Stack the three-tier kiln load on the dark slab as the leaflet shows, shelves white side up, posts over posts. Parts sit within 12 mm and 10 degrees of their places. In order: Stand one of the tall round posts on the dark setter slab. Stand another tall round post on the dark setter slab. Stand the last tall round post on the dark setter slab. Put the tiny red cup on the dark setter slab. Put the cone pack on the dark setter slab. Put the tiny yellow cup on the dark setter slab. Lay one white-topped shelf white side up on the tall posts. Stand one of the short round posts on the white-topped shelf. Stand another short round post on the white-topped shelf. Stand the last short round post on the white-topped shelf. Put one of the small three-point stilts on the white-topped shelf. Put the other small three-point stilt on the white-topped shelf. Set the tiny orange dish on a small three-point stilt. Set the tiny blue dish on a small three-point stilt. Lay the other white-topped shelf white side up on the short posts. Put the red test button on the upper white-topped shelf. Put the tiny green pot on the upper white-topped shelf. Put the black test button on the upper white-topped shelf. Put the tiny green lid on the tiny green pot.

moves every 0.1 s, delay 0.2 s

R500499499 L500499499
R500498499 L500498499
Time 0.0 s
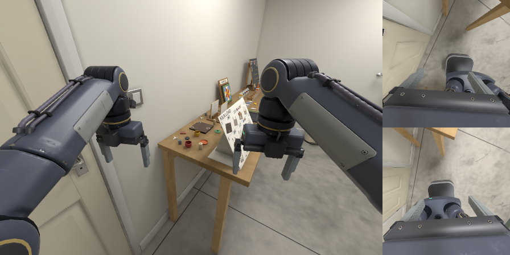C527 R543571320500600500599500486110e560540249 L452575334500600500599500486110e452540259 E509527

R500494499e500495500 L500494499e500495500
R500489498e501489499 L500489498e499489499
R500483498e501482499 L500483498e499482499
R500479498e500479500 L500479499e500479500
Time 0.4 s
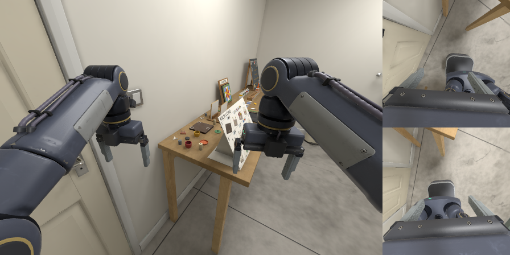C527 R543571320500600500599500486110e560541249 L452575334500600500599500486110e452541260 E509527

R500474499e499477501 L500474499e501478501
R500472499e498478502 L500471499e502478502
R500474499e499478501 L500474499e501478501
R500475499e499477500 L500475499e500477500
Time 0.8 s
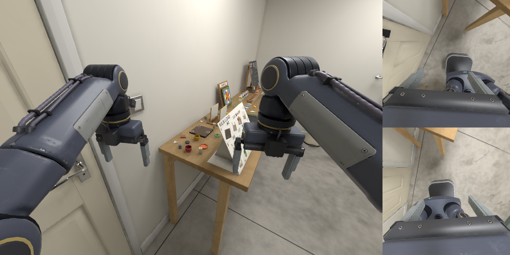C527 R543570320500600500599500486110e560541249 L452574334500600500599500486110e452541260 E509527

R500477499e500477500 L500477499e500477500
R500477499e500478500 L500477499e500478500
R500478499e501478499 L500478499e500478499
R500478498e500478499 L500478498e500478499
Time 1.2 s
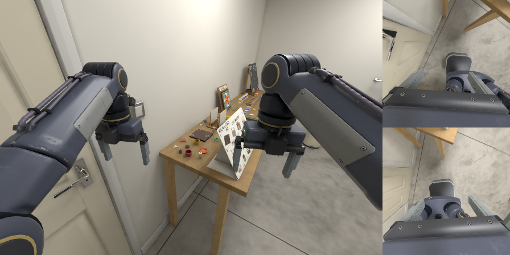C527 R543569320500600500599500486110e559541250 L452573334500600500599500486110e453541260 E509527

R500479498e500478499 L500479498e500478499
R500478499e500478500 L500478498e500478500
R500478499e500478500 L500477499e500478500
R500477499e500478500 L500477499e500478500
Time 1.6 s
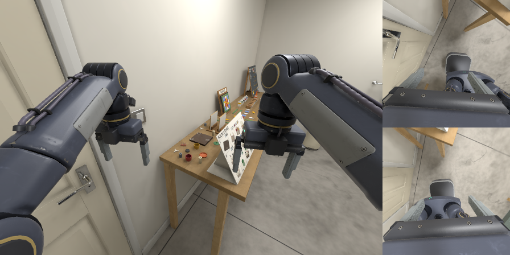C527 R543570320500600500599500486110e559541250 L452574334500600500599500486110e453541260 E509527

R500477498e501478500 L500478499e500478500
R500478498e501478500 L500478499e499478500
R501478499e500478499 L500478499e499478500
R501477499e500478500 L500477498e500478500
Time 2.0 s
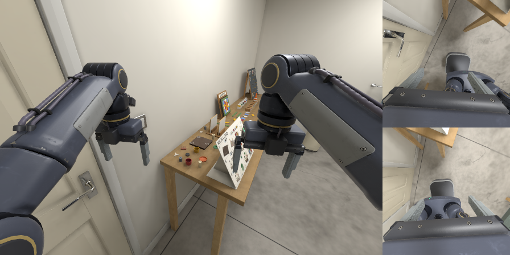C527 R543569320500600500599500486110e559541250 L452574334500600500599500486110e453541260 E509527

R500477499e500478500 L500477498e500478499
R500478498e500478500 L501477498e500478500
R500480498e501478499 L500480499e500478499
R500483498e502478498 L500484499e499478498
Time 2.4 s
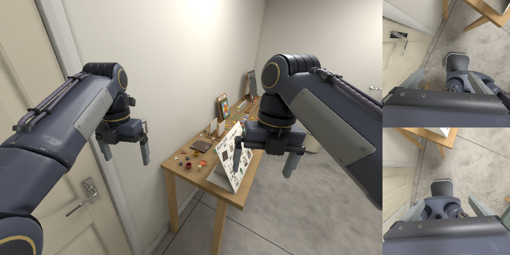C527 R543570320500600500599500486110e559541250 L452574334500600500599500486110e452541260 E509527

R500489499e502484498 L500489499e499484498
hold
hold
hold
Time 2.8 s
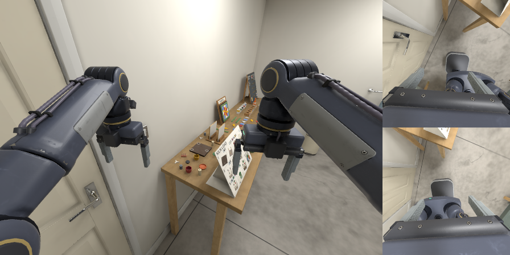C527 R543572320500600500599500486110e560541249 L452576334500600500599500486110e452540260 E509527

hold
hold
B501499500
B505495500
B511488500
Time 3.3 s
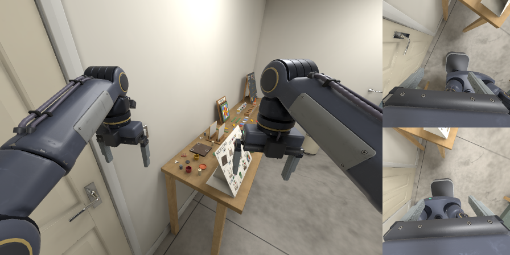C527 R543571320500600500599500486110e560540249 L452575334500600500599500486110e452540259 E509527

B517482499
B523475499
L503499500 B528470499
B533465499
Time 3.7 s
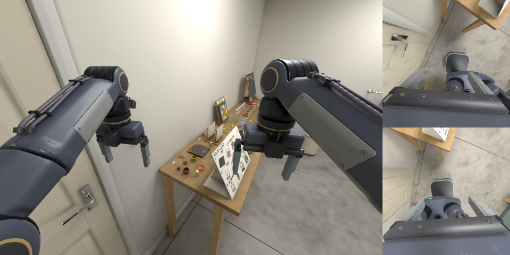C527 R543571321500600500599500486110e559540249 L452575334500600500599500486110e451540259 E509527

B537461499
B541456499
B544453499
B548449498
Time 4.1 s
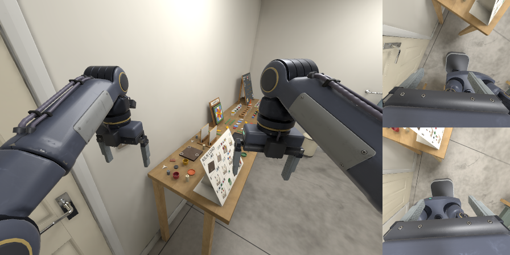C527 R543571320500600500599500486110e558540248 L452575334500600500599500486110e450540258 E509527

B549447498
B551445498
B551445498
B552445498
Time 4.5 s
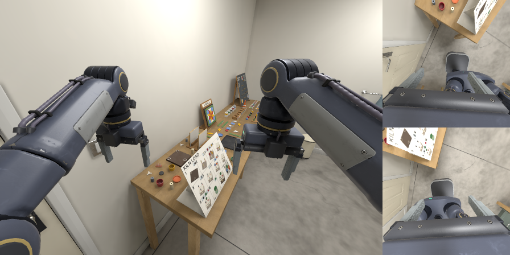C527 R543571320500600500599500486110e557540247 L452575334500600500599500486110e449540257 E509527

B550447499
B548449499
B546451498
B544453498
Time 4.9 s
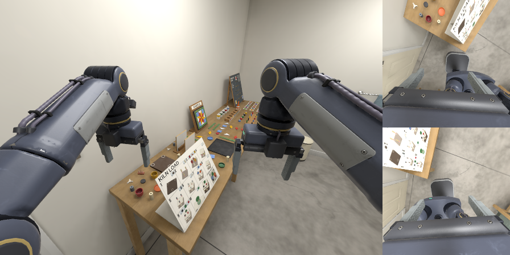C527 R543571320500600500599500486110e557540247 L452575334500600500599500486110e449540257 E509527

R499499498 B541456499
B537460499
B532466499
B528471499
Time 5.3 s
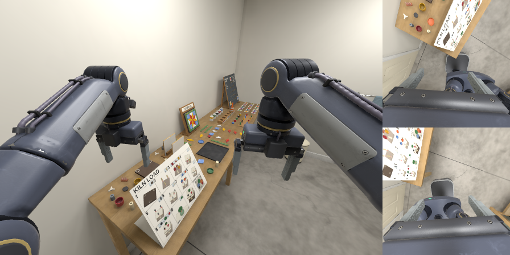C527 R543571320500600500599500486110e557540247 L452575334500600500599500486110e449540257 E509527

B522477499
B516483499
B510489500
B505495500
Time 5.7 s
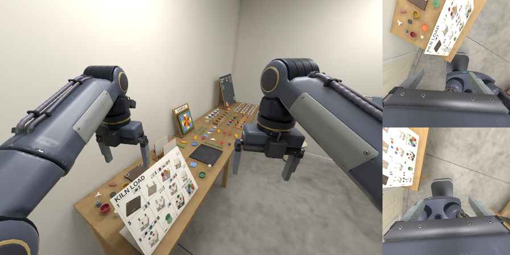C527 R543571320500600500599500486110e559540248 L452575334500600500599500486110e451540258 E509527

B505497500
B511496499
B520491499
B529487499
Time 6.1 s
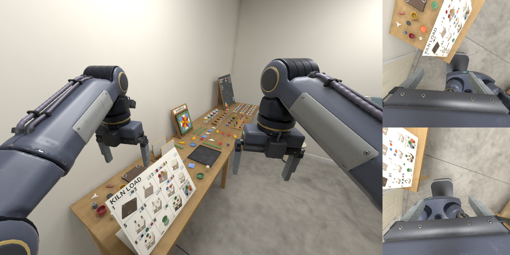C527 R543571320500600500599500486110e560540249 L452575334500600500599500486110e452540259 E509527

B536484499
B543482499
B549479499
B554476498
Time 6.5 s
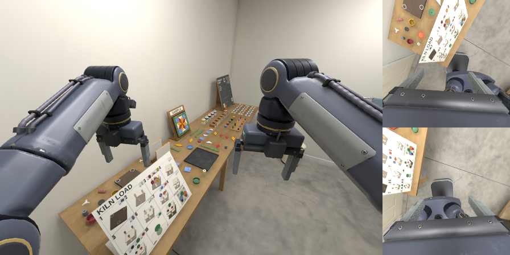C527 R543571320500600500599500486110e559540248 L452575334500600500599500486110e451540258 E509527

B559474498
B563473498
B566471498
B568470498
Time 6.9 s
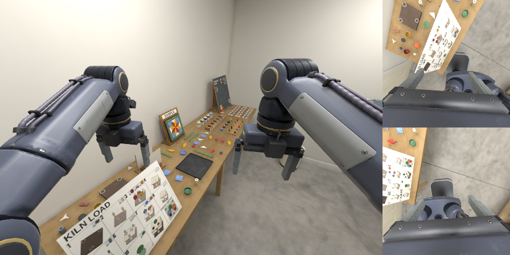C527 R543571320500600500599500486110e558540246 L452575334500600500599500486110e450540257 E509527

B567471498
B569470498
B565472497
B563472498
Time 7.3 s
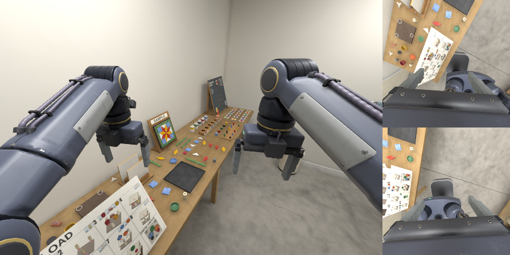C527 R543571320500600500599500486110e558540246 L452575334500600500599500486110e450540256 E509527

B557475498
B554476498
B548480498
B542482499
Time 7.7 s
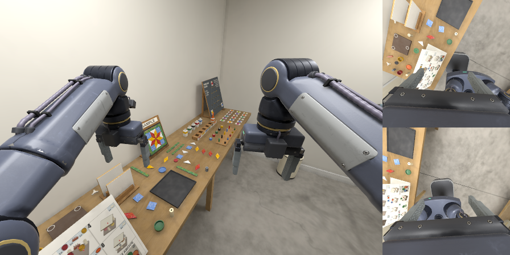C527 R543571320500600500599500486110e558540246 L452575334500600500599500486110e450540256 E509527

B535485499
B525489499
B518492499
B509496500
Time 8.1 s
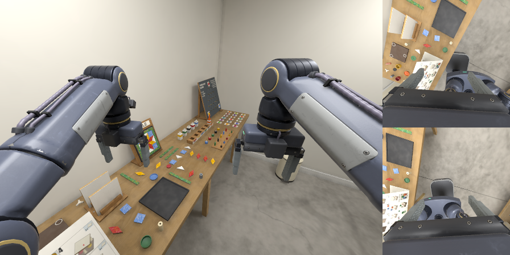C527 R543571320500600500599500486110e559540247 L452575334500600500599500486110e451540257 E509527

hold
hold
hold
hold
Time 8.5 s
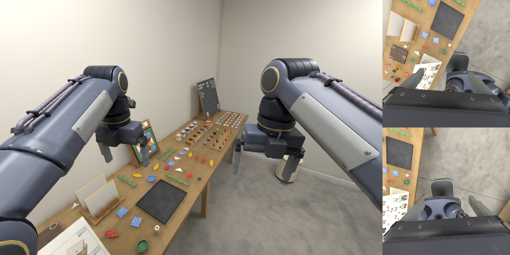C527 R543571320500600500599500486110e560540249 L452575334500600500599500486110e452540259 E509527

hold
hold
hold
E503501
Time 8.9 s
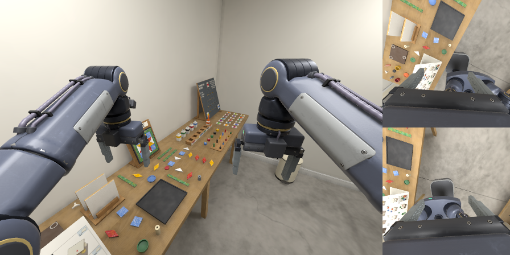C527 R543571320500600500599500486110e560540249 L452575334500600500599500486110e452540259 E509527

E518505
E545512
E579520
E612529
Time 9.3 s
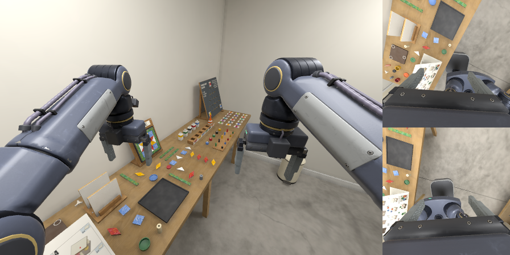C527 R546571319500600500598500483110e561540247 L455575336500600500599500483110e453540261 E511528

E637535
E651539
E653540
E641537
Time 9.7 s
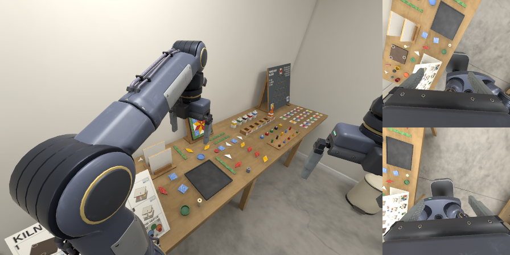C534 R581568291500600500581500442110e563537220 L507572346500600500581500442110e473537279 E537535

E620531
E587522
hold
hold
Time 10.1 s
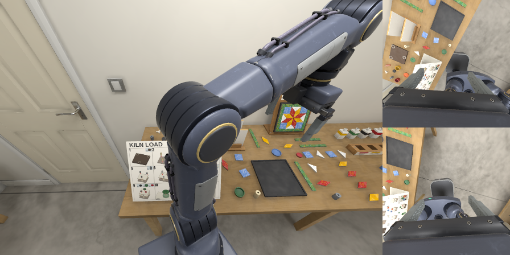C543 R602565239500600500536500407110e549534189 L570569325500600500536500407110e505534288 E570543

hold
hold
hold
hold
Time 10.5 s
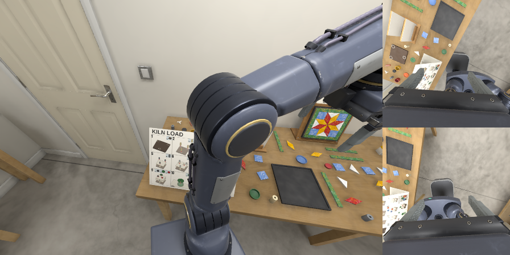C544 R603565227500600500524500403110e544534184 L581569316500600500525500403110e512533288 E577545

hold
L501514499500500500460
L503530498500499500460
L505544498500498500460
L506551497500498500460
L506554497500498500462
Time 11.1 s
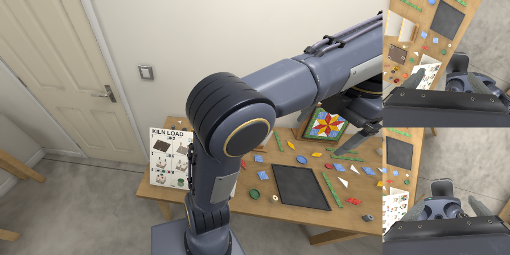C544 R603565227500600500524500403110e544534184 L582575316500600500525500403100e511533288 E577545

L506554497500497499500
L507554497500497499500e512500492
L507555497500497499500e518501489
L507554497501497500500
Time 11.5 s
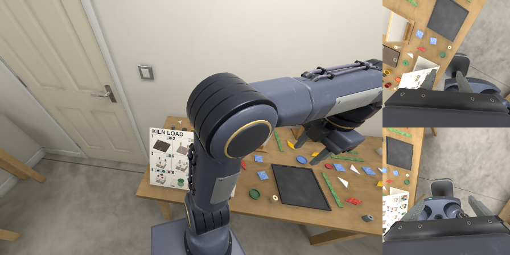C544 R603565227500600500524500403110e544534184 L585596315499600500528500404048e512533287 E577545

L506554497
L506555497500497499500
L507556497500497499500
L507555497500497499500
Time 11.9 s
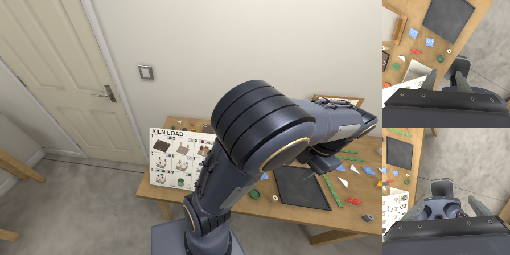C544 R603565227500600500524500403110e543534184 L588619314499600500532500405048e522534283 E577545

L507555497500498499500e541512492
L506554497500498499500e543515494
L506552497500498499500
L505547498500498499500
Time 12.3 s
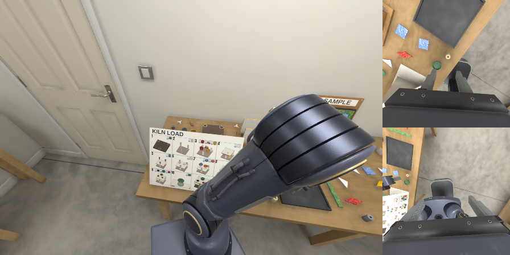C544 R603565227500600500524500403110e543534184 L591643313500600500536500407048e538538280 E577545

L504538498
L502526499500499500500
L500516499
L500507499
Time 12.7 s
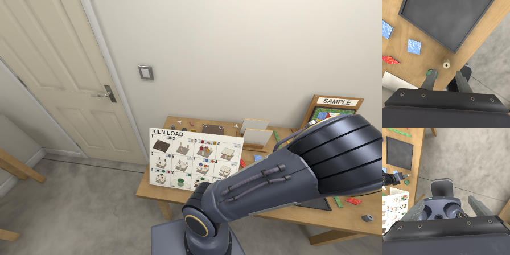C544 R603565227500600500524500403110e543534184 L594663312500600500538500408048e553545281 E577545

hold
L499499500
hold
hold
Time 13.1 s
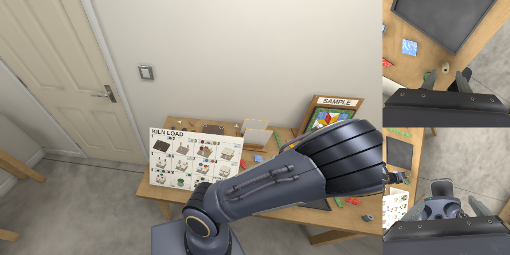C544 R603565227500600500524500403110e543534184 L594667312500600500539500408048e556547282 E577545

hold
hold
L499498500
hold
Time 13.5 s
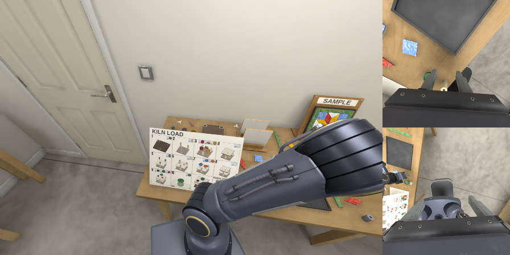C544 R603565227500600500524500403110e543534184 L594667312500600500539500408048e556547282 E577545

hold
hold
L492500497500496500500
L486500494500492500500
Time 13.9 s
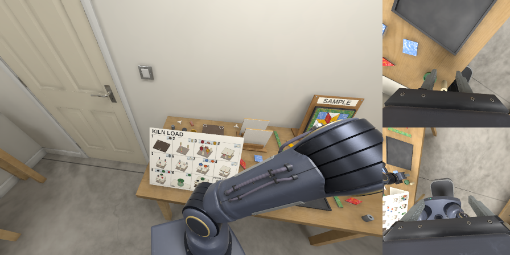C544 R603565227500600500524500403110e543534184 L594667312500600500539500408048e556547282 E577545

L481499493500488500500
L480500492500486499500
L479501492500484499500
L478502492500483500500
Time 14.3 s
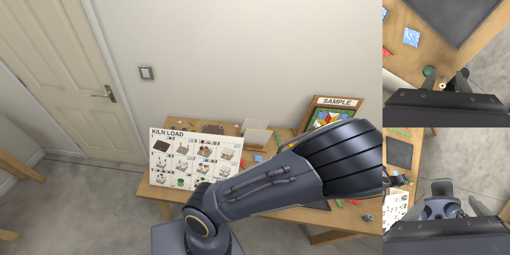C544 R603565227500600500524500403110e543534184 L589667310500600500550500413048e554545280 E577545

L478504492500482500500e495499488
L479506492500482500500
L481512493500484500500
L486517495500487500500
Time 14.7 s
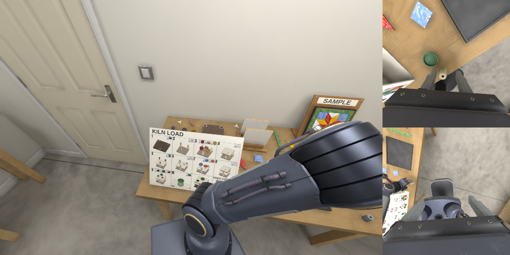C544 R603565227500600500524500403110e543534184 L580668307501600500570500428048e551544277 E577545

L491523497
L496524499500497500490
L499519500
L499513500
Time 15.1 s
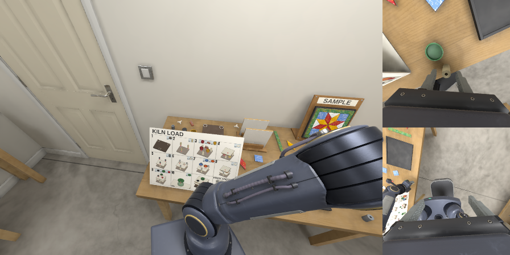C544 R603565227500600500524500403110e543534184 L575676305500600500580500439048e554546278 E577545

L499506499
hold
hold
L500499500500500500472
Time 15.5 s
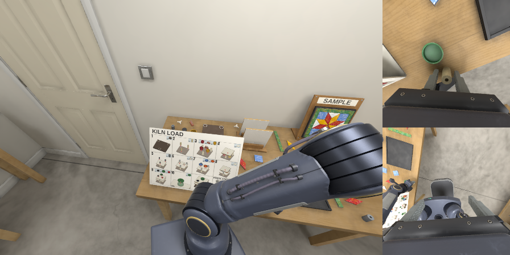C544 R603565227500600500524500403110e543534184 L575681305500600500580500440038e560549282 E577545

hold
hold
hold
hold
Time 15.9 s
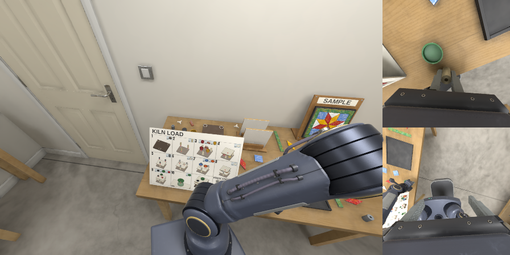C544 R603565227500600500524500403110e543534184 L576681305500600500580500440020e560549282 E577545

hold
L499487501
L500475505
L502469517499500502500
L505471532499501503500
L506472543498501504500
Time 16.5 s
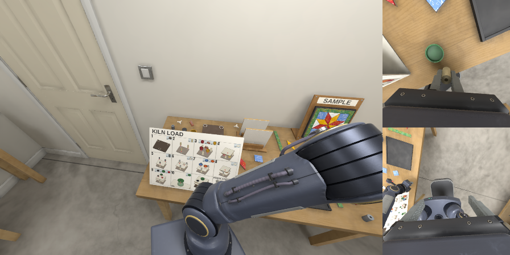C544 R603565227500600500524500403110e543534184 L576675306500600500580500440020e555546279 E577545

L504473547498501504500
L501474549498501504500e502501518
L499475548498501503500e503502519
L496475547498500503500e502501522
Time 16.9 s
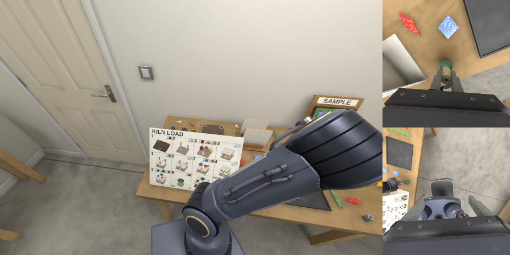C544 R603565227500600500524500403110e543534184 L578663324495600497579502439020e552544283 E577545

L493474547499500502500e500501524
L489476548499501502500e499502525
L484478548499501501500e498503526
L480482548499500501500
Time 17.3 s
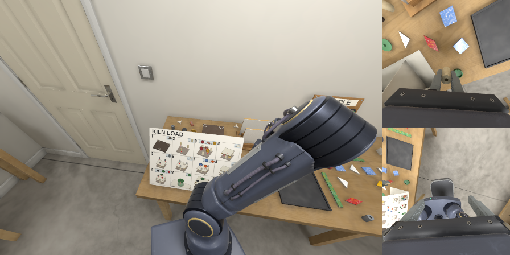C544 R603565227500600500524500403110e543534184 L575653343491599494579503438020e552545292 E577545

L476486548
L472493546500500499500
L469498545
L468504543501499498500
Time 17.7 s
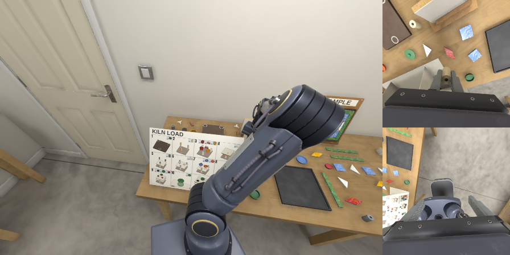C544 R603565227500600500524500403110e543534184 L566646363490599492578503438020e551546304 E577545

L466509543501499498500e499513531
L466514540502500497500e499515531
L466519539503500497500
L467522537503499496500
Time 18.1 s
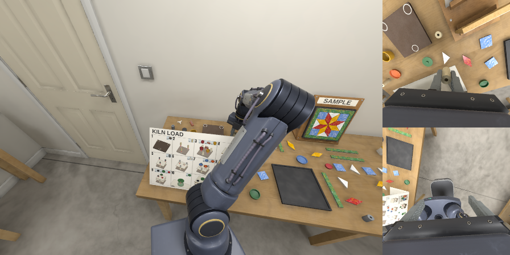C544 R603565227500600500524500403110e543534184 L553649381493599493579501438020e549550317 E577545

L467525536503499496500
L469528534504499497500
L472531530504499497500
L479530521503500498500
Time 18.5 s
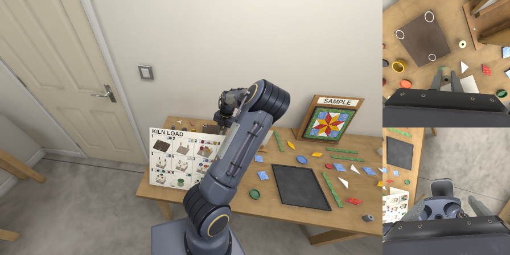C545 R603564227500600500524500403110e544534184 L539658396498600496579499439020e546557330 E577545

L487526512502500498500
L494518505
L498509501
L500504499
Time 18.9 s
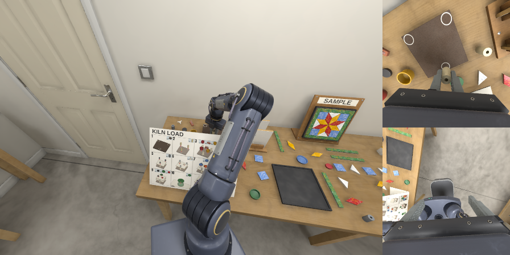C545 R603564227500600500524500403110e544534183 L532671404501600499580499439020e544566341 E577545

hold
hold
L499499499
hold
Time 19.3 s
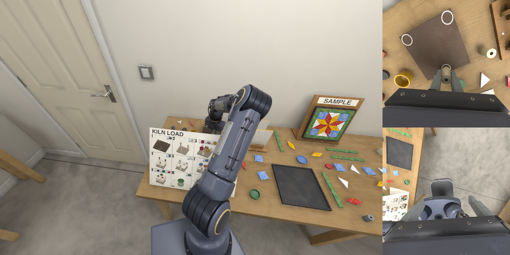C545 R603564227500600500524500403110e544534183 L531673404501600500580499439020e544567343 E577545

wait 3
L500499498
hold
hold
L499498498
hold
hold
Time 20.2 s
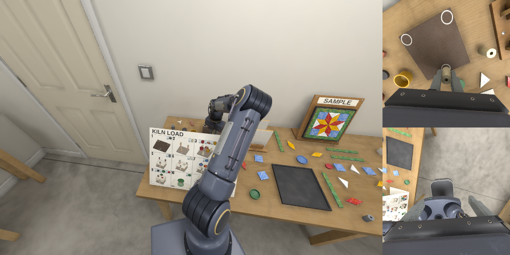C545 R603564227500600500524500403110e544534184 L532673404501600500580499439020e544567343 E577545

L499503499e505504501
L499507499
L499508499
L499506499
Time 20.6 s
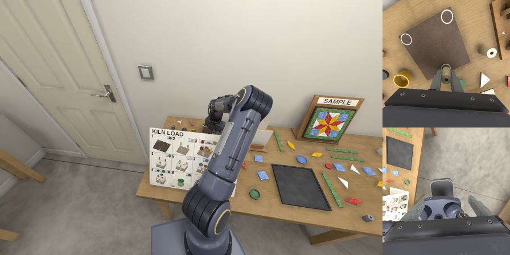C545 R603565227500600500524500403110e544534184 L531674404501600500580499439020e545568343 E577545

L499504499
L499503499501500500513
L499502499
L499500499500500500500
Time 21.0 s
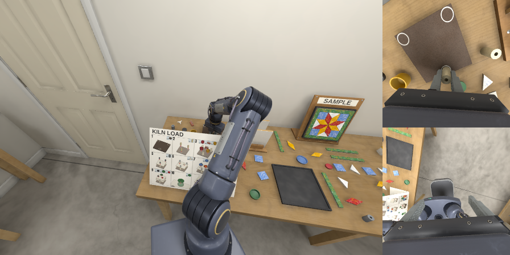C545 R603565227500600500524500403110e544534183 L532677404501600500580499439020e545570344 E577545

L499499499
hold
hold
L500484499
L501470498500501500514
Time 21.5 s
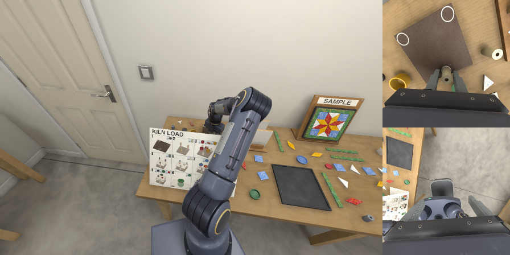C545 R603565227500600500524500403110e544534183 L531677404501600500580500439033e545570344 E577545

L507467497501506498500
L515476496501513497500
L520484496501517496500
L523488496501518496500
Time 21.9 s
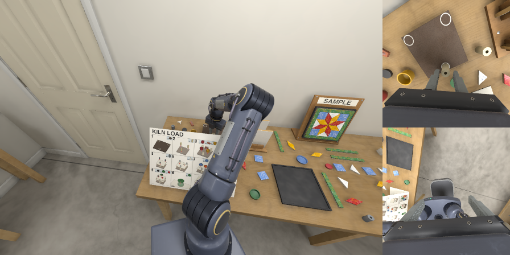C545 R603565227500600500524500403110e544534183 L533668404502600501577499437033e544565341 E577545

L524491495501519495500
L524493495502519495500
L523495495503519495500
L523497495503519496500
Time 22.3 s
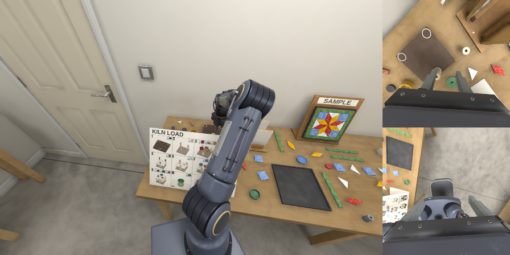C545 R603565227500600500524500403110e543534184 L542663403508600501559496419047e541560338 E577545

L524498495503519496500
L524500495503518496500e502500499
L522502495503516496500e503502500
L519505495503513496500
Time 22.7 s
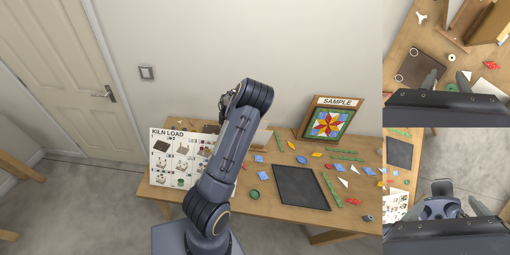C545 R603565227500600500524500403110e544534184 L552662401514599502535497406047e540559336 E577545

L513506497502509497500
L507506498501506498500
L502504499
hold
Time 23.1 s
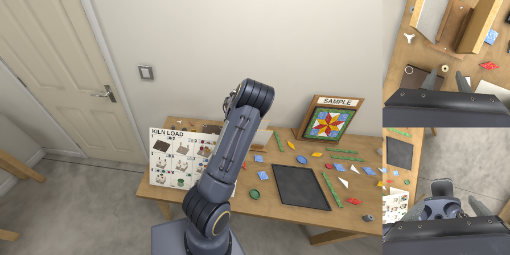C545 R603565227500600500524500403110e543534184 L560664400519598503516500401047e541559337 E577545

hold
hold
L499510500
L500522501
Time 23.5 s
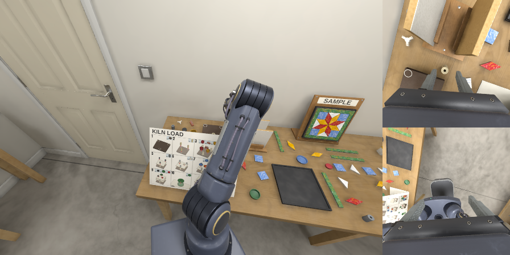C545 R603565227500600500524500403110e543534184 L561665400520598502514500401047e541560337 E577545

L500529501
L500526500501500500490
L499519499
L499512498500500500500
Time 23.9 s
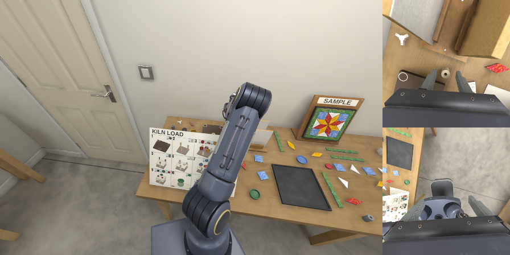C545 R603565227500600500524500403110e543534183 L561674401520598502514500401047e542564341 E577545

L499506499
L499501500
hold
L499498499500500500472
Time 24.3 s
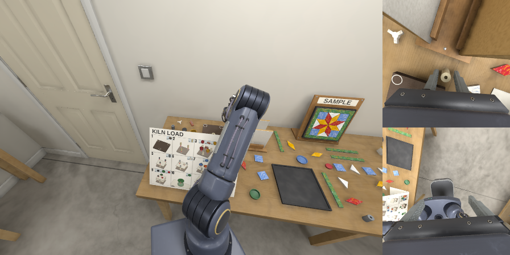C545 R603565227500600500524500403110e543534183 L561679401520598503514500401037e543567343 E577545

hold
hold
hold
hold
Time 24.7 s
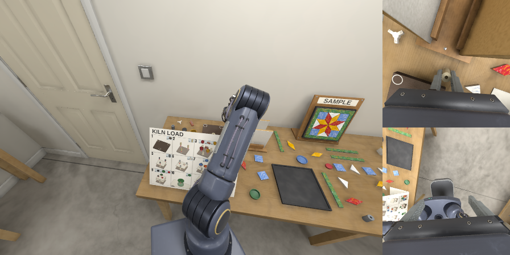C545 R603565227500600500524500403110e543534183 L561679401520598502514500401020e543567343 E577545

hold
L499487501500498500500
L497475506500496500500
L493471518500490500500
L489476529500485500500
L486483536500482501500e505512509
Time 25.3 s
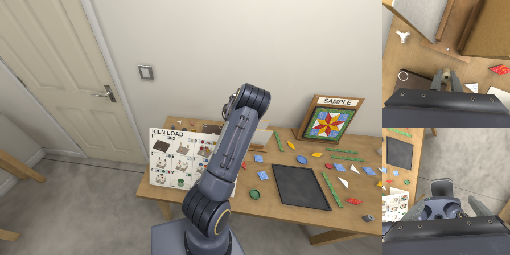C545 R603565227500600500524500403110e543534184 L560673403519598503518500402020e542565342 E577545

L486488537500481500500e505517512
L487492538501480500500
L486496538501481500500
L487502534501484499500
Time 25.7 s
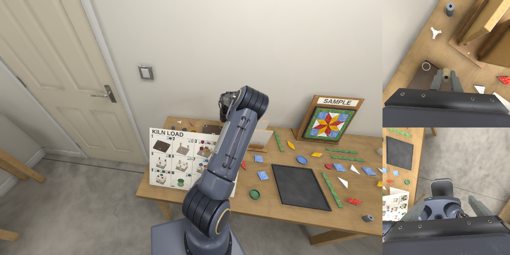C545 R603565227500600500524500403110e543534183 L555667418518598507543499409020e543569345 E577545

L490509525501488499500
L495510514
L498508504500498500500
L499504499
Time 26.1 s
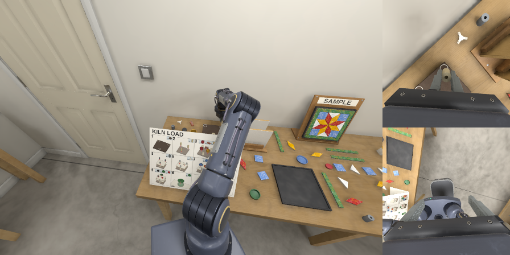C545 R603565227500600500524500403110e544534183 L550669430516598512561500421020e542578351 E577545

hold
L499499499501500500500
hold
hold
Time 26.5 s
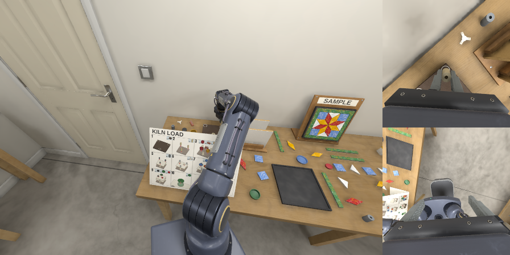C545 R603565227500600500524500403110e543534183 L550671431516598512561499421020e542581353 E577545

L500503499
L499507499
L499508499
L499506499
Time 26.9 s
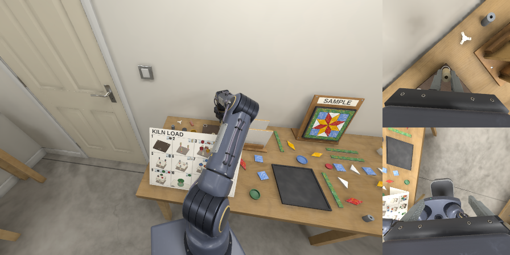C545 R603565227500600500524500403110e544534183 L550672431516598512561500421020e542581353 E577545

L499504499
L499503499500500500514
hold
L500500499
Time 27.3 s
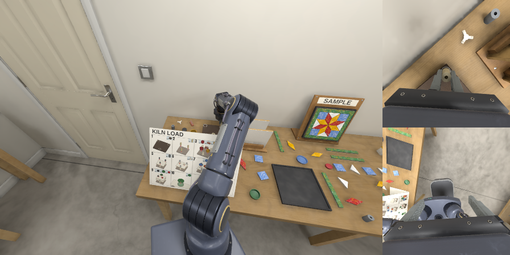C545 R603565227500600500524500403110e543534183 L549675431516598512561500421020e542583354 E577545

hold
hold
hold
hold
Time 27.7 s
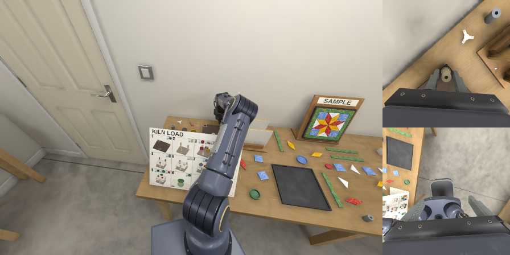C545 R603565227500600500524500403110e543534183 L550675431516598512561500421034e542583354 E577545

hold
L499485499
L498472498500500500514
L490467495500499500500
L479474490499498501500
L466480485498498502500e492481492
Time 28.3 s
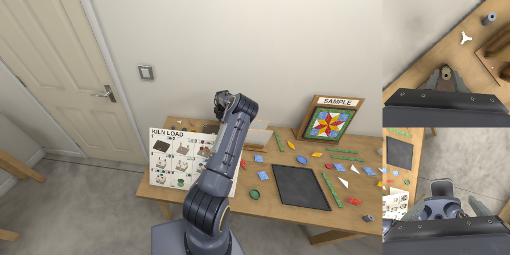C545 R603565227500600500524500403110e543534183 L549670431516598512561500421034e542580352 E577545

L456485480497497503500
L449489477496496503500
L447491477496495503500
L447494477495495504500
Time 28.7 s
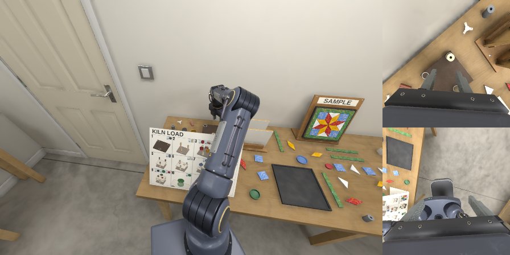C545 R603565227500600500524500403110e543534183 L538662426513599510564500423048e538572349 E577545

L448495476495495504500
L447496476496495505500e489492497
L448497476496495505500
L448499476496495505500
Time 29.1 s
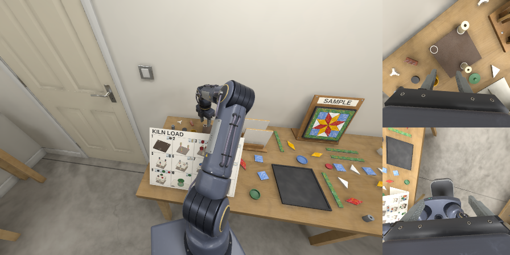C545 R603565227500600500524500403110e544534183 L517659416508600504569498428048e531565346 E577545

L447499477496495504500
L448501477496495504500
L449502477496496504500
L450504477497496504500e489504507
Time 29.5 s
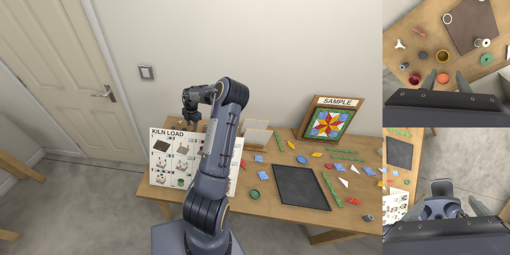C545 R603564227500600500524500403110e544534184 L495659406502600499574498433048e526563346 E577545

L451506478497496504500
L458509481498497503500
L466510485498498503500
L480510490499498502500
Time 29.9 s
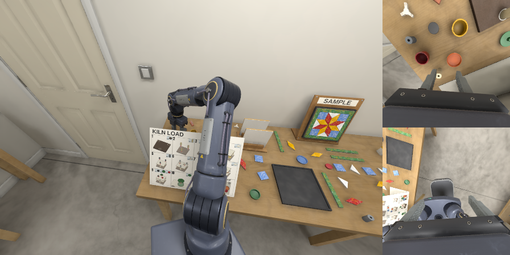C545 R603565227500600500524500403110e544534184 L475661397497600494578499437048e521564348 E577545

L489509494
L496505498
L499501499
hold
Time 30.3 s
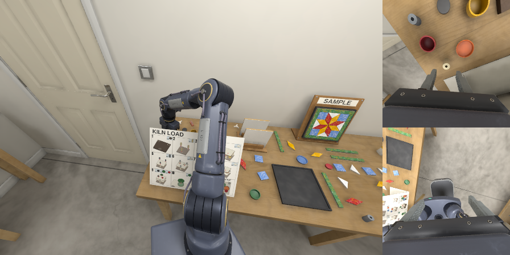C545 R603565227500600500524500403110e544534183 L466665392494600492580500440048e518567351 E577545

hold
L501510500
L502522500
L502528499
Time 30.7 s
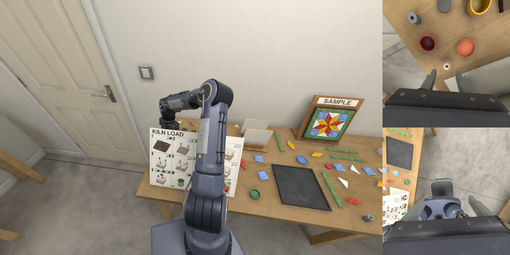C545 R603565227500600500524500403110e544534183 L465666392494600492580500440048e517567351 E577545

L500526499500500500490
L499520499
L500512499
L500506499
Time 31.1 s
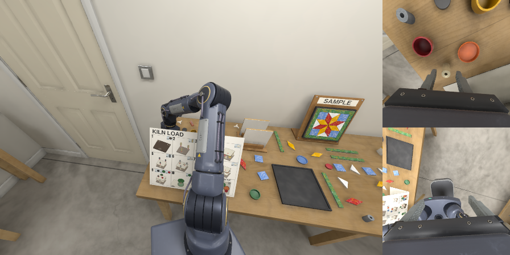C545 R603565227500600500524500403110e544534183 L466676392494599492580500440048e517572355 E577545

hold
L499499499
L499499499500500500472
hold
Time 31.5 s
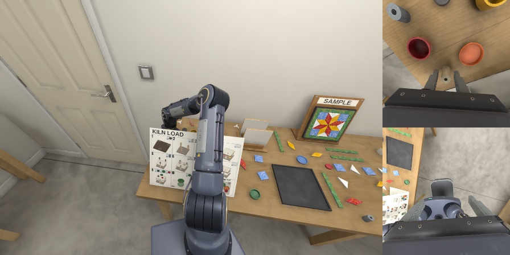C545 R603565227500600500524500403110e544534183 L466680392494599492580500440038e517574356 E577545

L500499499
hold
hold
hold
L501488500500502500500
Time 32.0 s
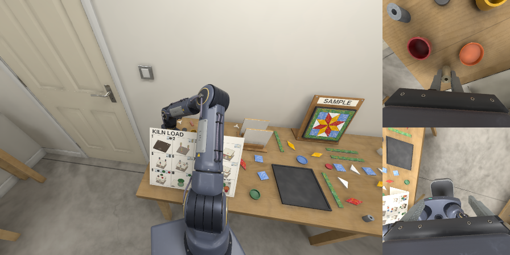C545 R603565227500600500524500403110e544534183 L466680393494599492580500440020e517574356 E577545

L505477503500504500500e506489492
L515474510501509499500e509488491
L524480517500514499500
L529485521500518499500
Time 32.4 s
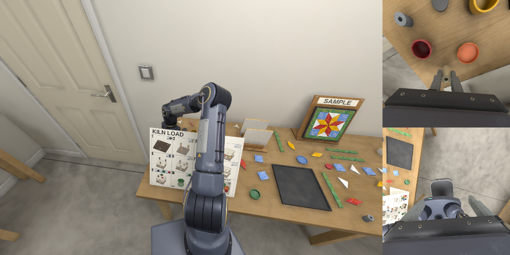C545 R603565227500600500524500403110e544534183 L468674394494599492577500437020e518572354 E577545

L530489521500519499500
L528491519501519499500
L527492519501519499500
L525494518501519500500
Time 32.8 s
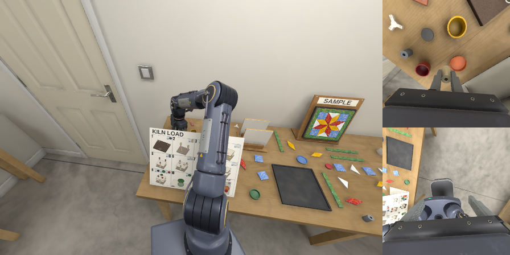C545 R603565227500600500524500403110e544534183 L479668403493600494559499419020e522569352 E577545

L525495517501518500500
L524496517501519500500
L524496517500519500500
L525496517500519500500
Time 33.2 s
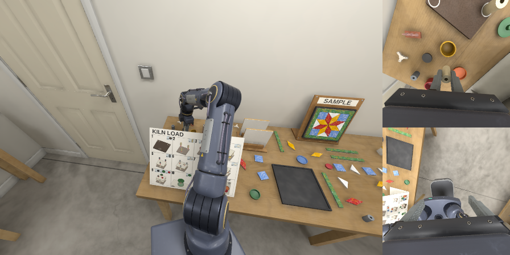C545 R603565227500600500524500403110e544534183 L490666411492600497536500407020e524569351 E577545

L525496517500519500500
L525497517501519500500e508509504
L525498518501519500500e509511505
L526499519500518500500
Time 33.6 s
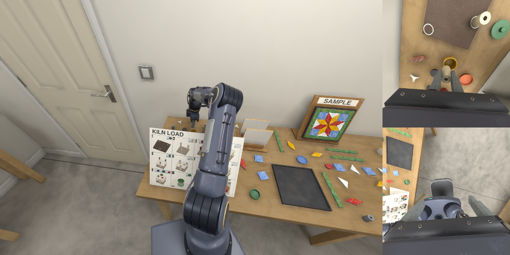C545 R603565227500600500524500403110e544534183 L500665418492600499508500400020e526571352 E577545

L527500519500518500500
L529502521501519501500
L529504521501518501500
L526508518500515500500
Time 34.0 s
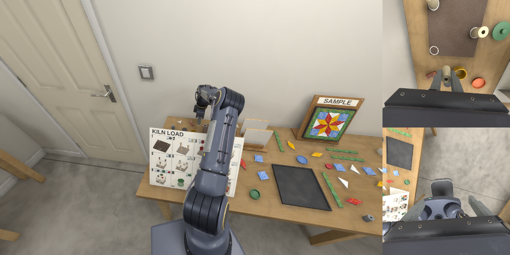C545 R603565227500600500524500403110e544534183 L511665427491600502482500402020e529576355 E577545

L519512513500511500500
L510512506501506500500
L503509502
hold
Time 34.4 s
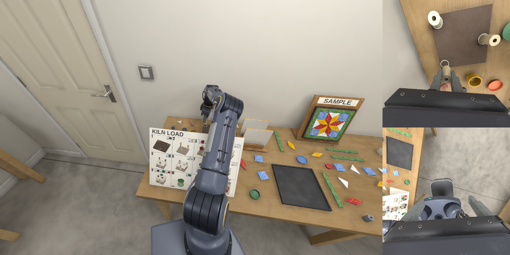C545 R603565227500600500524500403110e544534183 L521669434491599504463500407020e531584358 E577545

L499500499
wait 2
L499503498
L499508498
L499509498
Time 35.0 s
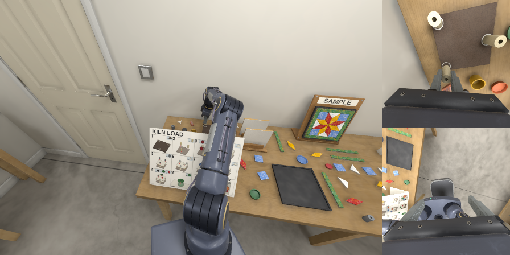C545 R603565227500600500524500403110e544534183 L521671435491599504462500407020e532585359 E577545

L499506499
L499504499
L499503499499500500514
L499502499
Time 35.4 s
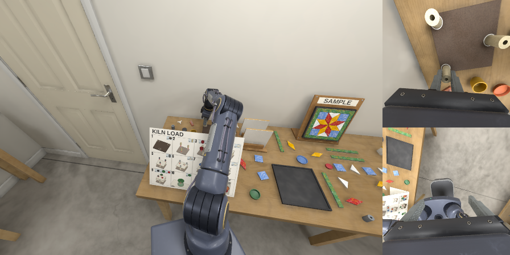C545 R603565227500600500524500403110e544534183 L521674434491599504462500407020e532587359 E577545

hold
hold
hold
hold
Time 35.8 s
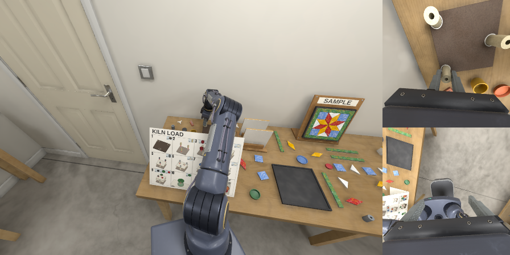C545 R603565227500600500524500403110e544534183 L521676434491599503462499407031e532588360 E577545

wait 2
L500483499
L498469498500499500535
L490467495501493499500
L480477492501487499500
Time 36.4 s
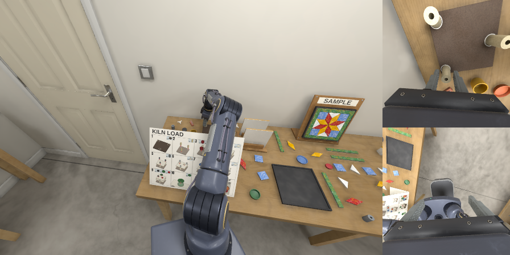C545 R603565227500600500524500403110e544534183 L521674434490599503462499407034e532587359 E577545

L473485490501483498500
L471489489501481498500e493488496
L471493489501480498500
L474494490501480498500
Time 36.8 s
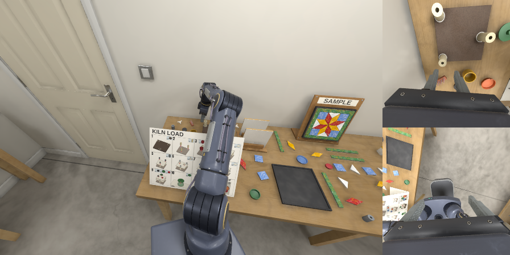C545 R603565227500600500524500403110e544534183 L514664432492600503477501403045e529579357 E577545

L474496490501480499500
L475496490501480499500
L475497490501479498500
L476497491501480498500
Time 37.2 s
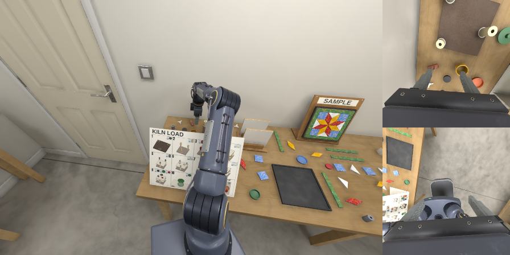C545 R603565227500600500524500403110e544534183 L503662428493600502506503400069e526576355 E577545

L476498491500480498500
L476498491500480499500
L476499490500480499500
L476499490501479499500
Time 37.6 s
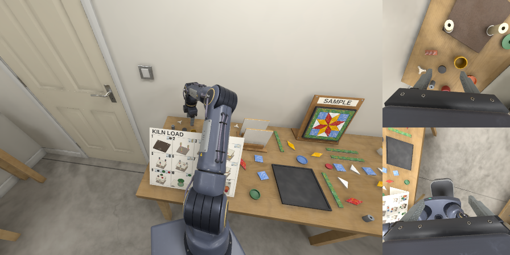C545 R603565227500600500524500403110e544534183 L494661424495600502534503406069e522574355 E577545

L476500490501479498500
L475500490500480498500e494503503
L474501490500480498500
L474502491500480499500
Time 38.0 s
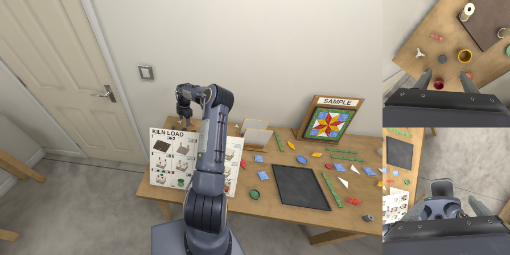C545 R603565227500600500524500403110e544534183 L484661420497600501560503420069e519573355 E577545

L472503490500480499500
L471504489500480499500
L474506489500483499500
L477508490500486499500
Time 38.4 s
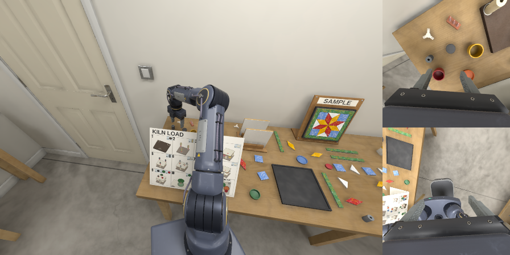C545 R603565227500600500524500403110e544534183 L473662417498600501581502441069e516575356 E577545

L484509493500490499500
L491508496500493500500
hold
L499501499500499500500
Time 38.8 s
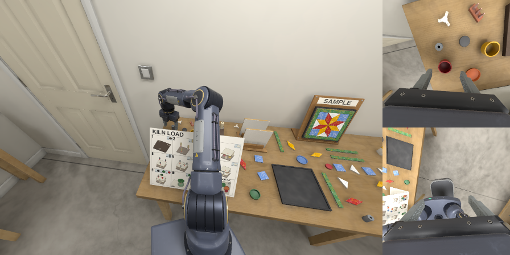C545 R603565227500600500524500403110e544534183 L464666413500600500591500459069e512577358 E577545

hold
hold
L500511500
L500523500
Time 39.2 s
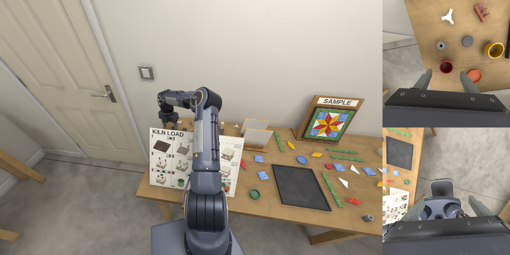C545 R603565227500600500524500403110e544534183 L464667413500600500593500462069e511578358 E577545

L500529499
L500527499500500500491
L500519499
L500513499
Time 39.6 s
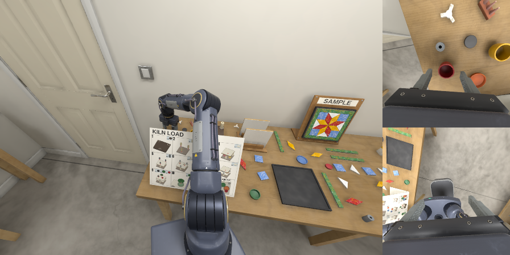C545 R603565227500600500524500403110e544534183 L464675413500600500592500462069e511582360 E577545

L500505499
hold
hold
L499499499500500500471
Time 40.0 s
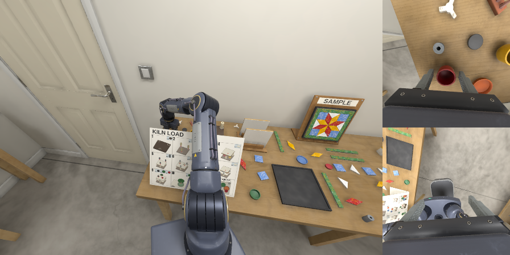C545 R603565227500600500524500403110e544534183 L464681413500600500592500462060e510586362 E577545

hold
hold
hold
hold
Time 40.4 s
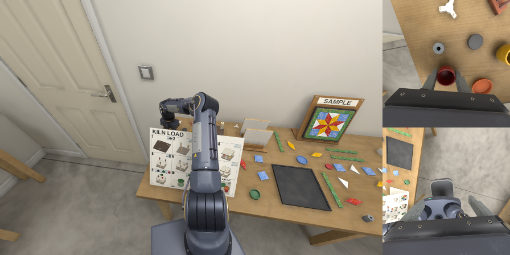C545 R603565227500600500524500403110e544534183 L464681413500600500592500462043e510586362 E577545

hold
L500485499e505495497
L502472499
L513467499
L526470500
L541477500
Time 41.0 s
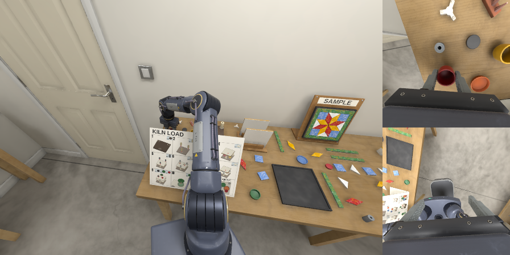C545 R603565227500600500524500403110e544534183 L464676413500600500592500462042e511583361 E577545

L551482501
L556489500
L558493501
L557497500e529495489
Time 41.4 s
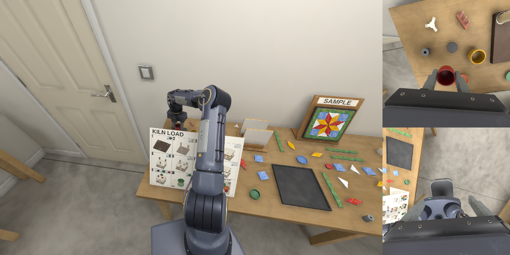C545 R603565227500600500524500403110e544534183 L479666414500600500592500462042e520574356 E577545

L558500501e529498490
L556504500e527502492
L554508501e525505494
L543512500
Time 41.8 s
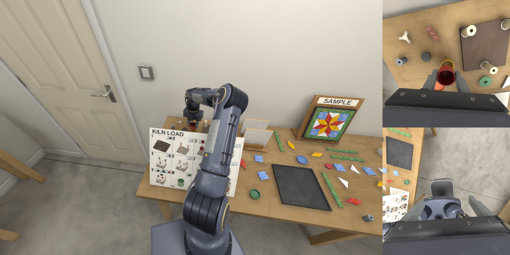C545 R603565227500600500524500403110e544534183 L503665415500600500593500462042e532571351 E577545

L530515500
L515514499
L504510499
L499504499
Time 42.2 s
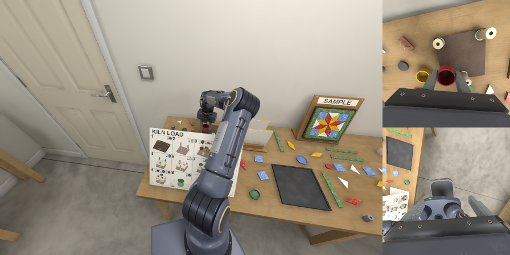C545 R603565227500600500524500403110e543534183 L521670416500600500592500462042e540574350 E577545

hold
L499499499
hold
hold
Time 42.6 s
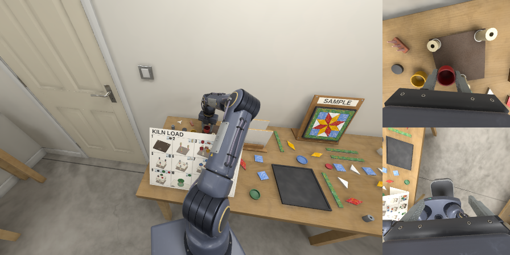C545 R603565227500600500524500403110e544534183 L522673416500600500592500462042e541576351 E577545

L499503499
L499507499
L499509499
L500507499
L500505499
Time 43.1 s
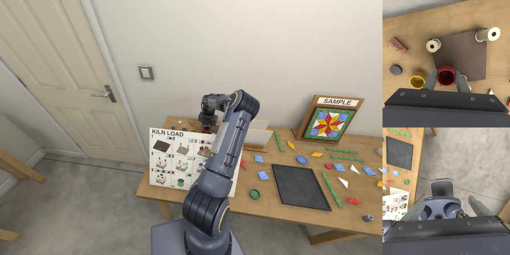C545 R603565227500600500524500403110e544534183 L522675416500600500593500462042e541577351 E577545

L500503499500500500514
hold
hold
hold
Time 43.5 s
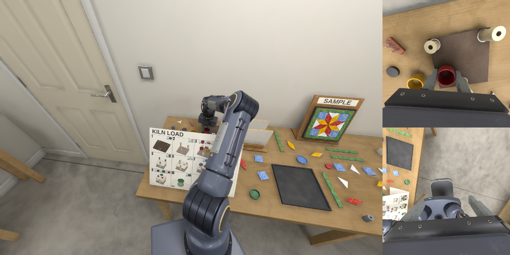C545 R603565227500600500524500403110e544534183 L522677416500600500593500462042e541578352 E577545

hold
hold
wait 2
L499483498
L498468499500499500488
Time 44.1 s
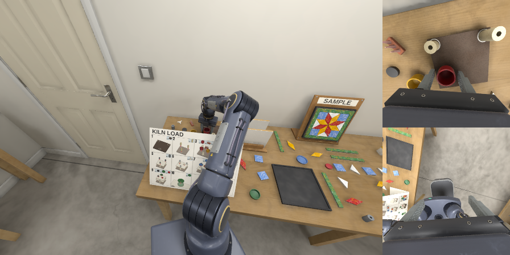C545 R603565227500600500524500403110e544534183 L523677416500600500593500462056e541578352 E577545

L494462504502494500500
L488470510503488501500
L482479517504484501500
L478488521505482501500e497510508
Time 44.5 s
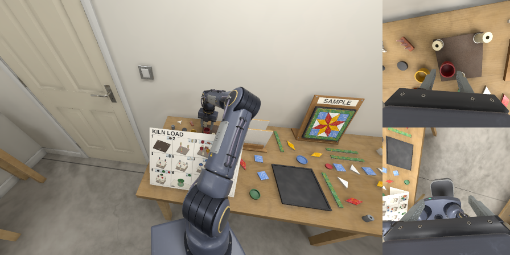C544 R603565227500600500524500403110e544534183 L521666418500600501594501467045e540573349 E577545

L477495521505481501500
L478498521505480501500
L478501521506481500500
L478503521506481500500
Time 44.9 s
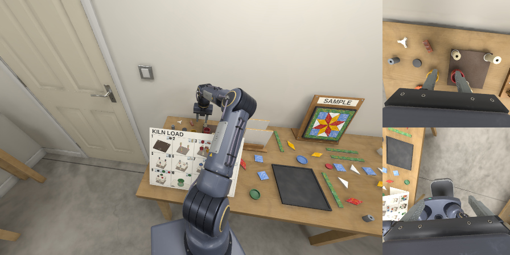C545 R603565227500600500524500403110e544534183 L512662426497600507600504493044e538575351 E577545

L478505521506481499500
L477507521506481499500
L479510519506483499500
L482511516505486499500
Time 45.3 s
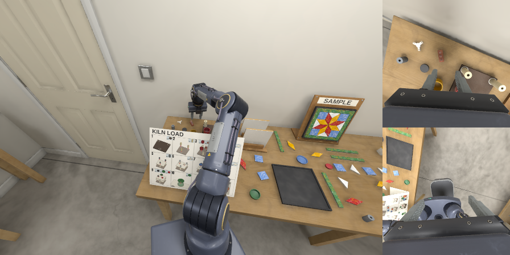C545 R603565227500600500524500403110e544534183 L503663435494599513598503521044e534582356 E577545

L488511511503490499500
L493509505502494499500
L497505501
L499501499
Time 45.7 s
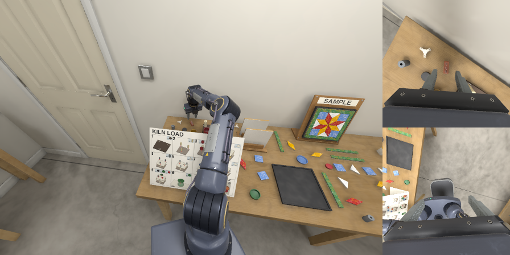C545 R603565227500600500524500403110e544534183 L497668441493598517592500538044e530589360 E577545

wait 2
L499499499
Le493495500
Le487489499
Le484487498
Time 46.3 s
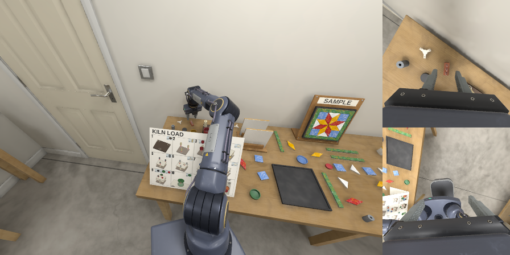C545 R603565227500600500524500403110e544534183 L497669441493598518592500539044e530590361 E577545

Le484489499
Le484491499
Le483492499
Le483493499
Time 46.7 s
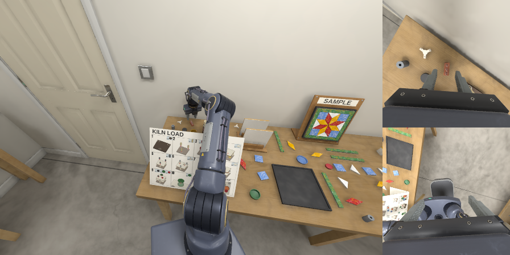C545 R603565227500600500524500403110e544534183 L497670441493598518592500539044e524585361 E577545

Le485494499
hold
hold
hold
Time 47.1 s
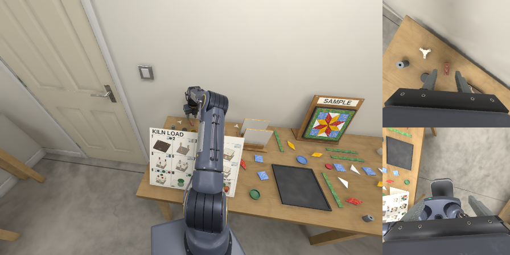C545 R603565227500600500524500403110e544534183 L497669441493598518592500539044e518582360 E577545

L501511500
L502522501500501500500
L501528500
L500525499501501500490
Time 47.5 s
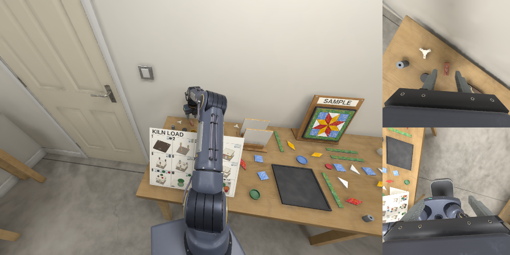C545 R603565227500600500524500403110e544534183 L497671441493598518592500539044e517583360 E577545

L500520498
L500513499
hold
L499501499
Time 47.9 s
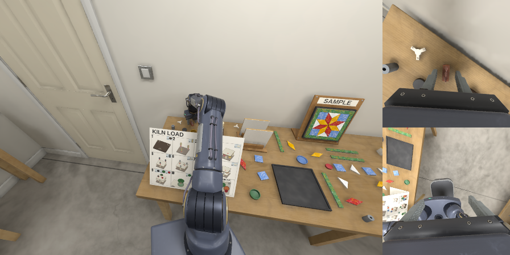C545 R603565227500600500524500403110e544534183 L497682441493598519593500538044e517588363 E577545

hold
L499499499500500500474
hold
hold
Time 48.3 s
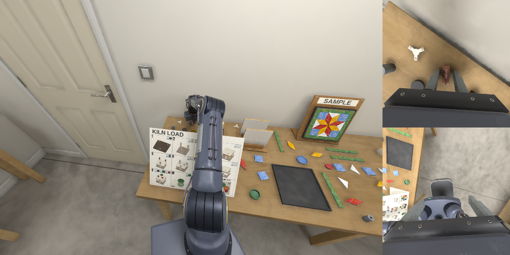C545 R603565227500600500524500403110e544534183 L497683442493598519593500538034e517590363 E577545

hold
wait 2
L500485499
L500472499500501500500
L501467498499507500500
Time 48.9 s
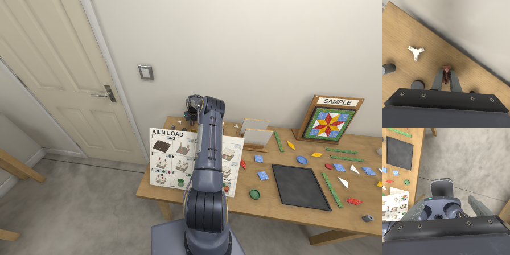C545 R603565227500600500524500403110e544534183 L497683442493598519593500538016e517590363 E577545

L502472497498513501500
L505478497497517501500
L508481496497519501500
L510485495497520500500
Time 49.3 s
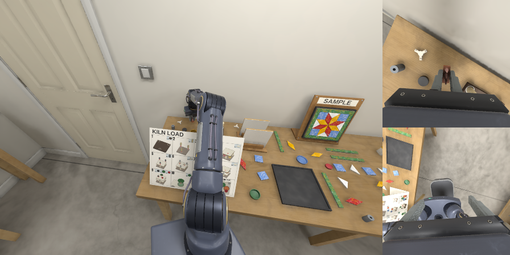C545 R603565227500600500524500403110e544534183 L498673441494598518596501529016e516583361 E577545

L512487495497521500500
L513489495497520500500
L513490495498520500500
L513492494498520500500
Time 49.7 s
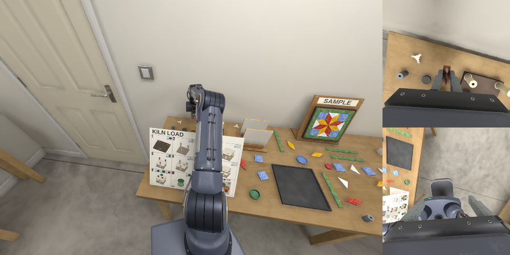C545 R603565227500600500524500403110e544534183 L502666440498599515600502502016e515580359 E577545

L513494494498520500500
L513495494498520500500
L512495494499520499500
L513495494499520499500
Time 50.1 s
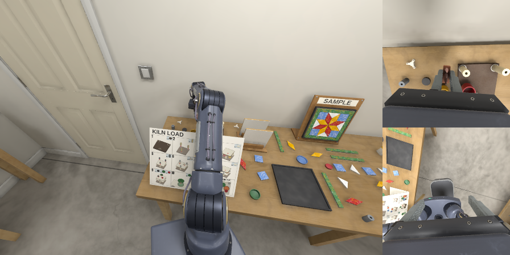C545 R603565227500600500524500403110e544534183 L508663439501599512596502473016e515578358 E577545

L512496494499520499500
L513498494499521499500
L513498494499520499500
L513499494499520499500
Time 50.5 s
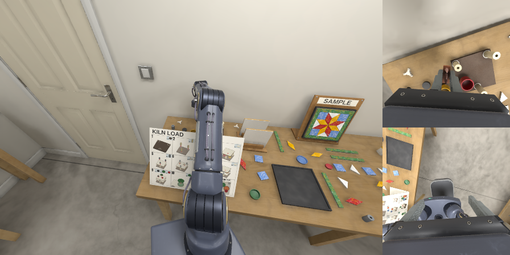C545 R603565227500600500524500403110e544534183 L513662437505599509585500447016e515577358 E577545

L513499494500520498500
L513500494500520498500
L513499495500520498500
L513500494500521498500
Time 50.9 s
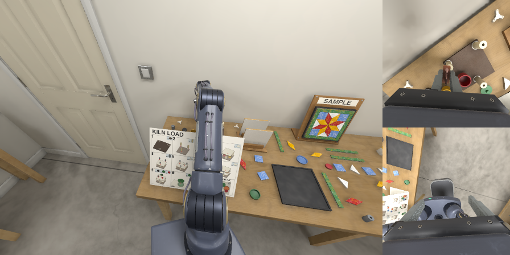C545 R603565227500600500524500403110e544534183 L519662435509599506565499424016e515577358 E577545

L513501494500520498500
L514503494501520498500
L514504494501520498500
L514505494501520498500
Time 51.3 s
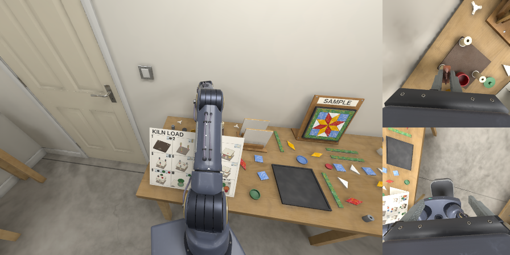C545 R603565227500600500524500403110e544534183 L525663433513599503541497409016e514577358 E577545

L514506494501520497500
L514509494501520497500
L512512494501519497500
L508515495501516497500
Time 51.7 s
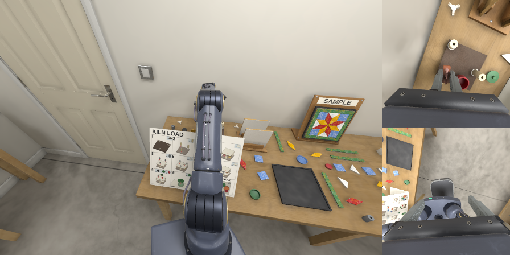C545 R603565227500600500524500403110e544534183 L531665431516599500513498401016e515579359 E577545

L504517497502512498500
L501516498501507499500
L500513498
L499506499
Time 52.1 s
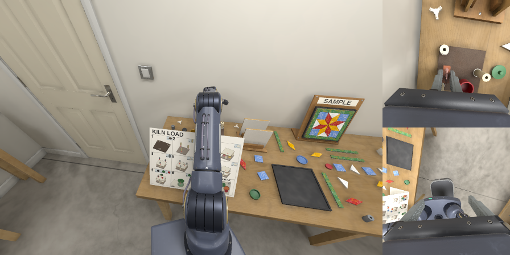C545 R603565227500600500524500403110e544534183 L535671430519598497490499401016e514582360 E577545

hold
hold
L499503499
L499507499
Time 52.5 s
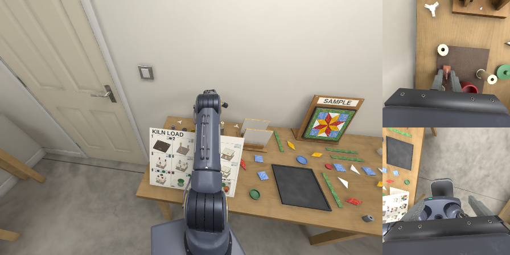C545 R603565227500600500524500403110e544534183 L535675430520598497487499401016e514584361 E577545

L499509499
L500506500
L500504499
L499503499501500500514
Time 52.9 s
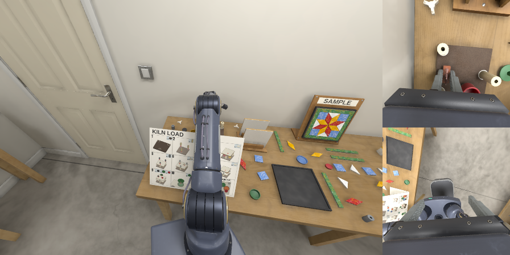C545 R603565227500600500524500403110e544534183 L535678430520598497487499401016e514586362 E577545

hold
hold
hold
hold
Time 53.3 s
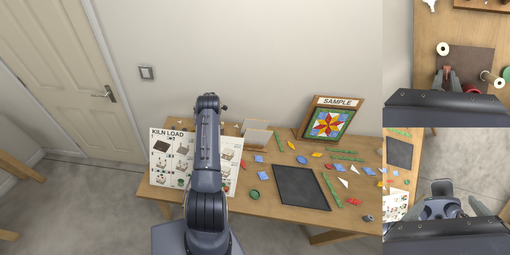C545 R603565227500600500524500403110e544534183 L535680430519598498487500401016e514587362 E577545

hold
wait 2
L500484499
L499469498500499500500
L494464497499495501500
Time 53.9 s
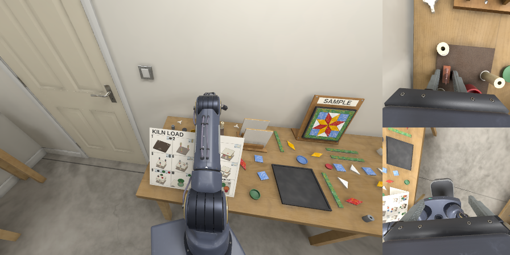C545 R603565227500600500524500403110e544534183 L535679430519598497487500401030e514587362 E577545

L487473493498490502539
L481481491498485503500
L478487490498482504500
L477492489497481504500
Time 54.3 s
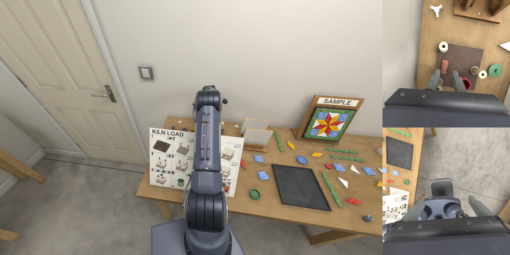C545 R603565227500600500524500403110e544534183 L532667429518598498497498400030e513579359 E577545

L478494489497481504500
L478495490498481504500
L479495490499481504500
L479496490499481504500
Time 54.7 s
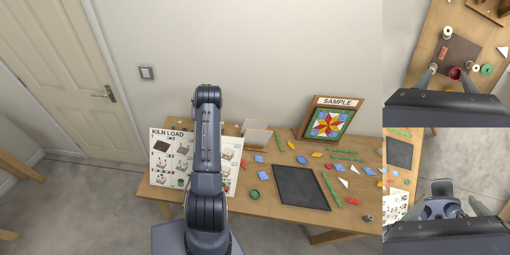C545 R603565227500600500524500403110e544534183 L523664424513599498524495403069e512573355 E577545

L478497490499481504500
L479498490499481504500
L478500490499481504500
L477500490499481504500
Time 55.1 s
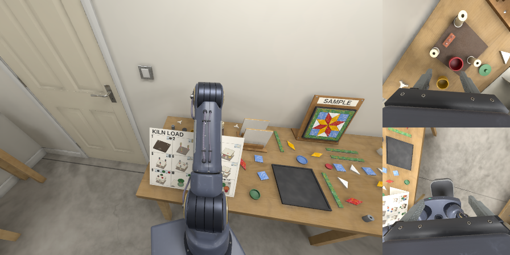C545 R603565227500600500524500403110e544534183 L514663421508600500550496413069e512568352 E577545

L476502489500481503500
L477504489500483503500
L480506491500486503500
L487507494500491502500
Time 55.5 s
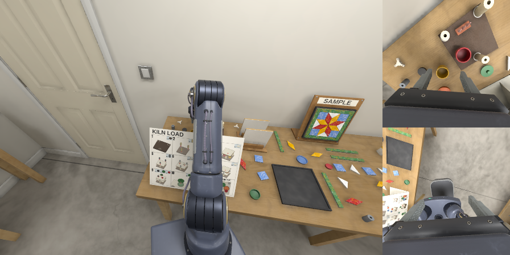C545 R603565227500600500524500403110e544534183 L505664416503600500571498430069e512566350 E577545

L493507496500494501500
hold
hold
L500499499
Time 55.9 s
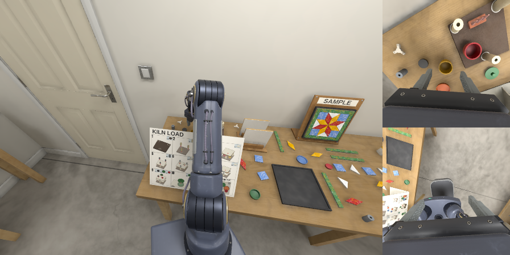C545 R603565227500600500524500403110e544534183 L501667414500600500580500440069e511565350 E577545

hold
L500501499
L499511499
L499522499
L499528499
L499526499500500500490
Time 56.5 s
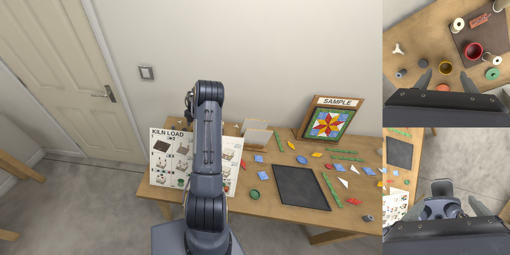C545 R603565227500600500524500403110e544534183 L501669415500600500580500440069e512566351 E577545

L499520499
L499512499
L500505499501500500500
hold
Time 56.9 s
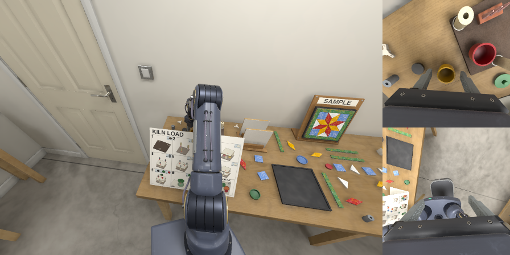C545 R603565227500600500524500403110e544534183 L501680414500600499580500440069e512572355 E577545

hold
L499499499500500500472
hold
hold
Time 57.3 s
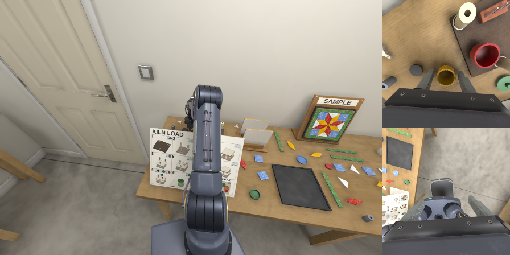C545 R603565227500600500524500403110e544534183 L501681415500600500580500440059e512573355 E577545

hold
hold
hold
L500487499
L500474499
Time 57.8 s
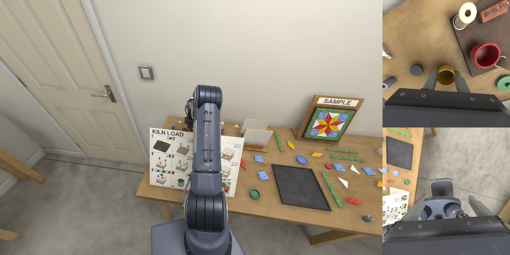C545 R603565227500600500524500403110e544534183 L501681415500600500580500440041e512573355 E577545

L504463499
L510460498
L523464498
L535471497
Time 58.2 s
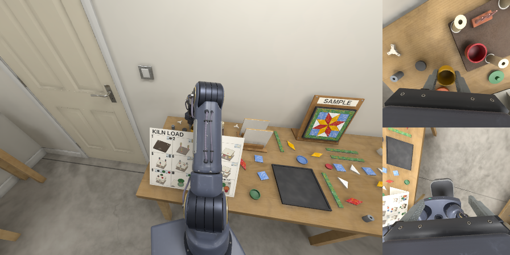C545 R603565227500600500524500403110e544534183 L502671415500600500580500440041e512568352 E577545

L547479497
L551487497
L552496497
L551503496
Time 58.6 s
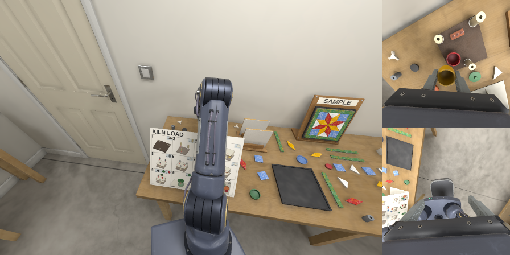C545 R603565227500600500524500403110e544534183 L517660414500600500580500440041e517562347 E577545

L547511497
L540518497
L526523498
L513524498
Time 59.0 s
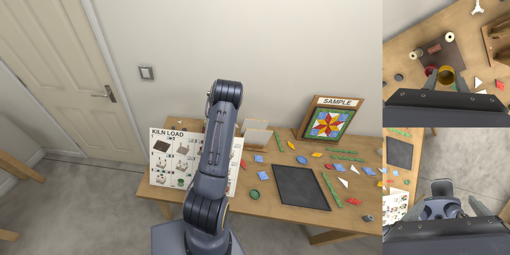C545 R603565227500600500524500403110e544534183 L538663414500600500580500440041e525564347 E577545

L504520498
L501513498
L500505499
L499501499
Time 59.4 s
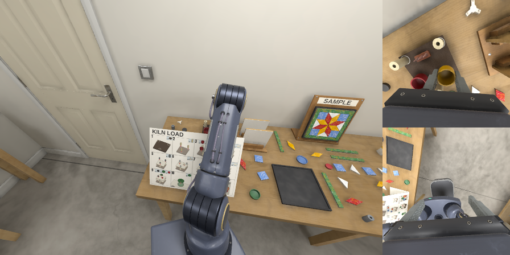C545 R603565227500600500524500403110e543534183 L543672414500600500580500440041e529569350 E577545

hold
hold
L499503499
L499507499
L500508499
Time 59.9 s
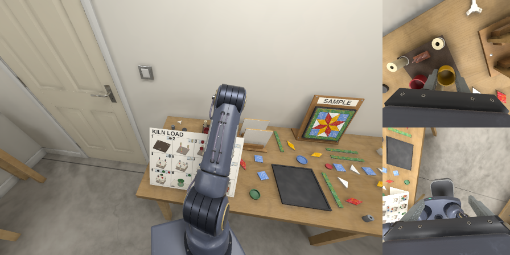C545 R603565227500600500524500403110e544534183 L543673414500600500580500440041e529570351 E577545

L500506499
L499504499
L499503499500500500515
L499501499
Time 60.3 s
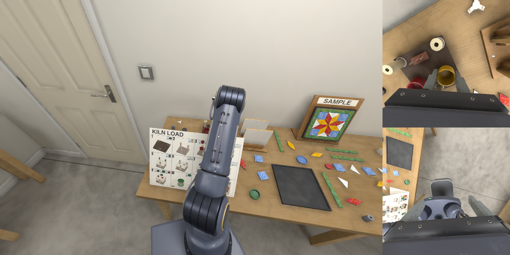C545 R603565227500600500524500403110e544534183 L544676414500600500580500440041e530571352 E577545

hold
hold
hold
hold
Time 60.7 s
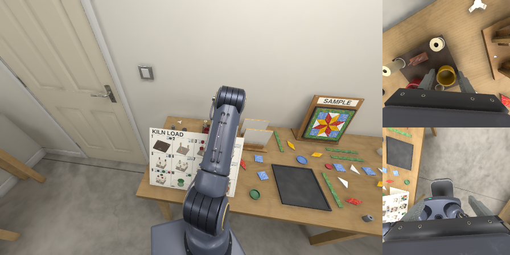C545 R603565227500600500524500403110e544534183 L543677414500600500580500440056e530572352 E577545

L500484499500501500500
L502470499500503500480
L509463499501509500500
L516466498500514500500
L521470499500518500500
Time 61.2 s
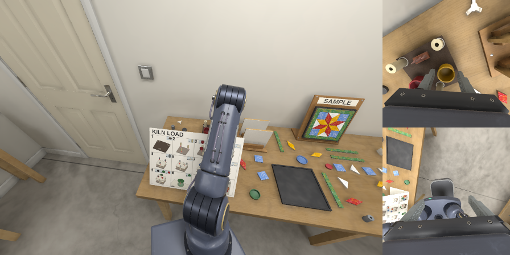C545 R603565227500600500524500403110e543534183 L544672414500600500579500438056e529569350 E577545

L521474500500519500500
L521476499500520500500
L519478498500519500500
L520479498500519500500
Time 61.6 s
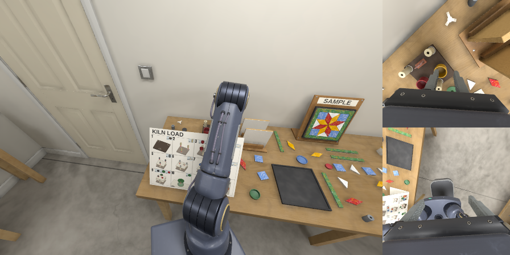C545 R603565227500600500524500403110e544534183 L552660414500600500562500422036e530566347 E577545

L520480499500519500500
L520481499500519500500
L521481499500519500500
L522481498500519500500
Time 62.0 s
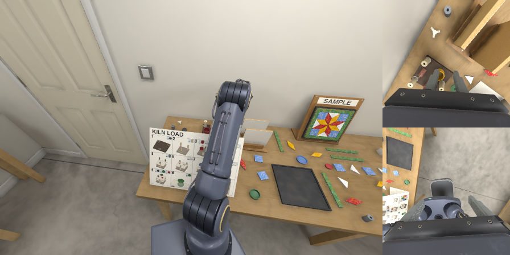C545 R603565227500600500524500403110e543534183 L560651414500600500539500408036e531565346 E577545

L523480499500519500500
L524481499500518500500
L525482499500518499500
L523485499500515499500
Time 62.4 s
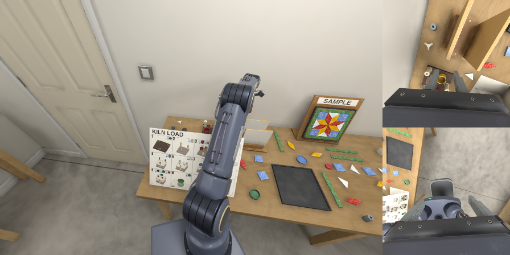C545 R603565227500600500524500403110e543534183 L569644414500600500512500401036e534566346 E577545

L520489499500512500500
L514495498500507500500
L508501498500504500500
hold
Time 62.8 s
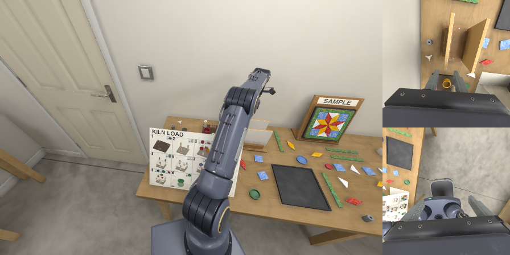C545 R603565227500600500524500403110e543534183 L579638415500600500490500400036e539570348 E577545

hold
L499499499
hold
L499501499
L499507499
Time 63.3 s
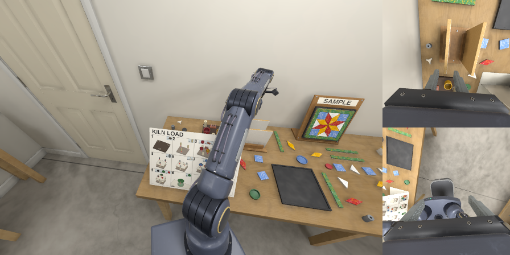C545 R603565227500600500524500403110e543534183 L581638415500600500487500401036e540572348 E577545

L499516500
L500522500
L499525499
L499522499
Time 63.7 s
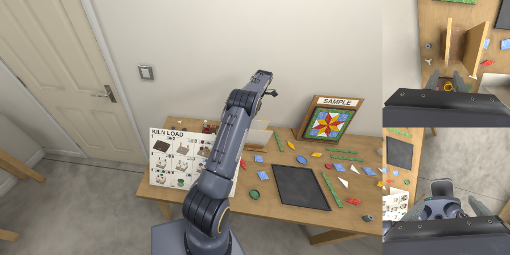C545 R603565227500600500524500403110e543534183 L581642415500600500487500401036e540573349 E577545

L499518498
L500512499
L500507499
L499503499
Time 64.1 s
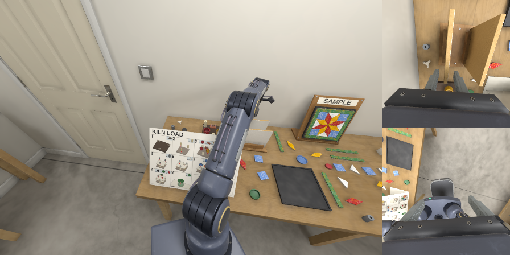C545 R603565227500600500524500403110e543534183 L581651415500600500487500401036e541575350 E577545

hold
hold
L500498499501499500464
hold
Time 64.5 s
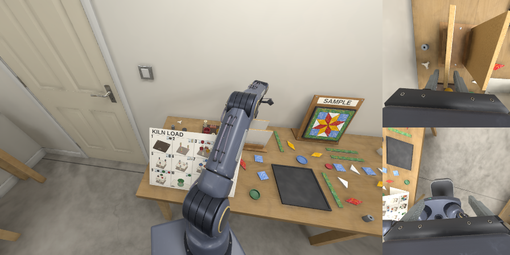C545 R603565227500600500524500403110e543534183 L581654415500600500487500401036e541576350 E577545

L499498498500500500500
hold
L499499499
hold
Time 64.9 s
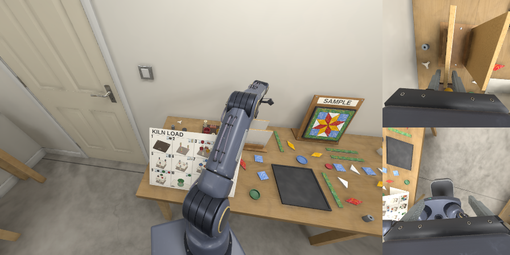C545 R603565227500600500524500403110e543534183 L581653415500600500487500401020e541575350 E577545

hold
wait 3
L499485498
L499472498500500499500
L500467499501496496500
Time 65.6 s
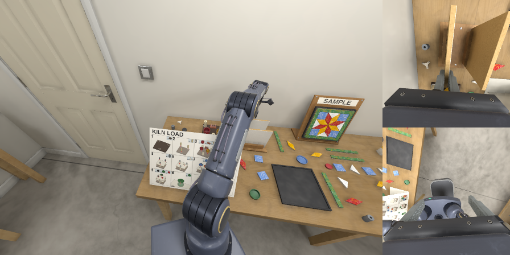C545 R603565227500600500524500403110e543534183 L581653415500600500487500401009e541576350 E577545

L498473499501491493500
L496479499501488490500
L495484499501486488500
L494487498500485487500
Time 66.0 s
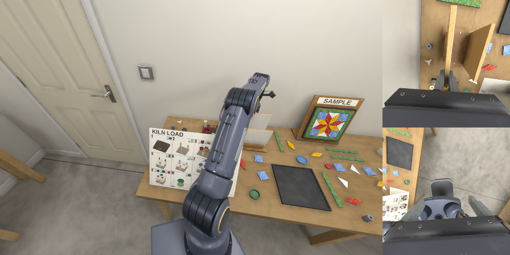C545 R603565227500600500524500403110e543534183 L581642415505600501495501400009e539571348 E577545

L493488498499485487500
L493489498498486487500
L492490498498486486500
L491491498498486487500
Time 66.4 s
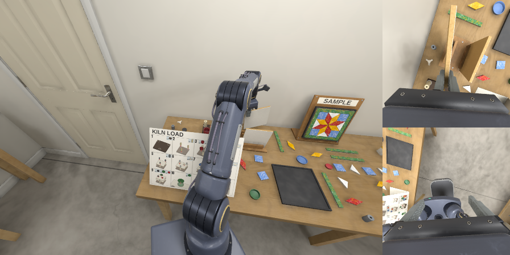C545 R603565227500600500524500403110e543534183 L578638415522597504517500401009e530563345 E577545

L490492498497485487500
L490494498497487487500
L490497498497488487500
L492501499497490489500
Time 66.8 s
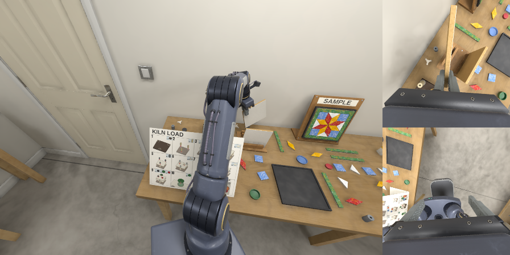C545 R603565227500600500524500403110e543534183 L575635414538592507536492407009e523558342 E577545

L495504498497493492500
L498502499499496496500
L499499499
hold
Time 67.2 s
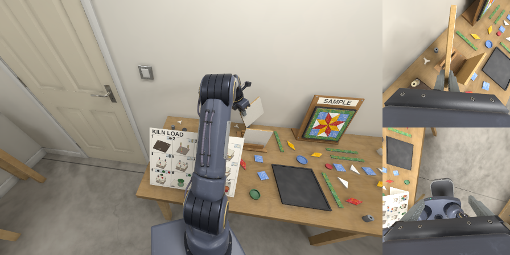C545 R603565227500600500524500403110e544534183 L573637414549587509546483413009e517556341 E577545

hold
hold
B495502497
L499497499500500498500 B485505492
L498497499 B474508486
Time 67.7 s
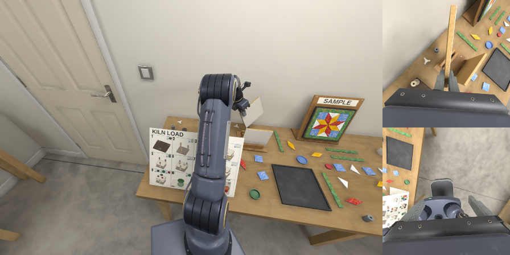C545 R603565227500600500524500403110e543534183 L573637414549587510546483413009e517556341 E577545

B464511481
L498497498501500499500 B454515476
B446518472
B441520469
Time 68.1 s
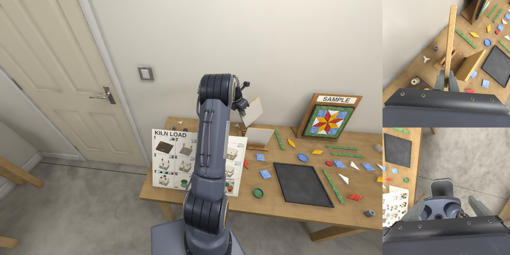C545 R602565227500600500524500403110e543534183 L572637414550586509546483413009e516556341 E577545

B438521466
B435522464
B432523464
L499497499 B433523465
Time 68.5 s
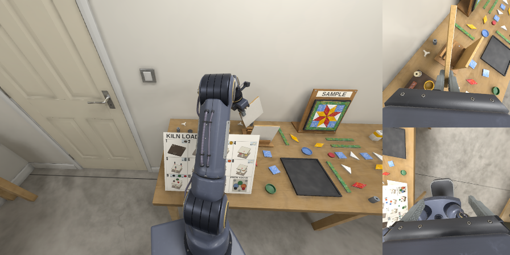C545 R603565227500600500524500403110e543534183 L572637414550586510546483413009e517556341 E577545

B435522465
B441520468
B449517473
B455515476
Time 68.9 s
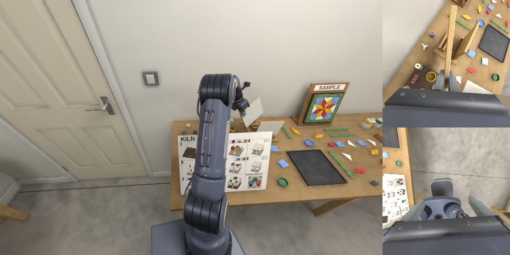C545 R603565227500600500524500403110e544534183 L573637414550586510546483413009e517556341 E577545

B465511481
B475508486
B486505492
hold
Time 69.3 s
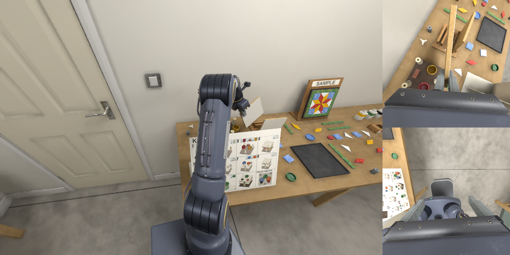C545 R603565227500600500524500403110e544534183 L573637414550586510546483413009e518556341 E577545

hold
hold
hold
hold
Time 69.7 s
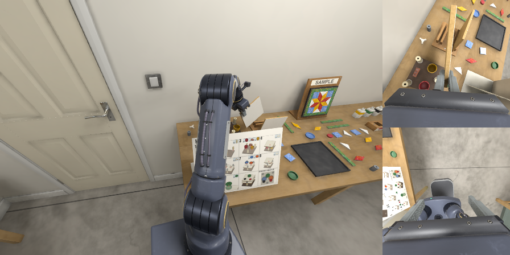C545 R603565226500600500524500403110e544534183 L573637414550586510546483413009e517556341 E577545

hold
hold
hold
L496501498499497496500
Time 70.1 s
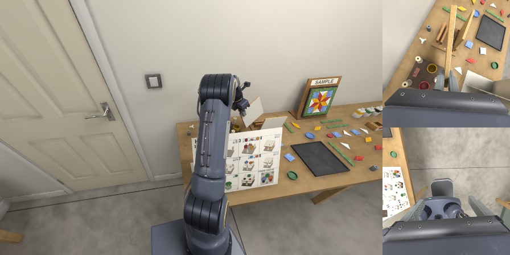C545 R603565227500600500524500403110e544534183 L573637414550586510546483413009e517556341 E577545

L492505498498494492500
L489508498496491489500
L489509498494489487500
L489509498493488486500
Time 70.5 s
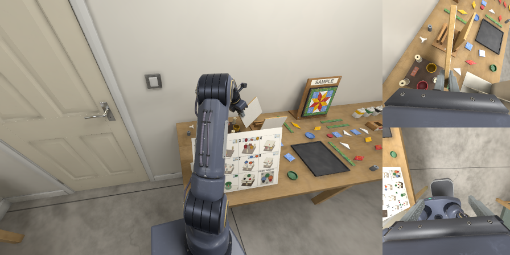C545 R603565227500600500524500403110e543534183 L571639414555583511550478416009e515556341 E577545

L490509497492488485500
L491507497492489486500
L491507498491489486500
L492505498491490486500
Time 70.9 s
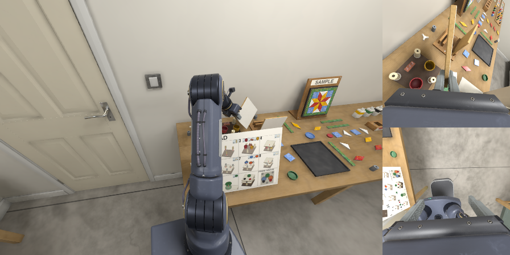C545 R603565227500600500524500403110e544534183 L567644413568572513557459429009e510557343 E577545

L492506498491490485500
L492506498491491485500
L492506498490492485500
L492506498490492485500
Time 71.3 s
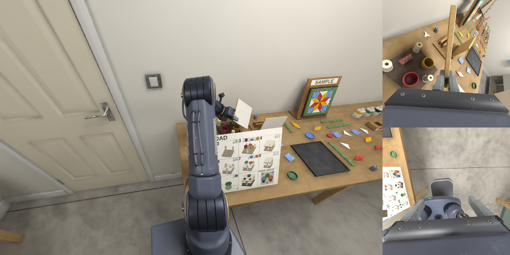C545 R603565227500600500524500403110e544534183 L564647413579559515556439444009e504561345 E577545

L492506497489492485500
L492505497489493485500
L492506498489494485500
L491506498489495485500
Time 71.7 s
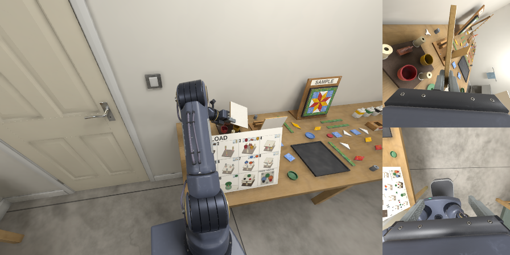C545 R603565227500600500524500403110e544534183 L561650412588545517547421460009e499566349 E577545

L491507498488495485500
L491507498488496484500
L491508498488496484500
L490510498488497485500
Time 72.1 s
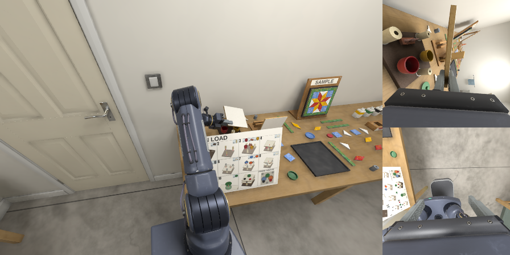C545 R603565227500600500524500403110e544534183 L558654412594528518532408478009e494574354 E577545

L491510497489498486500
L492511498491498488500
L495510498493499490500
L497509499496499494500
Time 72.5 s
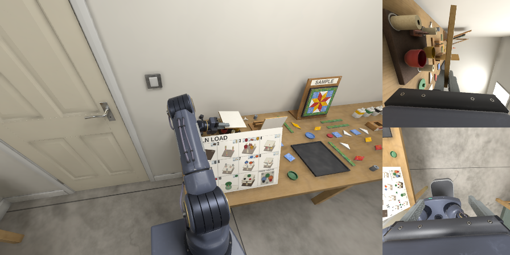C545 R603565227500600500524500403110e544534183 L554658411598511518512401495009e489585358 E577545

L499507498
L500503498
hold
L500498499501501499500
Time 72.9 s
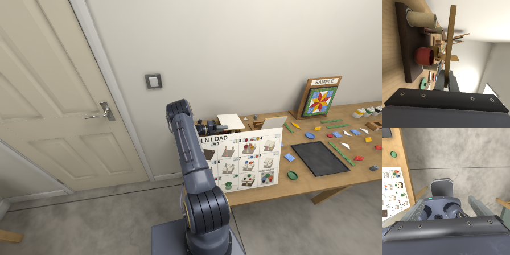C545 R603565227500600500524500403110e544534183 L553663411598506519506400501009e487592360 E577545

hold
hold
L499502499
L499506499
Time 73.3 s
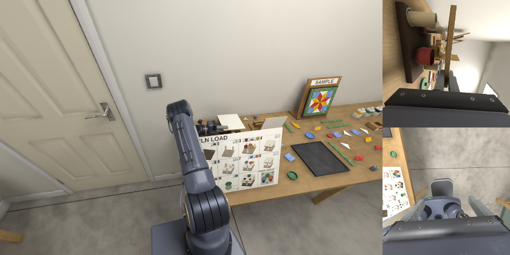C545 R603565227500600500524500403110e544534183 L554663411598506518505400501009e487593361 E577545

L499508499
L500506499
L500503499
L500502499500500500527
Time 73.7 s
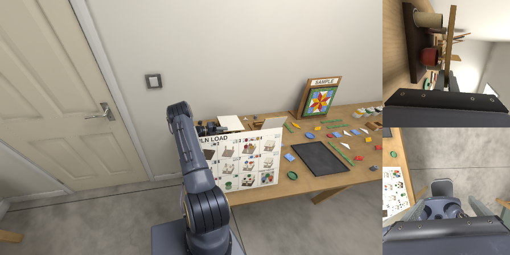C545 R603565227500600500524500403110e544534183 L553666411598505518505400501009e487595361 E577545

L499501499
hold
hold
hold
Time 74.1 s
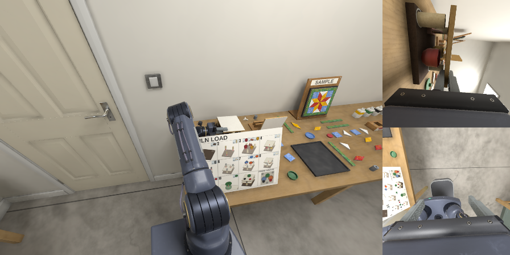C545 R603565227500600500524500403110e544534183 L554667412598506518505400501016e487596362 E577545

hold
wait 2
L485498496
L470498494
L464498494502499505500
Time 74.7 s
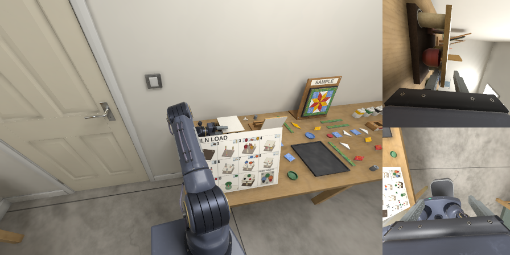C545 R603565227500600500524500403110e544534183 L554667412598505518505400501036e487597362 E577545

L467498496503500510512
L471497499504500515500
L476498500504500517500
L479498502504500519500
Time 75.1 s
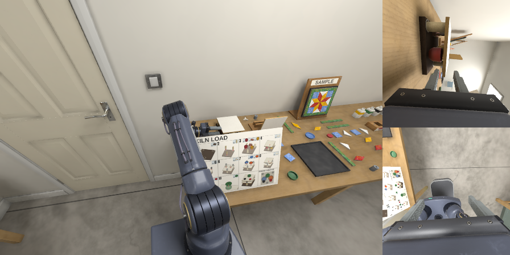C545 R603565227500600500524500403110e544534183 L541667410597512519512401499036e483592359 E577545

L481499502504501519500
L481499502504502519500
L481498502504502518500
L481498502503502519500
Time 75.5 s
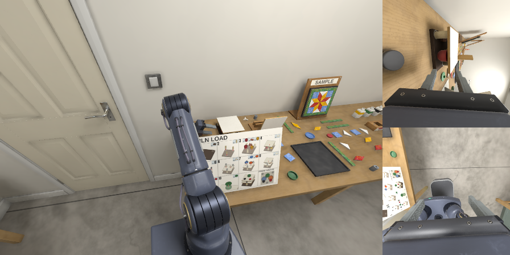C545 R603565227500600500524500403110e544534183 L532666410591536520537407494048e485581355 E577545

L482498502503502519500
L482499502503503519500
L481499502503503518500
L481498502503504518500
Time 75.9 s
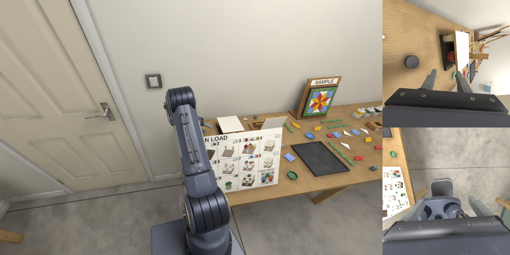C545 R603565227500600500524500403110e544534183 L524666411579558519560421489048e490572352 E577545

L481498502502504519500
L481498502502504519500
L480498503502504519500
L480498503501505519500
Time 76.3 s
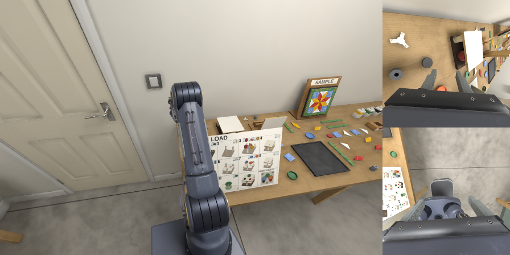C545 R603565227500600500524500403110e544534183 L516666412563576518578439484048e495566349 E577545

L479498503500505519500
L479498502500505519500
L478498503500505519500
L476498504500505518500
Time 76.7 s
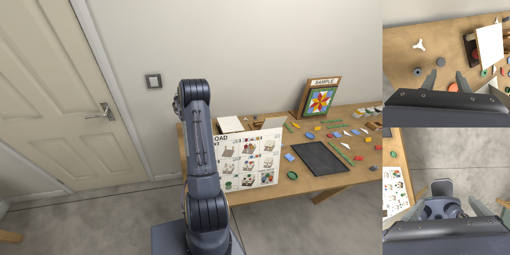C545 R603565227500600500524500403110e544534183 L508665414541590515590462477048e501563347 E577545

L475500503499505518500
L477502503499505516500
L482504503499504513500
L488505501499503509500
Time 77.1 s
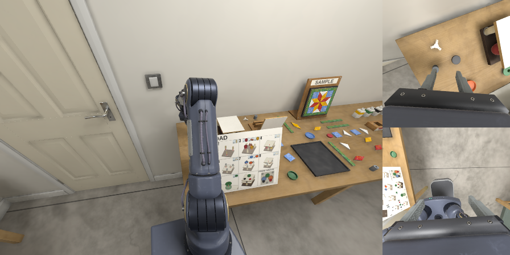C545 R603565227500600500524500403110e544534183 L498665415517598512595487471048e506562347 E577545

L494505500499502505500
L497503499
L499501499500500501500
hold
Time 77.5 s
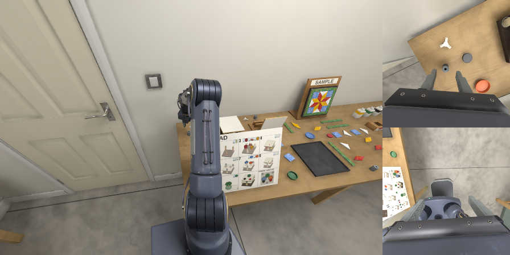C545 R603565227500600500524500403110e544534183 L493667416504599510594499467048e509564349 E577545

hold
L500510498
L500522497
L500528497
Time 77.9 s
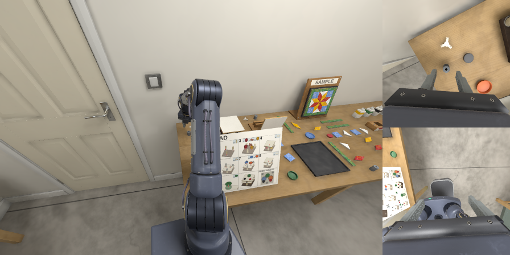C545 R603565227500600500524500403110e544534183 L493668416503600509594500467048e509564349 E577545

L499525498500500500490
L499519499
L499512499
L500505499
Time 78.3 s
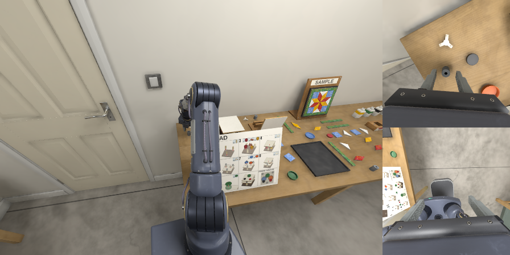C545 R603565227500600500524500403110e544534183 L493678416503600509594500467048e509569353 E577545

hold
hold
L500499499500500500472
hold
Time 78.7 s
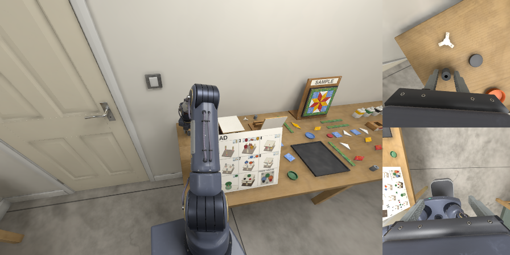C545 R603565227500600500524500403110e544534183 L493681416503600509594500467038e509571354 E577545

hold
L499499499
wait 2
L498488499
L495476499
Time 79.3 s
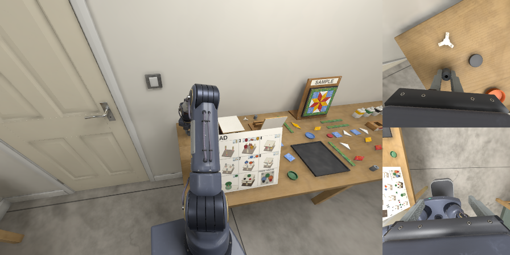C545 R603565227500600500524500403110e544534183 L493681416503600509594500467020e509571354 E577545

L486467498
L475465497
L465465497
L461466496
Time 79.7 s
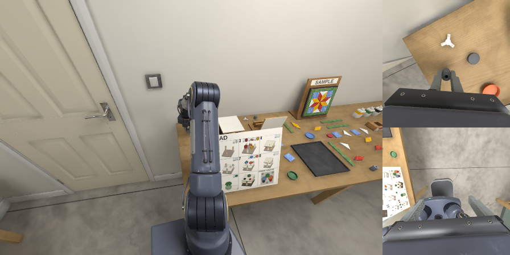C545 R603565227500600500524500403110e544534183 L491674415503600509594500467020e508567351 E577545

L459468496
L459471496
L459475497
L460479497
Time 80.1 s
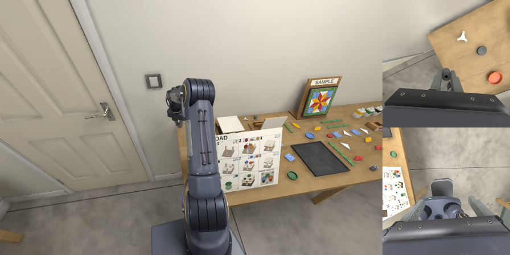C545 R603565227500600500524500403110e544534183 L476660414503600509594500467020e502563347 E577545

L468489497
L477497497
L489501498
hold
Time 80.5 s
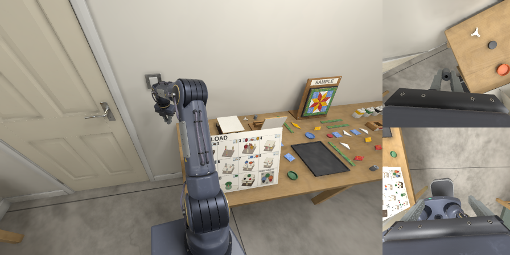C545 R603565227500600500524500403110e544534183 L461652413503600509594500467020e497563346 E577545

L500500499
hold
hold
hold
B502500500
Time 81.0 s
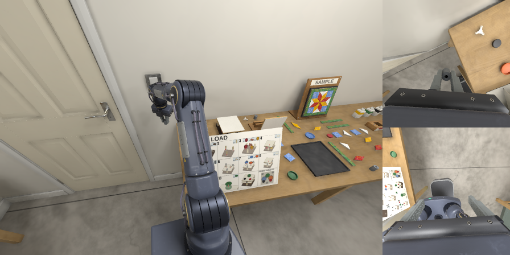C545 R603565227500600500524500403110e544534183 L458653412503600509594500467020e495564347 E577545

B509499500
B519499500
B530498500
B540497500
B549496500
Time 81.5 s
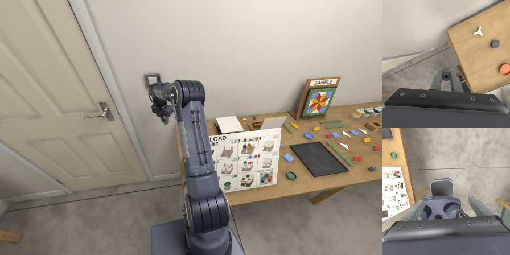C544 R603564227500600500524500403110e545534184 L458653412504600509594500467020e497564347 E577545

B555496500
B562496500
B567496500
B570495499
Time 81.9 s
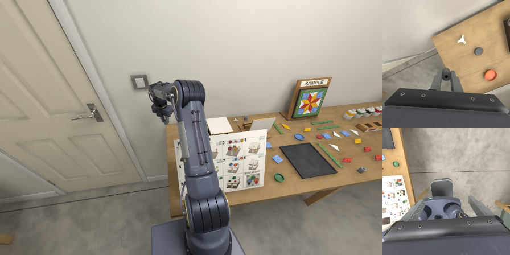C544 R603565227500600500524500403110e544534183 L458653412503600509594500467020e496564347 E577545

B573495499
B573495500
B572495500
B568495500
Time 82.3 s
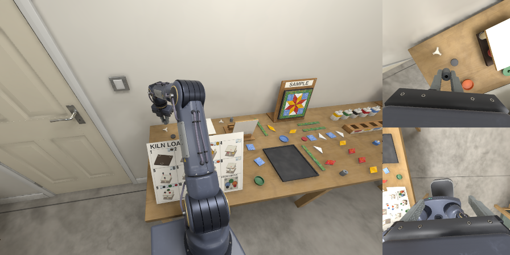C545 R603565227500600500524500403110e544534183 L458653412503600509594500467020e496564347 E577545

B563496499
B557496500
B550497500
B541497500
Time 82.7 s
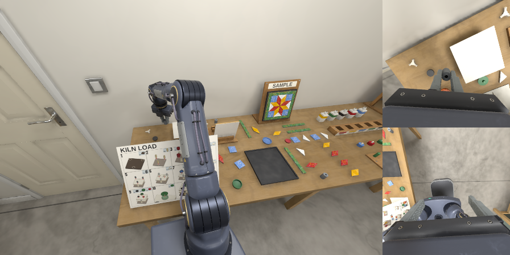C545 R603565227500600500524500403110e543534183 L458653412503600509594500467020e495564347 E577545

B531498499
B522498500
B512499500
hold
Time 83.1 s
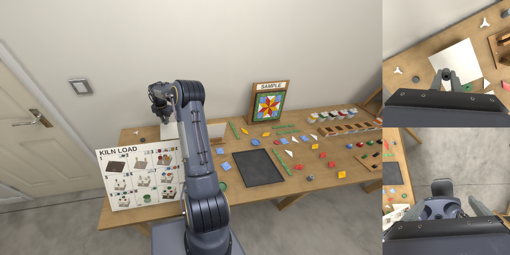C545 R603565227500600500524500403110e543534183 L457653412503600509594500467020e495564347 E577545

hold
hold
hold
L499499500
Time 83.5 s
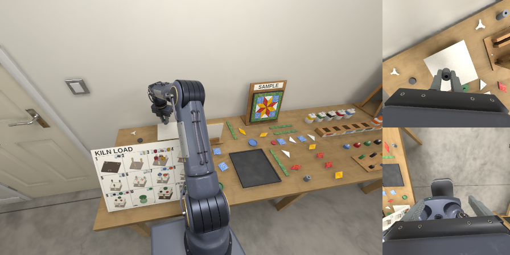C545 R603565227500600500524500403110e544534183 L458653412503600509594500467020e495564347 E577545

L491499504
L483500510
L477503515
L475507517
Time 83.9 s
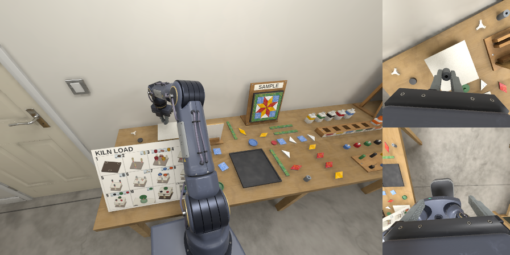C545 R603565227500600500524500403110e544534184 L456653413503600509594500467020e494565348 E577545

L481511513
L489512507
L496511502
L499508500
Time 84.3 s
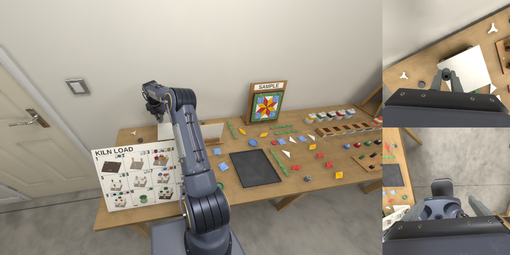C545 R603565227500600500524500403110e544534183 L448656419503600509594500467020e489575353 E577545

hold
hold
hold
L500503498
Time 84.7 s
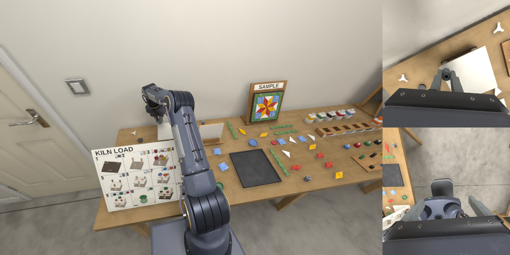C545 R603565227500600500524500403110e544534183 L446660420503600509594500467020e487577354 E577545

L499508498
L499509499
L499506499
L500504499
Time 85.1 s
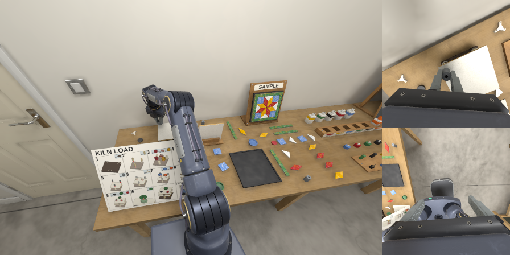C545 R603565227500600500524500403110e544534183 L446662420503600509594500467020e487578354 E577545

L500504498500499500514
L500502499
L500500499500500500500
hold
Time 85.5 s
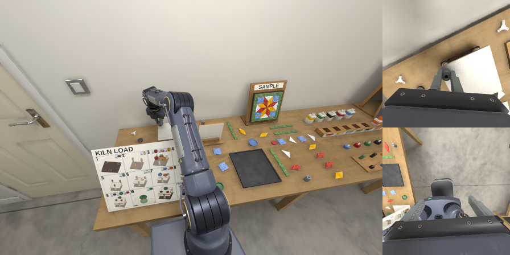C545 R603565227500600500524500403110e544534183 L446664420503600509595500467020e487579355 E577545

hold
hold
L500484499
L501468499500500500514
L505460496
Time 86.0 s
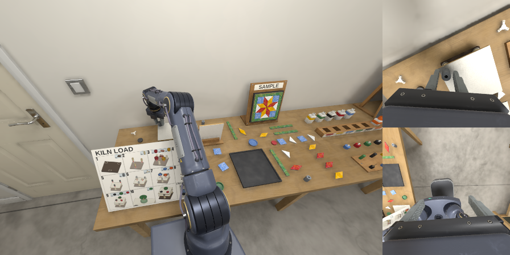C545 R603565227500600500524500403110e544534183 L446664420503600509594500467034e487579355 E577545

L514462493
L528468487500501500500
L540475482
L549481478499502500500
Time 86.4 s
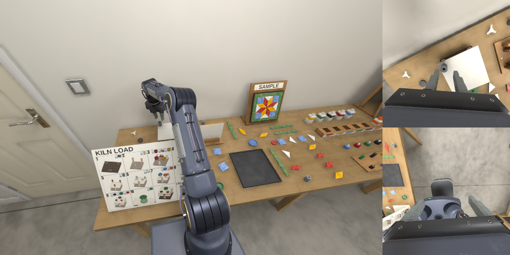C545 R603565227500600500524500403110e544534183 L449650419503600509594500467041e490572351 E577545

L551486477
L552489477499502501500
L552491477
L553493476499502500500
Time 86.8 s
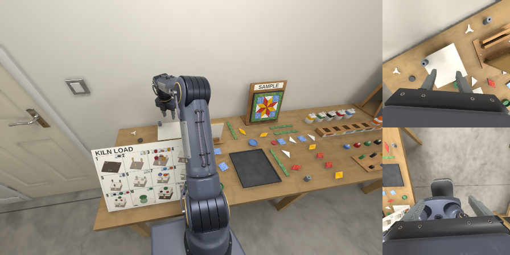C545 R603565227500600500524500403110e544534183 L467642412503600508594500465048e500557342 E577545

L552495476499502500500
L551497477499502500500
L552497477499502500500
L551498477499502500500
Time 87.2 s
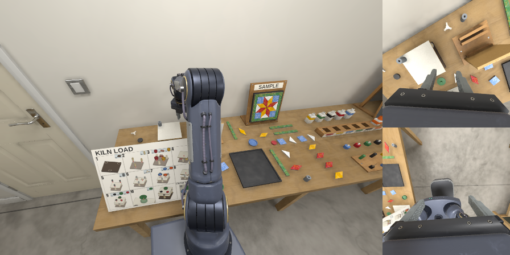C545 R603565227500600500524500403110e544534184 L489640403502600508593501463048e506547330 E577545

L553498476499502500500
L552499476499502500500
L552500476499503500500
L552501477
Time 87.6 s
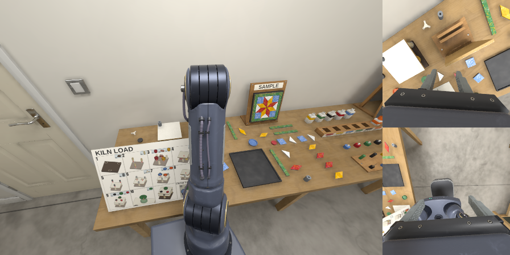C545 R603565227500600500524500403110e544534184 L511639394502600506592501460048e508543322 E577545

L553501477499502500500
L551501477499502500500
L552502476499503500500
L551503476
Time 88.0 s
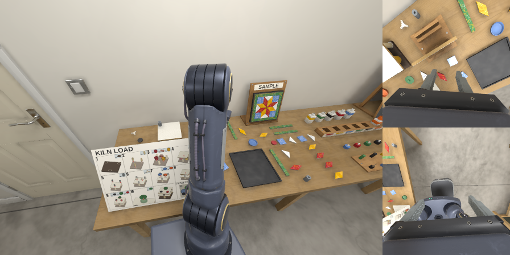C544 R603565227500600500524500403110e544534184 L533640386502600505590501457048e508541320 E577545

L551503477500502500500
L552504477499503500500
L552504477499503500500
L552505476499502500500
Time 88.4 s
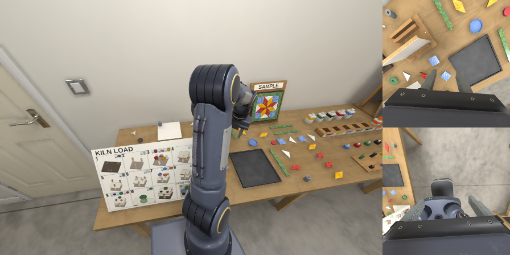C544 R603565227500600500524500403110e544534184 L555641377501600504589501454048e513542322 E577545

L551505476499502500500
L551506476499502500500
L551506477500502500500
L550507477500502500500
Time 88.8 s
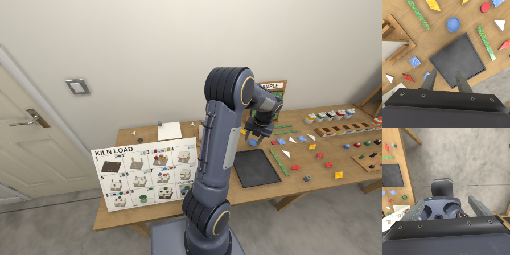C544 R603565227500600500524500403110e544534184 L577643368501600503587501451048e522545326 E577545

L551507477499503500500e534516507
L551508477e536518506
L550509478500502500500e537520502
L550510477500502499500
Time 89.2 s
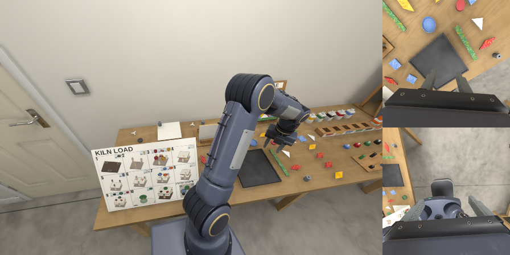C544 R603565227500600500524500403110e543534184 L599647359500600502586501448048e536551329 E577545

L552512476499502499500
L551513477
L549515478500502500500
L548518478500502500500
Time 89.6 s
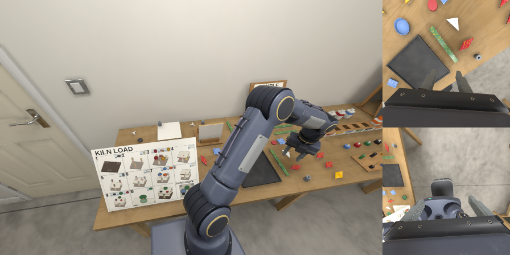C544 R603565227500600500524500403110e543534184 L620651351500600501584500446048e552560329 E577545

L545520480
L537523483500501499500
L526525488
L512521494
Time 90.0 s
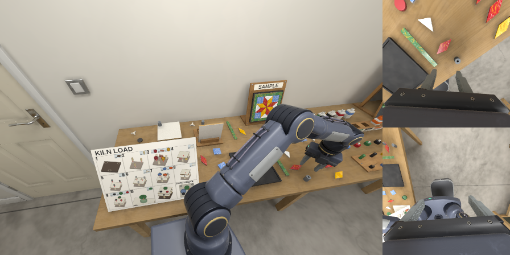C544 R603565227500600500524500403110e543534183 L641658343500600500583501444048e569573326 E577545

L504514498
L499506500
hold
hold
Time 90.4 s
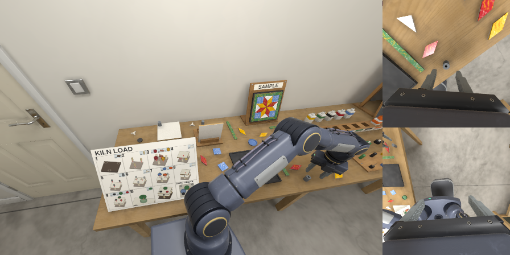C544 R602565227500600500524500403110e543534183 L648667340500600500583500444048e576582324 E577545

hold
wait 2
L499500500
hold
hold
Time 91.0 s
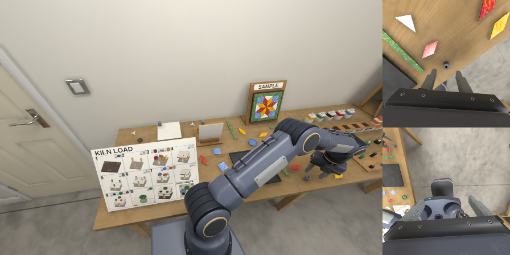C544 R602565227500600500524500403110e543534183 L648668340500600501583500444048e576582324 E577545

hold
L500510500
L501521501
L500528501
L500525500500501500490
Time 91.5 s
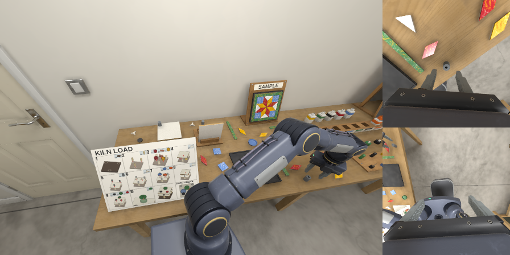C544 R602565227500600500524500403110e543534184 L648669340500600501583500444048e576583324 E577545

L499519500
L499512500500500500500
L499505500
L499501499
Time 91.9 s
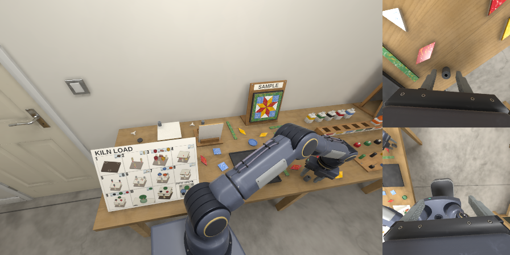C544 R602565227500600500524500403110e543534183 L648680340500600500582500443048e578589324 E577545

hold
L499499499500500500472
hold
hold
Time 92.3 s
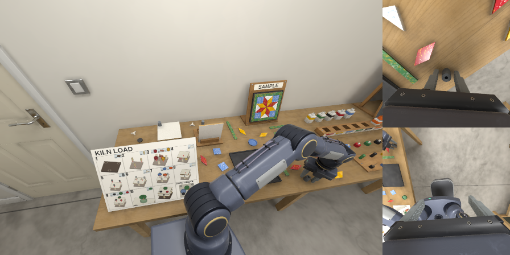C544 R602565227500600500524500403110e543534183 L648682341500600500582500443038e579590325 E577545

hold
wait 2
L499485499
L496472500
L485465504500499500500
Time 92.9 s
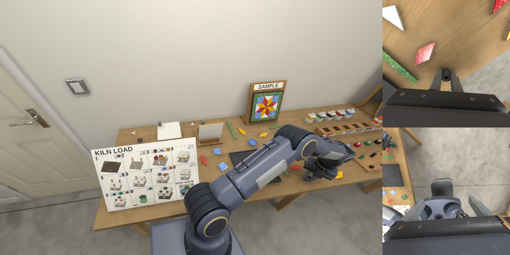C544 R602565227500600500524500403110e543534183 L648681341500600500582500443020e579590325 E577545

L471467508
L459470513500499500500
L451475516500498500500
L445479517e458464514
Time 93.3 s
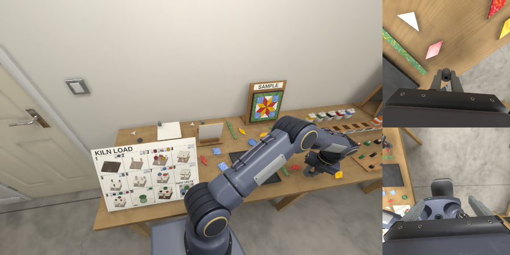C544 R602565227500600500524500403110e543534183 L643670342500600500583500444020e573579326 E577545

L445482517500498501500
L445484517500498501500
L445485517500498500500
L444486517500498500500
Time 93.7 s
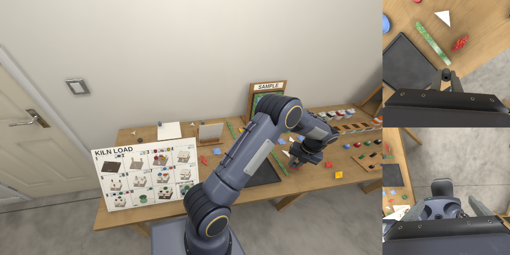C544 R603565227500600500524500403110e543534183 L622661348500600500584500446020e556563330 E577545

L444487517500497500500
L443488517500497501500
L443489517500497501500
L444490517
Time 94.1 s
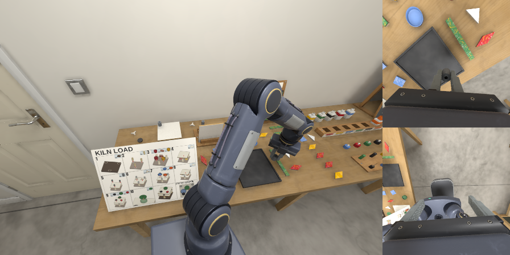C544 R603565227500600500524500403110e543534184 L599655355501600501586500449020e538553330 E577545

L444491518500498500500
L444491517500497500500
L444491517500497500500
L443492517500497501500
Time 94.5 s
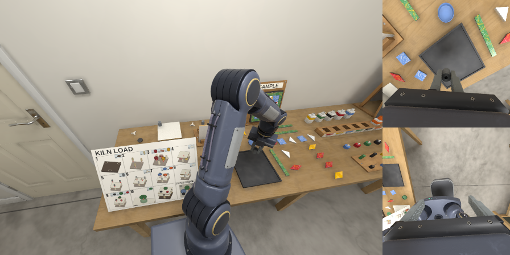C544 R603565227500600500524500403110e543534184 L576652362500600501588500452020e523546327 E577545

L443493517500497501500
L442494518500497501500
L442494518500498500500
L443494517500498500500
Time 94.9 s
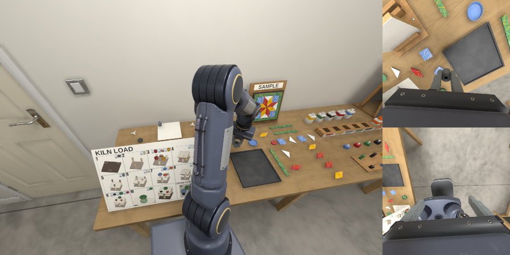C544 R603565227500600500524500403110e544534184 L553649369500600500590500456020e512542322 E577545

L443495517500497500500
L444496517500497500500
L442497518500497500500
L443497517
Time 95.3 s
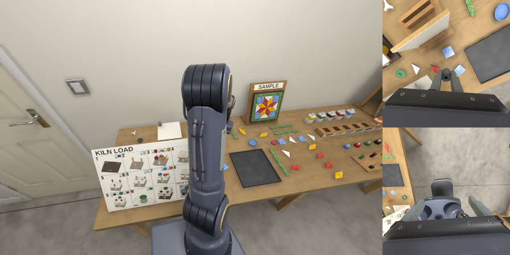C544 R603565227500600500524500403110e544534184 L529647376500600500591500459020e507540318 E577545

L444499517500498501500
L444500517500498501500
L444501517501498501500
L442503517501498500500
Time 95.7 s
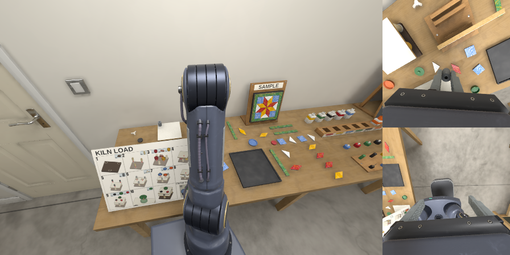C544 R603565227500600500524500403110e544534184 L505646383500600500593500462020e507541320 E577545

L444505516500498500500
L444509517500498500500
L449514516e488521529
L462520511501499500500
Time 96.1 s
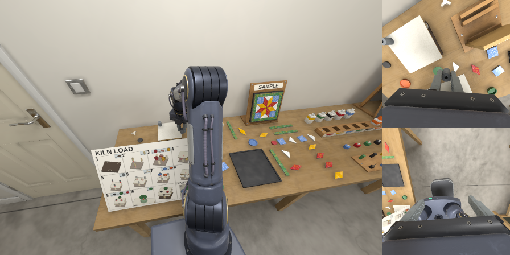C544 R603565227500600500524500403110e544534184 L482648390500600500594500465020e506546329 E577545

L476524506
L491521502
L498515500500500501500
L500507498
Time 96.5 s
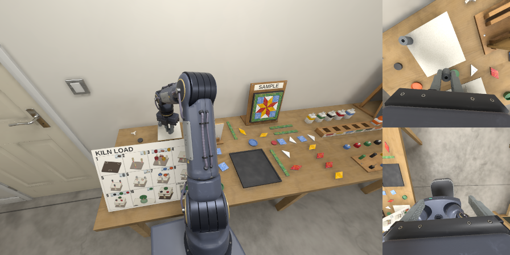C545 R603565227500600500524500403110e544534183 L466655394501600500594500466020e502555339 E577545

L500502498
hold
hold
hold
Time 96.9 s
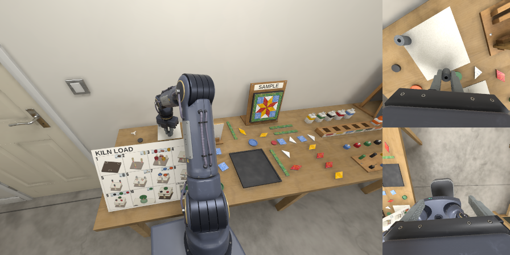C545 R603565227500600500524500403110e544534183 L465660394500600500594500466020e501556341 E577545

hold
hold
L501499499
hold
L500499499
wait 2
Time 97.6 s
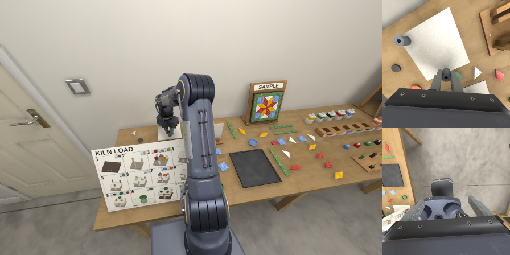C545 R603565227500600500524500403110e544534183 L466660395500600500594500466020e501556341 E577545

L499504499
L499508499
L499509499
L500506498
L500505498
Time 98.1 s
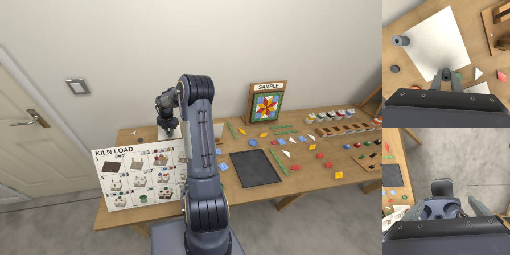C545 R603565227500600500524500403110e544534183 L465662395500600500594500466020e501557342 E577545

L500503499500499500514
L499502499
hold
hold
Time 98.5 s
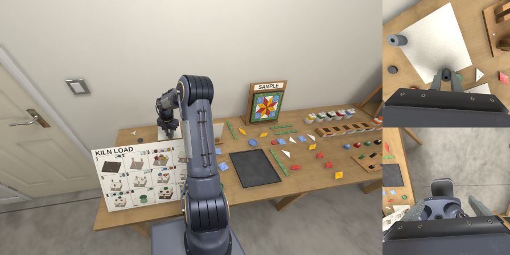C545 R603565227500600500524500403110e544534183 L466664395500600500594500467021e501558343 E577545

hold
hold
L500486499
L503475501501499500513
L512474510501497500500
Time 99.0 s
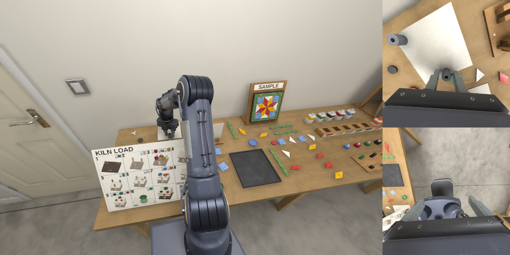C545 R603565227500600500524500403110e544534183 L465664394500600500594500467034e501558343 E577545

L523483519502495500500
L533491529503493500500
L539497533504490500500
L542500535504488500500
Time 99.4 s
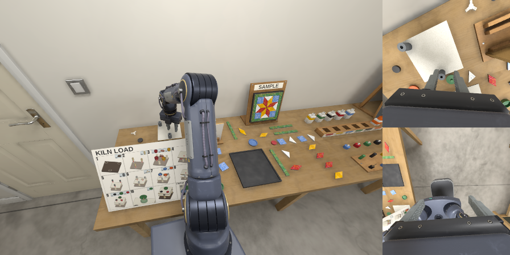C544 R603565227500600500524500403110e544534184 L471655400499600502596501472044e503556340 E577545

L542502535505488500500
L541504536505488500500
L540506535506487499500
L540507535506487499500
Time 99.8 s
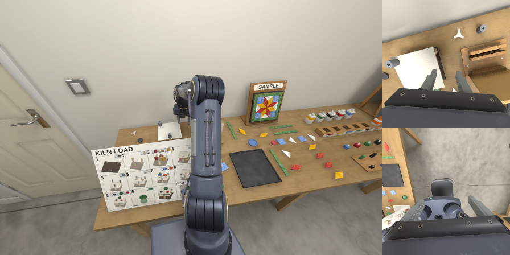C545 R603565227500600500524500403110e544534183 L488656415498600508599503488047e509559345 E577545

L540508534506488499500
L539510533505489499500
L538513532505490499500
L531514527504492499500
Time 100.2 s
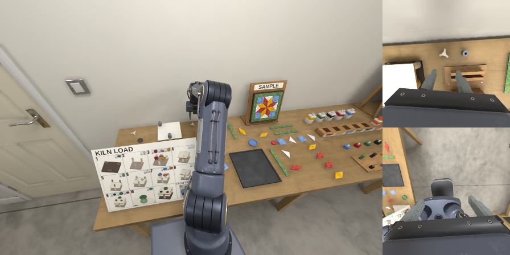C545 R603565227500600500524500403110e544534183 L504659431497599515600502506047e517567351 E577545

L525515522503494499500
L513512513502496499500
L506509505
L501504501
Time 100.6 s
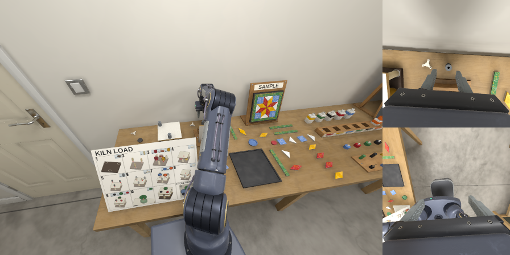C545 R603565227500600500524500403110e544534183 L517666442496598519599501517047e524578357 E577545

L500501499
hold
hold
hold
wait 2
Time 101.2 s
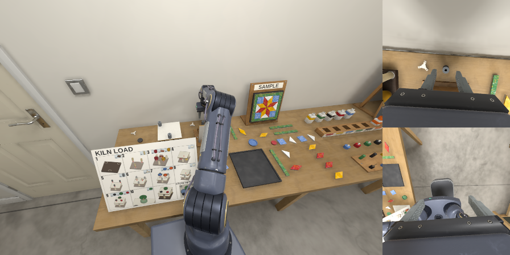C545 R603565227500600500524500403110e544534183 L518668443496598519598500518047e524581359 E577545

L498498498
hold
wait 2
L499511500
L499522501
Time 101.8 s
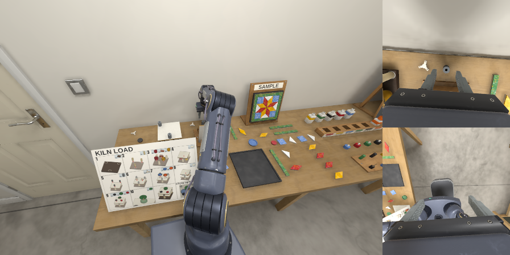C545 R603565227500600500524500403110e544534183 L517667443496598519598500518047e524581358 E577545

L499529500500499500500
L500526500501499500491
L500520499
L500513498
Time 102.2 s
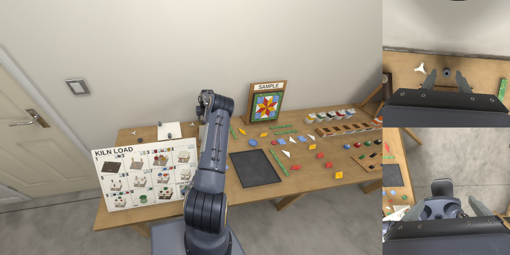C545 R603565227500600500524500403110e544534183 L517676443496598519598500518047e524585360 E577545

L499505498
L499501499
hold
L500499499500500500472
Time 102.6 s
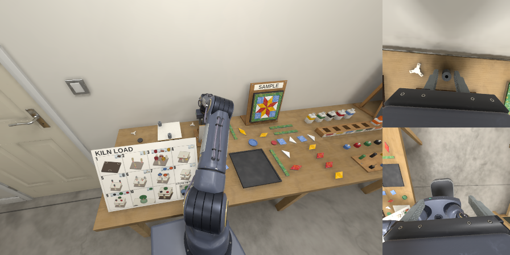C545 R603565227500600500524500403110e544534183 L517681443496598520598500519038e525588362 E577545

hold
hold
hold
hold
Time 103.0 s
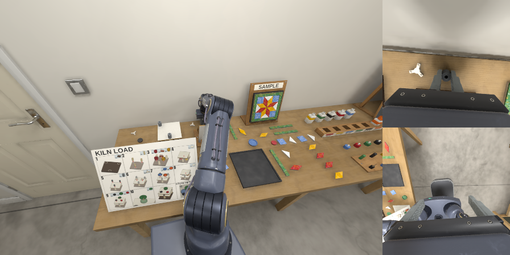C545 R603565227500600500524500403110e544534183 L517682443496598520598500519020e525589362 E577545

hold
L497486498
L493474497
L480466492
L467468487
L457469483
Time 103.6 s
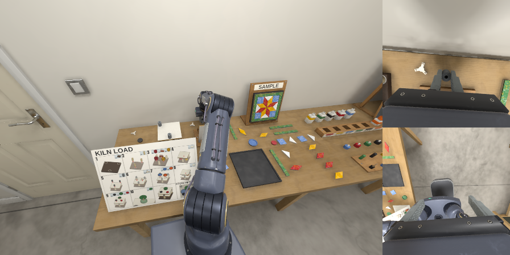C545 R603565227500600500524500403110e544534183 L515675442496598520598500519020e524585360 E577545

L453471482
L452474481
L451477481
L450481481
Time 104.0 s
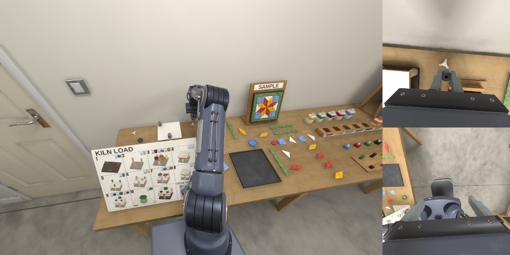C545 R603565227500600500524500403110e544534183 L498663436496598520598500518020e517573355 E577545

L453486482
L462494485
L472502488
L485507493
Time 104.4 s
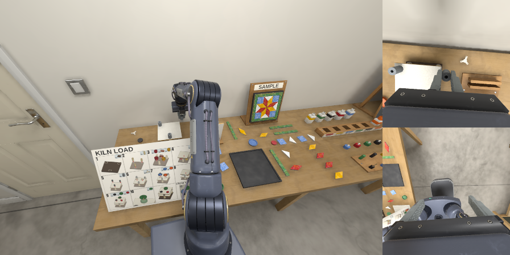C545 R603565227500600500524500403110e544534183 L479657428496598520598500519020e508566351 E577545

L494508497
hold
L500502499
L500499499
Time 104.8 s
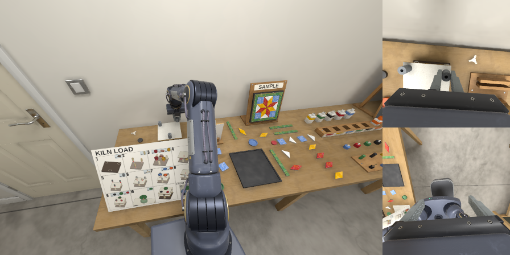C545 R603565227500600500524500403110e544534183 L474660426496598520598500519020e505566350 E577545

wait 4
L500499499
hold
hold
L500504499
L500508499
L500509499
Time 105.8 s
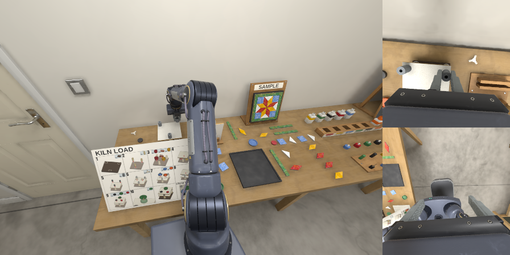C545 R603565227500600500524500403110e544534183 L474660426496598520598500519020e505567351 E577545

L500507499
L500505499
L499503499500500500514
hold
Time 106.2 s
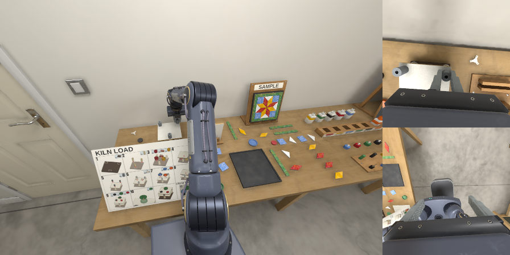C545 R603565227500600500524500403110e544534183 L474663426496598520598500519020e505568352 E577545

hold
L500499499
hold
hold
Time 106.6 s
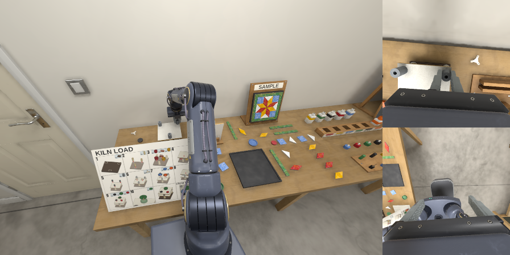C545 R603565227500600500524500403110e544534183 L474664426496598520598500519020e505569352 E577545

hold
hold
L499484499
L500471499500500500522
L505468502500498500500
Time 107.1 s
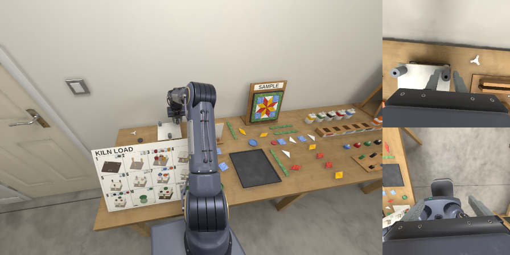C545 R603565227500600500524500403110e544534183 L474664426496598519598500519034e505569352 E577545

L513478505500496500500
L524492512500493500500
L532508517500491500500
L536521520500488499500
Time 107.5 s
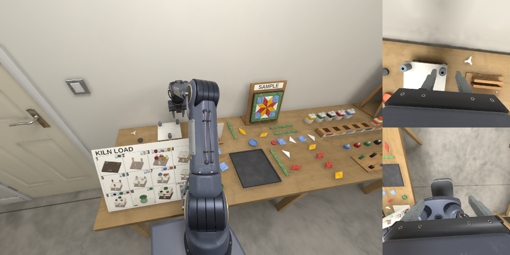C545 R603565227500600500524500403110e544534183 L477653428495598520597501522054e507565350 E577545

L537527520500487499500
L530528515500489500500
L523526511501492500500
L512519506501495500500
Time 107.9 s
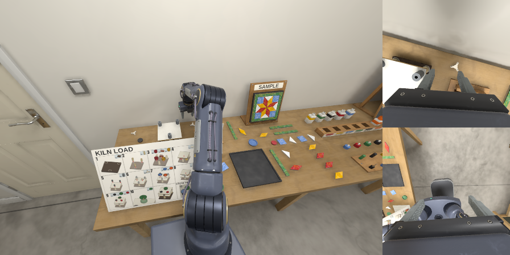C545 R603565227500600500524500403110e544534183 L492662436493598518592500538056e514573355 E577545

L505512502
L501506500
hold
hold
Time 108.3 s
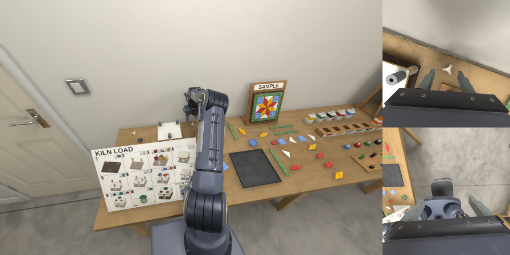C545 R603565227500600500524500403110e544534183 L497670439491598518590500544056e518580359 E577545

L499498499
hold
L499498499500499500500
L500504499
L501515500500500500500
L501525500
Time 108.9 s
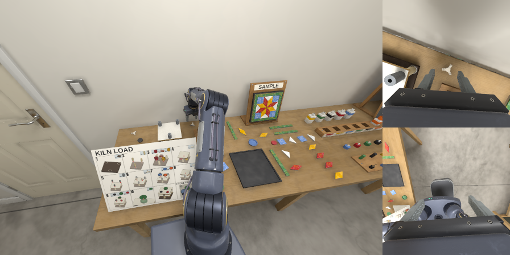C545 R603565227500600500524500403110e544534183 L497670439491598518590500544056e518580359 E577545

L500528500
L500523500501500500490
L500516499
L500509498
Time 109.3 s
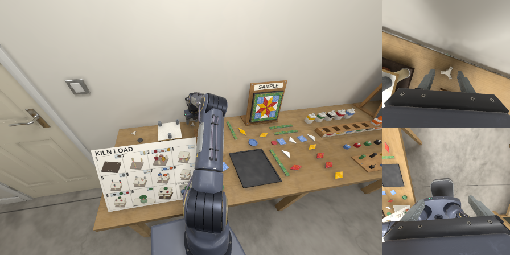C545 R603565227500600500524500403110e544534183 L497680440491598518590500544056e518585361 E577545

hold
L499500499
L499499499500500500472
hold
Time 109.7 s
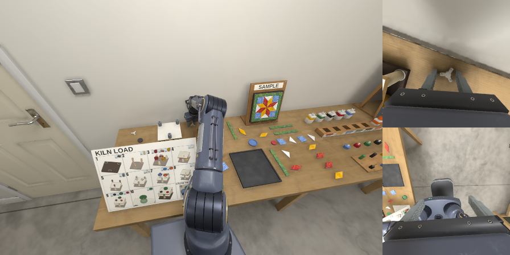C545 R603565227500600500524500403110e544534183 L497684440491598518590500544046e518588362 E577545

hold
hold
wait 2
L501486499500502500500
L504474497500505500500
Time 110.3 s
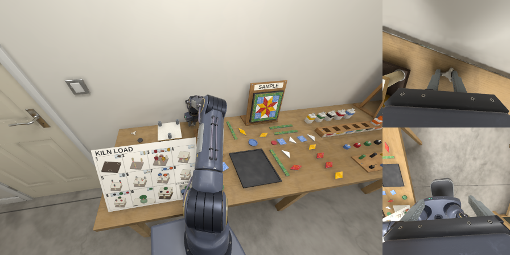C545 R603565227500600500524500403110e544534183 L497684440491598518590500544029e518588362 E577545

L513466494499510500500
L522469490498515500500
L525472490497518500500
L525476489497518500500
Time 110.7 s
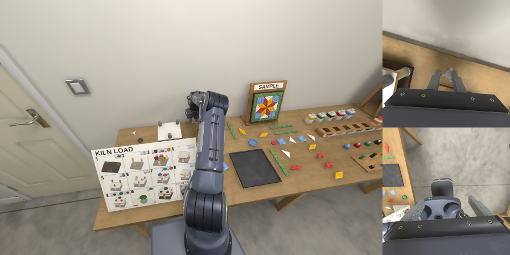C545 R603565227500600500524500403110e544534183 L501674438493598518594500535029e519582360 E577545

L524478490498518500500
L523479490498519499500
L522481490498519499500
L523481490499519499500
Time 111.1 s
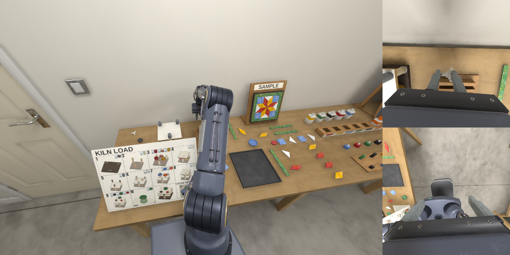C545 R603565227500600500524500403110e544534183 L512664435497599516600501509029e521574355 E577545

L523482490499518500500
L522482490499518500500
L523483490499519499500
L524482490500519499500
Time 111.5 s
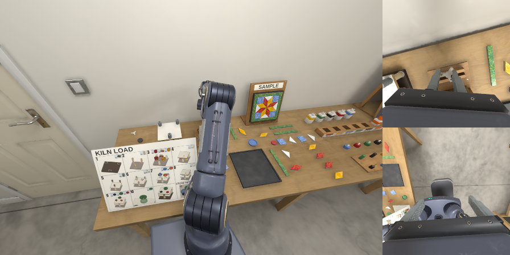C545 R603565227500600500524500403110e544534183 L521657431502599514598501482029e521568351 E577545

L526482489500519499500
L527482488500518499500
L528483487500518499500
L529485487500517499500
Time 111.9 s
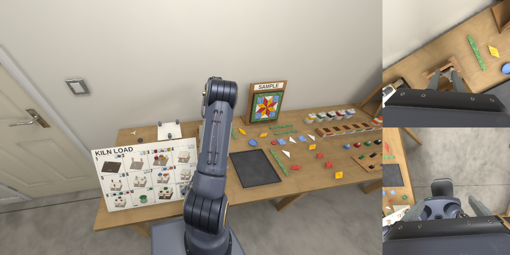C545 R603565227500600500524500403110e544534183 L532650428507599513590500456029e521564348 E577545

L527491489500514499500
L521497491500510499500
L511500495
L503500497500502500500
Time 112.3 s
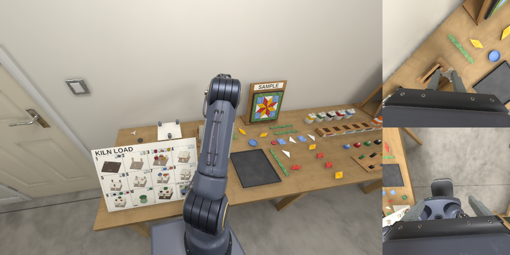C545 R603565227500600500524500403110e544534183 L543646424510599511578499438029e523561345 E577545

hold
hold
B499500501
B491500510
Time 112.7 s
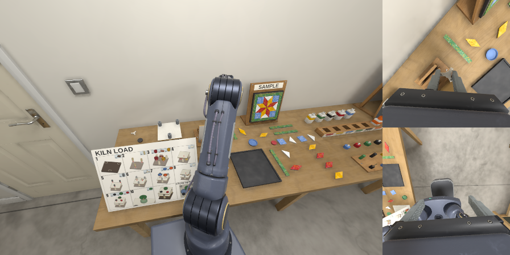C545 R603565227500600500524500403110e544534183 L545646423511599510576499435029e523561345 E577545

B477500526
B461499544
L494497499501500499500 B449498558
B443497565
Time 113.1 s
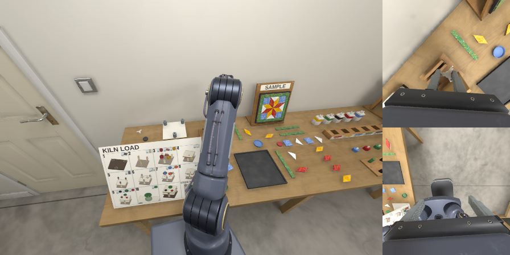C545 R602565227499600500524500403110e543534183 L544647423510599510576499435029e525561345 E577545

L500499498 B443497565
R503501498 B448497560
B458498549
B473499533
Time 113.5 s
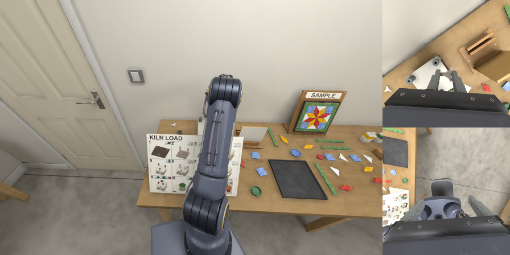C545 R603565226500600500524500403110e546534183 L545646423511599511576499435029e529560345 E577545

B488500515
hold
hold
hold
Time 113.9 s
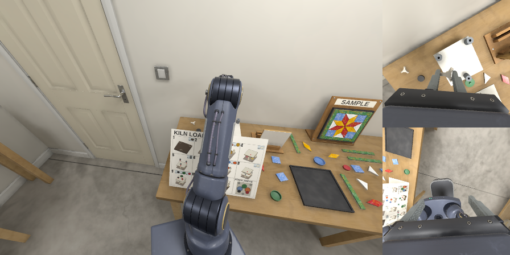C544 R603565227500600500524500403110e545534183 L546646423511599511576499435029e524561345 E577545

hold
hold
hold
hold
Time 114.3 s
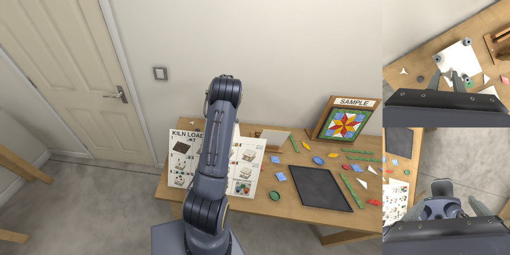C545 R603565227500600500524500403110e544534183 L545646423511599511576499435029e523561345 E577545

L509503495500505500500
L519507492501510499500
L527511489501515499500
L528513488501518499500
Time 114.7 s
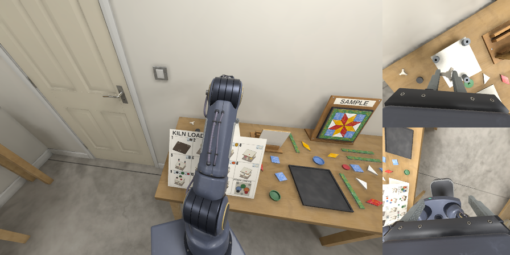C545 R603565227500600500524500403110e544534183 L548647422511599511573499432029e524561345 E577545

L528515488501519498500
L528517489502520498500
L522519491502517498500
L516519492502513498500
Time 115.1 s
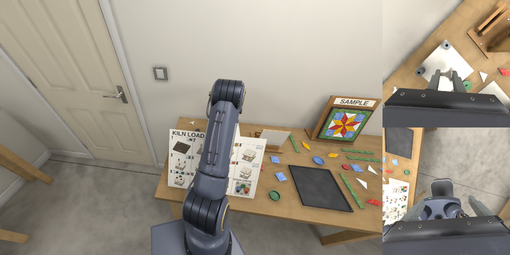C545 R603565227500600500524500403110e543534183 L559654418516598509554499416029e526563346 E577545

L508516495501507499500
L503511498
hold
hold
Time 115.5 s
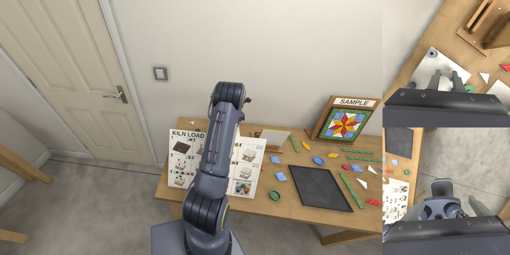C545 R603565227500600500524500403110e543534183 L566661416519598508540500408029e527566348 E577545

hold
hold
L499504499
L499508499
L499509498
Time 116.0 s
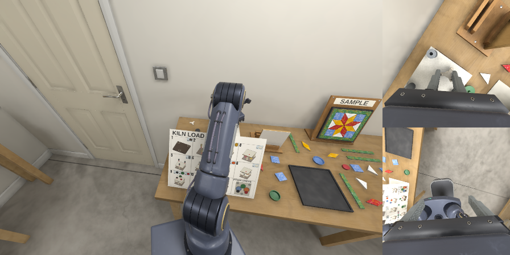C545 R603565227500600500524500403110e543534183 L565662416519598508540500408029e528566349 E577545

L499506498
L499504498
L499503499500501500513
hold
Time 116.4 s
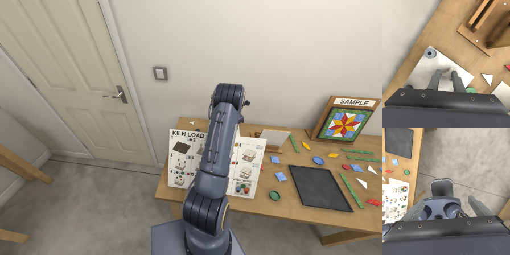C545 R603565227500600500524500403110e543534183 L565666416518598508540500408029e528568349 E577545

hold
hold
hold
hold
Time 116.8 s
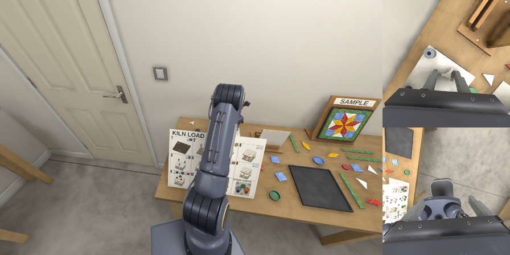C545 R603565227500600500524500403110e543534183 L565666416519598508539500408042e528568350 E577545

L499485499500500500514
L498471500500499500500
L489468504500496500500
L477475508500492500500
L463484515499486501500
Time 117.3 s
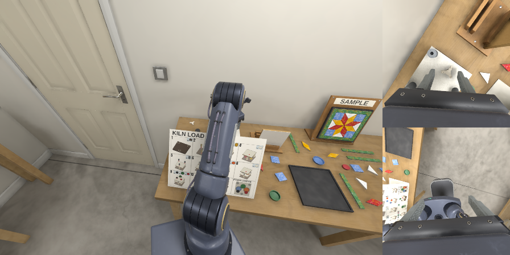C545 R603565227500600500524500403110e543534183 L565659417519598508540500408056e527566348 E577545

L455491519499483501500
L453498520499481501500
L454502519500481501500
L457504518500481501500
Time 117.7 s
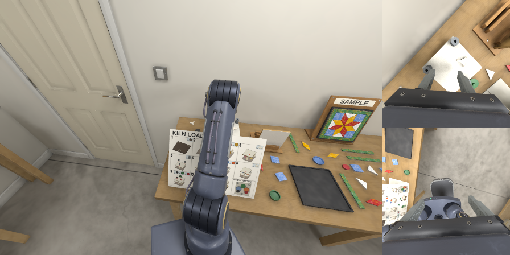C545 R603565227500600500524500403110e543534183 L549654423516598510558499418056e523564347 E577545

L456505518500481501500
L458506517500481500500
L458508517501480500500
L458510517501480500500
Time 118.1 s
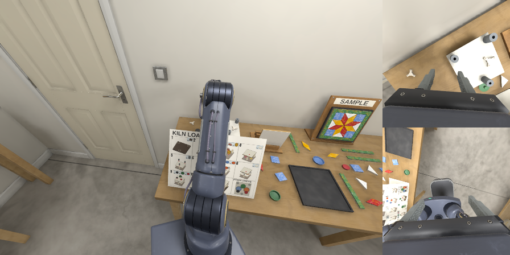C545 R603565227500600500524500403110e544534183 L532656430511598513577500437056e519567350 E577545

L457510518501481500500
L454513519501481500500
L455515519501481500500
L460518516501484500500
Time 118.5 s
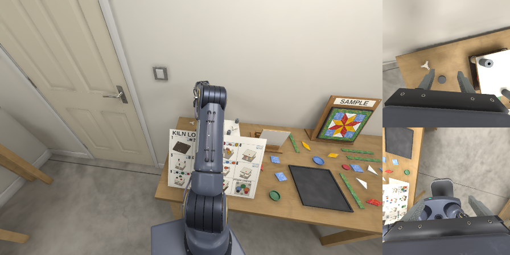C545 R603565227500600500524500403110e544534183 L514660438507598517592500461056e515572355 E577545

L467518513502488500500
L478515508502492500500
L489510503
L497505500500498500500
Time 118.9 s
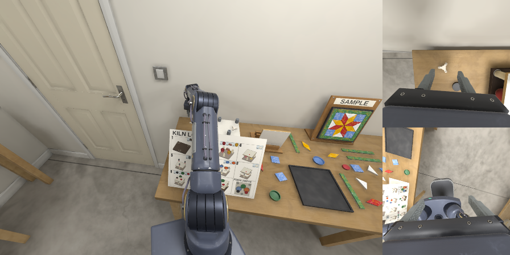C545 R603565227500600500524500403110e544534183 L499668444503598519598500481056e510582360 E577545

L499501499
hold
hold
L499510499
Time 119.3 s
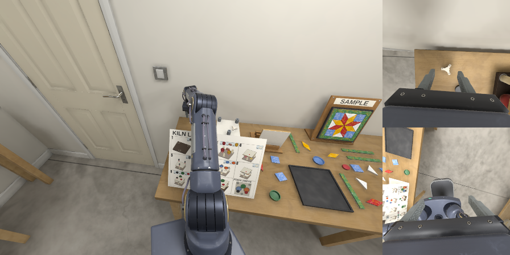C545 R603565227500600500524500403110e544534183 L497670444503598519599500484056e509585361 E577545

L499521499
L499527499
L500524499501500499490
L500519498
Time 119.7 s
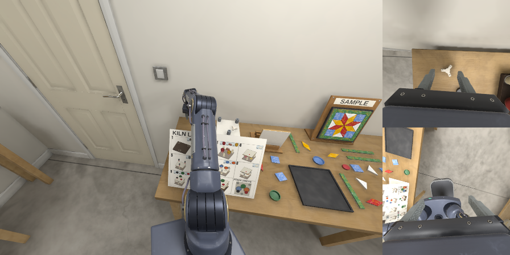C545 R603565227500600500524500403110e544534183 L497676445503598519599500483056e509587362 E577545

L499513498
L500506499
hold
hold
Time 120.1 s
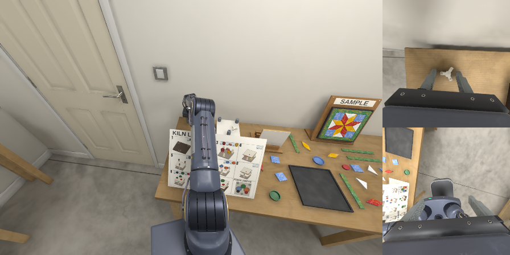C545 R603565227500600500524500403110e544534183 L497684444504598520599500483046e509591364 E577545

L499499499500500500472
hold
hold
hold
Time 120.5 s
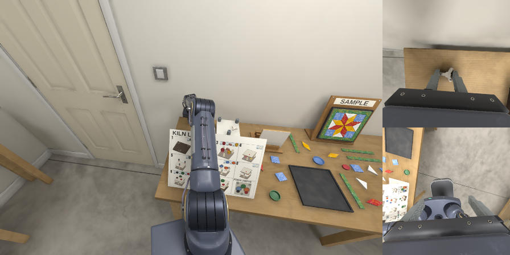C545 R603565227500600500524500403110e544534183 L497684445504598520599500483030e509592364 E577545

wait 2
L501487497500502500500
L505476496500504500500
L515470491500509500500
L525472485499514501500
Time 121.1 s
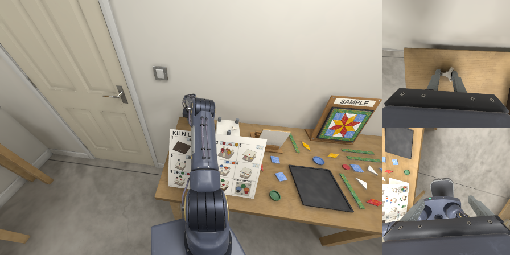C545 R603565227500600500524500403110e544534183 L498683444504598520598500483029e509591363 E577545

L530476482499517501500
L530480482499518500500
L529483482499519500500
L528484483499519500500
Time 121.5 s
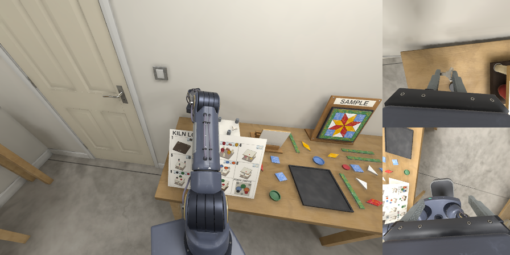C545 R603565227500600500524500403110e544534183 L506672440506598518594500466029e512580359 E577545

L528485483499519500500
L527486483499518500500
L528487482500518500500
L528488482500519499500
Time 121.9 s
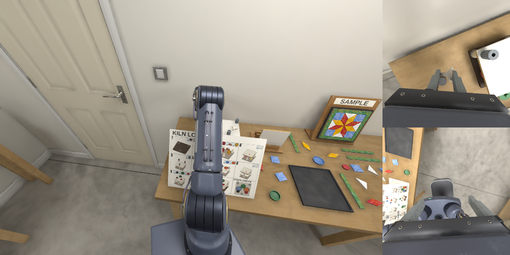C545 R603565227500600500524500403110e544534183 L518665434510598515582500442029e514572355 E577545

L528489482500519499500
L529490482500518499500
L533490481500517499500
L533493480500517499500
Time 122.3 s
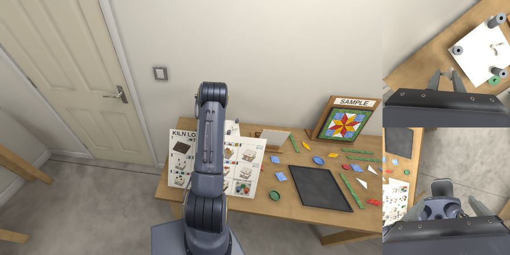C545 R603565227500600500524500403110e544534183 L530661427514598511563500423029e516567351 E577545

L529499482501514499500
L520505487501510499500
L511508493500505499500
L503508497
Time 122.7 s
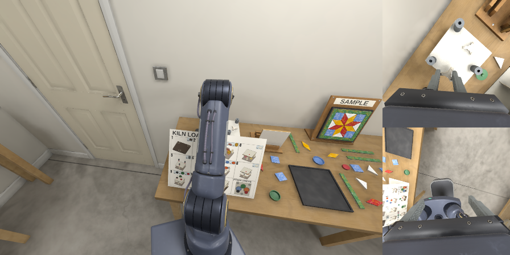C545 R603565227500600500524500403110e543534183 L544659420518598508544500410029e518564348 E577545

L500504499
hold
hold
L499503499
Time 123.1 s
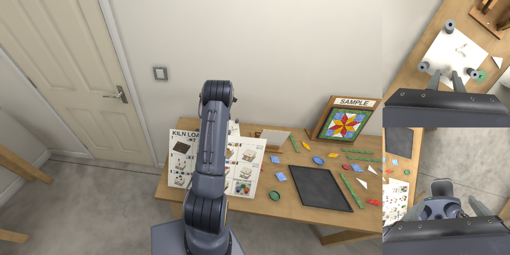C545 R603565227500600500524500403110e544534183 L547662419519598507540499408029e519565349 E577545

L499507499
L499509499
L499507499
L499505498501500500500
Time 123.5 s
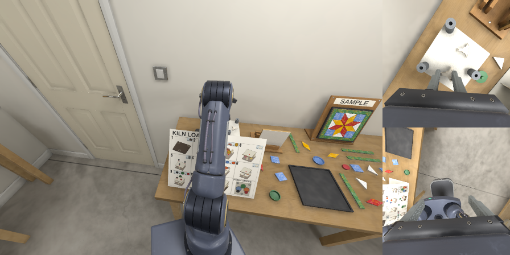C545 R603565227500600500524500403110e544534183 L547664419519598507540499408029e519565349 E577545

L499503499501500500513
hold
hold
hold
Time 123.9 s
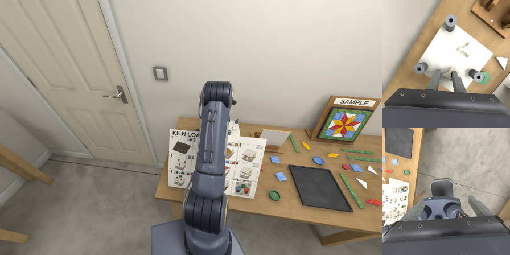C545 R603565227500600500524500403110e544534183 L547666419519598508540500408029e519566350 E577545

hold
hold
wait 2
L498487498
L495477496500500501540
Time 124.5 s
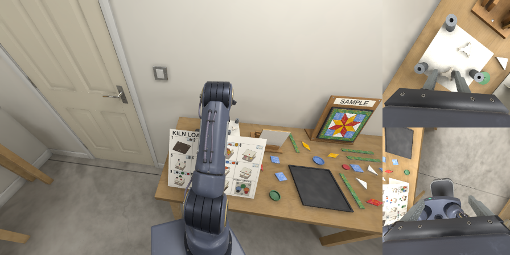C545 R603565227500600500524500403110e544534183 L547666419519598508540500408042e519566350 E577545

L485477490500500502500
L474487482499500503500
L463496477498500504500
L457501473497500506500
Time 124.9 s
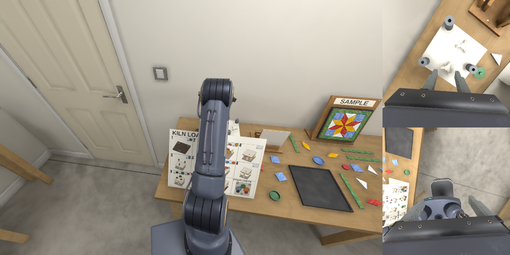C545 R603565227500600500524500403110e543534183 L543660416517598508540500408043e518562347 E577545

L455505472497501507500
L456507472497501506500
L455511472498500506500
L458513473498500506500
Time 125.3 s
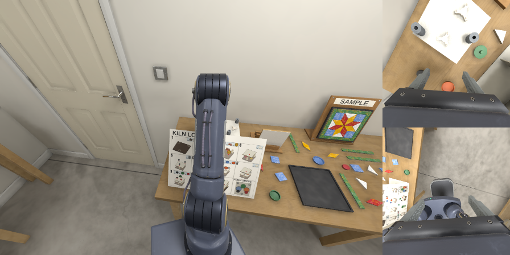C545 R603565227500600500524500403110e544534183 L526661405509600504539500408082e513556341 E577545

L467514478498500505500
L474514483498500504500
L484513490
L492510494
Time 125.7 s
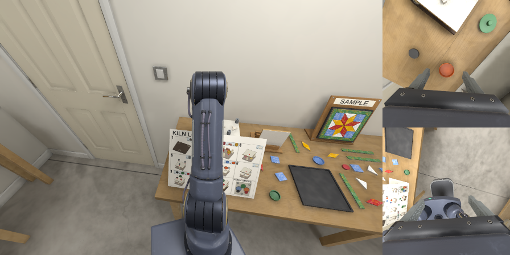C544 R603565227500600500524500403110e544534184 L511666395502600501539500408082e510553338 E577545

L497505497500500501500
hold
L500499499
hold
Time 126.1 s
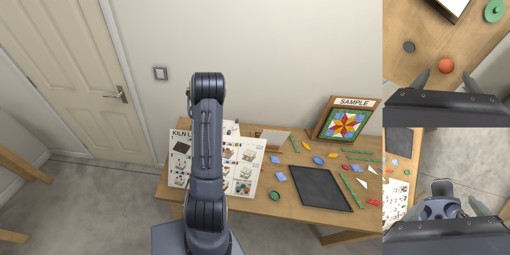C545 R603565227500600500524500403110e544534183 L508670393500600500539500408082e510554340 E577545

L500501499
L499510498
L498520498
L497526498
L498525499500500499490
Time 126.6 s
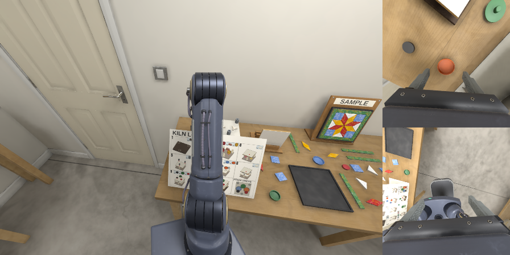C544 R603565227500600500524500403110e544534183 L508672393500600500539500408082e510555341 E577545

L499520499
L500513499
hold
L499501499
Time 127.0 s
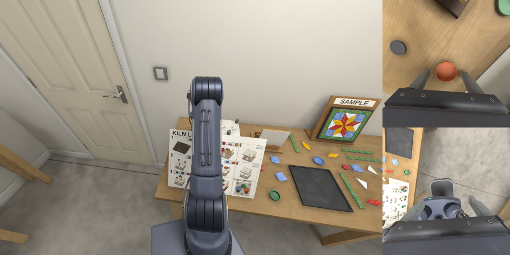C545 R603565227500600500524500403110e544534183 L507682393500600500539499408082e510561346 E577545

hold
L499499499500500500472
hold
hold
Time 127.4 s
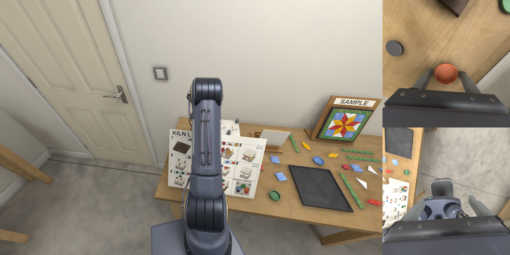C545 R603565227500600500524500403110e544534183 L507684393500600500539500408072e510562347 E577545

hold
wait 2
L500486499
L502472500
L511462503
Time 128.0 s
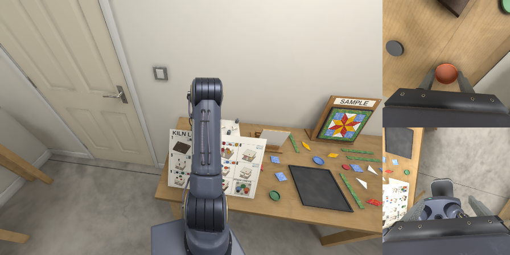C545 R603565227500600500524500403110e544534183 L507684393500600500539500408054e510562347 E577545

L523462507
L535463512
L543467514
L547471515
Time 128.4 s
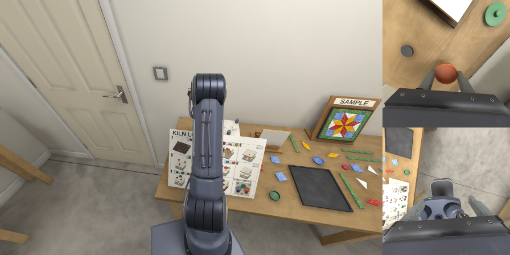C544 R603565227500600500524500403110e544534183 L512671395500600500539500408054e511555341 E577545

L549474516
L550477517
L551479517
L551483516
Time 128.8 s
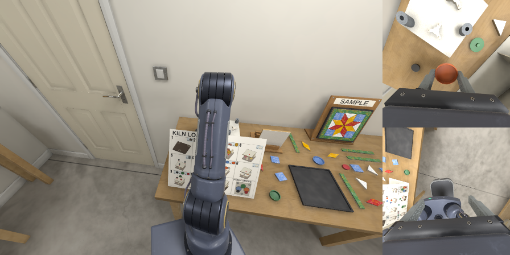C545 R603565227500600500524500403110e544534183 L530659402500600500539500408054e517555339 E577545

L552486517
L551492517
L546500515
L532511510
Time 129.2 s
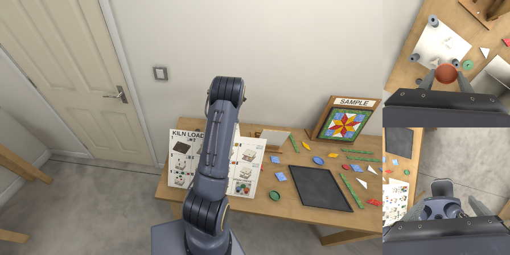C545 R603565227500600500524500403110e544534183 L551652410500600499539499408054e525560344 E577545

L518518505
L506518502
L501513500
L499507499
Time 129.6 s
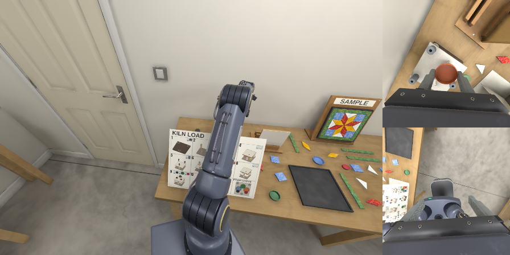C545 R603565227500600500524500403110e543534183 L565655415500600499539499408054e533569349 E577545

hold
hold
hold
hold
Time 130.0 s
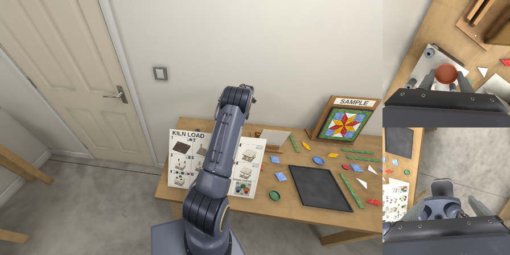C545 R603565227500600500524500403110e543534183 L566659415500600500539500408054e534571350 E577545

L499503499
L498507500
L498508500
L499506499
L499504499
L499503499500501500514
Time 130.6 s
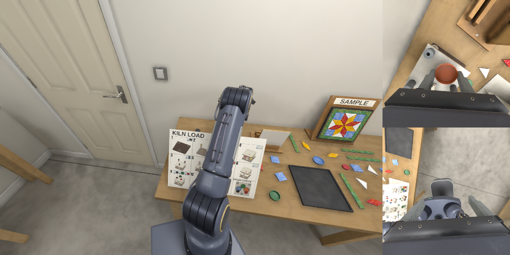C545 R603565227500600500524500403110e543534183 L566662415500600500539500408054e534572350 E577545

hold
hold
hold
hold
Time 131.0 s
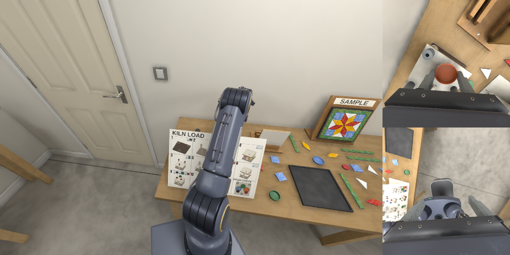C545 R603565227500600500524500403110e543534183 L565664415500600499538499408054e535573351 E577545

hold
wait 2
L501485497500499500514
L503469495
L510456488501497500500
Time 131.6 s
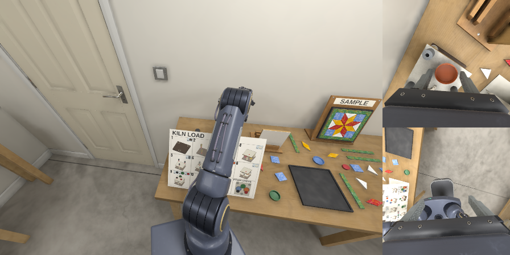C545 R603565227500600500524500403110e543534183 L565663415500600499538499408068e535573351 E577545

L516452480500495500500
L522453475500495500500
L524457474500495500500
L522471476500495500500
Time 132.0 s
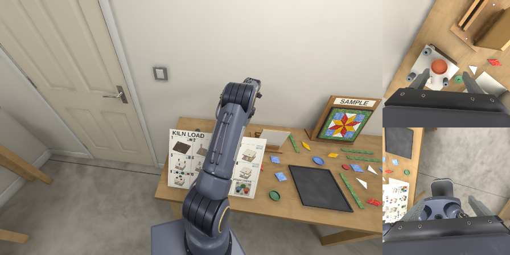C545 R603565227500600500524500403110e543534183 L571646410501600500543500410082e534565346 E577545

L516485481
L508495490
L502498496
hold
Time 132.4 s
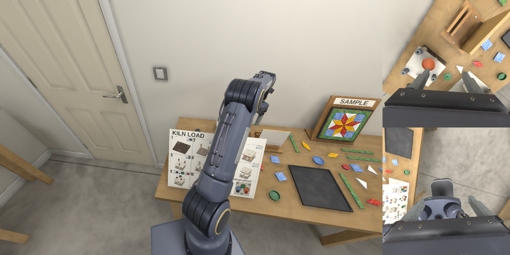C544 R603565227500600500524500403110e543534183 L579636402500600500548500412082e536559339 E577545

hold
hold
B506498500
B516494500
B528490500
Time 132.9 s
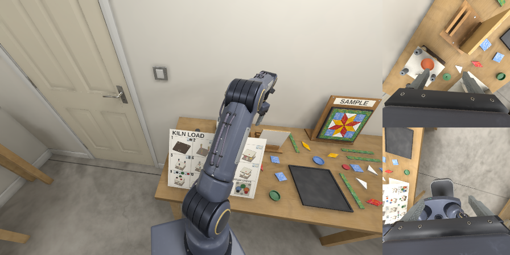C545 R603565227500600500524500403110e543534183 L579636402500600500548500412082e536559339 E577545

B539486500
B548483499
B556480499
B561478499
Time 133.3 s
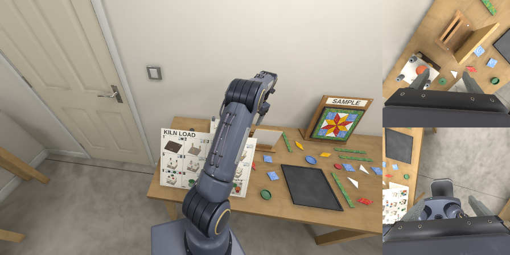C545 R603565226500600500524500403110e542534183 L580636402501600500548500412082e534559339 E577545

B563477500
B564476499
B562477499
B558479499
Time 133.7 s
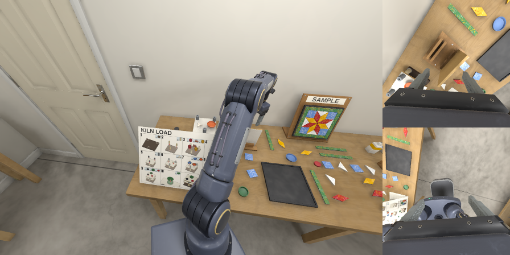C545 R603565227500600500524500403110e540534184 L580636402500600500548500412082e532559339 E577545

L497498499500499500500 B554481500
B547483500
L500499499 B536487499
B526490499
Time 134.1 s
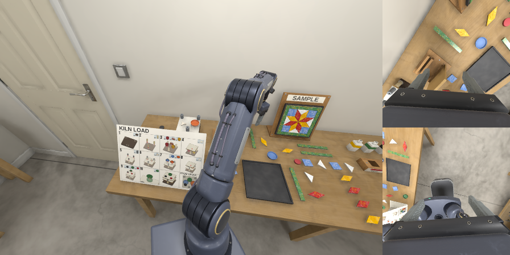C545 R602565227500600500524500403110e540534183 L579636402500600500548500412082e533559339 E577545

B514495500
hold
hold
hold
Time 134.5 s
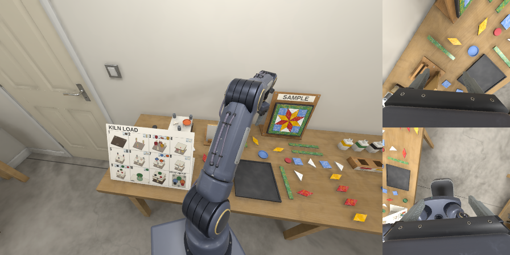C544 R602565227500600500524500403110e542534183 L578636402500600500548500413082e535559339 E577545

hold
hold
hold
hold
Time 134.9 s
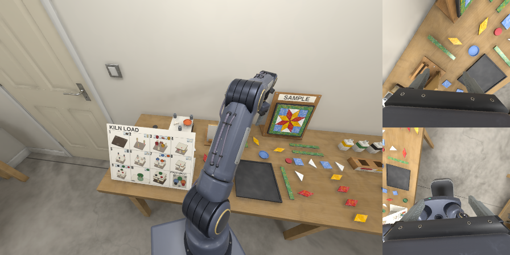C545 R603565227500600500524500403110e543534183 L579636402500600500548500412082e536559339 E577545

hold
L507508490500499500500
L515517481500498500500
L522525474500497500500
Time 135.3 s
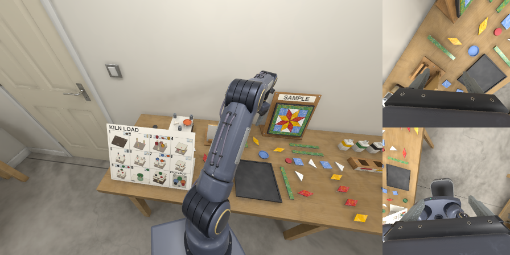C545 R603565227500600500524500403110e543534183 L580636402500600500549500413082e536559339 E577545

L525529471501495500500
L527533468500494500500
L527534468500494500500
L527535469500494500500
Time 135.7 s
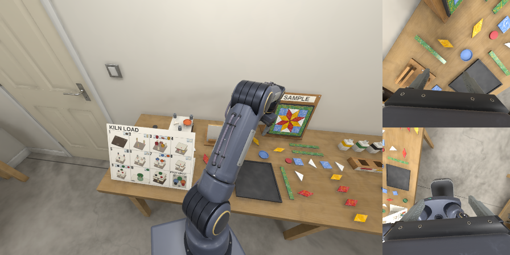C545 R603565227500600500524500403110e543534183 L589648392500600500553500415082e540559337 E577545

L525535471500495500500
L520532475500496499500
L514526481501497499500
L508519488
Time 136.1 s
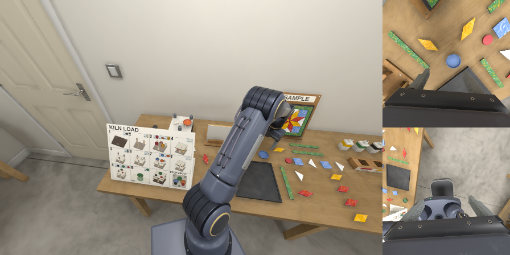C545 R603565227500600500524500403110e543534183 L601662380499600500560500420082e549563336 E577545

L504513494500499500500
L501506498
hold
hold
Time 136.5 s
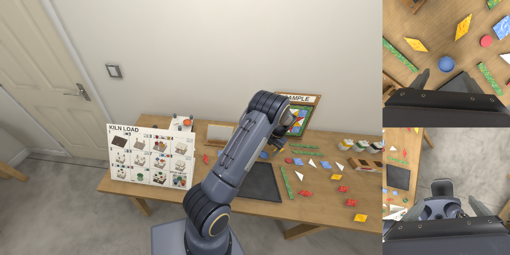C544 R602565227500600500524500403110e543534183 L604670376500600500562500421082e554566335 E577545

hold
L500509500
L501521501
L501527501
L500526500500500500490
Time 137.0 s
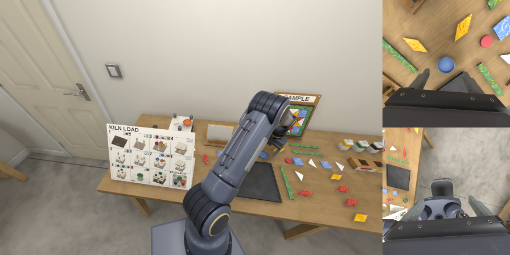C544 R603565227500600500524500403110e543534183 L604671376500600500562500421082e554568336 E577545

L500520500
L499512499
L500505499
hold
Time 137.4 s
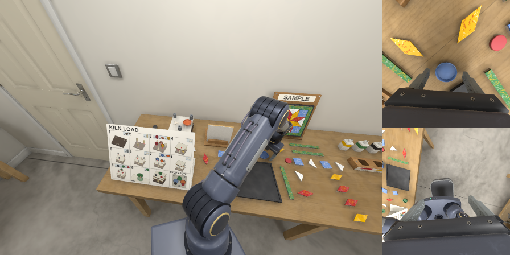C545 R603565227500600500524500403110e543534183 L605682377500600500562500421082e558574338 E577545

hold
L499499499500500500472
hold
hold
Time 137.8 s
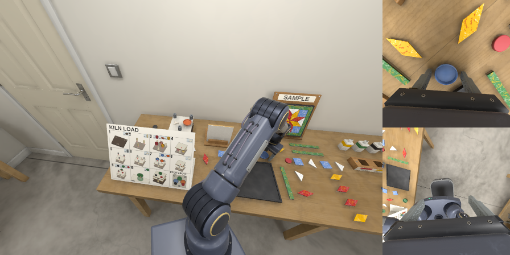C545 R602565227500600500524500403110e543534183 L605684377500600500562500421072e558575339 E577545

hold
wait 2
L499485499
L496470501
L489456505500499500500
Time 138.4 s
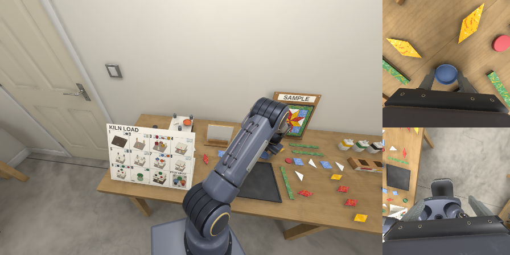C545 R602565227500600500524500403110e543534183 L605684377500600500562500421054e558575339 E577545

L480452508
L472452512500498500500
L466455515501498501500
L461458518501497501500
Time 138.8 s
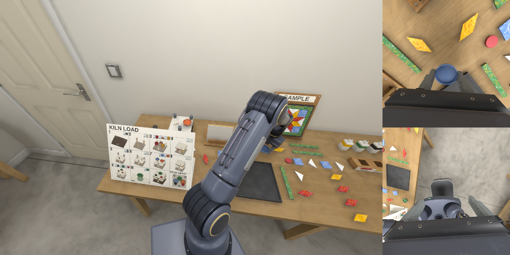C545 R602565227500600500524500403110e543534183 L601669379500600500562500422054e552566336 E577545

L459462518
L456466518500498500500
L453468519500497501500
L452473519500497501500
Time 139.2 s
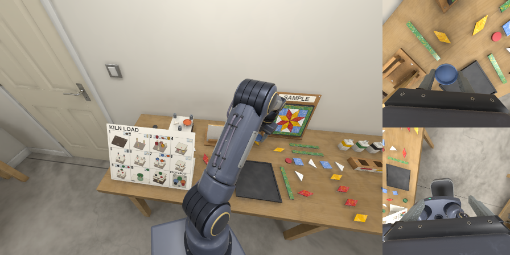C544 R603565227500600500524500403110e543534183 L586652385499600501565501424054e539556334 E577545

L451476520500497500500
L449480520500497500500
L447484520500497500500
L446489521500497500500
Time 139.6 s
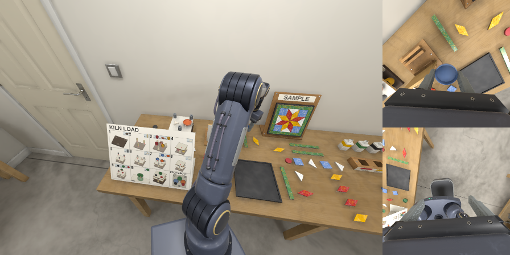C545 R603565227500600500524500403110e543534183 L567641393499600501568501427054e528551332 E577545

L445494520500496500500
L445499520
L444502520501497500500
L445506519501497500500
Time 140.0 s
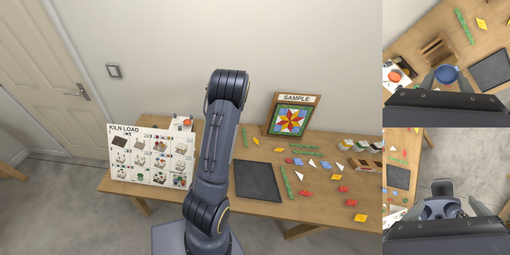C545 R603565227500600500524500403110e544534183 L545636401499600500571501430054e521549332 E577545

L445508518500496500500
L445511518500497500500
L446512518500497500500
L447513517500497500500
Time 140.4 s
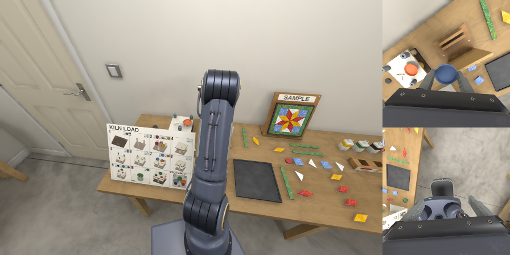C545 R603565227500600500524500403110e544534184 L522638409499600500574501433054e517552336 E577545

L447514517500497500500
L448515516501497500500
L448516516501497500500
L447517516500497500500
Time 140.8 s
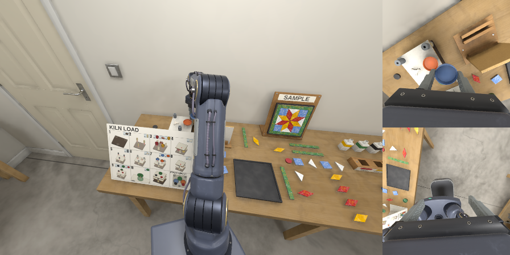C545 R603565227500600500524500403110e544534183 L500644416500600500577500436054e512559344 E577545

L450519515500498500500
L460520511
L473519507501499500500
L486515503
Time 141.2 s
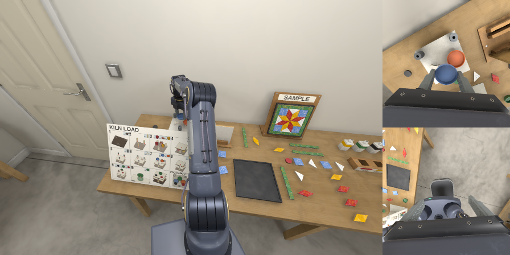C545 R603565227500600500524500403110e544534183 L479652423500600499579500439054e504570353 E577545

L495511500
hold
L500501499
hold
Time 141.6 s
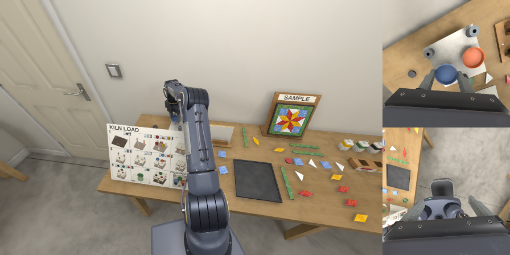C545 R603565227500600500524500403110e544534183 L471659425500600500580500440054e500575356 E577545

hold
L500503499
L500507499
L500509499
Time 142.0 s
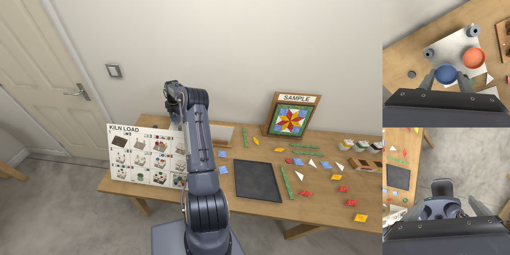C545 R603565227500600500524500403110e544534183 L471659425500600500580500440054e500576356 E577545

L500507499
L500505498
L500503498500500500514
hold
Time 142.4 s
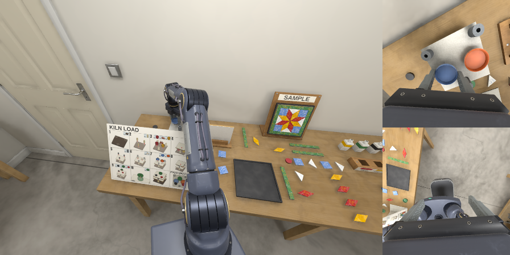C545 R603565227500600500524500403110e544534183 L471663425500600500580500440054e500577357 E577545

hold
hold
hold
L500499499
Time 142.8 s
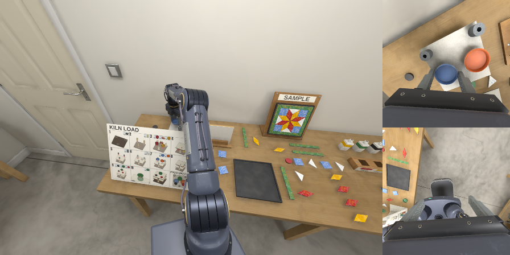C545 R603565227500600500524500403110e544534183 L471664425500600500580500440065e500577357 E577545

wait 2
L500484499500500500468
L502469498500501500500
L513462494500505502500
R500500498 L526466489500509504500
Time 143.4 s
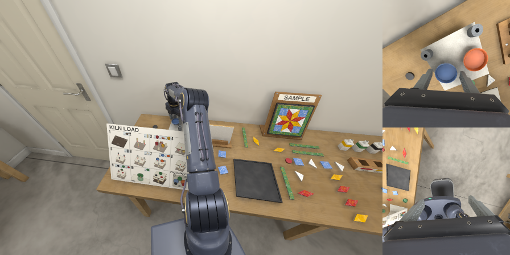C545 R603565227500600500524500403110e544534183 L472660425500600500580500440068e500577356 E577545

L539472486500513505500
L547476483500515506500
L551481482500517507500
L551483481499518508500
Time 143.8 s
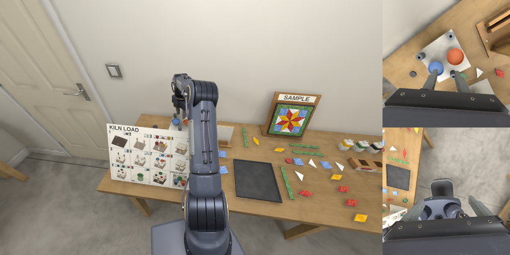C545 R603565227500600500524500403110e544534183 L484647421494600501570504429036e506566350 E577545

L549486482498519508500
L548488482498519508500
L547489483497518508500
L546490482497518508500
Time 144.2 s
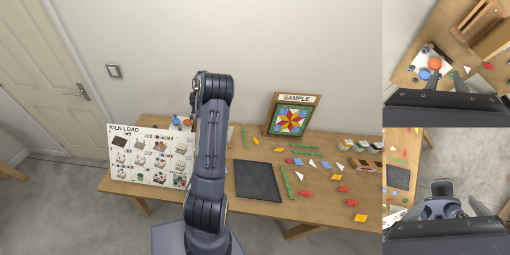C545 R603565227500600500524500403110e544534183 L505641414483599502549510413036e515556341 E577545

L547492482496518508500
L549492481496518508500
L550493481496517508500
L552494480495517508500
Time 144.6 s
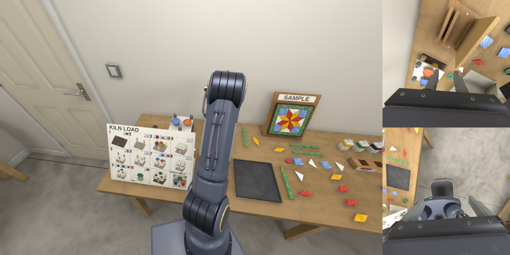C545 R603565227500600500524500403110e544534184 L525637408473596503524510403036e521552336 E577545

L553497480495516508500
L551499481495515507500
L543502483496512506500
L531505487497508504500
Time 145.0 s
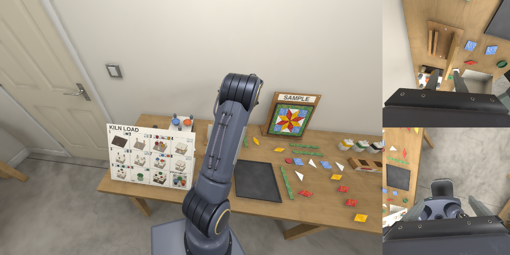C545 R603565227500600500524500403110e544534184 L546636401463593504499504400036e530553335 E577545

L518507491498504502500
L507507495499502501500
hold
hold
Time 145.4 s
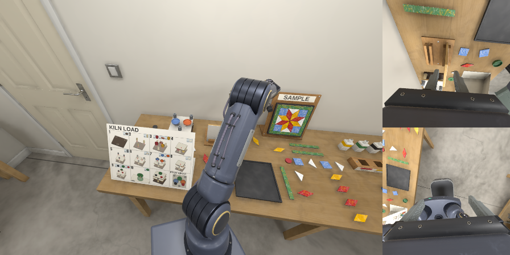C545 R603565227500600500524500403110e543534183 L558638397458591505489500401036e538557336 E577545

hold
L496507499
L492515500
L489521500
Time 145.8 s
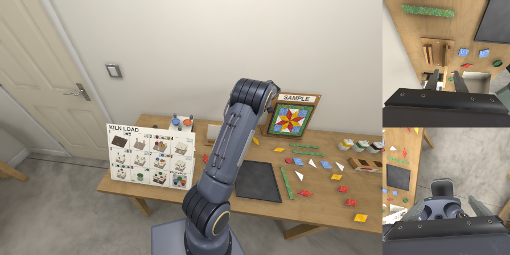C545 R603565227500600500524500403110e543534183 L558639397458591505488500401036e539557336 E577545

L489522500
L490520500
L491516500
L493511500
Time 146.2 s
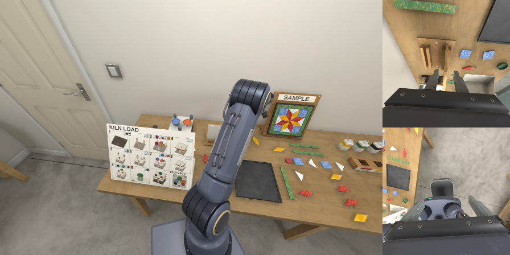C545 R603565227500600500524500403110e543534183 L554648397458591505488500401036e539559337 E577545

L495507499
hold
L499500499
hold
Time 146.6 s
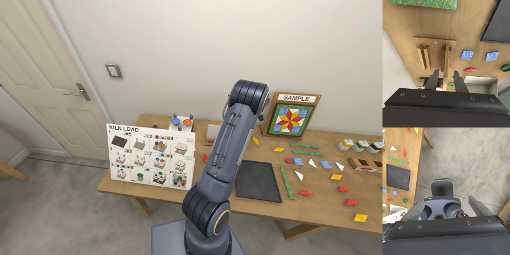C545 R603565227500600500524500403110e543534183 L552653397458591505488500401036e539560338 E577545

L499499499500500499464
hold
hold
hold
hold
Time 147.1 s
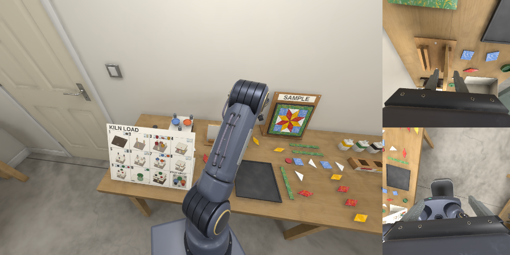C545 R603565227500600500524500403110e543534183 L552653397459591505488500401033e538560339 E577545

hold
hold
hold
L500485498
L499471498
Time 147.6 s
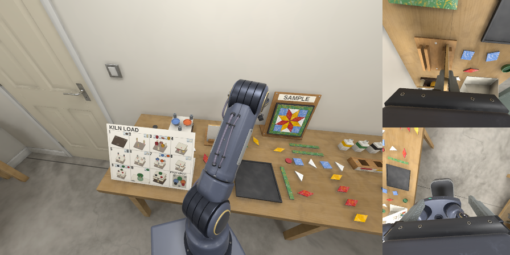C545 R603565227500600500524500403110e543534183 L552653398459591505488500401009e538560338 E577545

L496461499500503502500
L491464500500508505500
L485472503498512508500
L477482505498515510500
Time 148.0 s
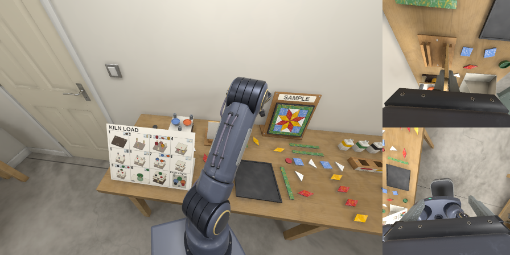C545 R603565227500600500524500403110e543534183 L552644397459591506487500401009e536556336 E577545

L473489506498517512500
L474494505498516512500
L475496504497516513500
L477497504496516513500
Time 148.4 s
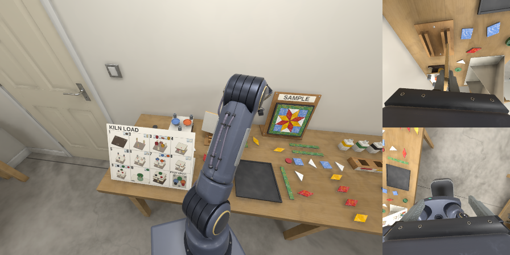C545 R603565227500600500524500403110e543534183 L544636399449585512467494406009e533553333 E577545

L478498504496516513500
L478498504496515513500
L478499504495514514500
L479499504495513514500
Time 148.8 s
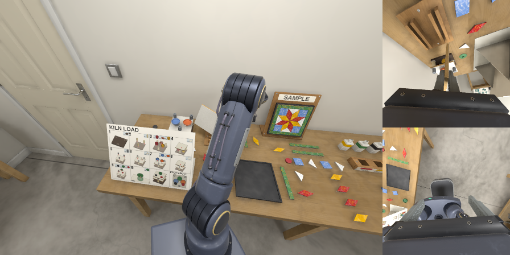C545 R603565227500600500524500403110e543534183 L534636401439577521449482416009e532552332 E577545

L480500503495513515500
L480500503495513515500
L481500503494513515500
L480500503493512515500
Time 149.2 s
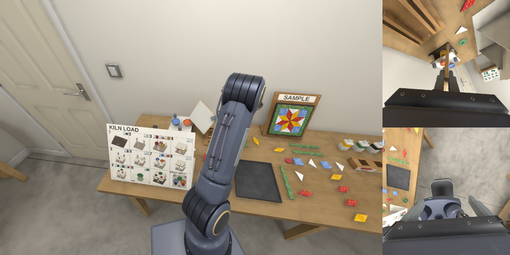C545 R603565227500600500524500403110e543534183 L526636403430566528438464430009e532552333 E577545

L481500503493511516500
L481501503494511516500
L481501503494510516500
L481501503493510516500
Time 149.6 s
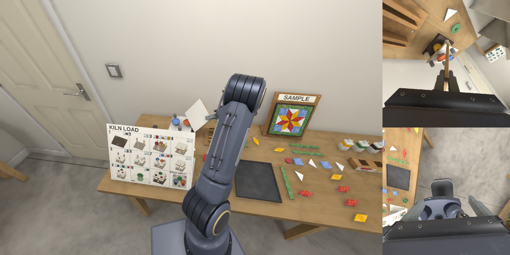C545 R603565227500600500524500403110e544534183 L518637405423554535437445446009e533554334 E577545

L481502503492509517500
L481502503493508517500
L481503503493508517500
L481503503493507517500
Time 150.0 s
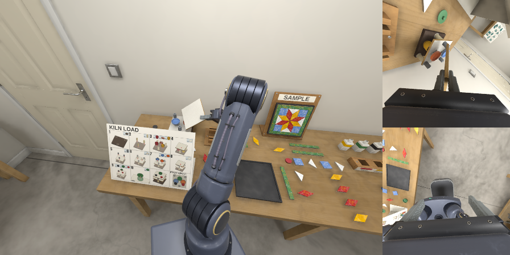C545 R603565227500600500524500403110e543534183 L510638407418541541444426462009e536556336 E577545

L481504503492507518500
L481505503492506518500
L480506503492505518500
L480508502492505518500
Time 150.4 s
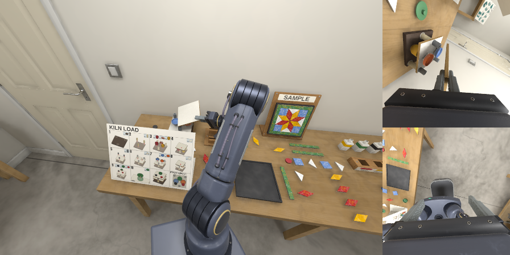C545 R603565227500600500524500403110e544534183 L503641408415526546461411478009e539561339 E577545

L481511502493504518500
L482514502493503518500
L486517502494503515500
L491518501496502511500
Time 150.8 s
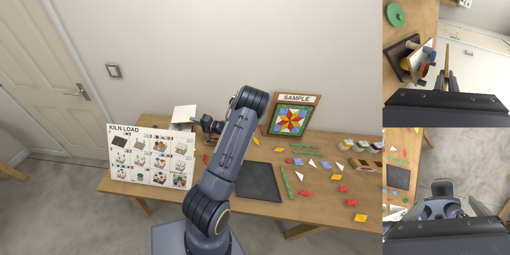C545 R603565227500600500524500403110e544534183 L495645410414511550483402492009e544569344 E577545

L496516499498501507500
L498512498
L499506498
hold
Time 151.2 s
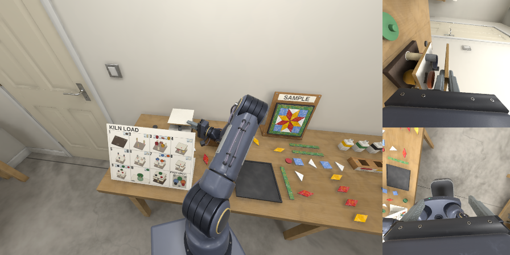C545 R603565227500600500524500403110e543534183 L491653411415501552499400501009e549581349 E577545

hold
hold
L499503499
L499507500
L499508500e500510505
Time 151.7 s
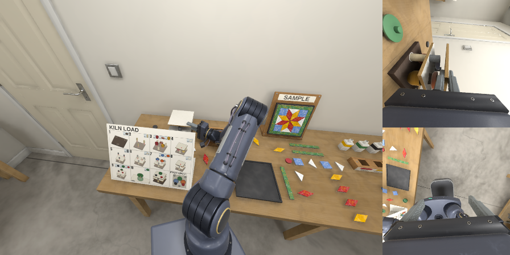C545 R603565227500600500524500403110e543534183 L491655411415501552499400501009e549582350 E577545

L500504499502500501500
L499503499
L499503499501500500512
L499501499
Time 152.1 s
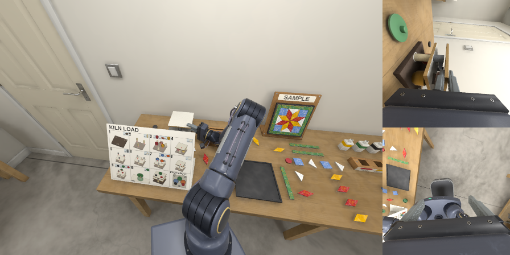C545 R603565227500600500524500403110e544534183 L491658411415500552500400500009e549585351 E577545

hold
hold
hold
hold
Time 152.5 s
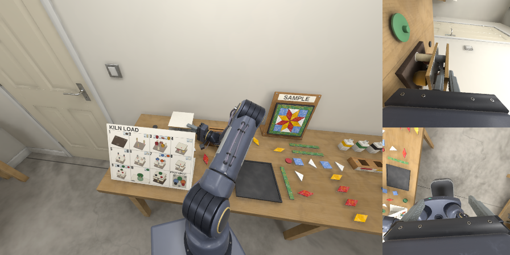C545 R603565227500600500524500403110e543534183 L491659411415500552500400500017e550587352 E577545

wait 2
E492500
E469501
E435502
E402503
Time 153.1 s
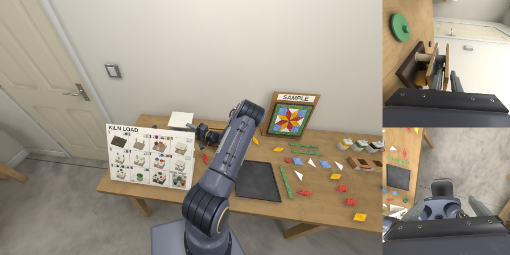C545 R603565228500600500526500403110e544534184 L488659411414500551500400500021e548587353 E576545

E379503
E373503
E386502
E416502
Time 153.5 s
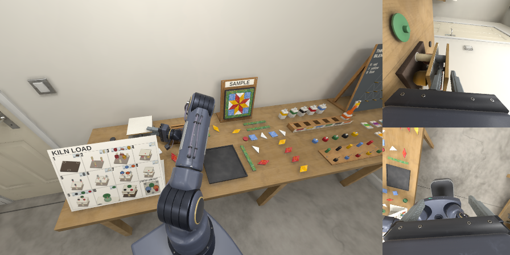C545 R596565267500600500560500420110e558534204 L421659393401500515500400500021e498586361 E554546

hold
hold
hold
hold
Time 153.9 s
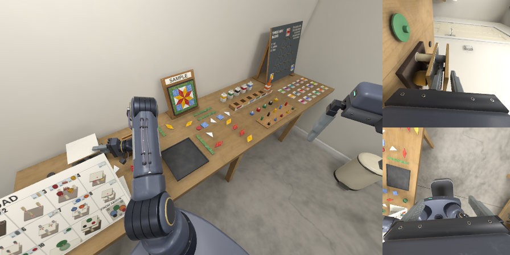C546 R578565297500600500584500446110e564533225 L370658355402500480500400500021e454586352 E534546

hold
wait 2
L516499502
L532499505501500500539
L545499510505500498500
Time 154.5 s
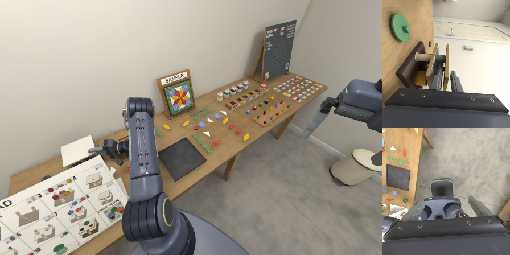C546 R577565298500600500585500447110e564533225 L369658353402500479500400500021e452586351 E533546

L547499512511500495500
L545500515515499493500
L541500516518499492500
L536500516518498492500
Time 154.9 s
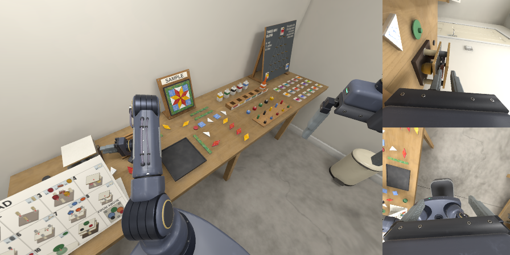C546 R577565298500600500585500447110e564533225 L384659358402505479497400493026e459582351 E533546

L535500516519498491500
L533500515518497491500
L532500515518496491500e501487492
L530500514518495492500
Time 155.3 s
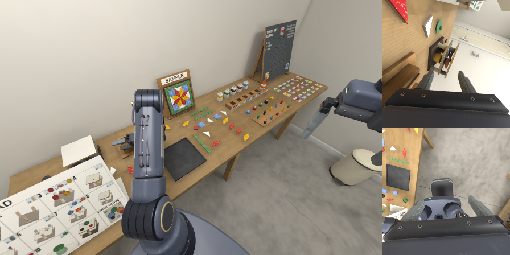C546 R577565298500600500585500447110e564533225 L400659365404521481487406467060e464575348 E533546

L529500514518495492500
L529500514518495491500
L528500513517494491500
L528500513516494491500
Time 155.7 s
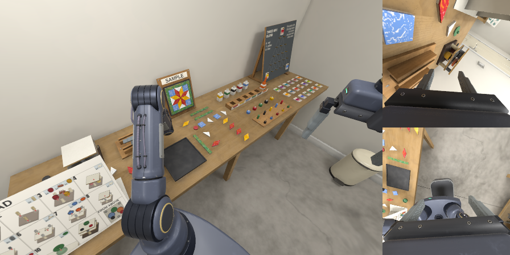C546 R577565298500600500585500447110e564533225 L412659372409536482479420443060e465570345 E533546

L528501513516493491500
L528501513516492490500
L527501513516491490500
L526501513516491490500
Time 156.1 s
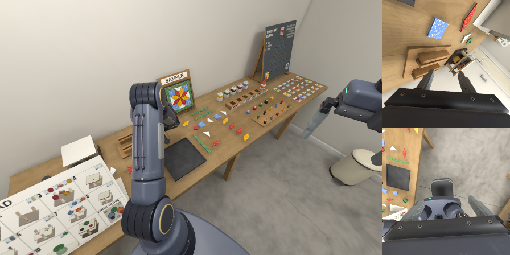C546 R577565298500600500585500447110e564533225 L424660378415551485476439424060e466566342 E533546

L526500512515491491500
L527500512515490490500
L527500513514489490500
L527501513514489490500
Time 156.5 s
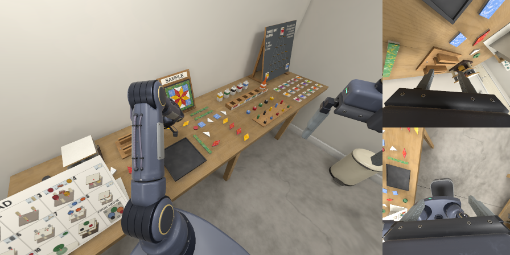C546 R577565298500600500585500447110e564533225 L435661384425565488481461410060e466564341 E533546

L528501513513489490500
L527500512512488490500
L526500512512487489500
L527501513512487489500
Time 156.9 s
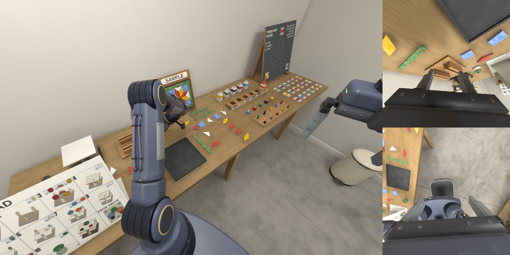C546 R577565298500600500585500447110e564533225 L446661390436577491491482402060e467563340 E533546

L527500513511487489500
L528501513510487489500
L528501513510486489500
L528501514510486489500
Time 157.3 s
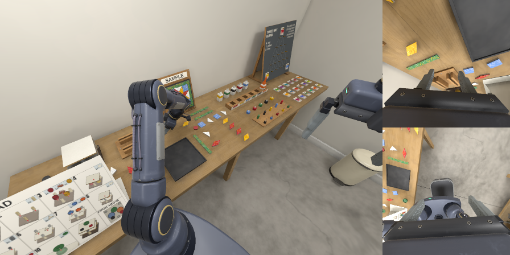C546 R577565298500600500585500447110e564533225 L457662397450586494509499400060e467564340 E533546

L529500514509486489500
L530500514508485488500
L530501514507485488500
L530501515507485489500
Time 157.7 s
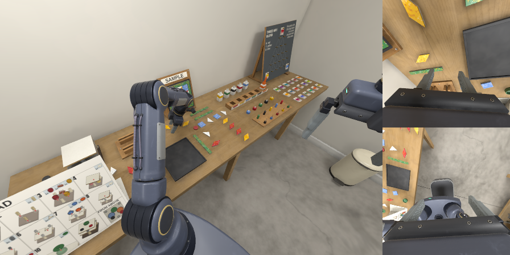C546 R577565298500600500585500447110e564533225 L468662403464593499529510405060e468565341 E533546

L532501516506485489500
L535502516506485488500
L535503517505485487500
L536504518504485487500
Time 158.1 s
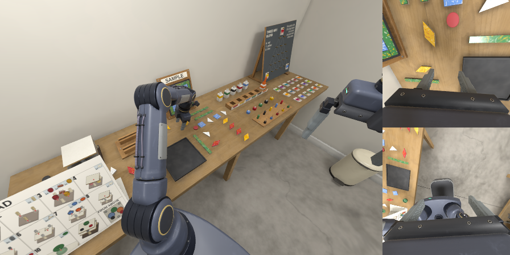C546 R577564298500600500585500447110e564533225 L481663410480598502551512415060e470568344 E533546

L536505519504484488500
L534508517503486489500
L530510514502489491500
L520511509501492493500
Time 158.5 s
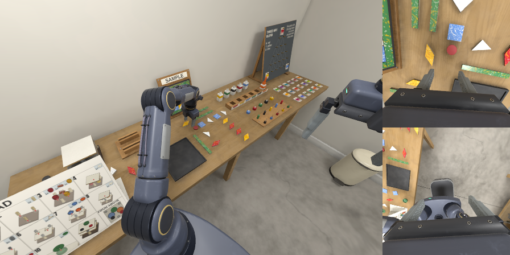C546 R577564298500600500585500447110e564533225 L495665418496600505570507429060e473574348 E533546

L510508504501495496500
L503505501
hold
hold
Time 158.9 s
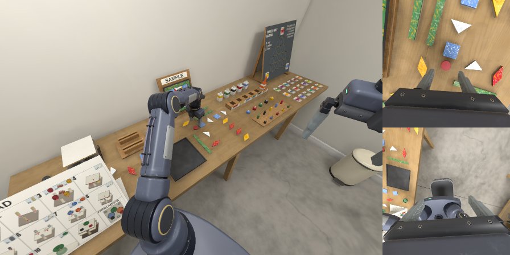C546 R577565298500600500585500447110e564533225 L504669423505600507579500438060e475580351 E533546

hold
L500510500
L501522502
L500529501
L500526500500500499490
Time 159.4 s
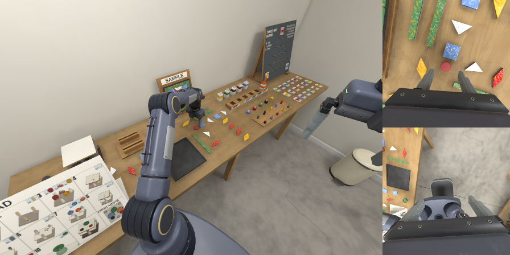C546 R577564298500600500585500447110e564533225 L504671423506600508579500439060e475581351 E533546

L500519499
L500511499
L500504499
L500501499
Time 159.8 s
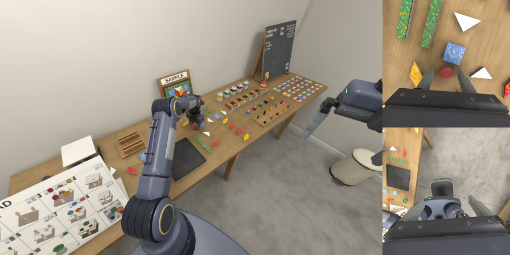C546 R577564298500600500585500447110e564533225 L504682424506600507579500438060e476588354 E533546

hold
L500499499500500500472
hold
hold
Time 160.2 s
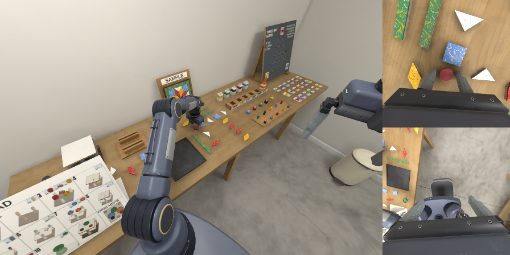C546 R577565298500600500585500447110e564533225 L504683424506600508579500439050e476589354 E533546

hold
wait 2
L499487498
L494476496500499500500
L482469493500498500500
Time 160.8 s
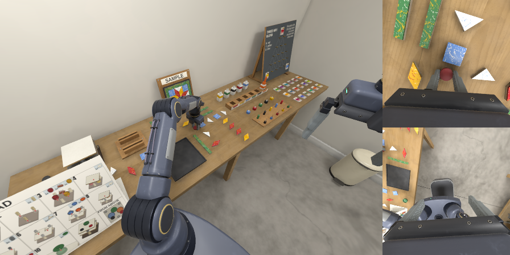C546 R577565298500600500585500447110e564533225 L504683424506600508579500439031e476589354 E533546

L468472489500497500500e475474489
L458473487500497500500
L454476485500496500500
L454479484500496500500
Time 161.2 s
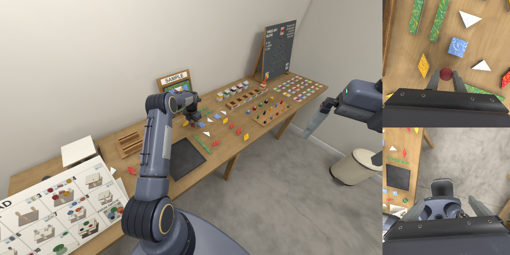C546 R577565298500600500585500447110e564533225 L497673422506599508580500440031e470580351 E533546

L452480484500496500500
L452482484499496500500
L450483484499495500500
L450485483500495500500
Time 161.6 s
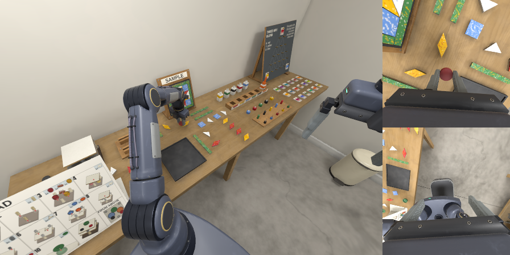C546 R577564298500600500585500447110e564533225 L479664416506599509583500445031e459569343 E533546

L449486484500496501500
L451489484500496501500
L455493485500497500500
L465500487500498500500
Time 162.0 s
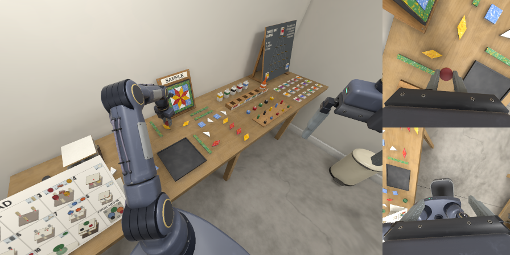C546 R577564298500600500585500447110e564533225 L458659409505599509587500450031e449562335 E533546

L476505491500498500500
L488505495
L496502498
hold
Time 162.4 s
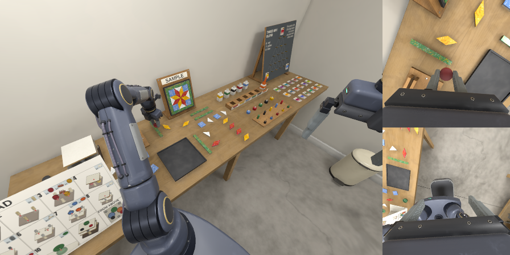C546 R577564298500600500585500447110e564533226 L443658404505599509589499454031e444560331 E533546

hold
B499500500
B494502500
B483506500
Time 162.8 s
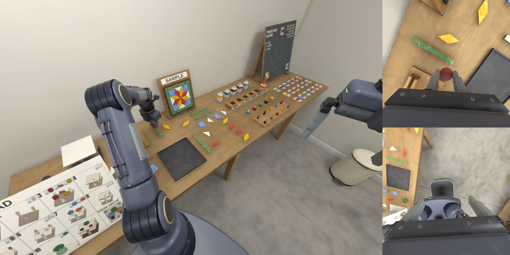C546 R577564298500600500585500447110e564533225 L442659403505599509589500454031e443560331 E533546

B470512500
B458516500
B449519501
B442521501
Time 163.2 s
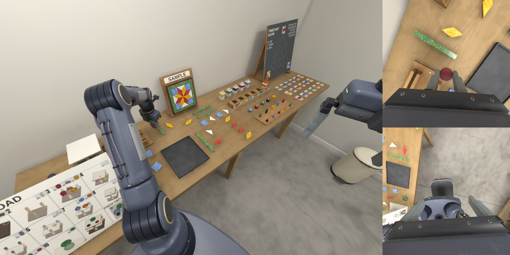C546 R576565297500600500585500447110e565533226 L441659403505600509589500454031e444560332 E533546

B437523501
B438523500
B438523501
B443521501
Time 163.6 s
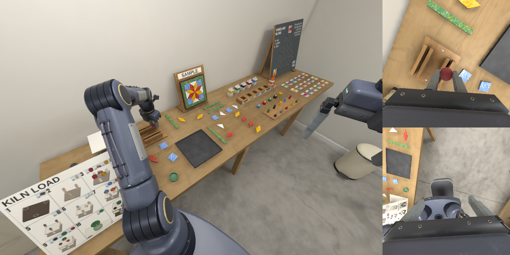C546 R577564298500600500585500447110e567533227 L442659403505599509589500454031e446560333 E533546

B451518501
B462514500
B472511500
B485506500
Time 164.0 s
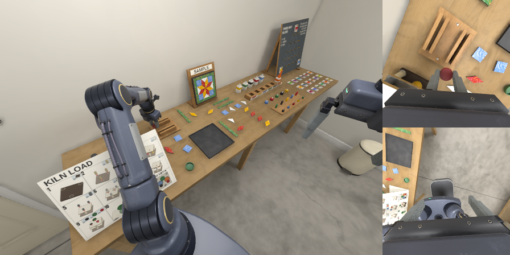C546 R577564298500600500585500447110e567533228 L443659404505599509589499454031e446560333 E533546

hold
hold
hold
hold
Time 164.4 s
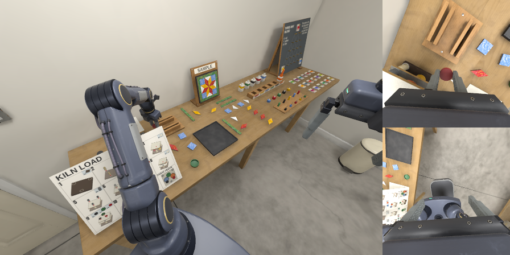C546 R577564298500600500585500447110e565533226 L443659404505599509589499454031e444560331 E533546

hold
hold
hold
L499498498
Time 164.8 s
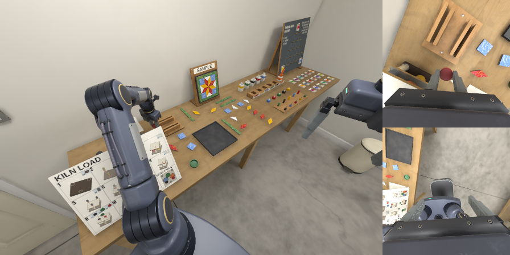C546 R577564298500600500585500447110e564533225 L442659404505599509589500454031e443560331 E533546

L490493496500499500500
L480487493
L469481490500498500500
L462479487500497500500
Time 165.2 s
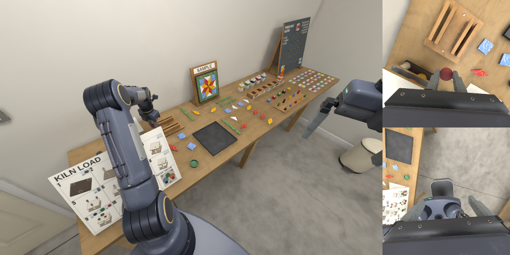C546 R577564298500600500585500447110e564533225 L439658403505600509589500455031e443560330 E533546

L457479486500496500500
L459483487500496500500
L468493489
L478502492500498500500
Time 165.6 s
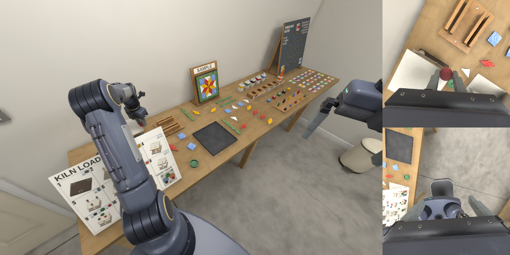C546 R577564298500600500585500447110e564533226 L424650398505599509591499459031e439557325 E533546

L490507496
L496507498
hold
hold
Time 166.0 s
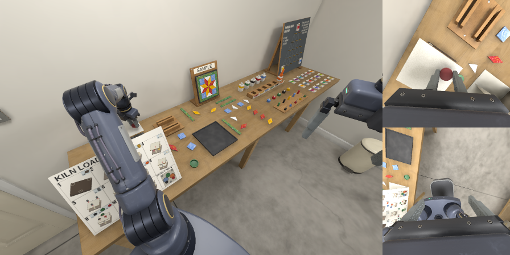C546 R577564298500600500585500447110e564533226 L416651395505600509592499461031e436558323 E533546

hold
L501503499
L501508499
L501509498
L501506498
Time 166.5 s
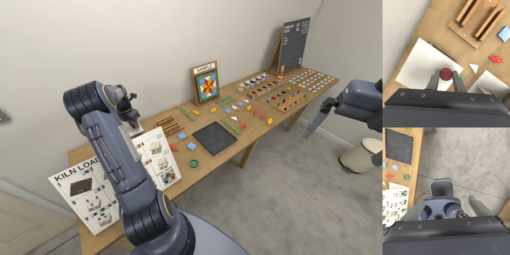C546 R577564298500600500585500447110e564533226 L416652395505600509592499461031e436558324 E533546

L501504498
L500504499500500500515
L500502499
hold
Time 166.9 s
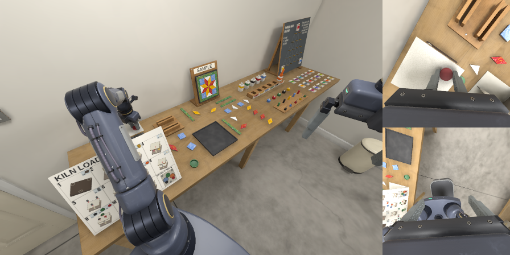C546 R577564298500600500585500447110e564533226 L416656395505600509592499461031e436559325 E533546

hold
hold
hold
hold
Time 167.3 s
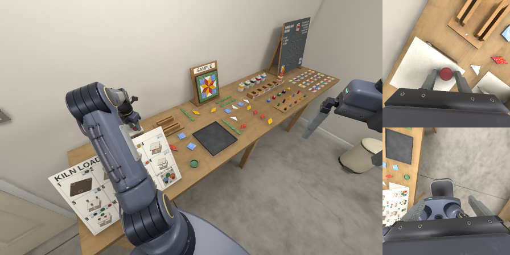C546 R577564298500600500585500447110e564533226 L416656395505600509592499461046e435559325 E533546

hold
L504487498
L510477496500500501528
L525476491499500502500
L540484486497500502500
L551488483497500502500
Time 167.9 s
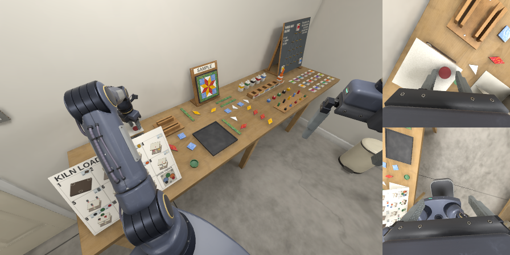C546 R577564298500600500585500447110e564533225 L418652395504600509592499461046e437557323 E533546

L554488481497500502500
L554487480497500503500
L553488480496500503500
L553491479496500502500
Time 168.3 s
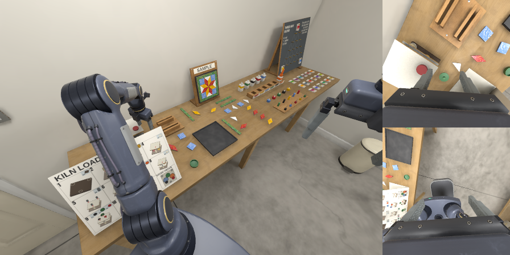C546 R577565298500600500585500447110e564533226 L437646389501600505592501461074e444550318 E533546

L555493477497500501500
L553498476498500501500
L552504474498500501500
L550511473
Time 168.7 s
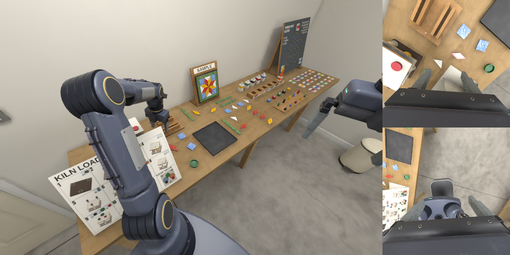C546 R577564298500600500585500447110e564533226 L459643382498600500592502461074e449546314 E533546

L548516471499500500500
L545522469
L542526468500501499500
L538530468501501498500
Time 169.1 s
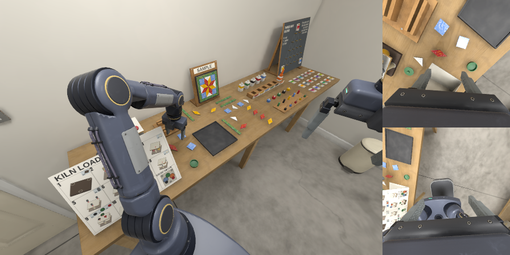C546 R577564298500600500585500447110e564533226 L480647372496600498592503461074e453545314 E533546

L535532468e513506514
L528532472501500498500
L521529478501500498500
L511522487501500498500
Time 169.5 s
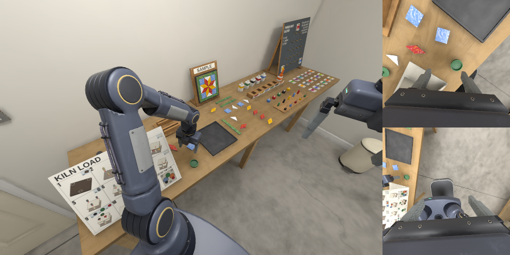C546 R577564298500600500585500447110e564533226 L496659360498600499592502460074e459546319 E533546

L505515493
L501507497
hold
hold
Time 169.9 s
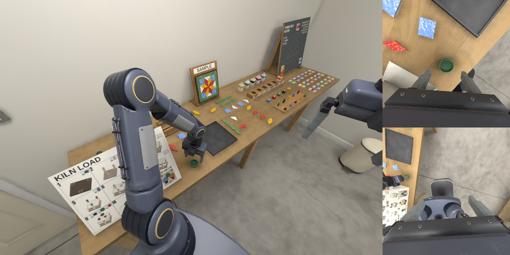C546 R577564298500600500585500447110e564533226 L502669354500600500592500460074e464549324 E533546

hold
hold
L499499500
hold
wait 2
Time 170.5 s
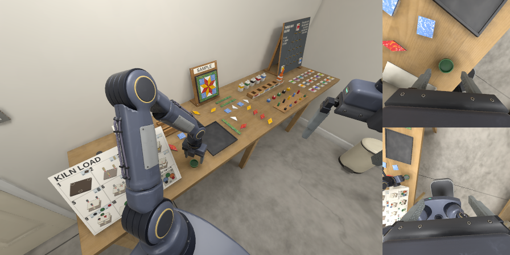C546 R577564298500600500585500447110e564533226 L502670354500600500592500460074e464549324 E533546

L501511500
L501522501
L501528501
L500525501500500500489
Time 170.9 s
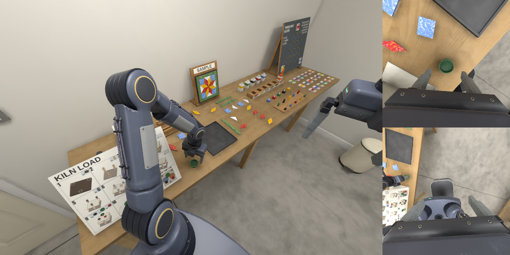C546 R577564298500600500585500447110e564533226 L502671354500600500592500460074e465550326 E533546

L500520499
L500512499
L500506499
hold
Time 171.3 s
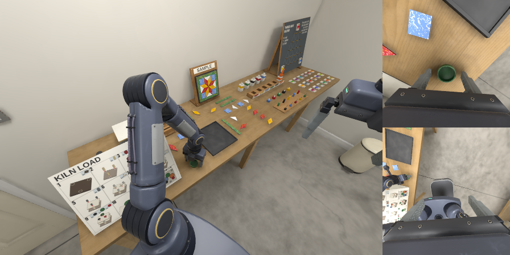C546 R577564298500600500585500447110e564533225 L502682354500600500592500460074e470555332 E533546

hold
L500499499501500500472
hold
hold
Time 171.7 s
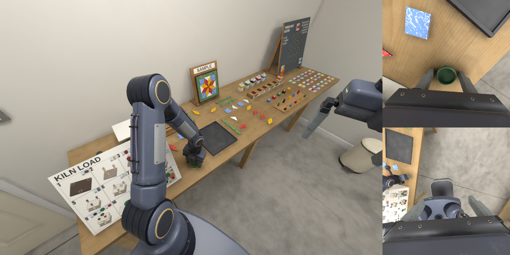C546 R577564298500600500585500447110e564533226 L502683355500600500592500460063e471556334 E533546

hold
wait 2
L499485500
L497470503
L490457510499499501500
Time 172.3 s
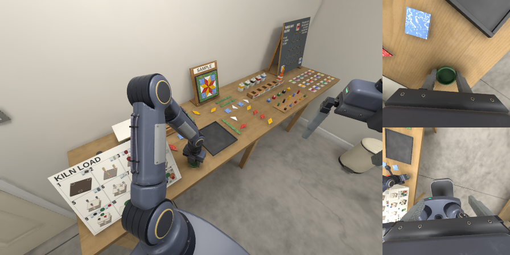C546 R577564298500600500585500447110e564533226 L502683354500600501592500460046e471556333 E533546

L482454517498498503500
L474454524497497503500
L469457526497497503500
L463461527498497503500
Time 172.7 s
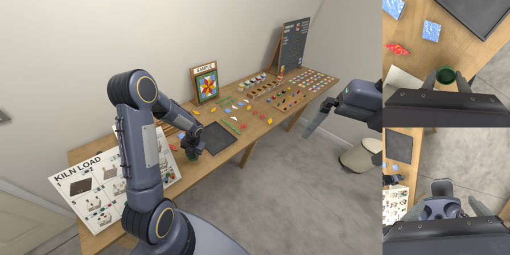C546 R577564298500600500585500447110e564533226 L498668359498600499592502462046e463550325 E533546

L460465526499497503500
L457470525499496502500
L454473524499495502500
L451478523500496501500
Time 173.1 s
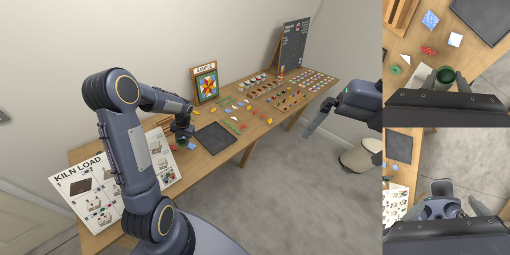C546 R577564298500600500585500447110e564533226 L484652369495600496594504465046e455546318 E533546

L448483522500496500500
L445489521501496500500
L446494520501496500500
L446499520502496500500
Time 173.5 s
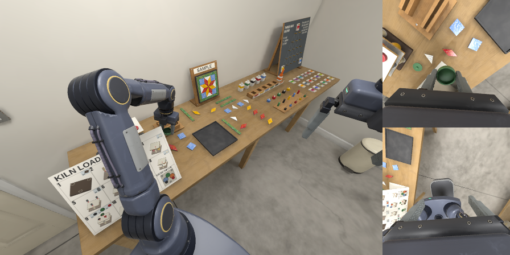C546 R577564298500600500585500447110e564533226 L464643379494600494596504471046e451546316 E533546

L446503520502496499500
L446505520502497499500
L446506520502497499500
L446507520502497499500e482521518
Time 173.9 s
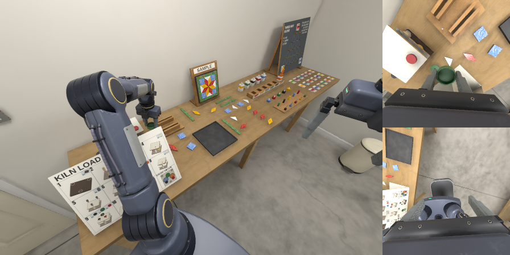C546 R577564298500600500585500447110e564533226 L441642387495600496597504477046e447549319 E533546

L446508520502496498500
L445507520503496498500
L447507520503497499500
L456507516502498500500
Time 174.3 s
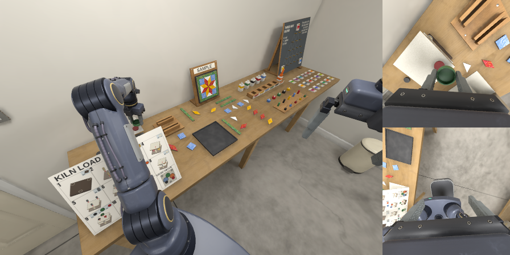C546 R577564298500600500585500447110e564533226 L419645395498600498598502481046e440558326 E533546

L468508511501498500500
L483508505
L494507501
L500504499501500500500
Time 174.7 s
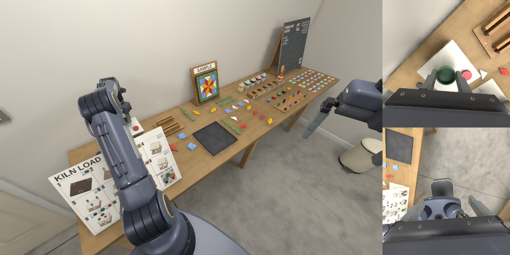C546 R577564298500600500585500447110e564533225 L400649402499600500599501485046e433570333 E533546

hold
hold
hold
hold
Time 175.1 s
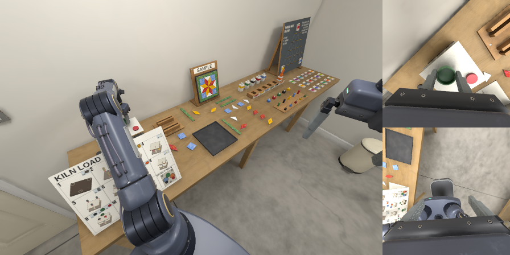C546 R577564298500600500585500447110e564533225 L398651402499600501599501485046e432571334 E533546

hold
L501498498
hold
hold
L501499499
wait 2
L500503498
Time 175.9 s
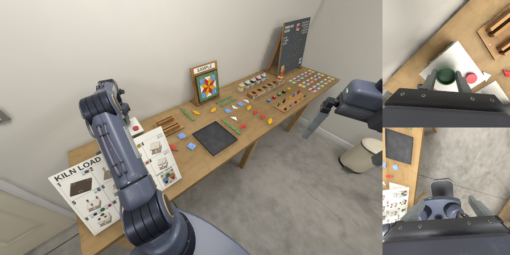C546 R577564298500600500585500447110e564533225 L399651402499600501599501485046e432571334 E533546

L500508498
L500510498
L500507499
L500505499
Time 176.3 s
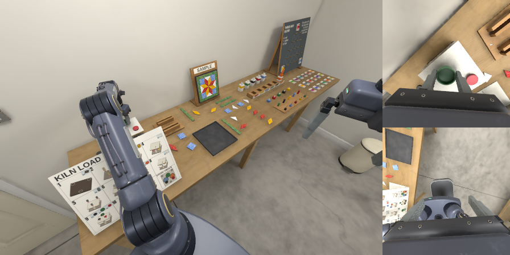C546 R577564298500600500585500447110e564533225 L399654402499600501599501485046e432572334 E533546

L500503499500500500514
hold
L501500498
L501499498
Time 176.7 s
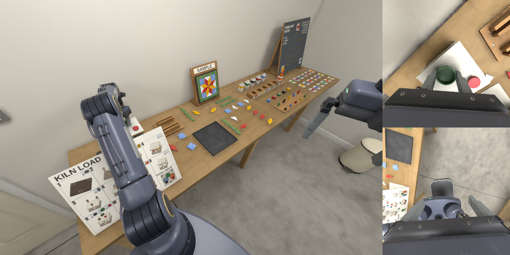C546 R577564298500600500585500447110e564533225 L398656402499600501599501485046e431573335 E533546

hold
hold
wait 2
L500485499
L499472497
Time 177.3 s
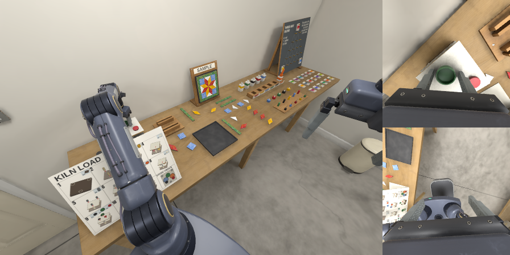C546 R577564298500600500585500447110e564533225 L399656402499600501599501485060e431573335 E533546

L493468492500499500500
L486477485500497500500
L474489475500495500500
L466500467500494500500
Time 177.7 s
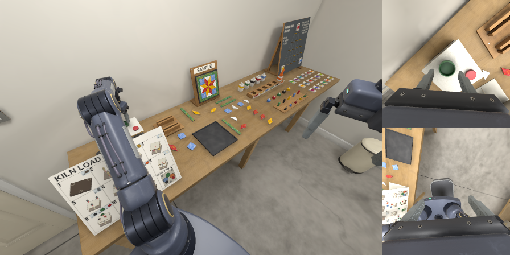C546 R577564298500600500585500447110e564533225 L397647400499600501599501486060e432570333 E533546

L462507463500493500500
L461513462500492500500
L463518463500492500500
L464522464500492500500
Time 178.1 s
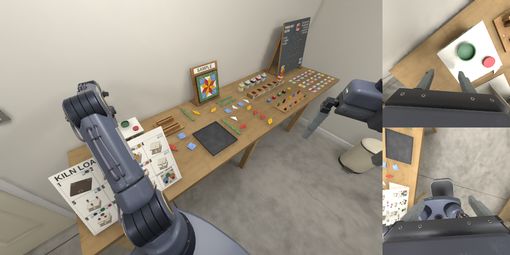C546 R577564298500600500585500447110e564533226 L383648387499600500600501495060e428566327 E533546

L466526467500492500500
L467530469500493500500
L476530477500494500500
L485529484500496500500
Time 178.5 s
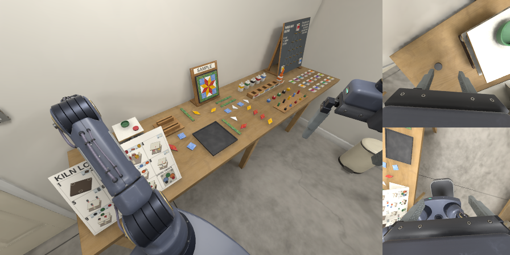C546 R577564298500600500585500447110e564533226 L369658373500600500600500507060e422568323 E533546

L494522492500498500500
L498515496
L500506499
hold
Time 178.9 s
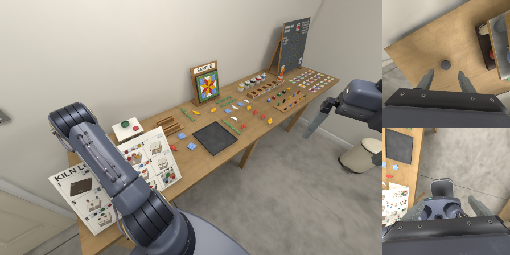C546 R577564298500600500585500447110e564533226 L363669368500600500599500512060e417574323 E533546

hold
hold
L500510499
L500522499
L500529498
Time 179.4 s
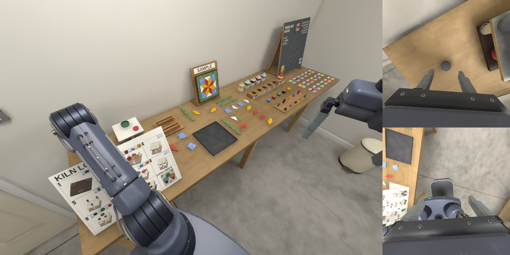C546 R577564298500600500585500447110e564533226 L363670368500600500599500512060e416575323 E533546

L500525499500500500490
L501519499
L500512499
L500506498
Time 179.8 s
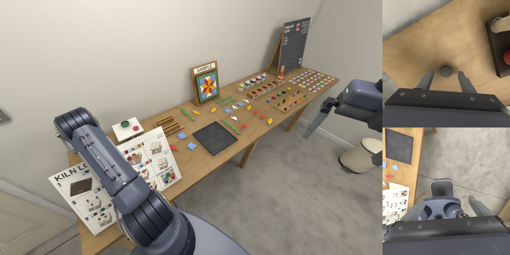C546 R577564298500600500585500447110e564533226 L363681368500600500599500512060e414580325 E533546

hold
hold
L501498499500500500472
hold
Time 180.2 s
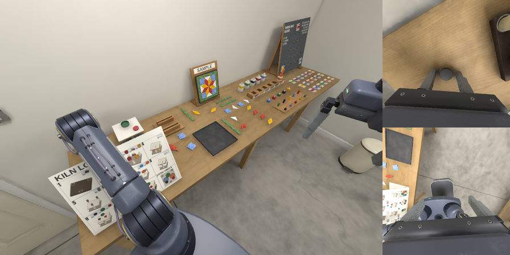C546 R577564298500600500585500447110e564533226 L363684368500600500599500512050e413582326 E533546

hold
L500499499
hold
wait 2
L502487499
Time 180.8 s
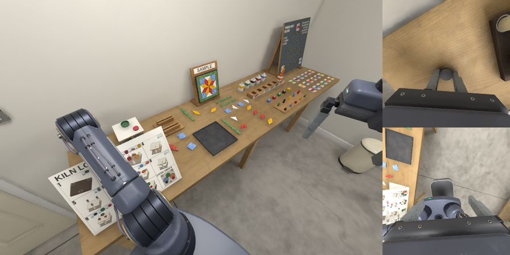C546 R577564298500600500585500447110e564533226 L363683368500600500599500512032e413582326 E533546

L505475500
L514463504
L523460508
L531459511
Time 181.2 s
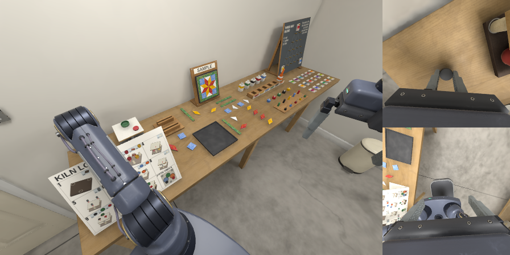C546 R577564298500600500585500447110e564533226 L364677368500600500599500512032e415579325 E533546

L534462512
L536462513
L537463513
L538466513
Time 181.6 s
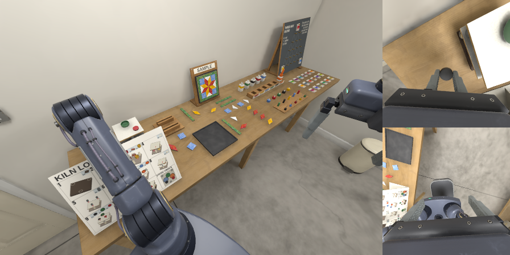C546 R577564298500600500585500447110e564533226 L377661373500600500599500512032e423567323 E533546

L539469513
L537476513
L532485511
L522501507
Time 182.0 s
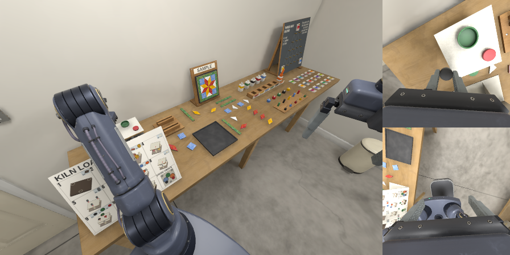C546 R577564298500600500585500447110e564533226 L392648380500600500599500512032e432558321 E533546

L513512503
L505516500
L501512499
L500506498
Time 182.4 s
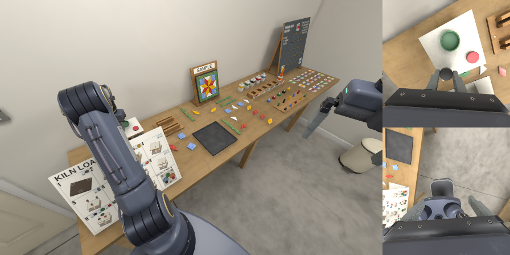C546 R577564298500600500585500447110e564533226 L400649383500600499599500512032e435557321 E533546

hold
hold
L500503499
L500507499
L500509499
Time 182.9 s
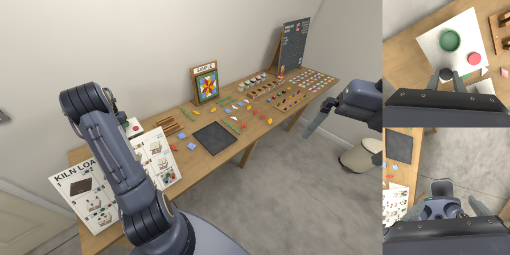C546 R577564298500600500585500447110e564533226 L400652383500600500599500512032e434558322 E533546

L500506499
L500504499
L500503499500500500514
hold
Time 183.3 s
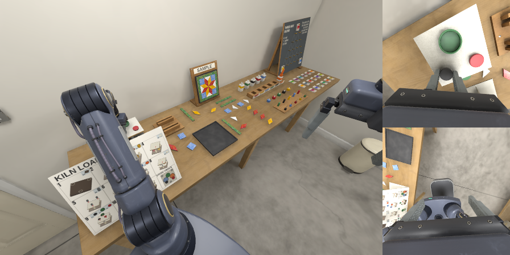C546 R577564298500600500585500447110e564533226 L400655383500600500599500512032e434559323 E533546

hold
hold
hold
hold
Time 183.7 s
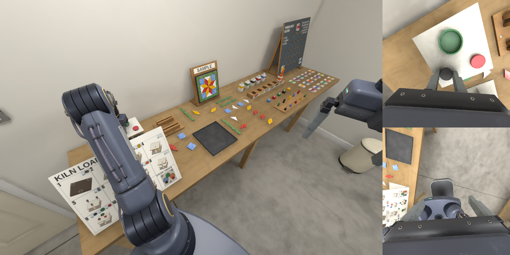C546 R577564298500600500585500447110e564533226 L400656383500600499599500512032e434559324 E533546

hold
hold
L501489498500502500500
L502479498500505500492
L506478496501511500500
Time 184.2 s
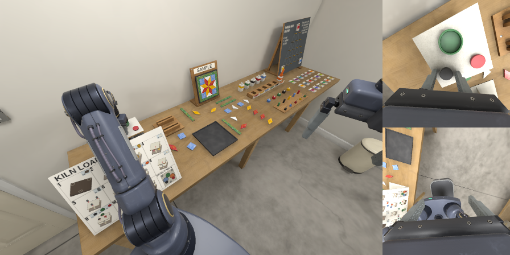C546 R577564298500600500585500447110e564533226 L400656383500600500599500512046e434559324 E533546

L509485494500516500500
L511492492500519500500
L512495493500519500500e499493490
L511497492500520500500
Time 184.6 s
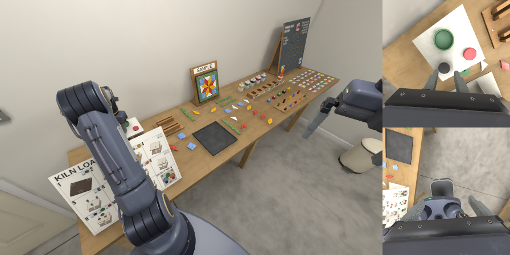C546 R577564298500600500585500447110e564533226 L402649382500600500600500497038e435556320 E533546

L511497493500520500500
L511498493500519500500
L511498494500519500500
L510499493500520500500
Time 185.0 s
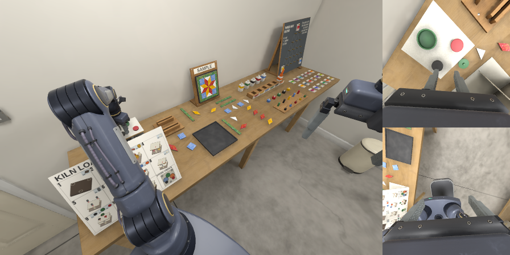C546 R577565298500600500585500447110e564533226 L407648380500600500595500469038e435553317 E533546

L509500493500520499500
L510500493500519499500
L509500494501519500500
L510501494501520500500
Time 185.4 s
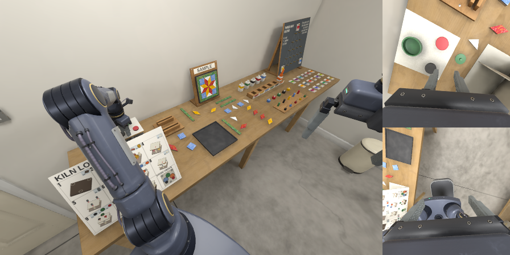C546 R577565298500600500585500447110e564533226 L411648378500600500583500444038e436551314 E533546

L509502494500520500500
L509502494500520500500
L509502494500520500500
L509502493500519500500
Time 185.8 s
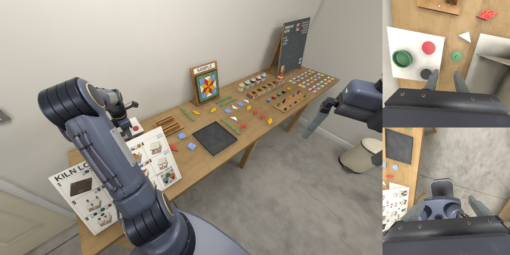C546 R577565298500600500585500447110e564533226 L415649376500600500564500423038e436550313 E533546

L508503493500519500500
L509504494500520500500
L509505494500520500500
L508505495500519500500
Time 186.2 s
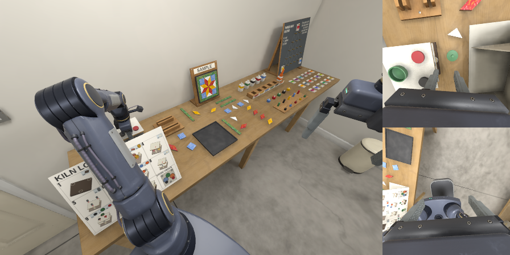C546 R577565298500600500585500447110e564533226 L418650374500600500540500408038e436549311 E533546

L507506494500519500500
L508507495501520500500
L508508495501520500500
L507509495500520500500
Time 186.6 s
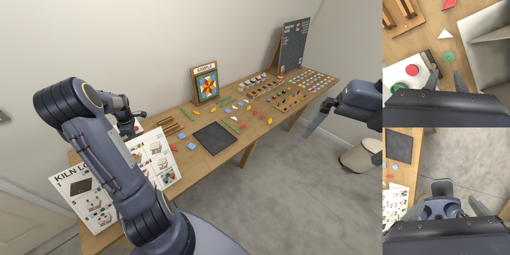C546 R577565298500600500585500447110e564533226 L421653372500600500513500401038e436549311 E533546

L505510495500520500500
L504512496500520500500
L504513497500519500500
L503515497500515500500
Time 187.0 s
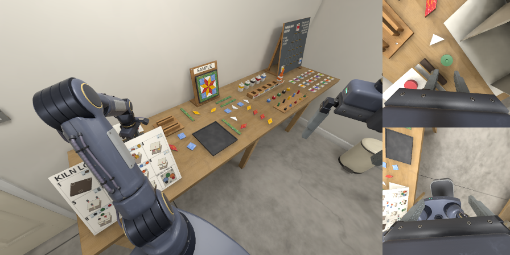C546 R577565298500600500585500447110e564533226 L424657371500600500484500401038e436549311 E533546

L502516498500511500500
L501515498
L500512499501502500500
L500507498
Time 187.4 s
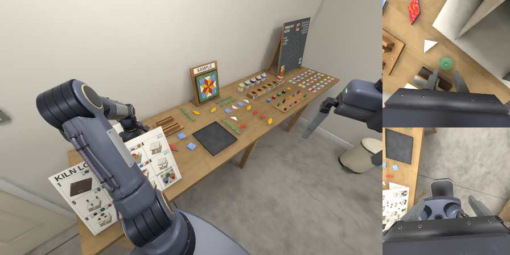C546 R577565298500600500585500447110e564533226 L425664370500600500462500407038e434552314 E533546

hold
hold
hold
L499510499
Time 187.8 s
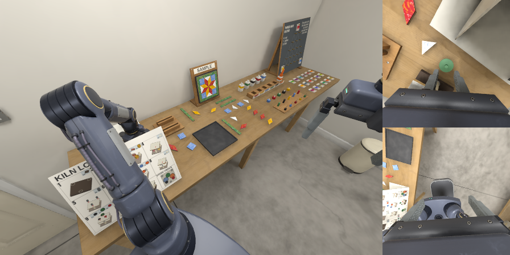C546 R577565298500600500585500447110e564533226 L425667370500600500461500408038e433553315 E533546

L498521499
L498527498
L499524498500500500490
L500519498
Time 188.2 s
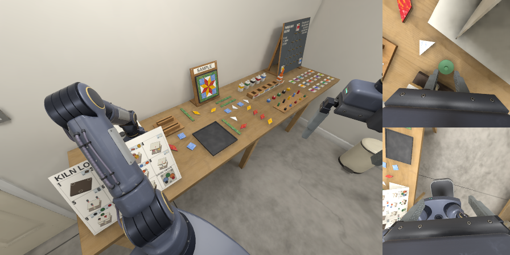C546 R577565298500600500585500447110e564533226 L425673370500600500461500408038e432556317 E533546

L501512499
L501505499
hold
L500499499
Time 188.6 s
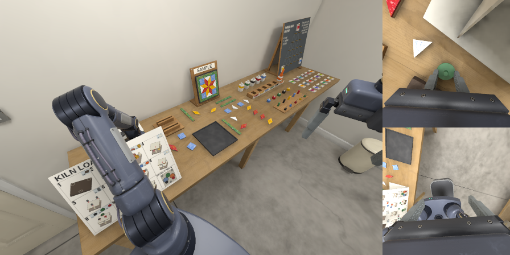C546 R577565298500600500585500447110e564533226 L425681370500600500461500408034e430560322 E533546

L500499499500500500472
hold
hold
hold
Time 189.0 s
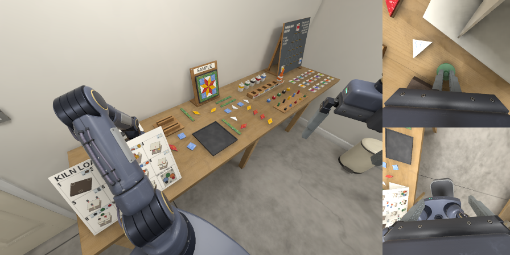C546 R577565298500600500585500447110e564533226 L425681370500600500461500408012e430561322 E533546

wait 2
L500485498500499500500
L500470498500497500500
L500461498500490500500
L500463498500484500500
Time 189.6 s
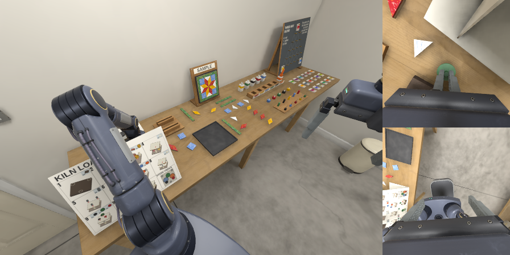C546 R577565298500600500585500447110e564533225 L425677370500600500462500408011e430560321 E533546

L499467500500481500500
L499470501499480500500
L498474501499480500500
L496476503500479500500
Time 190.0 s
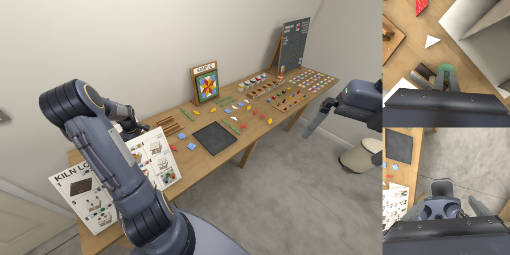C546 R577565298500600500585500447110e564533226 L424663370500600500483500401011e434552314 E533546

L495479504500480500500
L495479506500480500500
L494481507500480500500
L492483508500480500500
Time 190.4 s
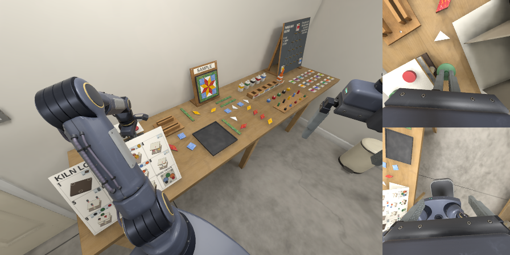C546 R577565298500600500585500447110e564533226 L423654372500600499512499401011e437549311 E533546

L491484510500480500500
L490486511500480500500
L489488513500480500500
L489490514500480500500
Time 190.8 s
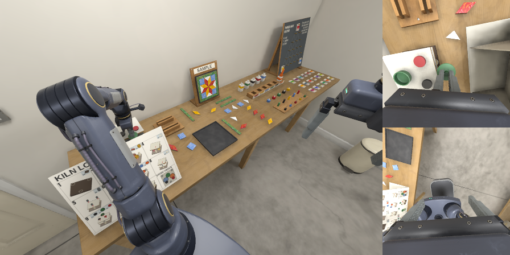C546 R577565298500600500585500447110e564533226 L419647376501600499540499408011e438549311 E533546

L488491515500480500500
L487493516500481501500e494510511
L486494517501480501500
L486495517501480501500
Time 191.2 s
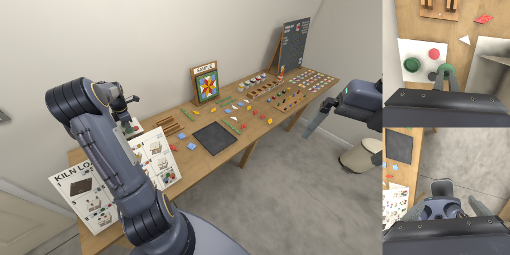C546 R577565298500600500585500447110e564533226 L414643382501600499564498423011e437551315 E533546

L487494517501480500500
L486494517500480500500
L485495518500480500500
L485496518500481501500
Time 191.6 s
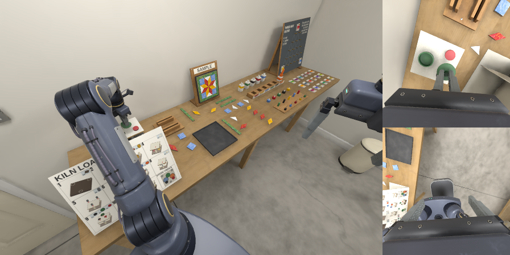C546 R577565298500600500585500447110e564533226 L408641390500600500584499445011e435556320 E533546

L486495518501480501500
L487495517501481501500
L488498514501484500500
L491501511500487500500
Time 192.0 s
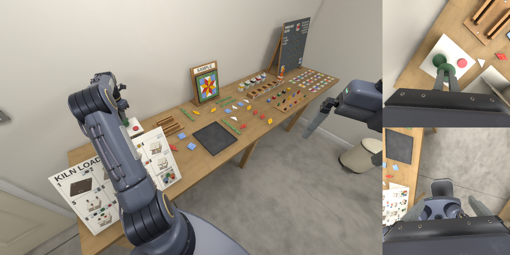C546 R577565298500600500585500447110e564533225 L402640398500600500596500471011e434563327 E533546

L494504506
L499505501
L500504498
L500502498
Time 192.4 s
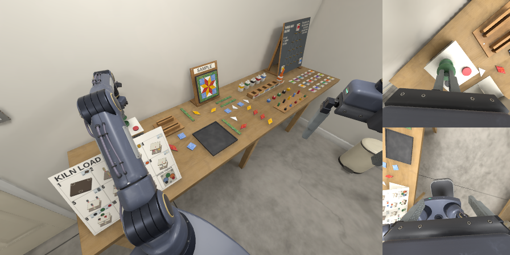C546 R577565298500600500585500447110e564533225 L398641402500600500599500485011e432569332 E533546

hold
hold
hold
hold
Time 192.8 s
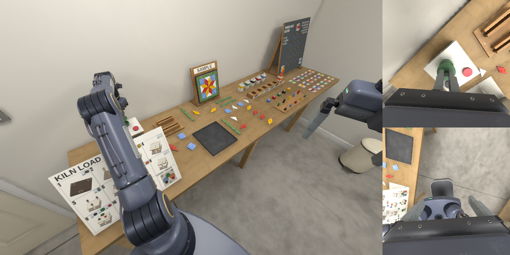C546 R577565298500600500585500447110e564533225 L398642402500600500599500485011e432569333 E533546

L501501498
L501503498
L500505498
L500505499
L500505499
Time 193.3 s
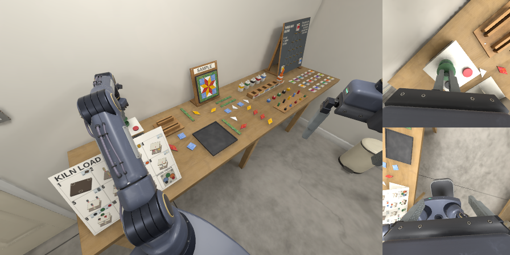C546 R577565298500600500585500447110e564533225 L399643402500600500599500485011e432569333 E533546

L500504498
L500505498500499500500
L500505498
L501505499
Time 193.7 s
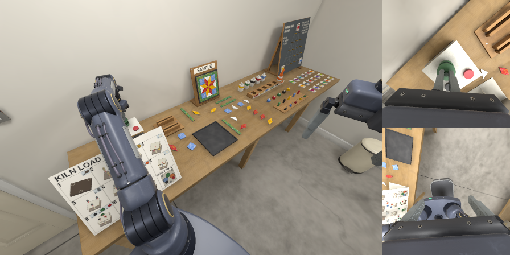C546 R577565298500600500585500447110e564533225 L398646402500600500599500485011e432570333 E533546

L501504498
L501504498
L500504499
L500505499
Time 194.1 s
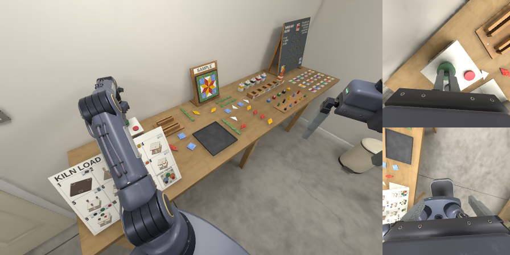C546 R577565298500600500585500447110e564533225 L399649402500600500599500486011e432571333 E533546

L500504499
L500502498
hold
hold
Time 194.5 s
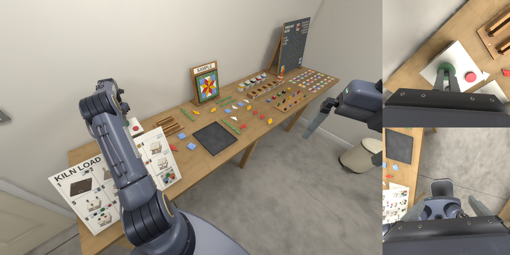C546 R577565298500600500585500447110e564533225 L398651402500600500599500486011e432571334 E533546

L501498499501500500513
hold
L500499498500500500500
L500499498
hold
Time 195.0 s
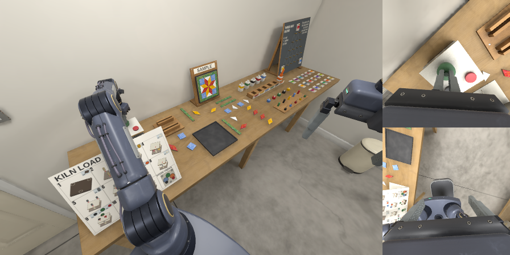C546 R577565298500600500585500447110e564533225 L399651402500600500599500486011e432571334 E533546

hold
hold
hold
L503485499
L508470501500500500536
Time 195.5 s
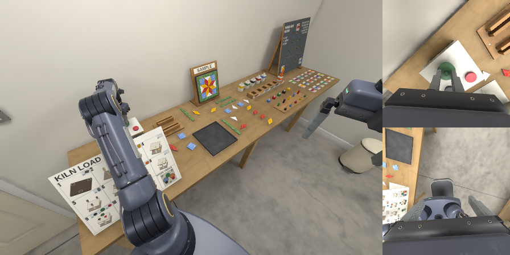C546 R577565298500600500585500447110e564533225 L398651402500600500599500486024e432571334 E533546

L521462504
L535463507
L545466509
L549468510
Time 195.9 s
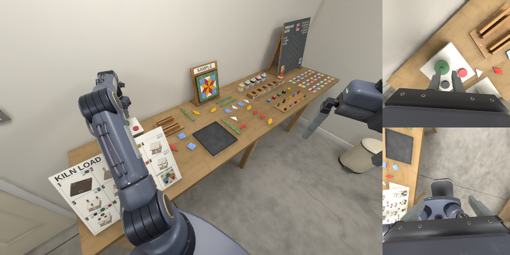C546 R577564298500600500585500447110e564533225 L404640403500600500599500486034e434568333 E533546

L552471511
L552474511
L548481510
L543487509
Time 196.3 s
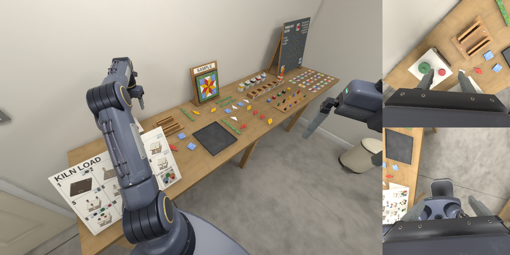C546 R577565298500600500585500447110e564533225 L424627409500600500599500486060e442563333 E533546

L529496506
L515502502
L506503500
hold
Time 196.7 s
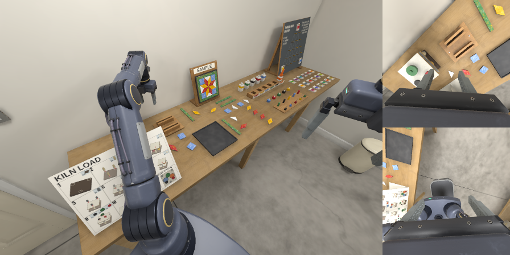C546 R577565298500600500585500447110e564533225 L439623413500600500599500486060e449562335 E533546

hold
hold
hold
hold
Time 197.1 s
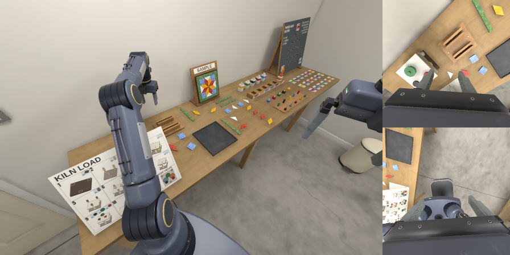C546 R577565298500600500585500447110e564533225 L440624413500600500599500486060e449562335 E533546

hold
L500499498
hold
hold
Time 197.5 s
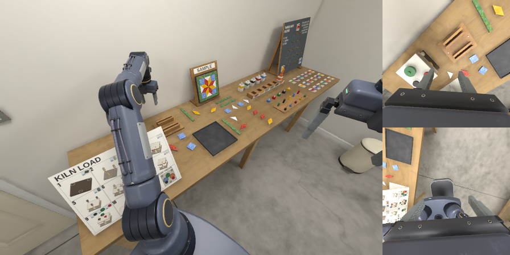C546 R577565298500600500585500447110e564533225 L440624413500600500599500486060e449562335 E533546

hold
hold
hold
hold
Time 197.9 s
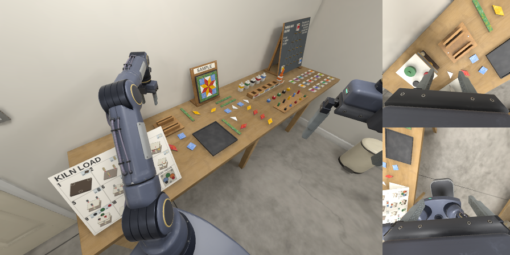C546 R577565298500600500585500447110e564533225 L440624413500600500599500486060e449562335 E533546

done
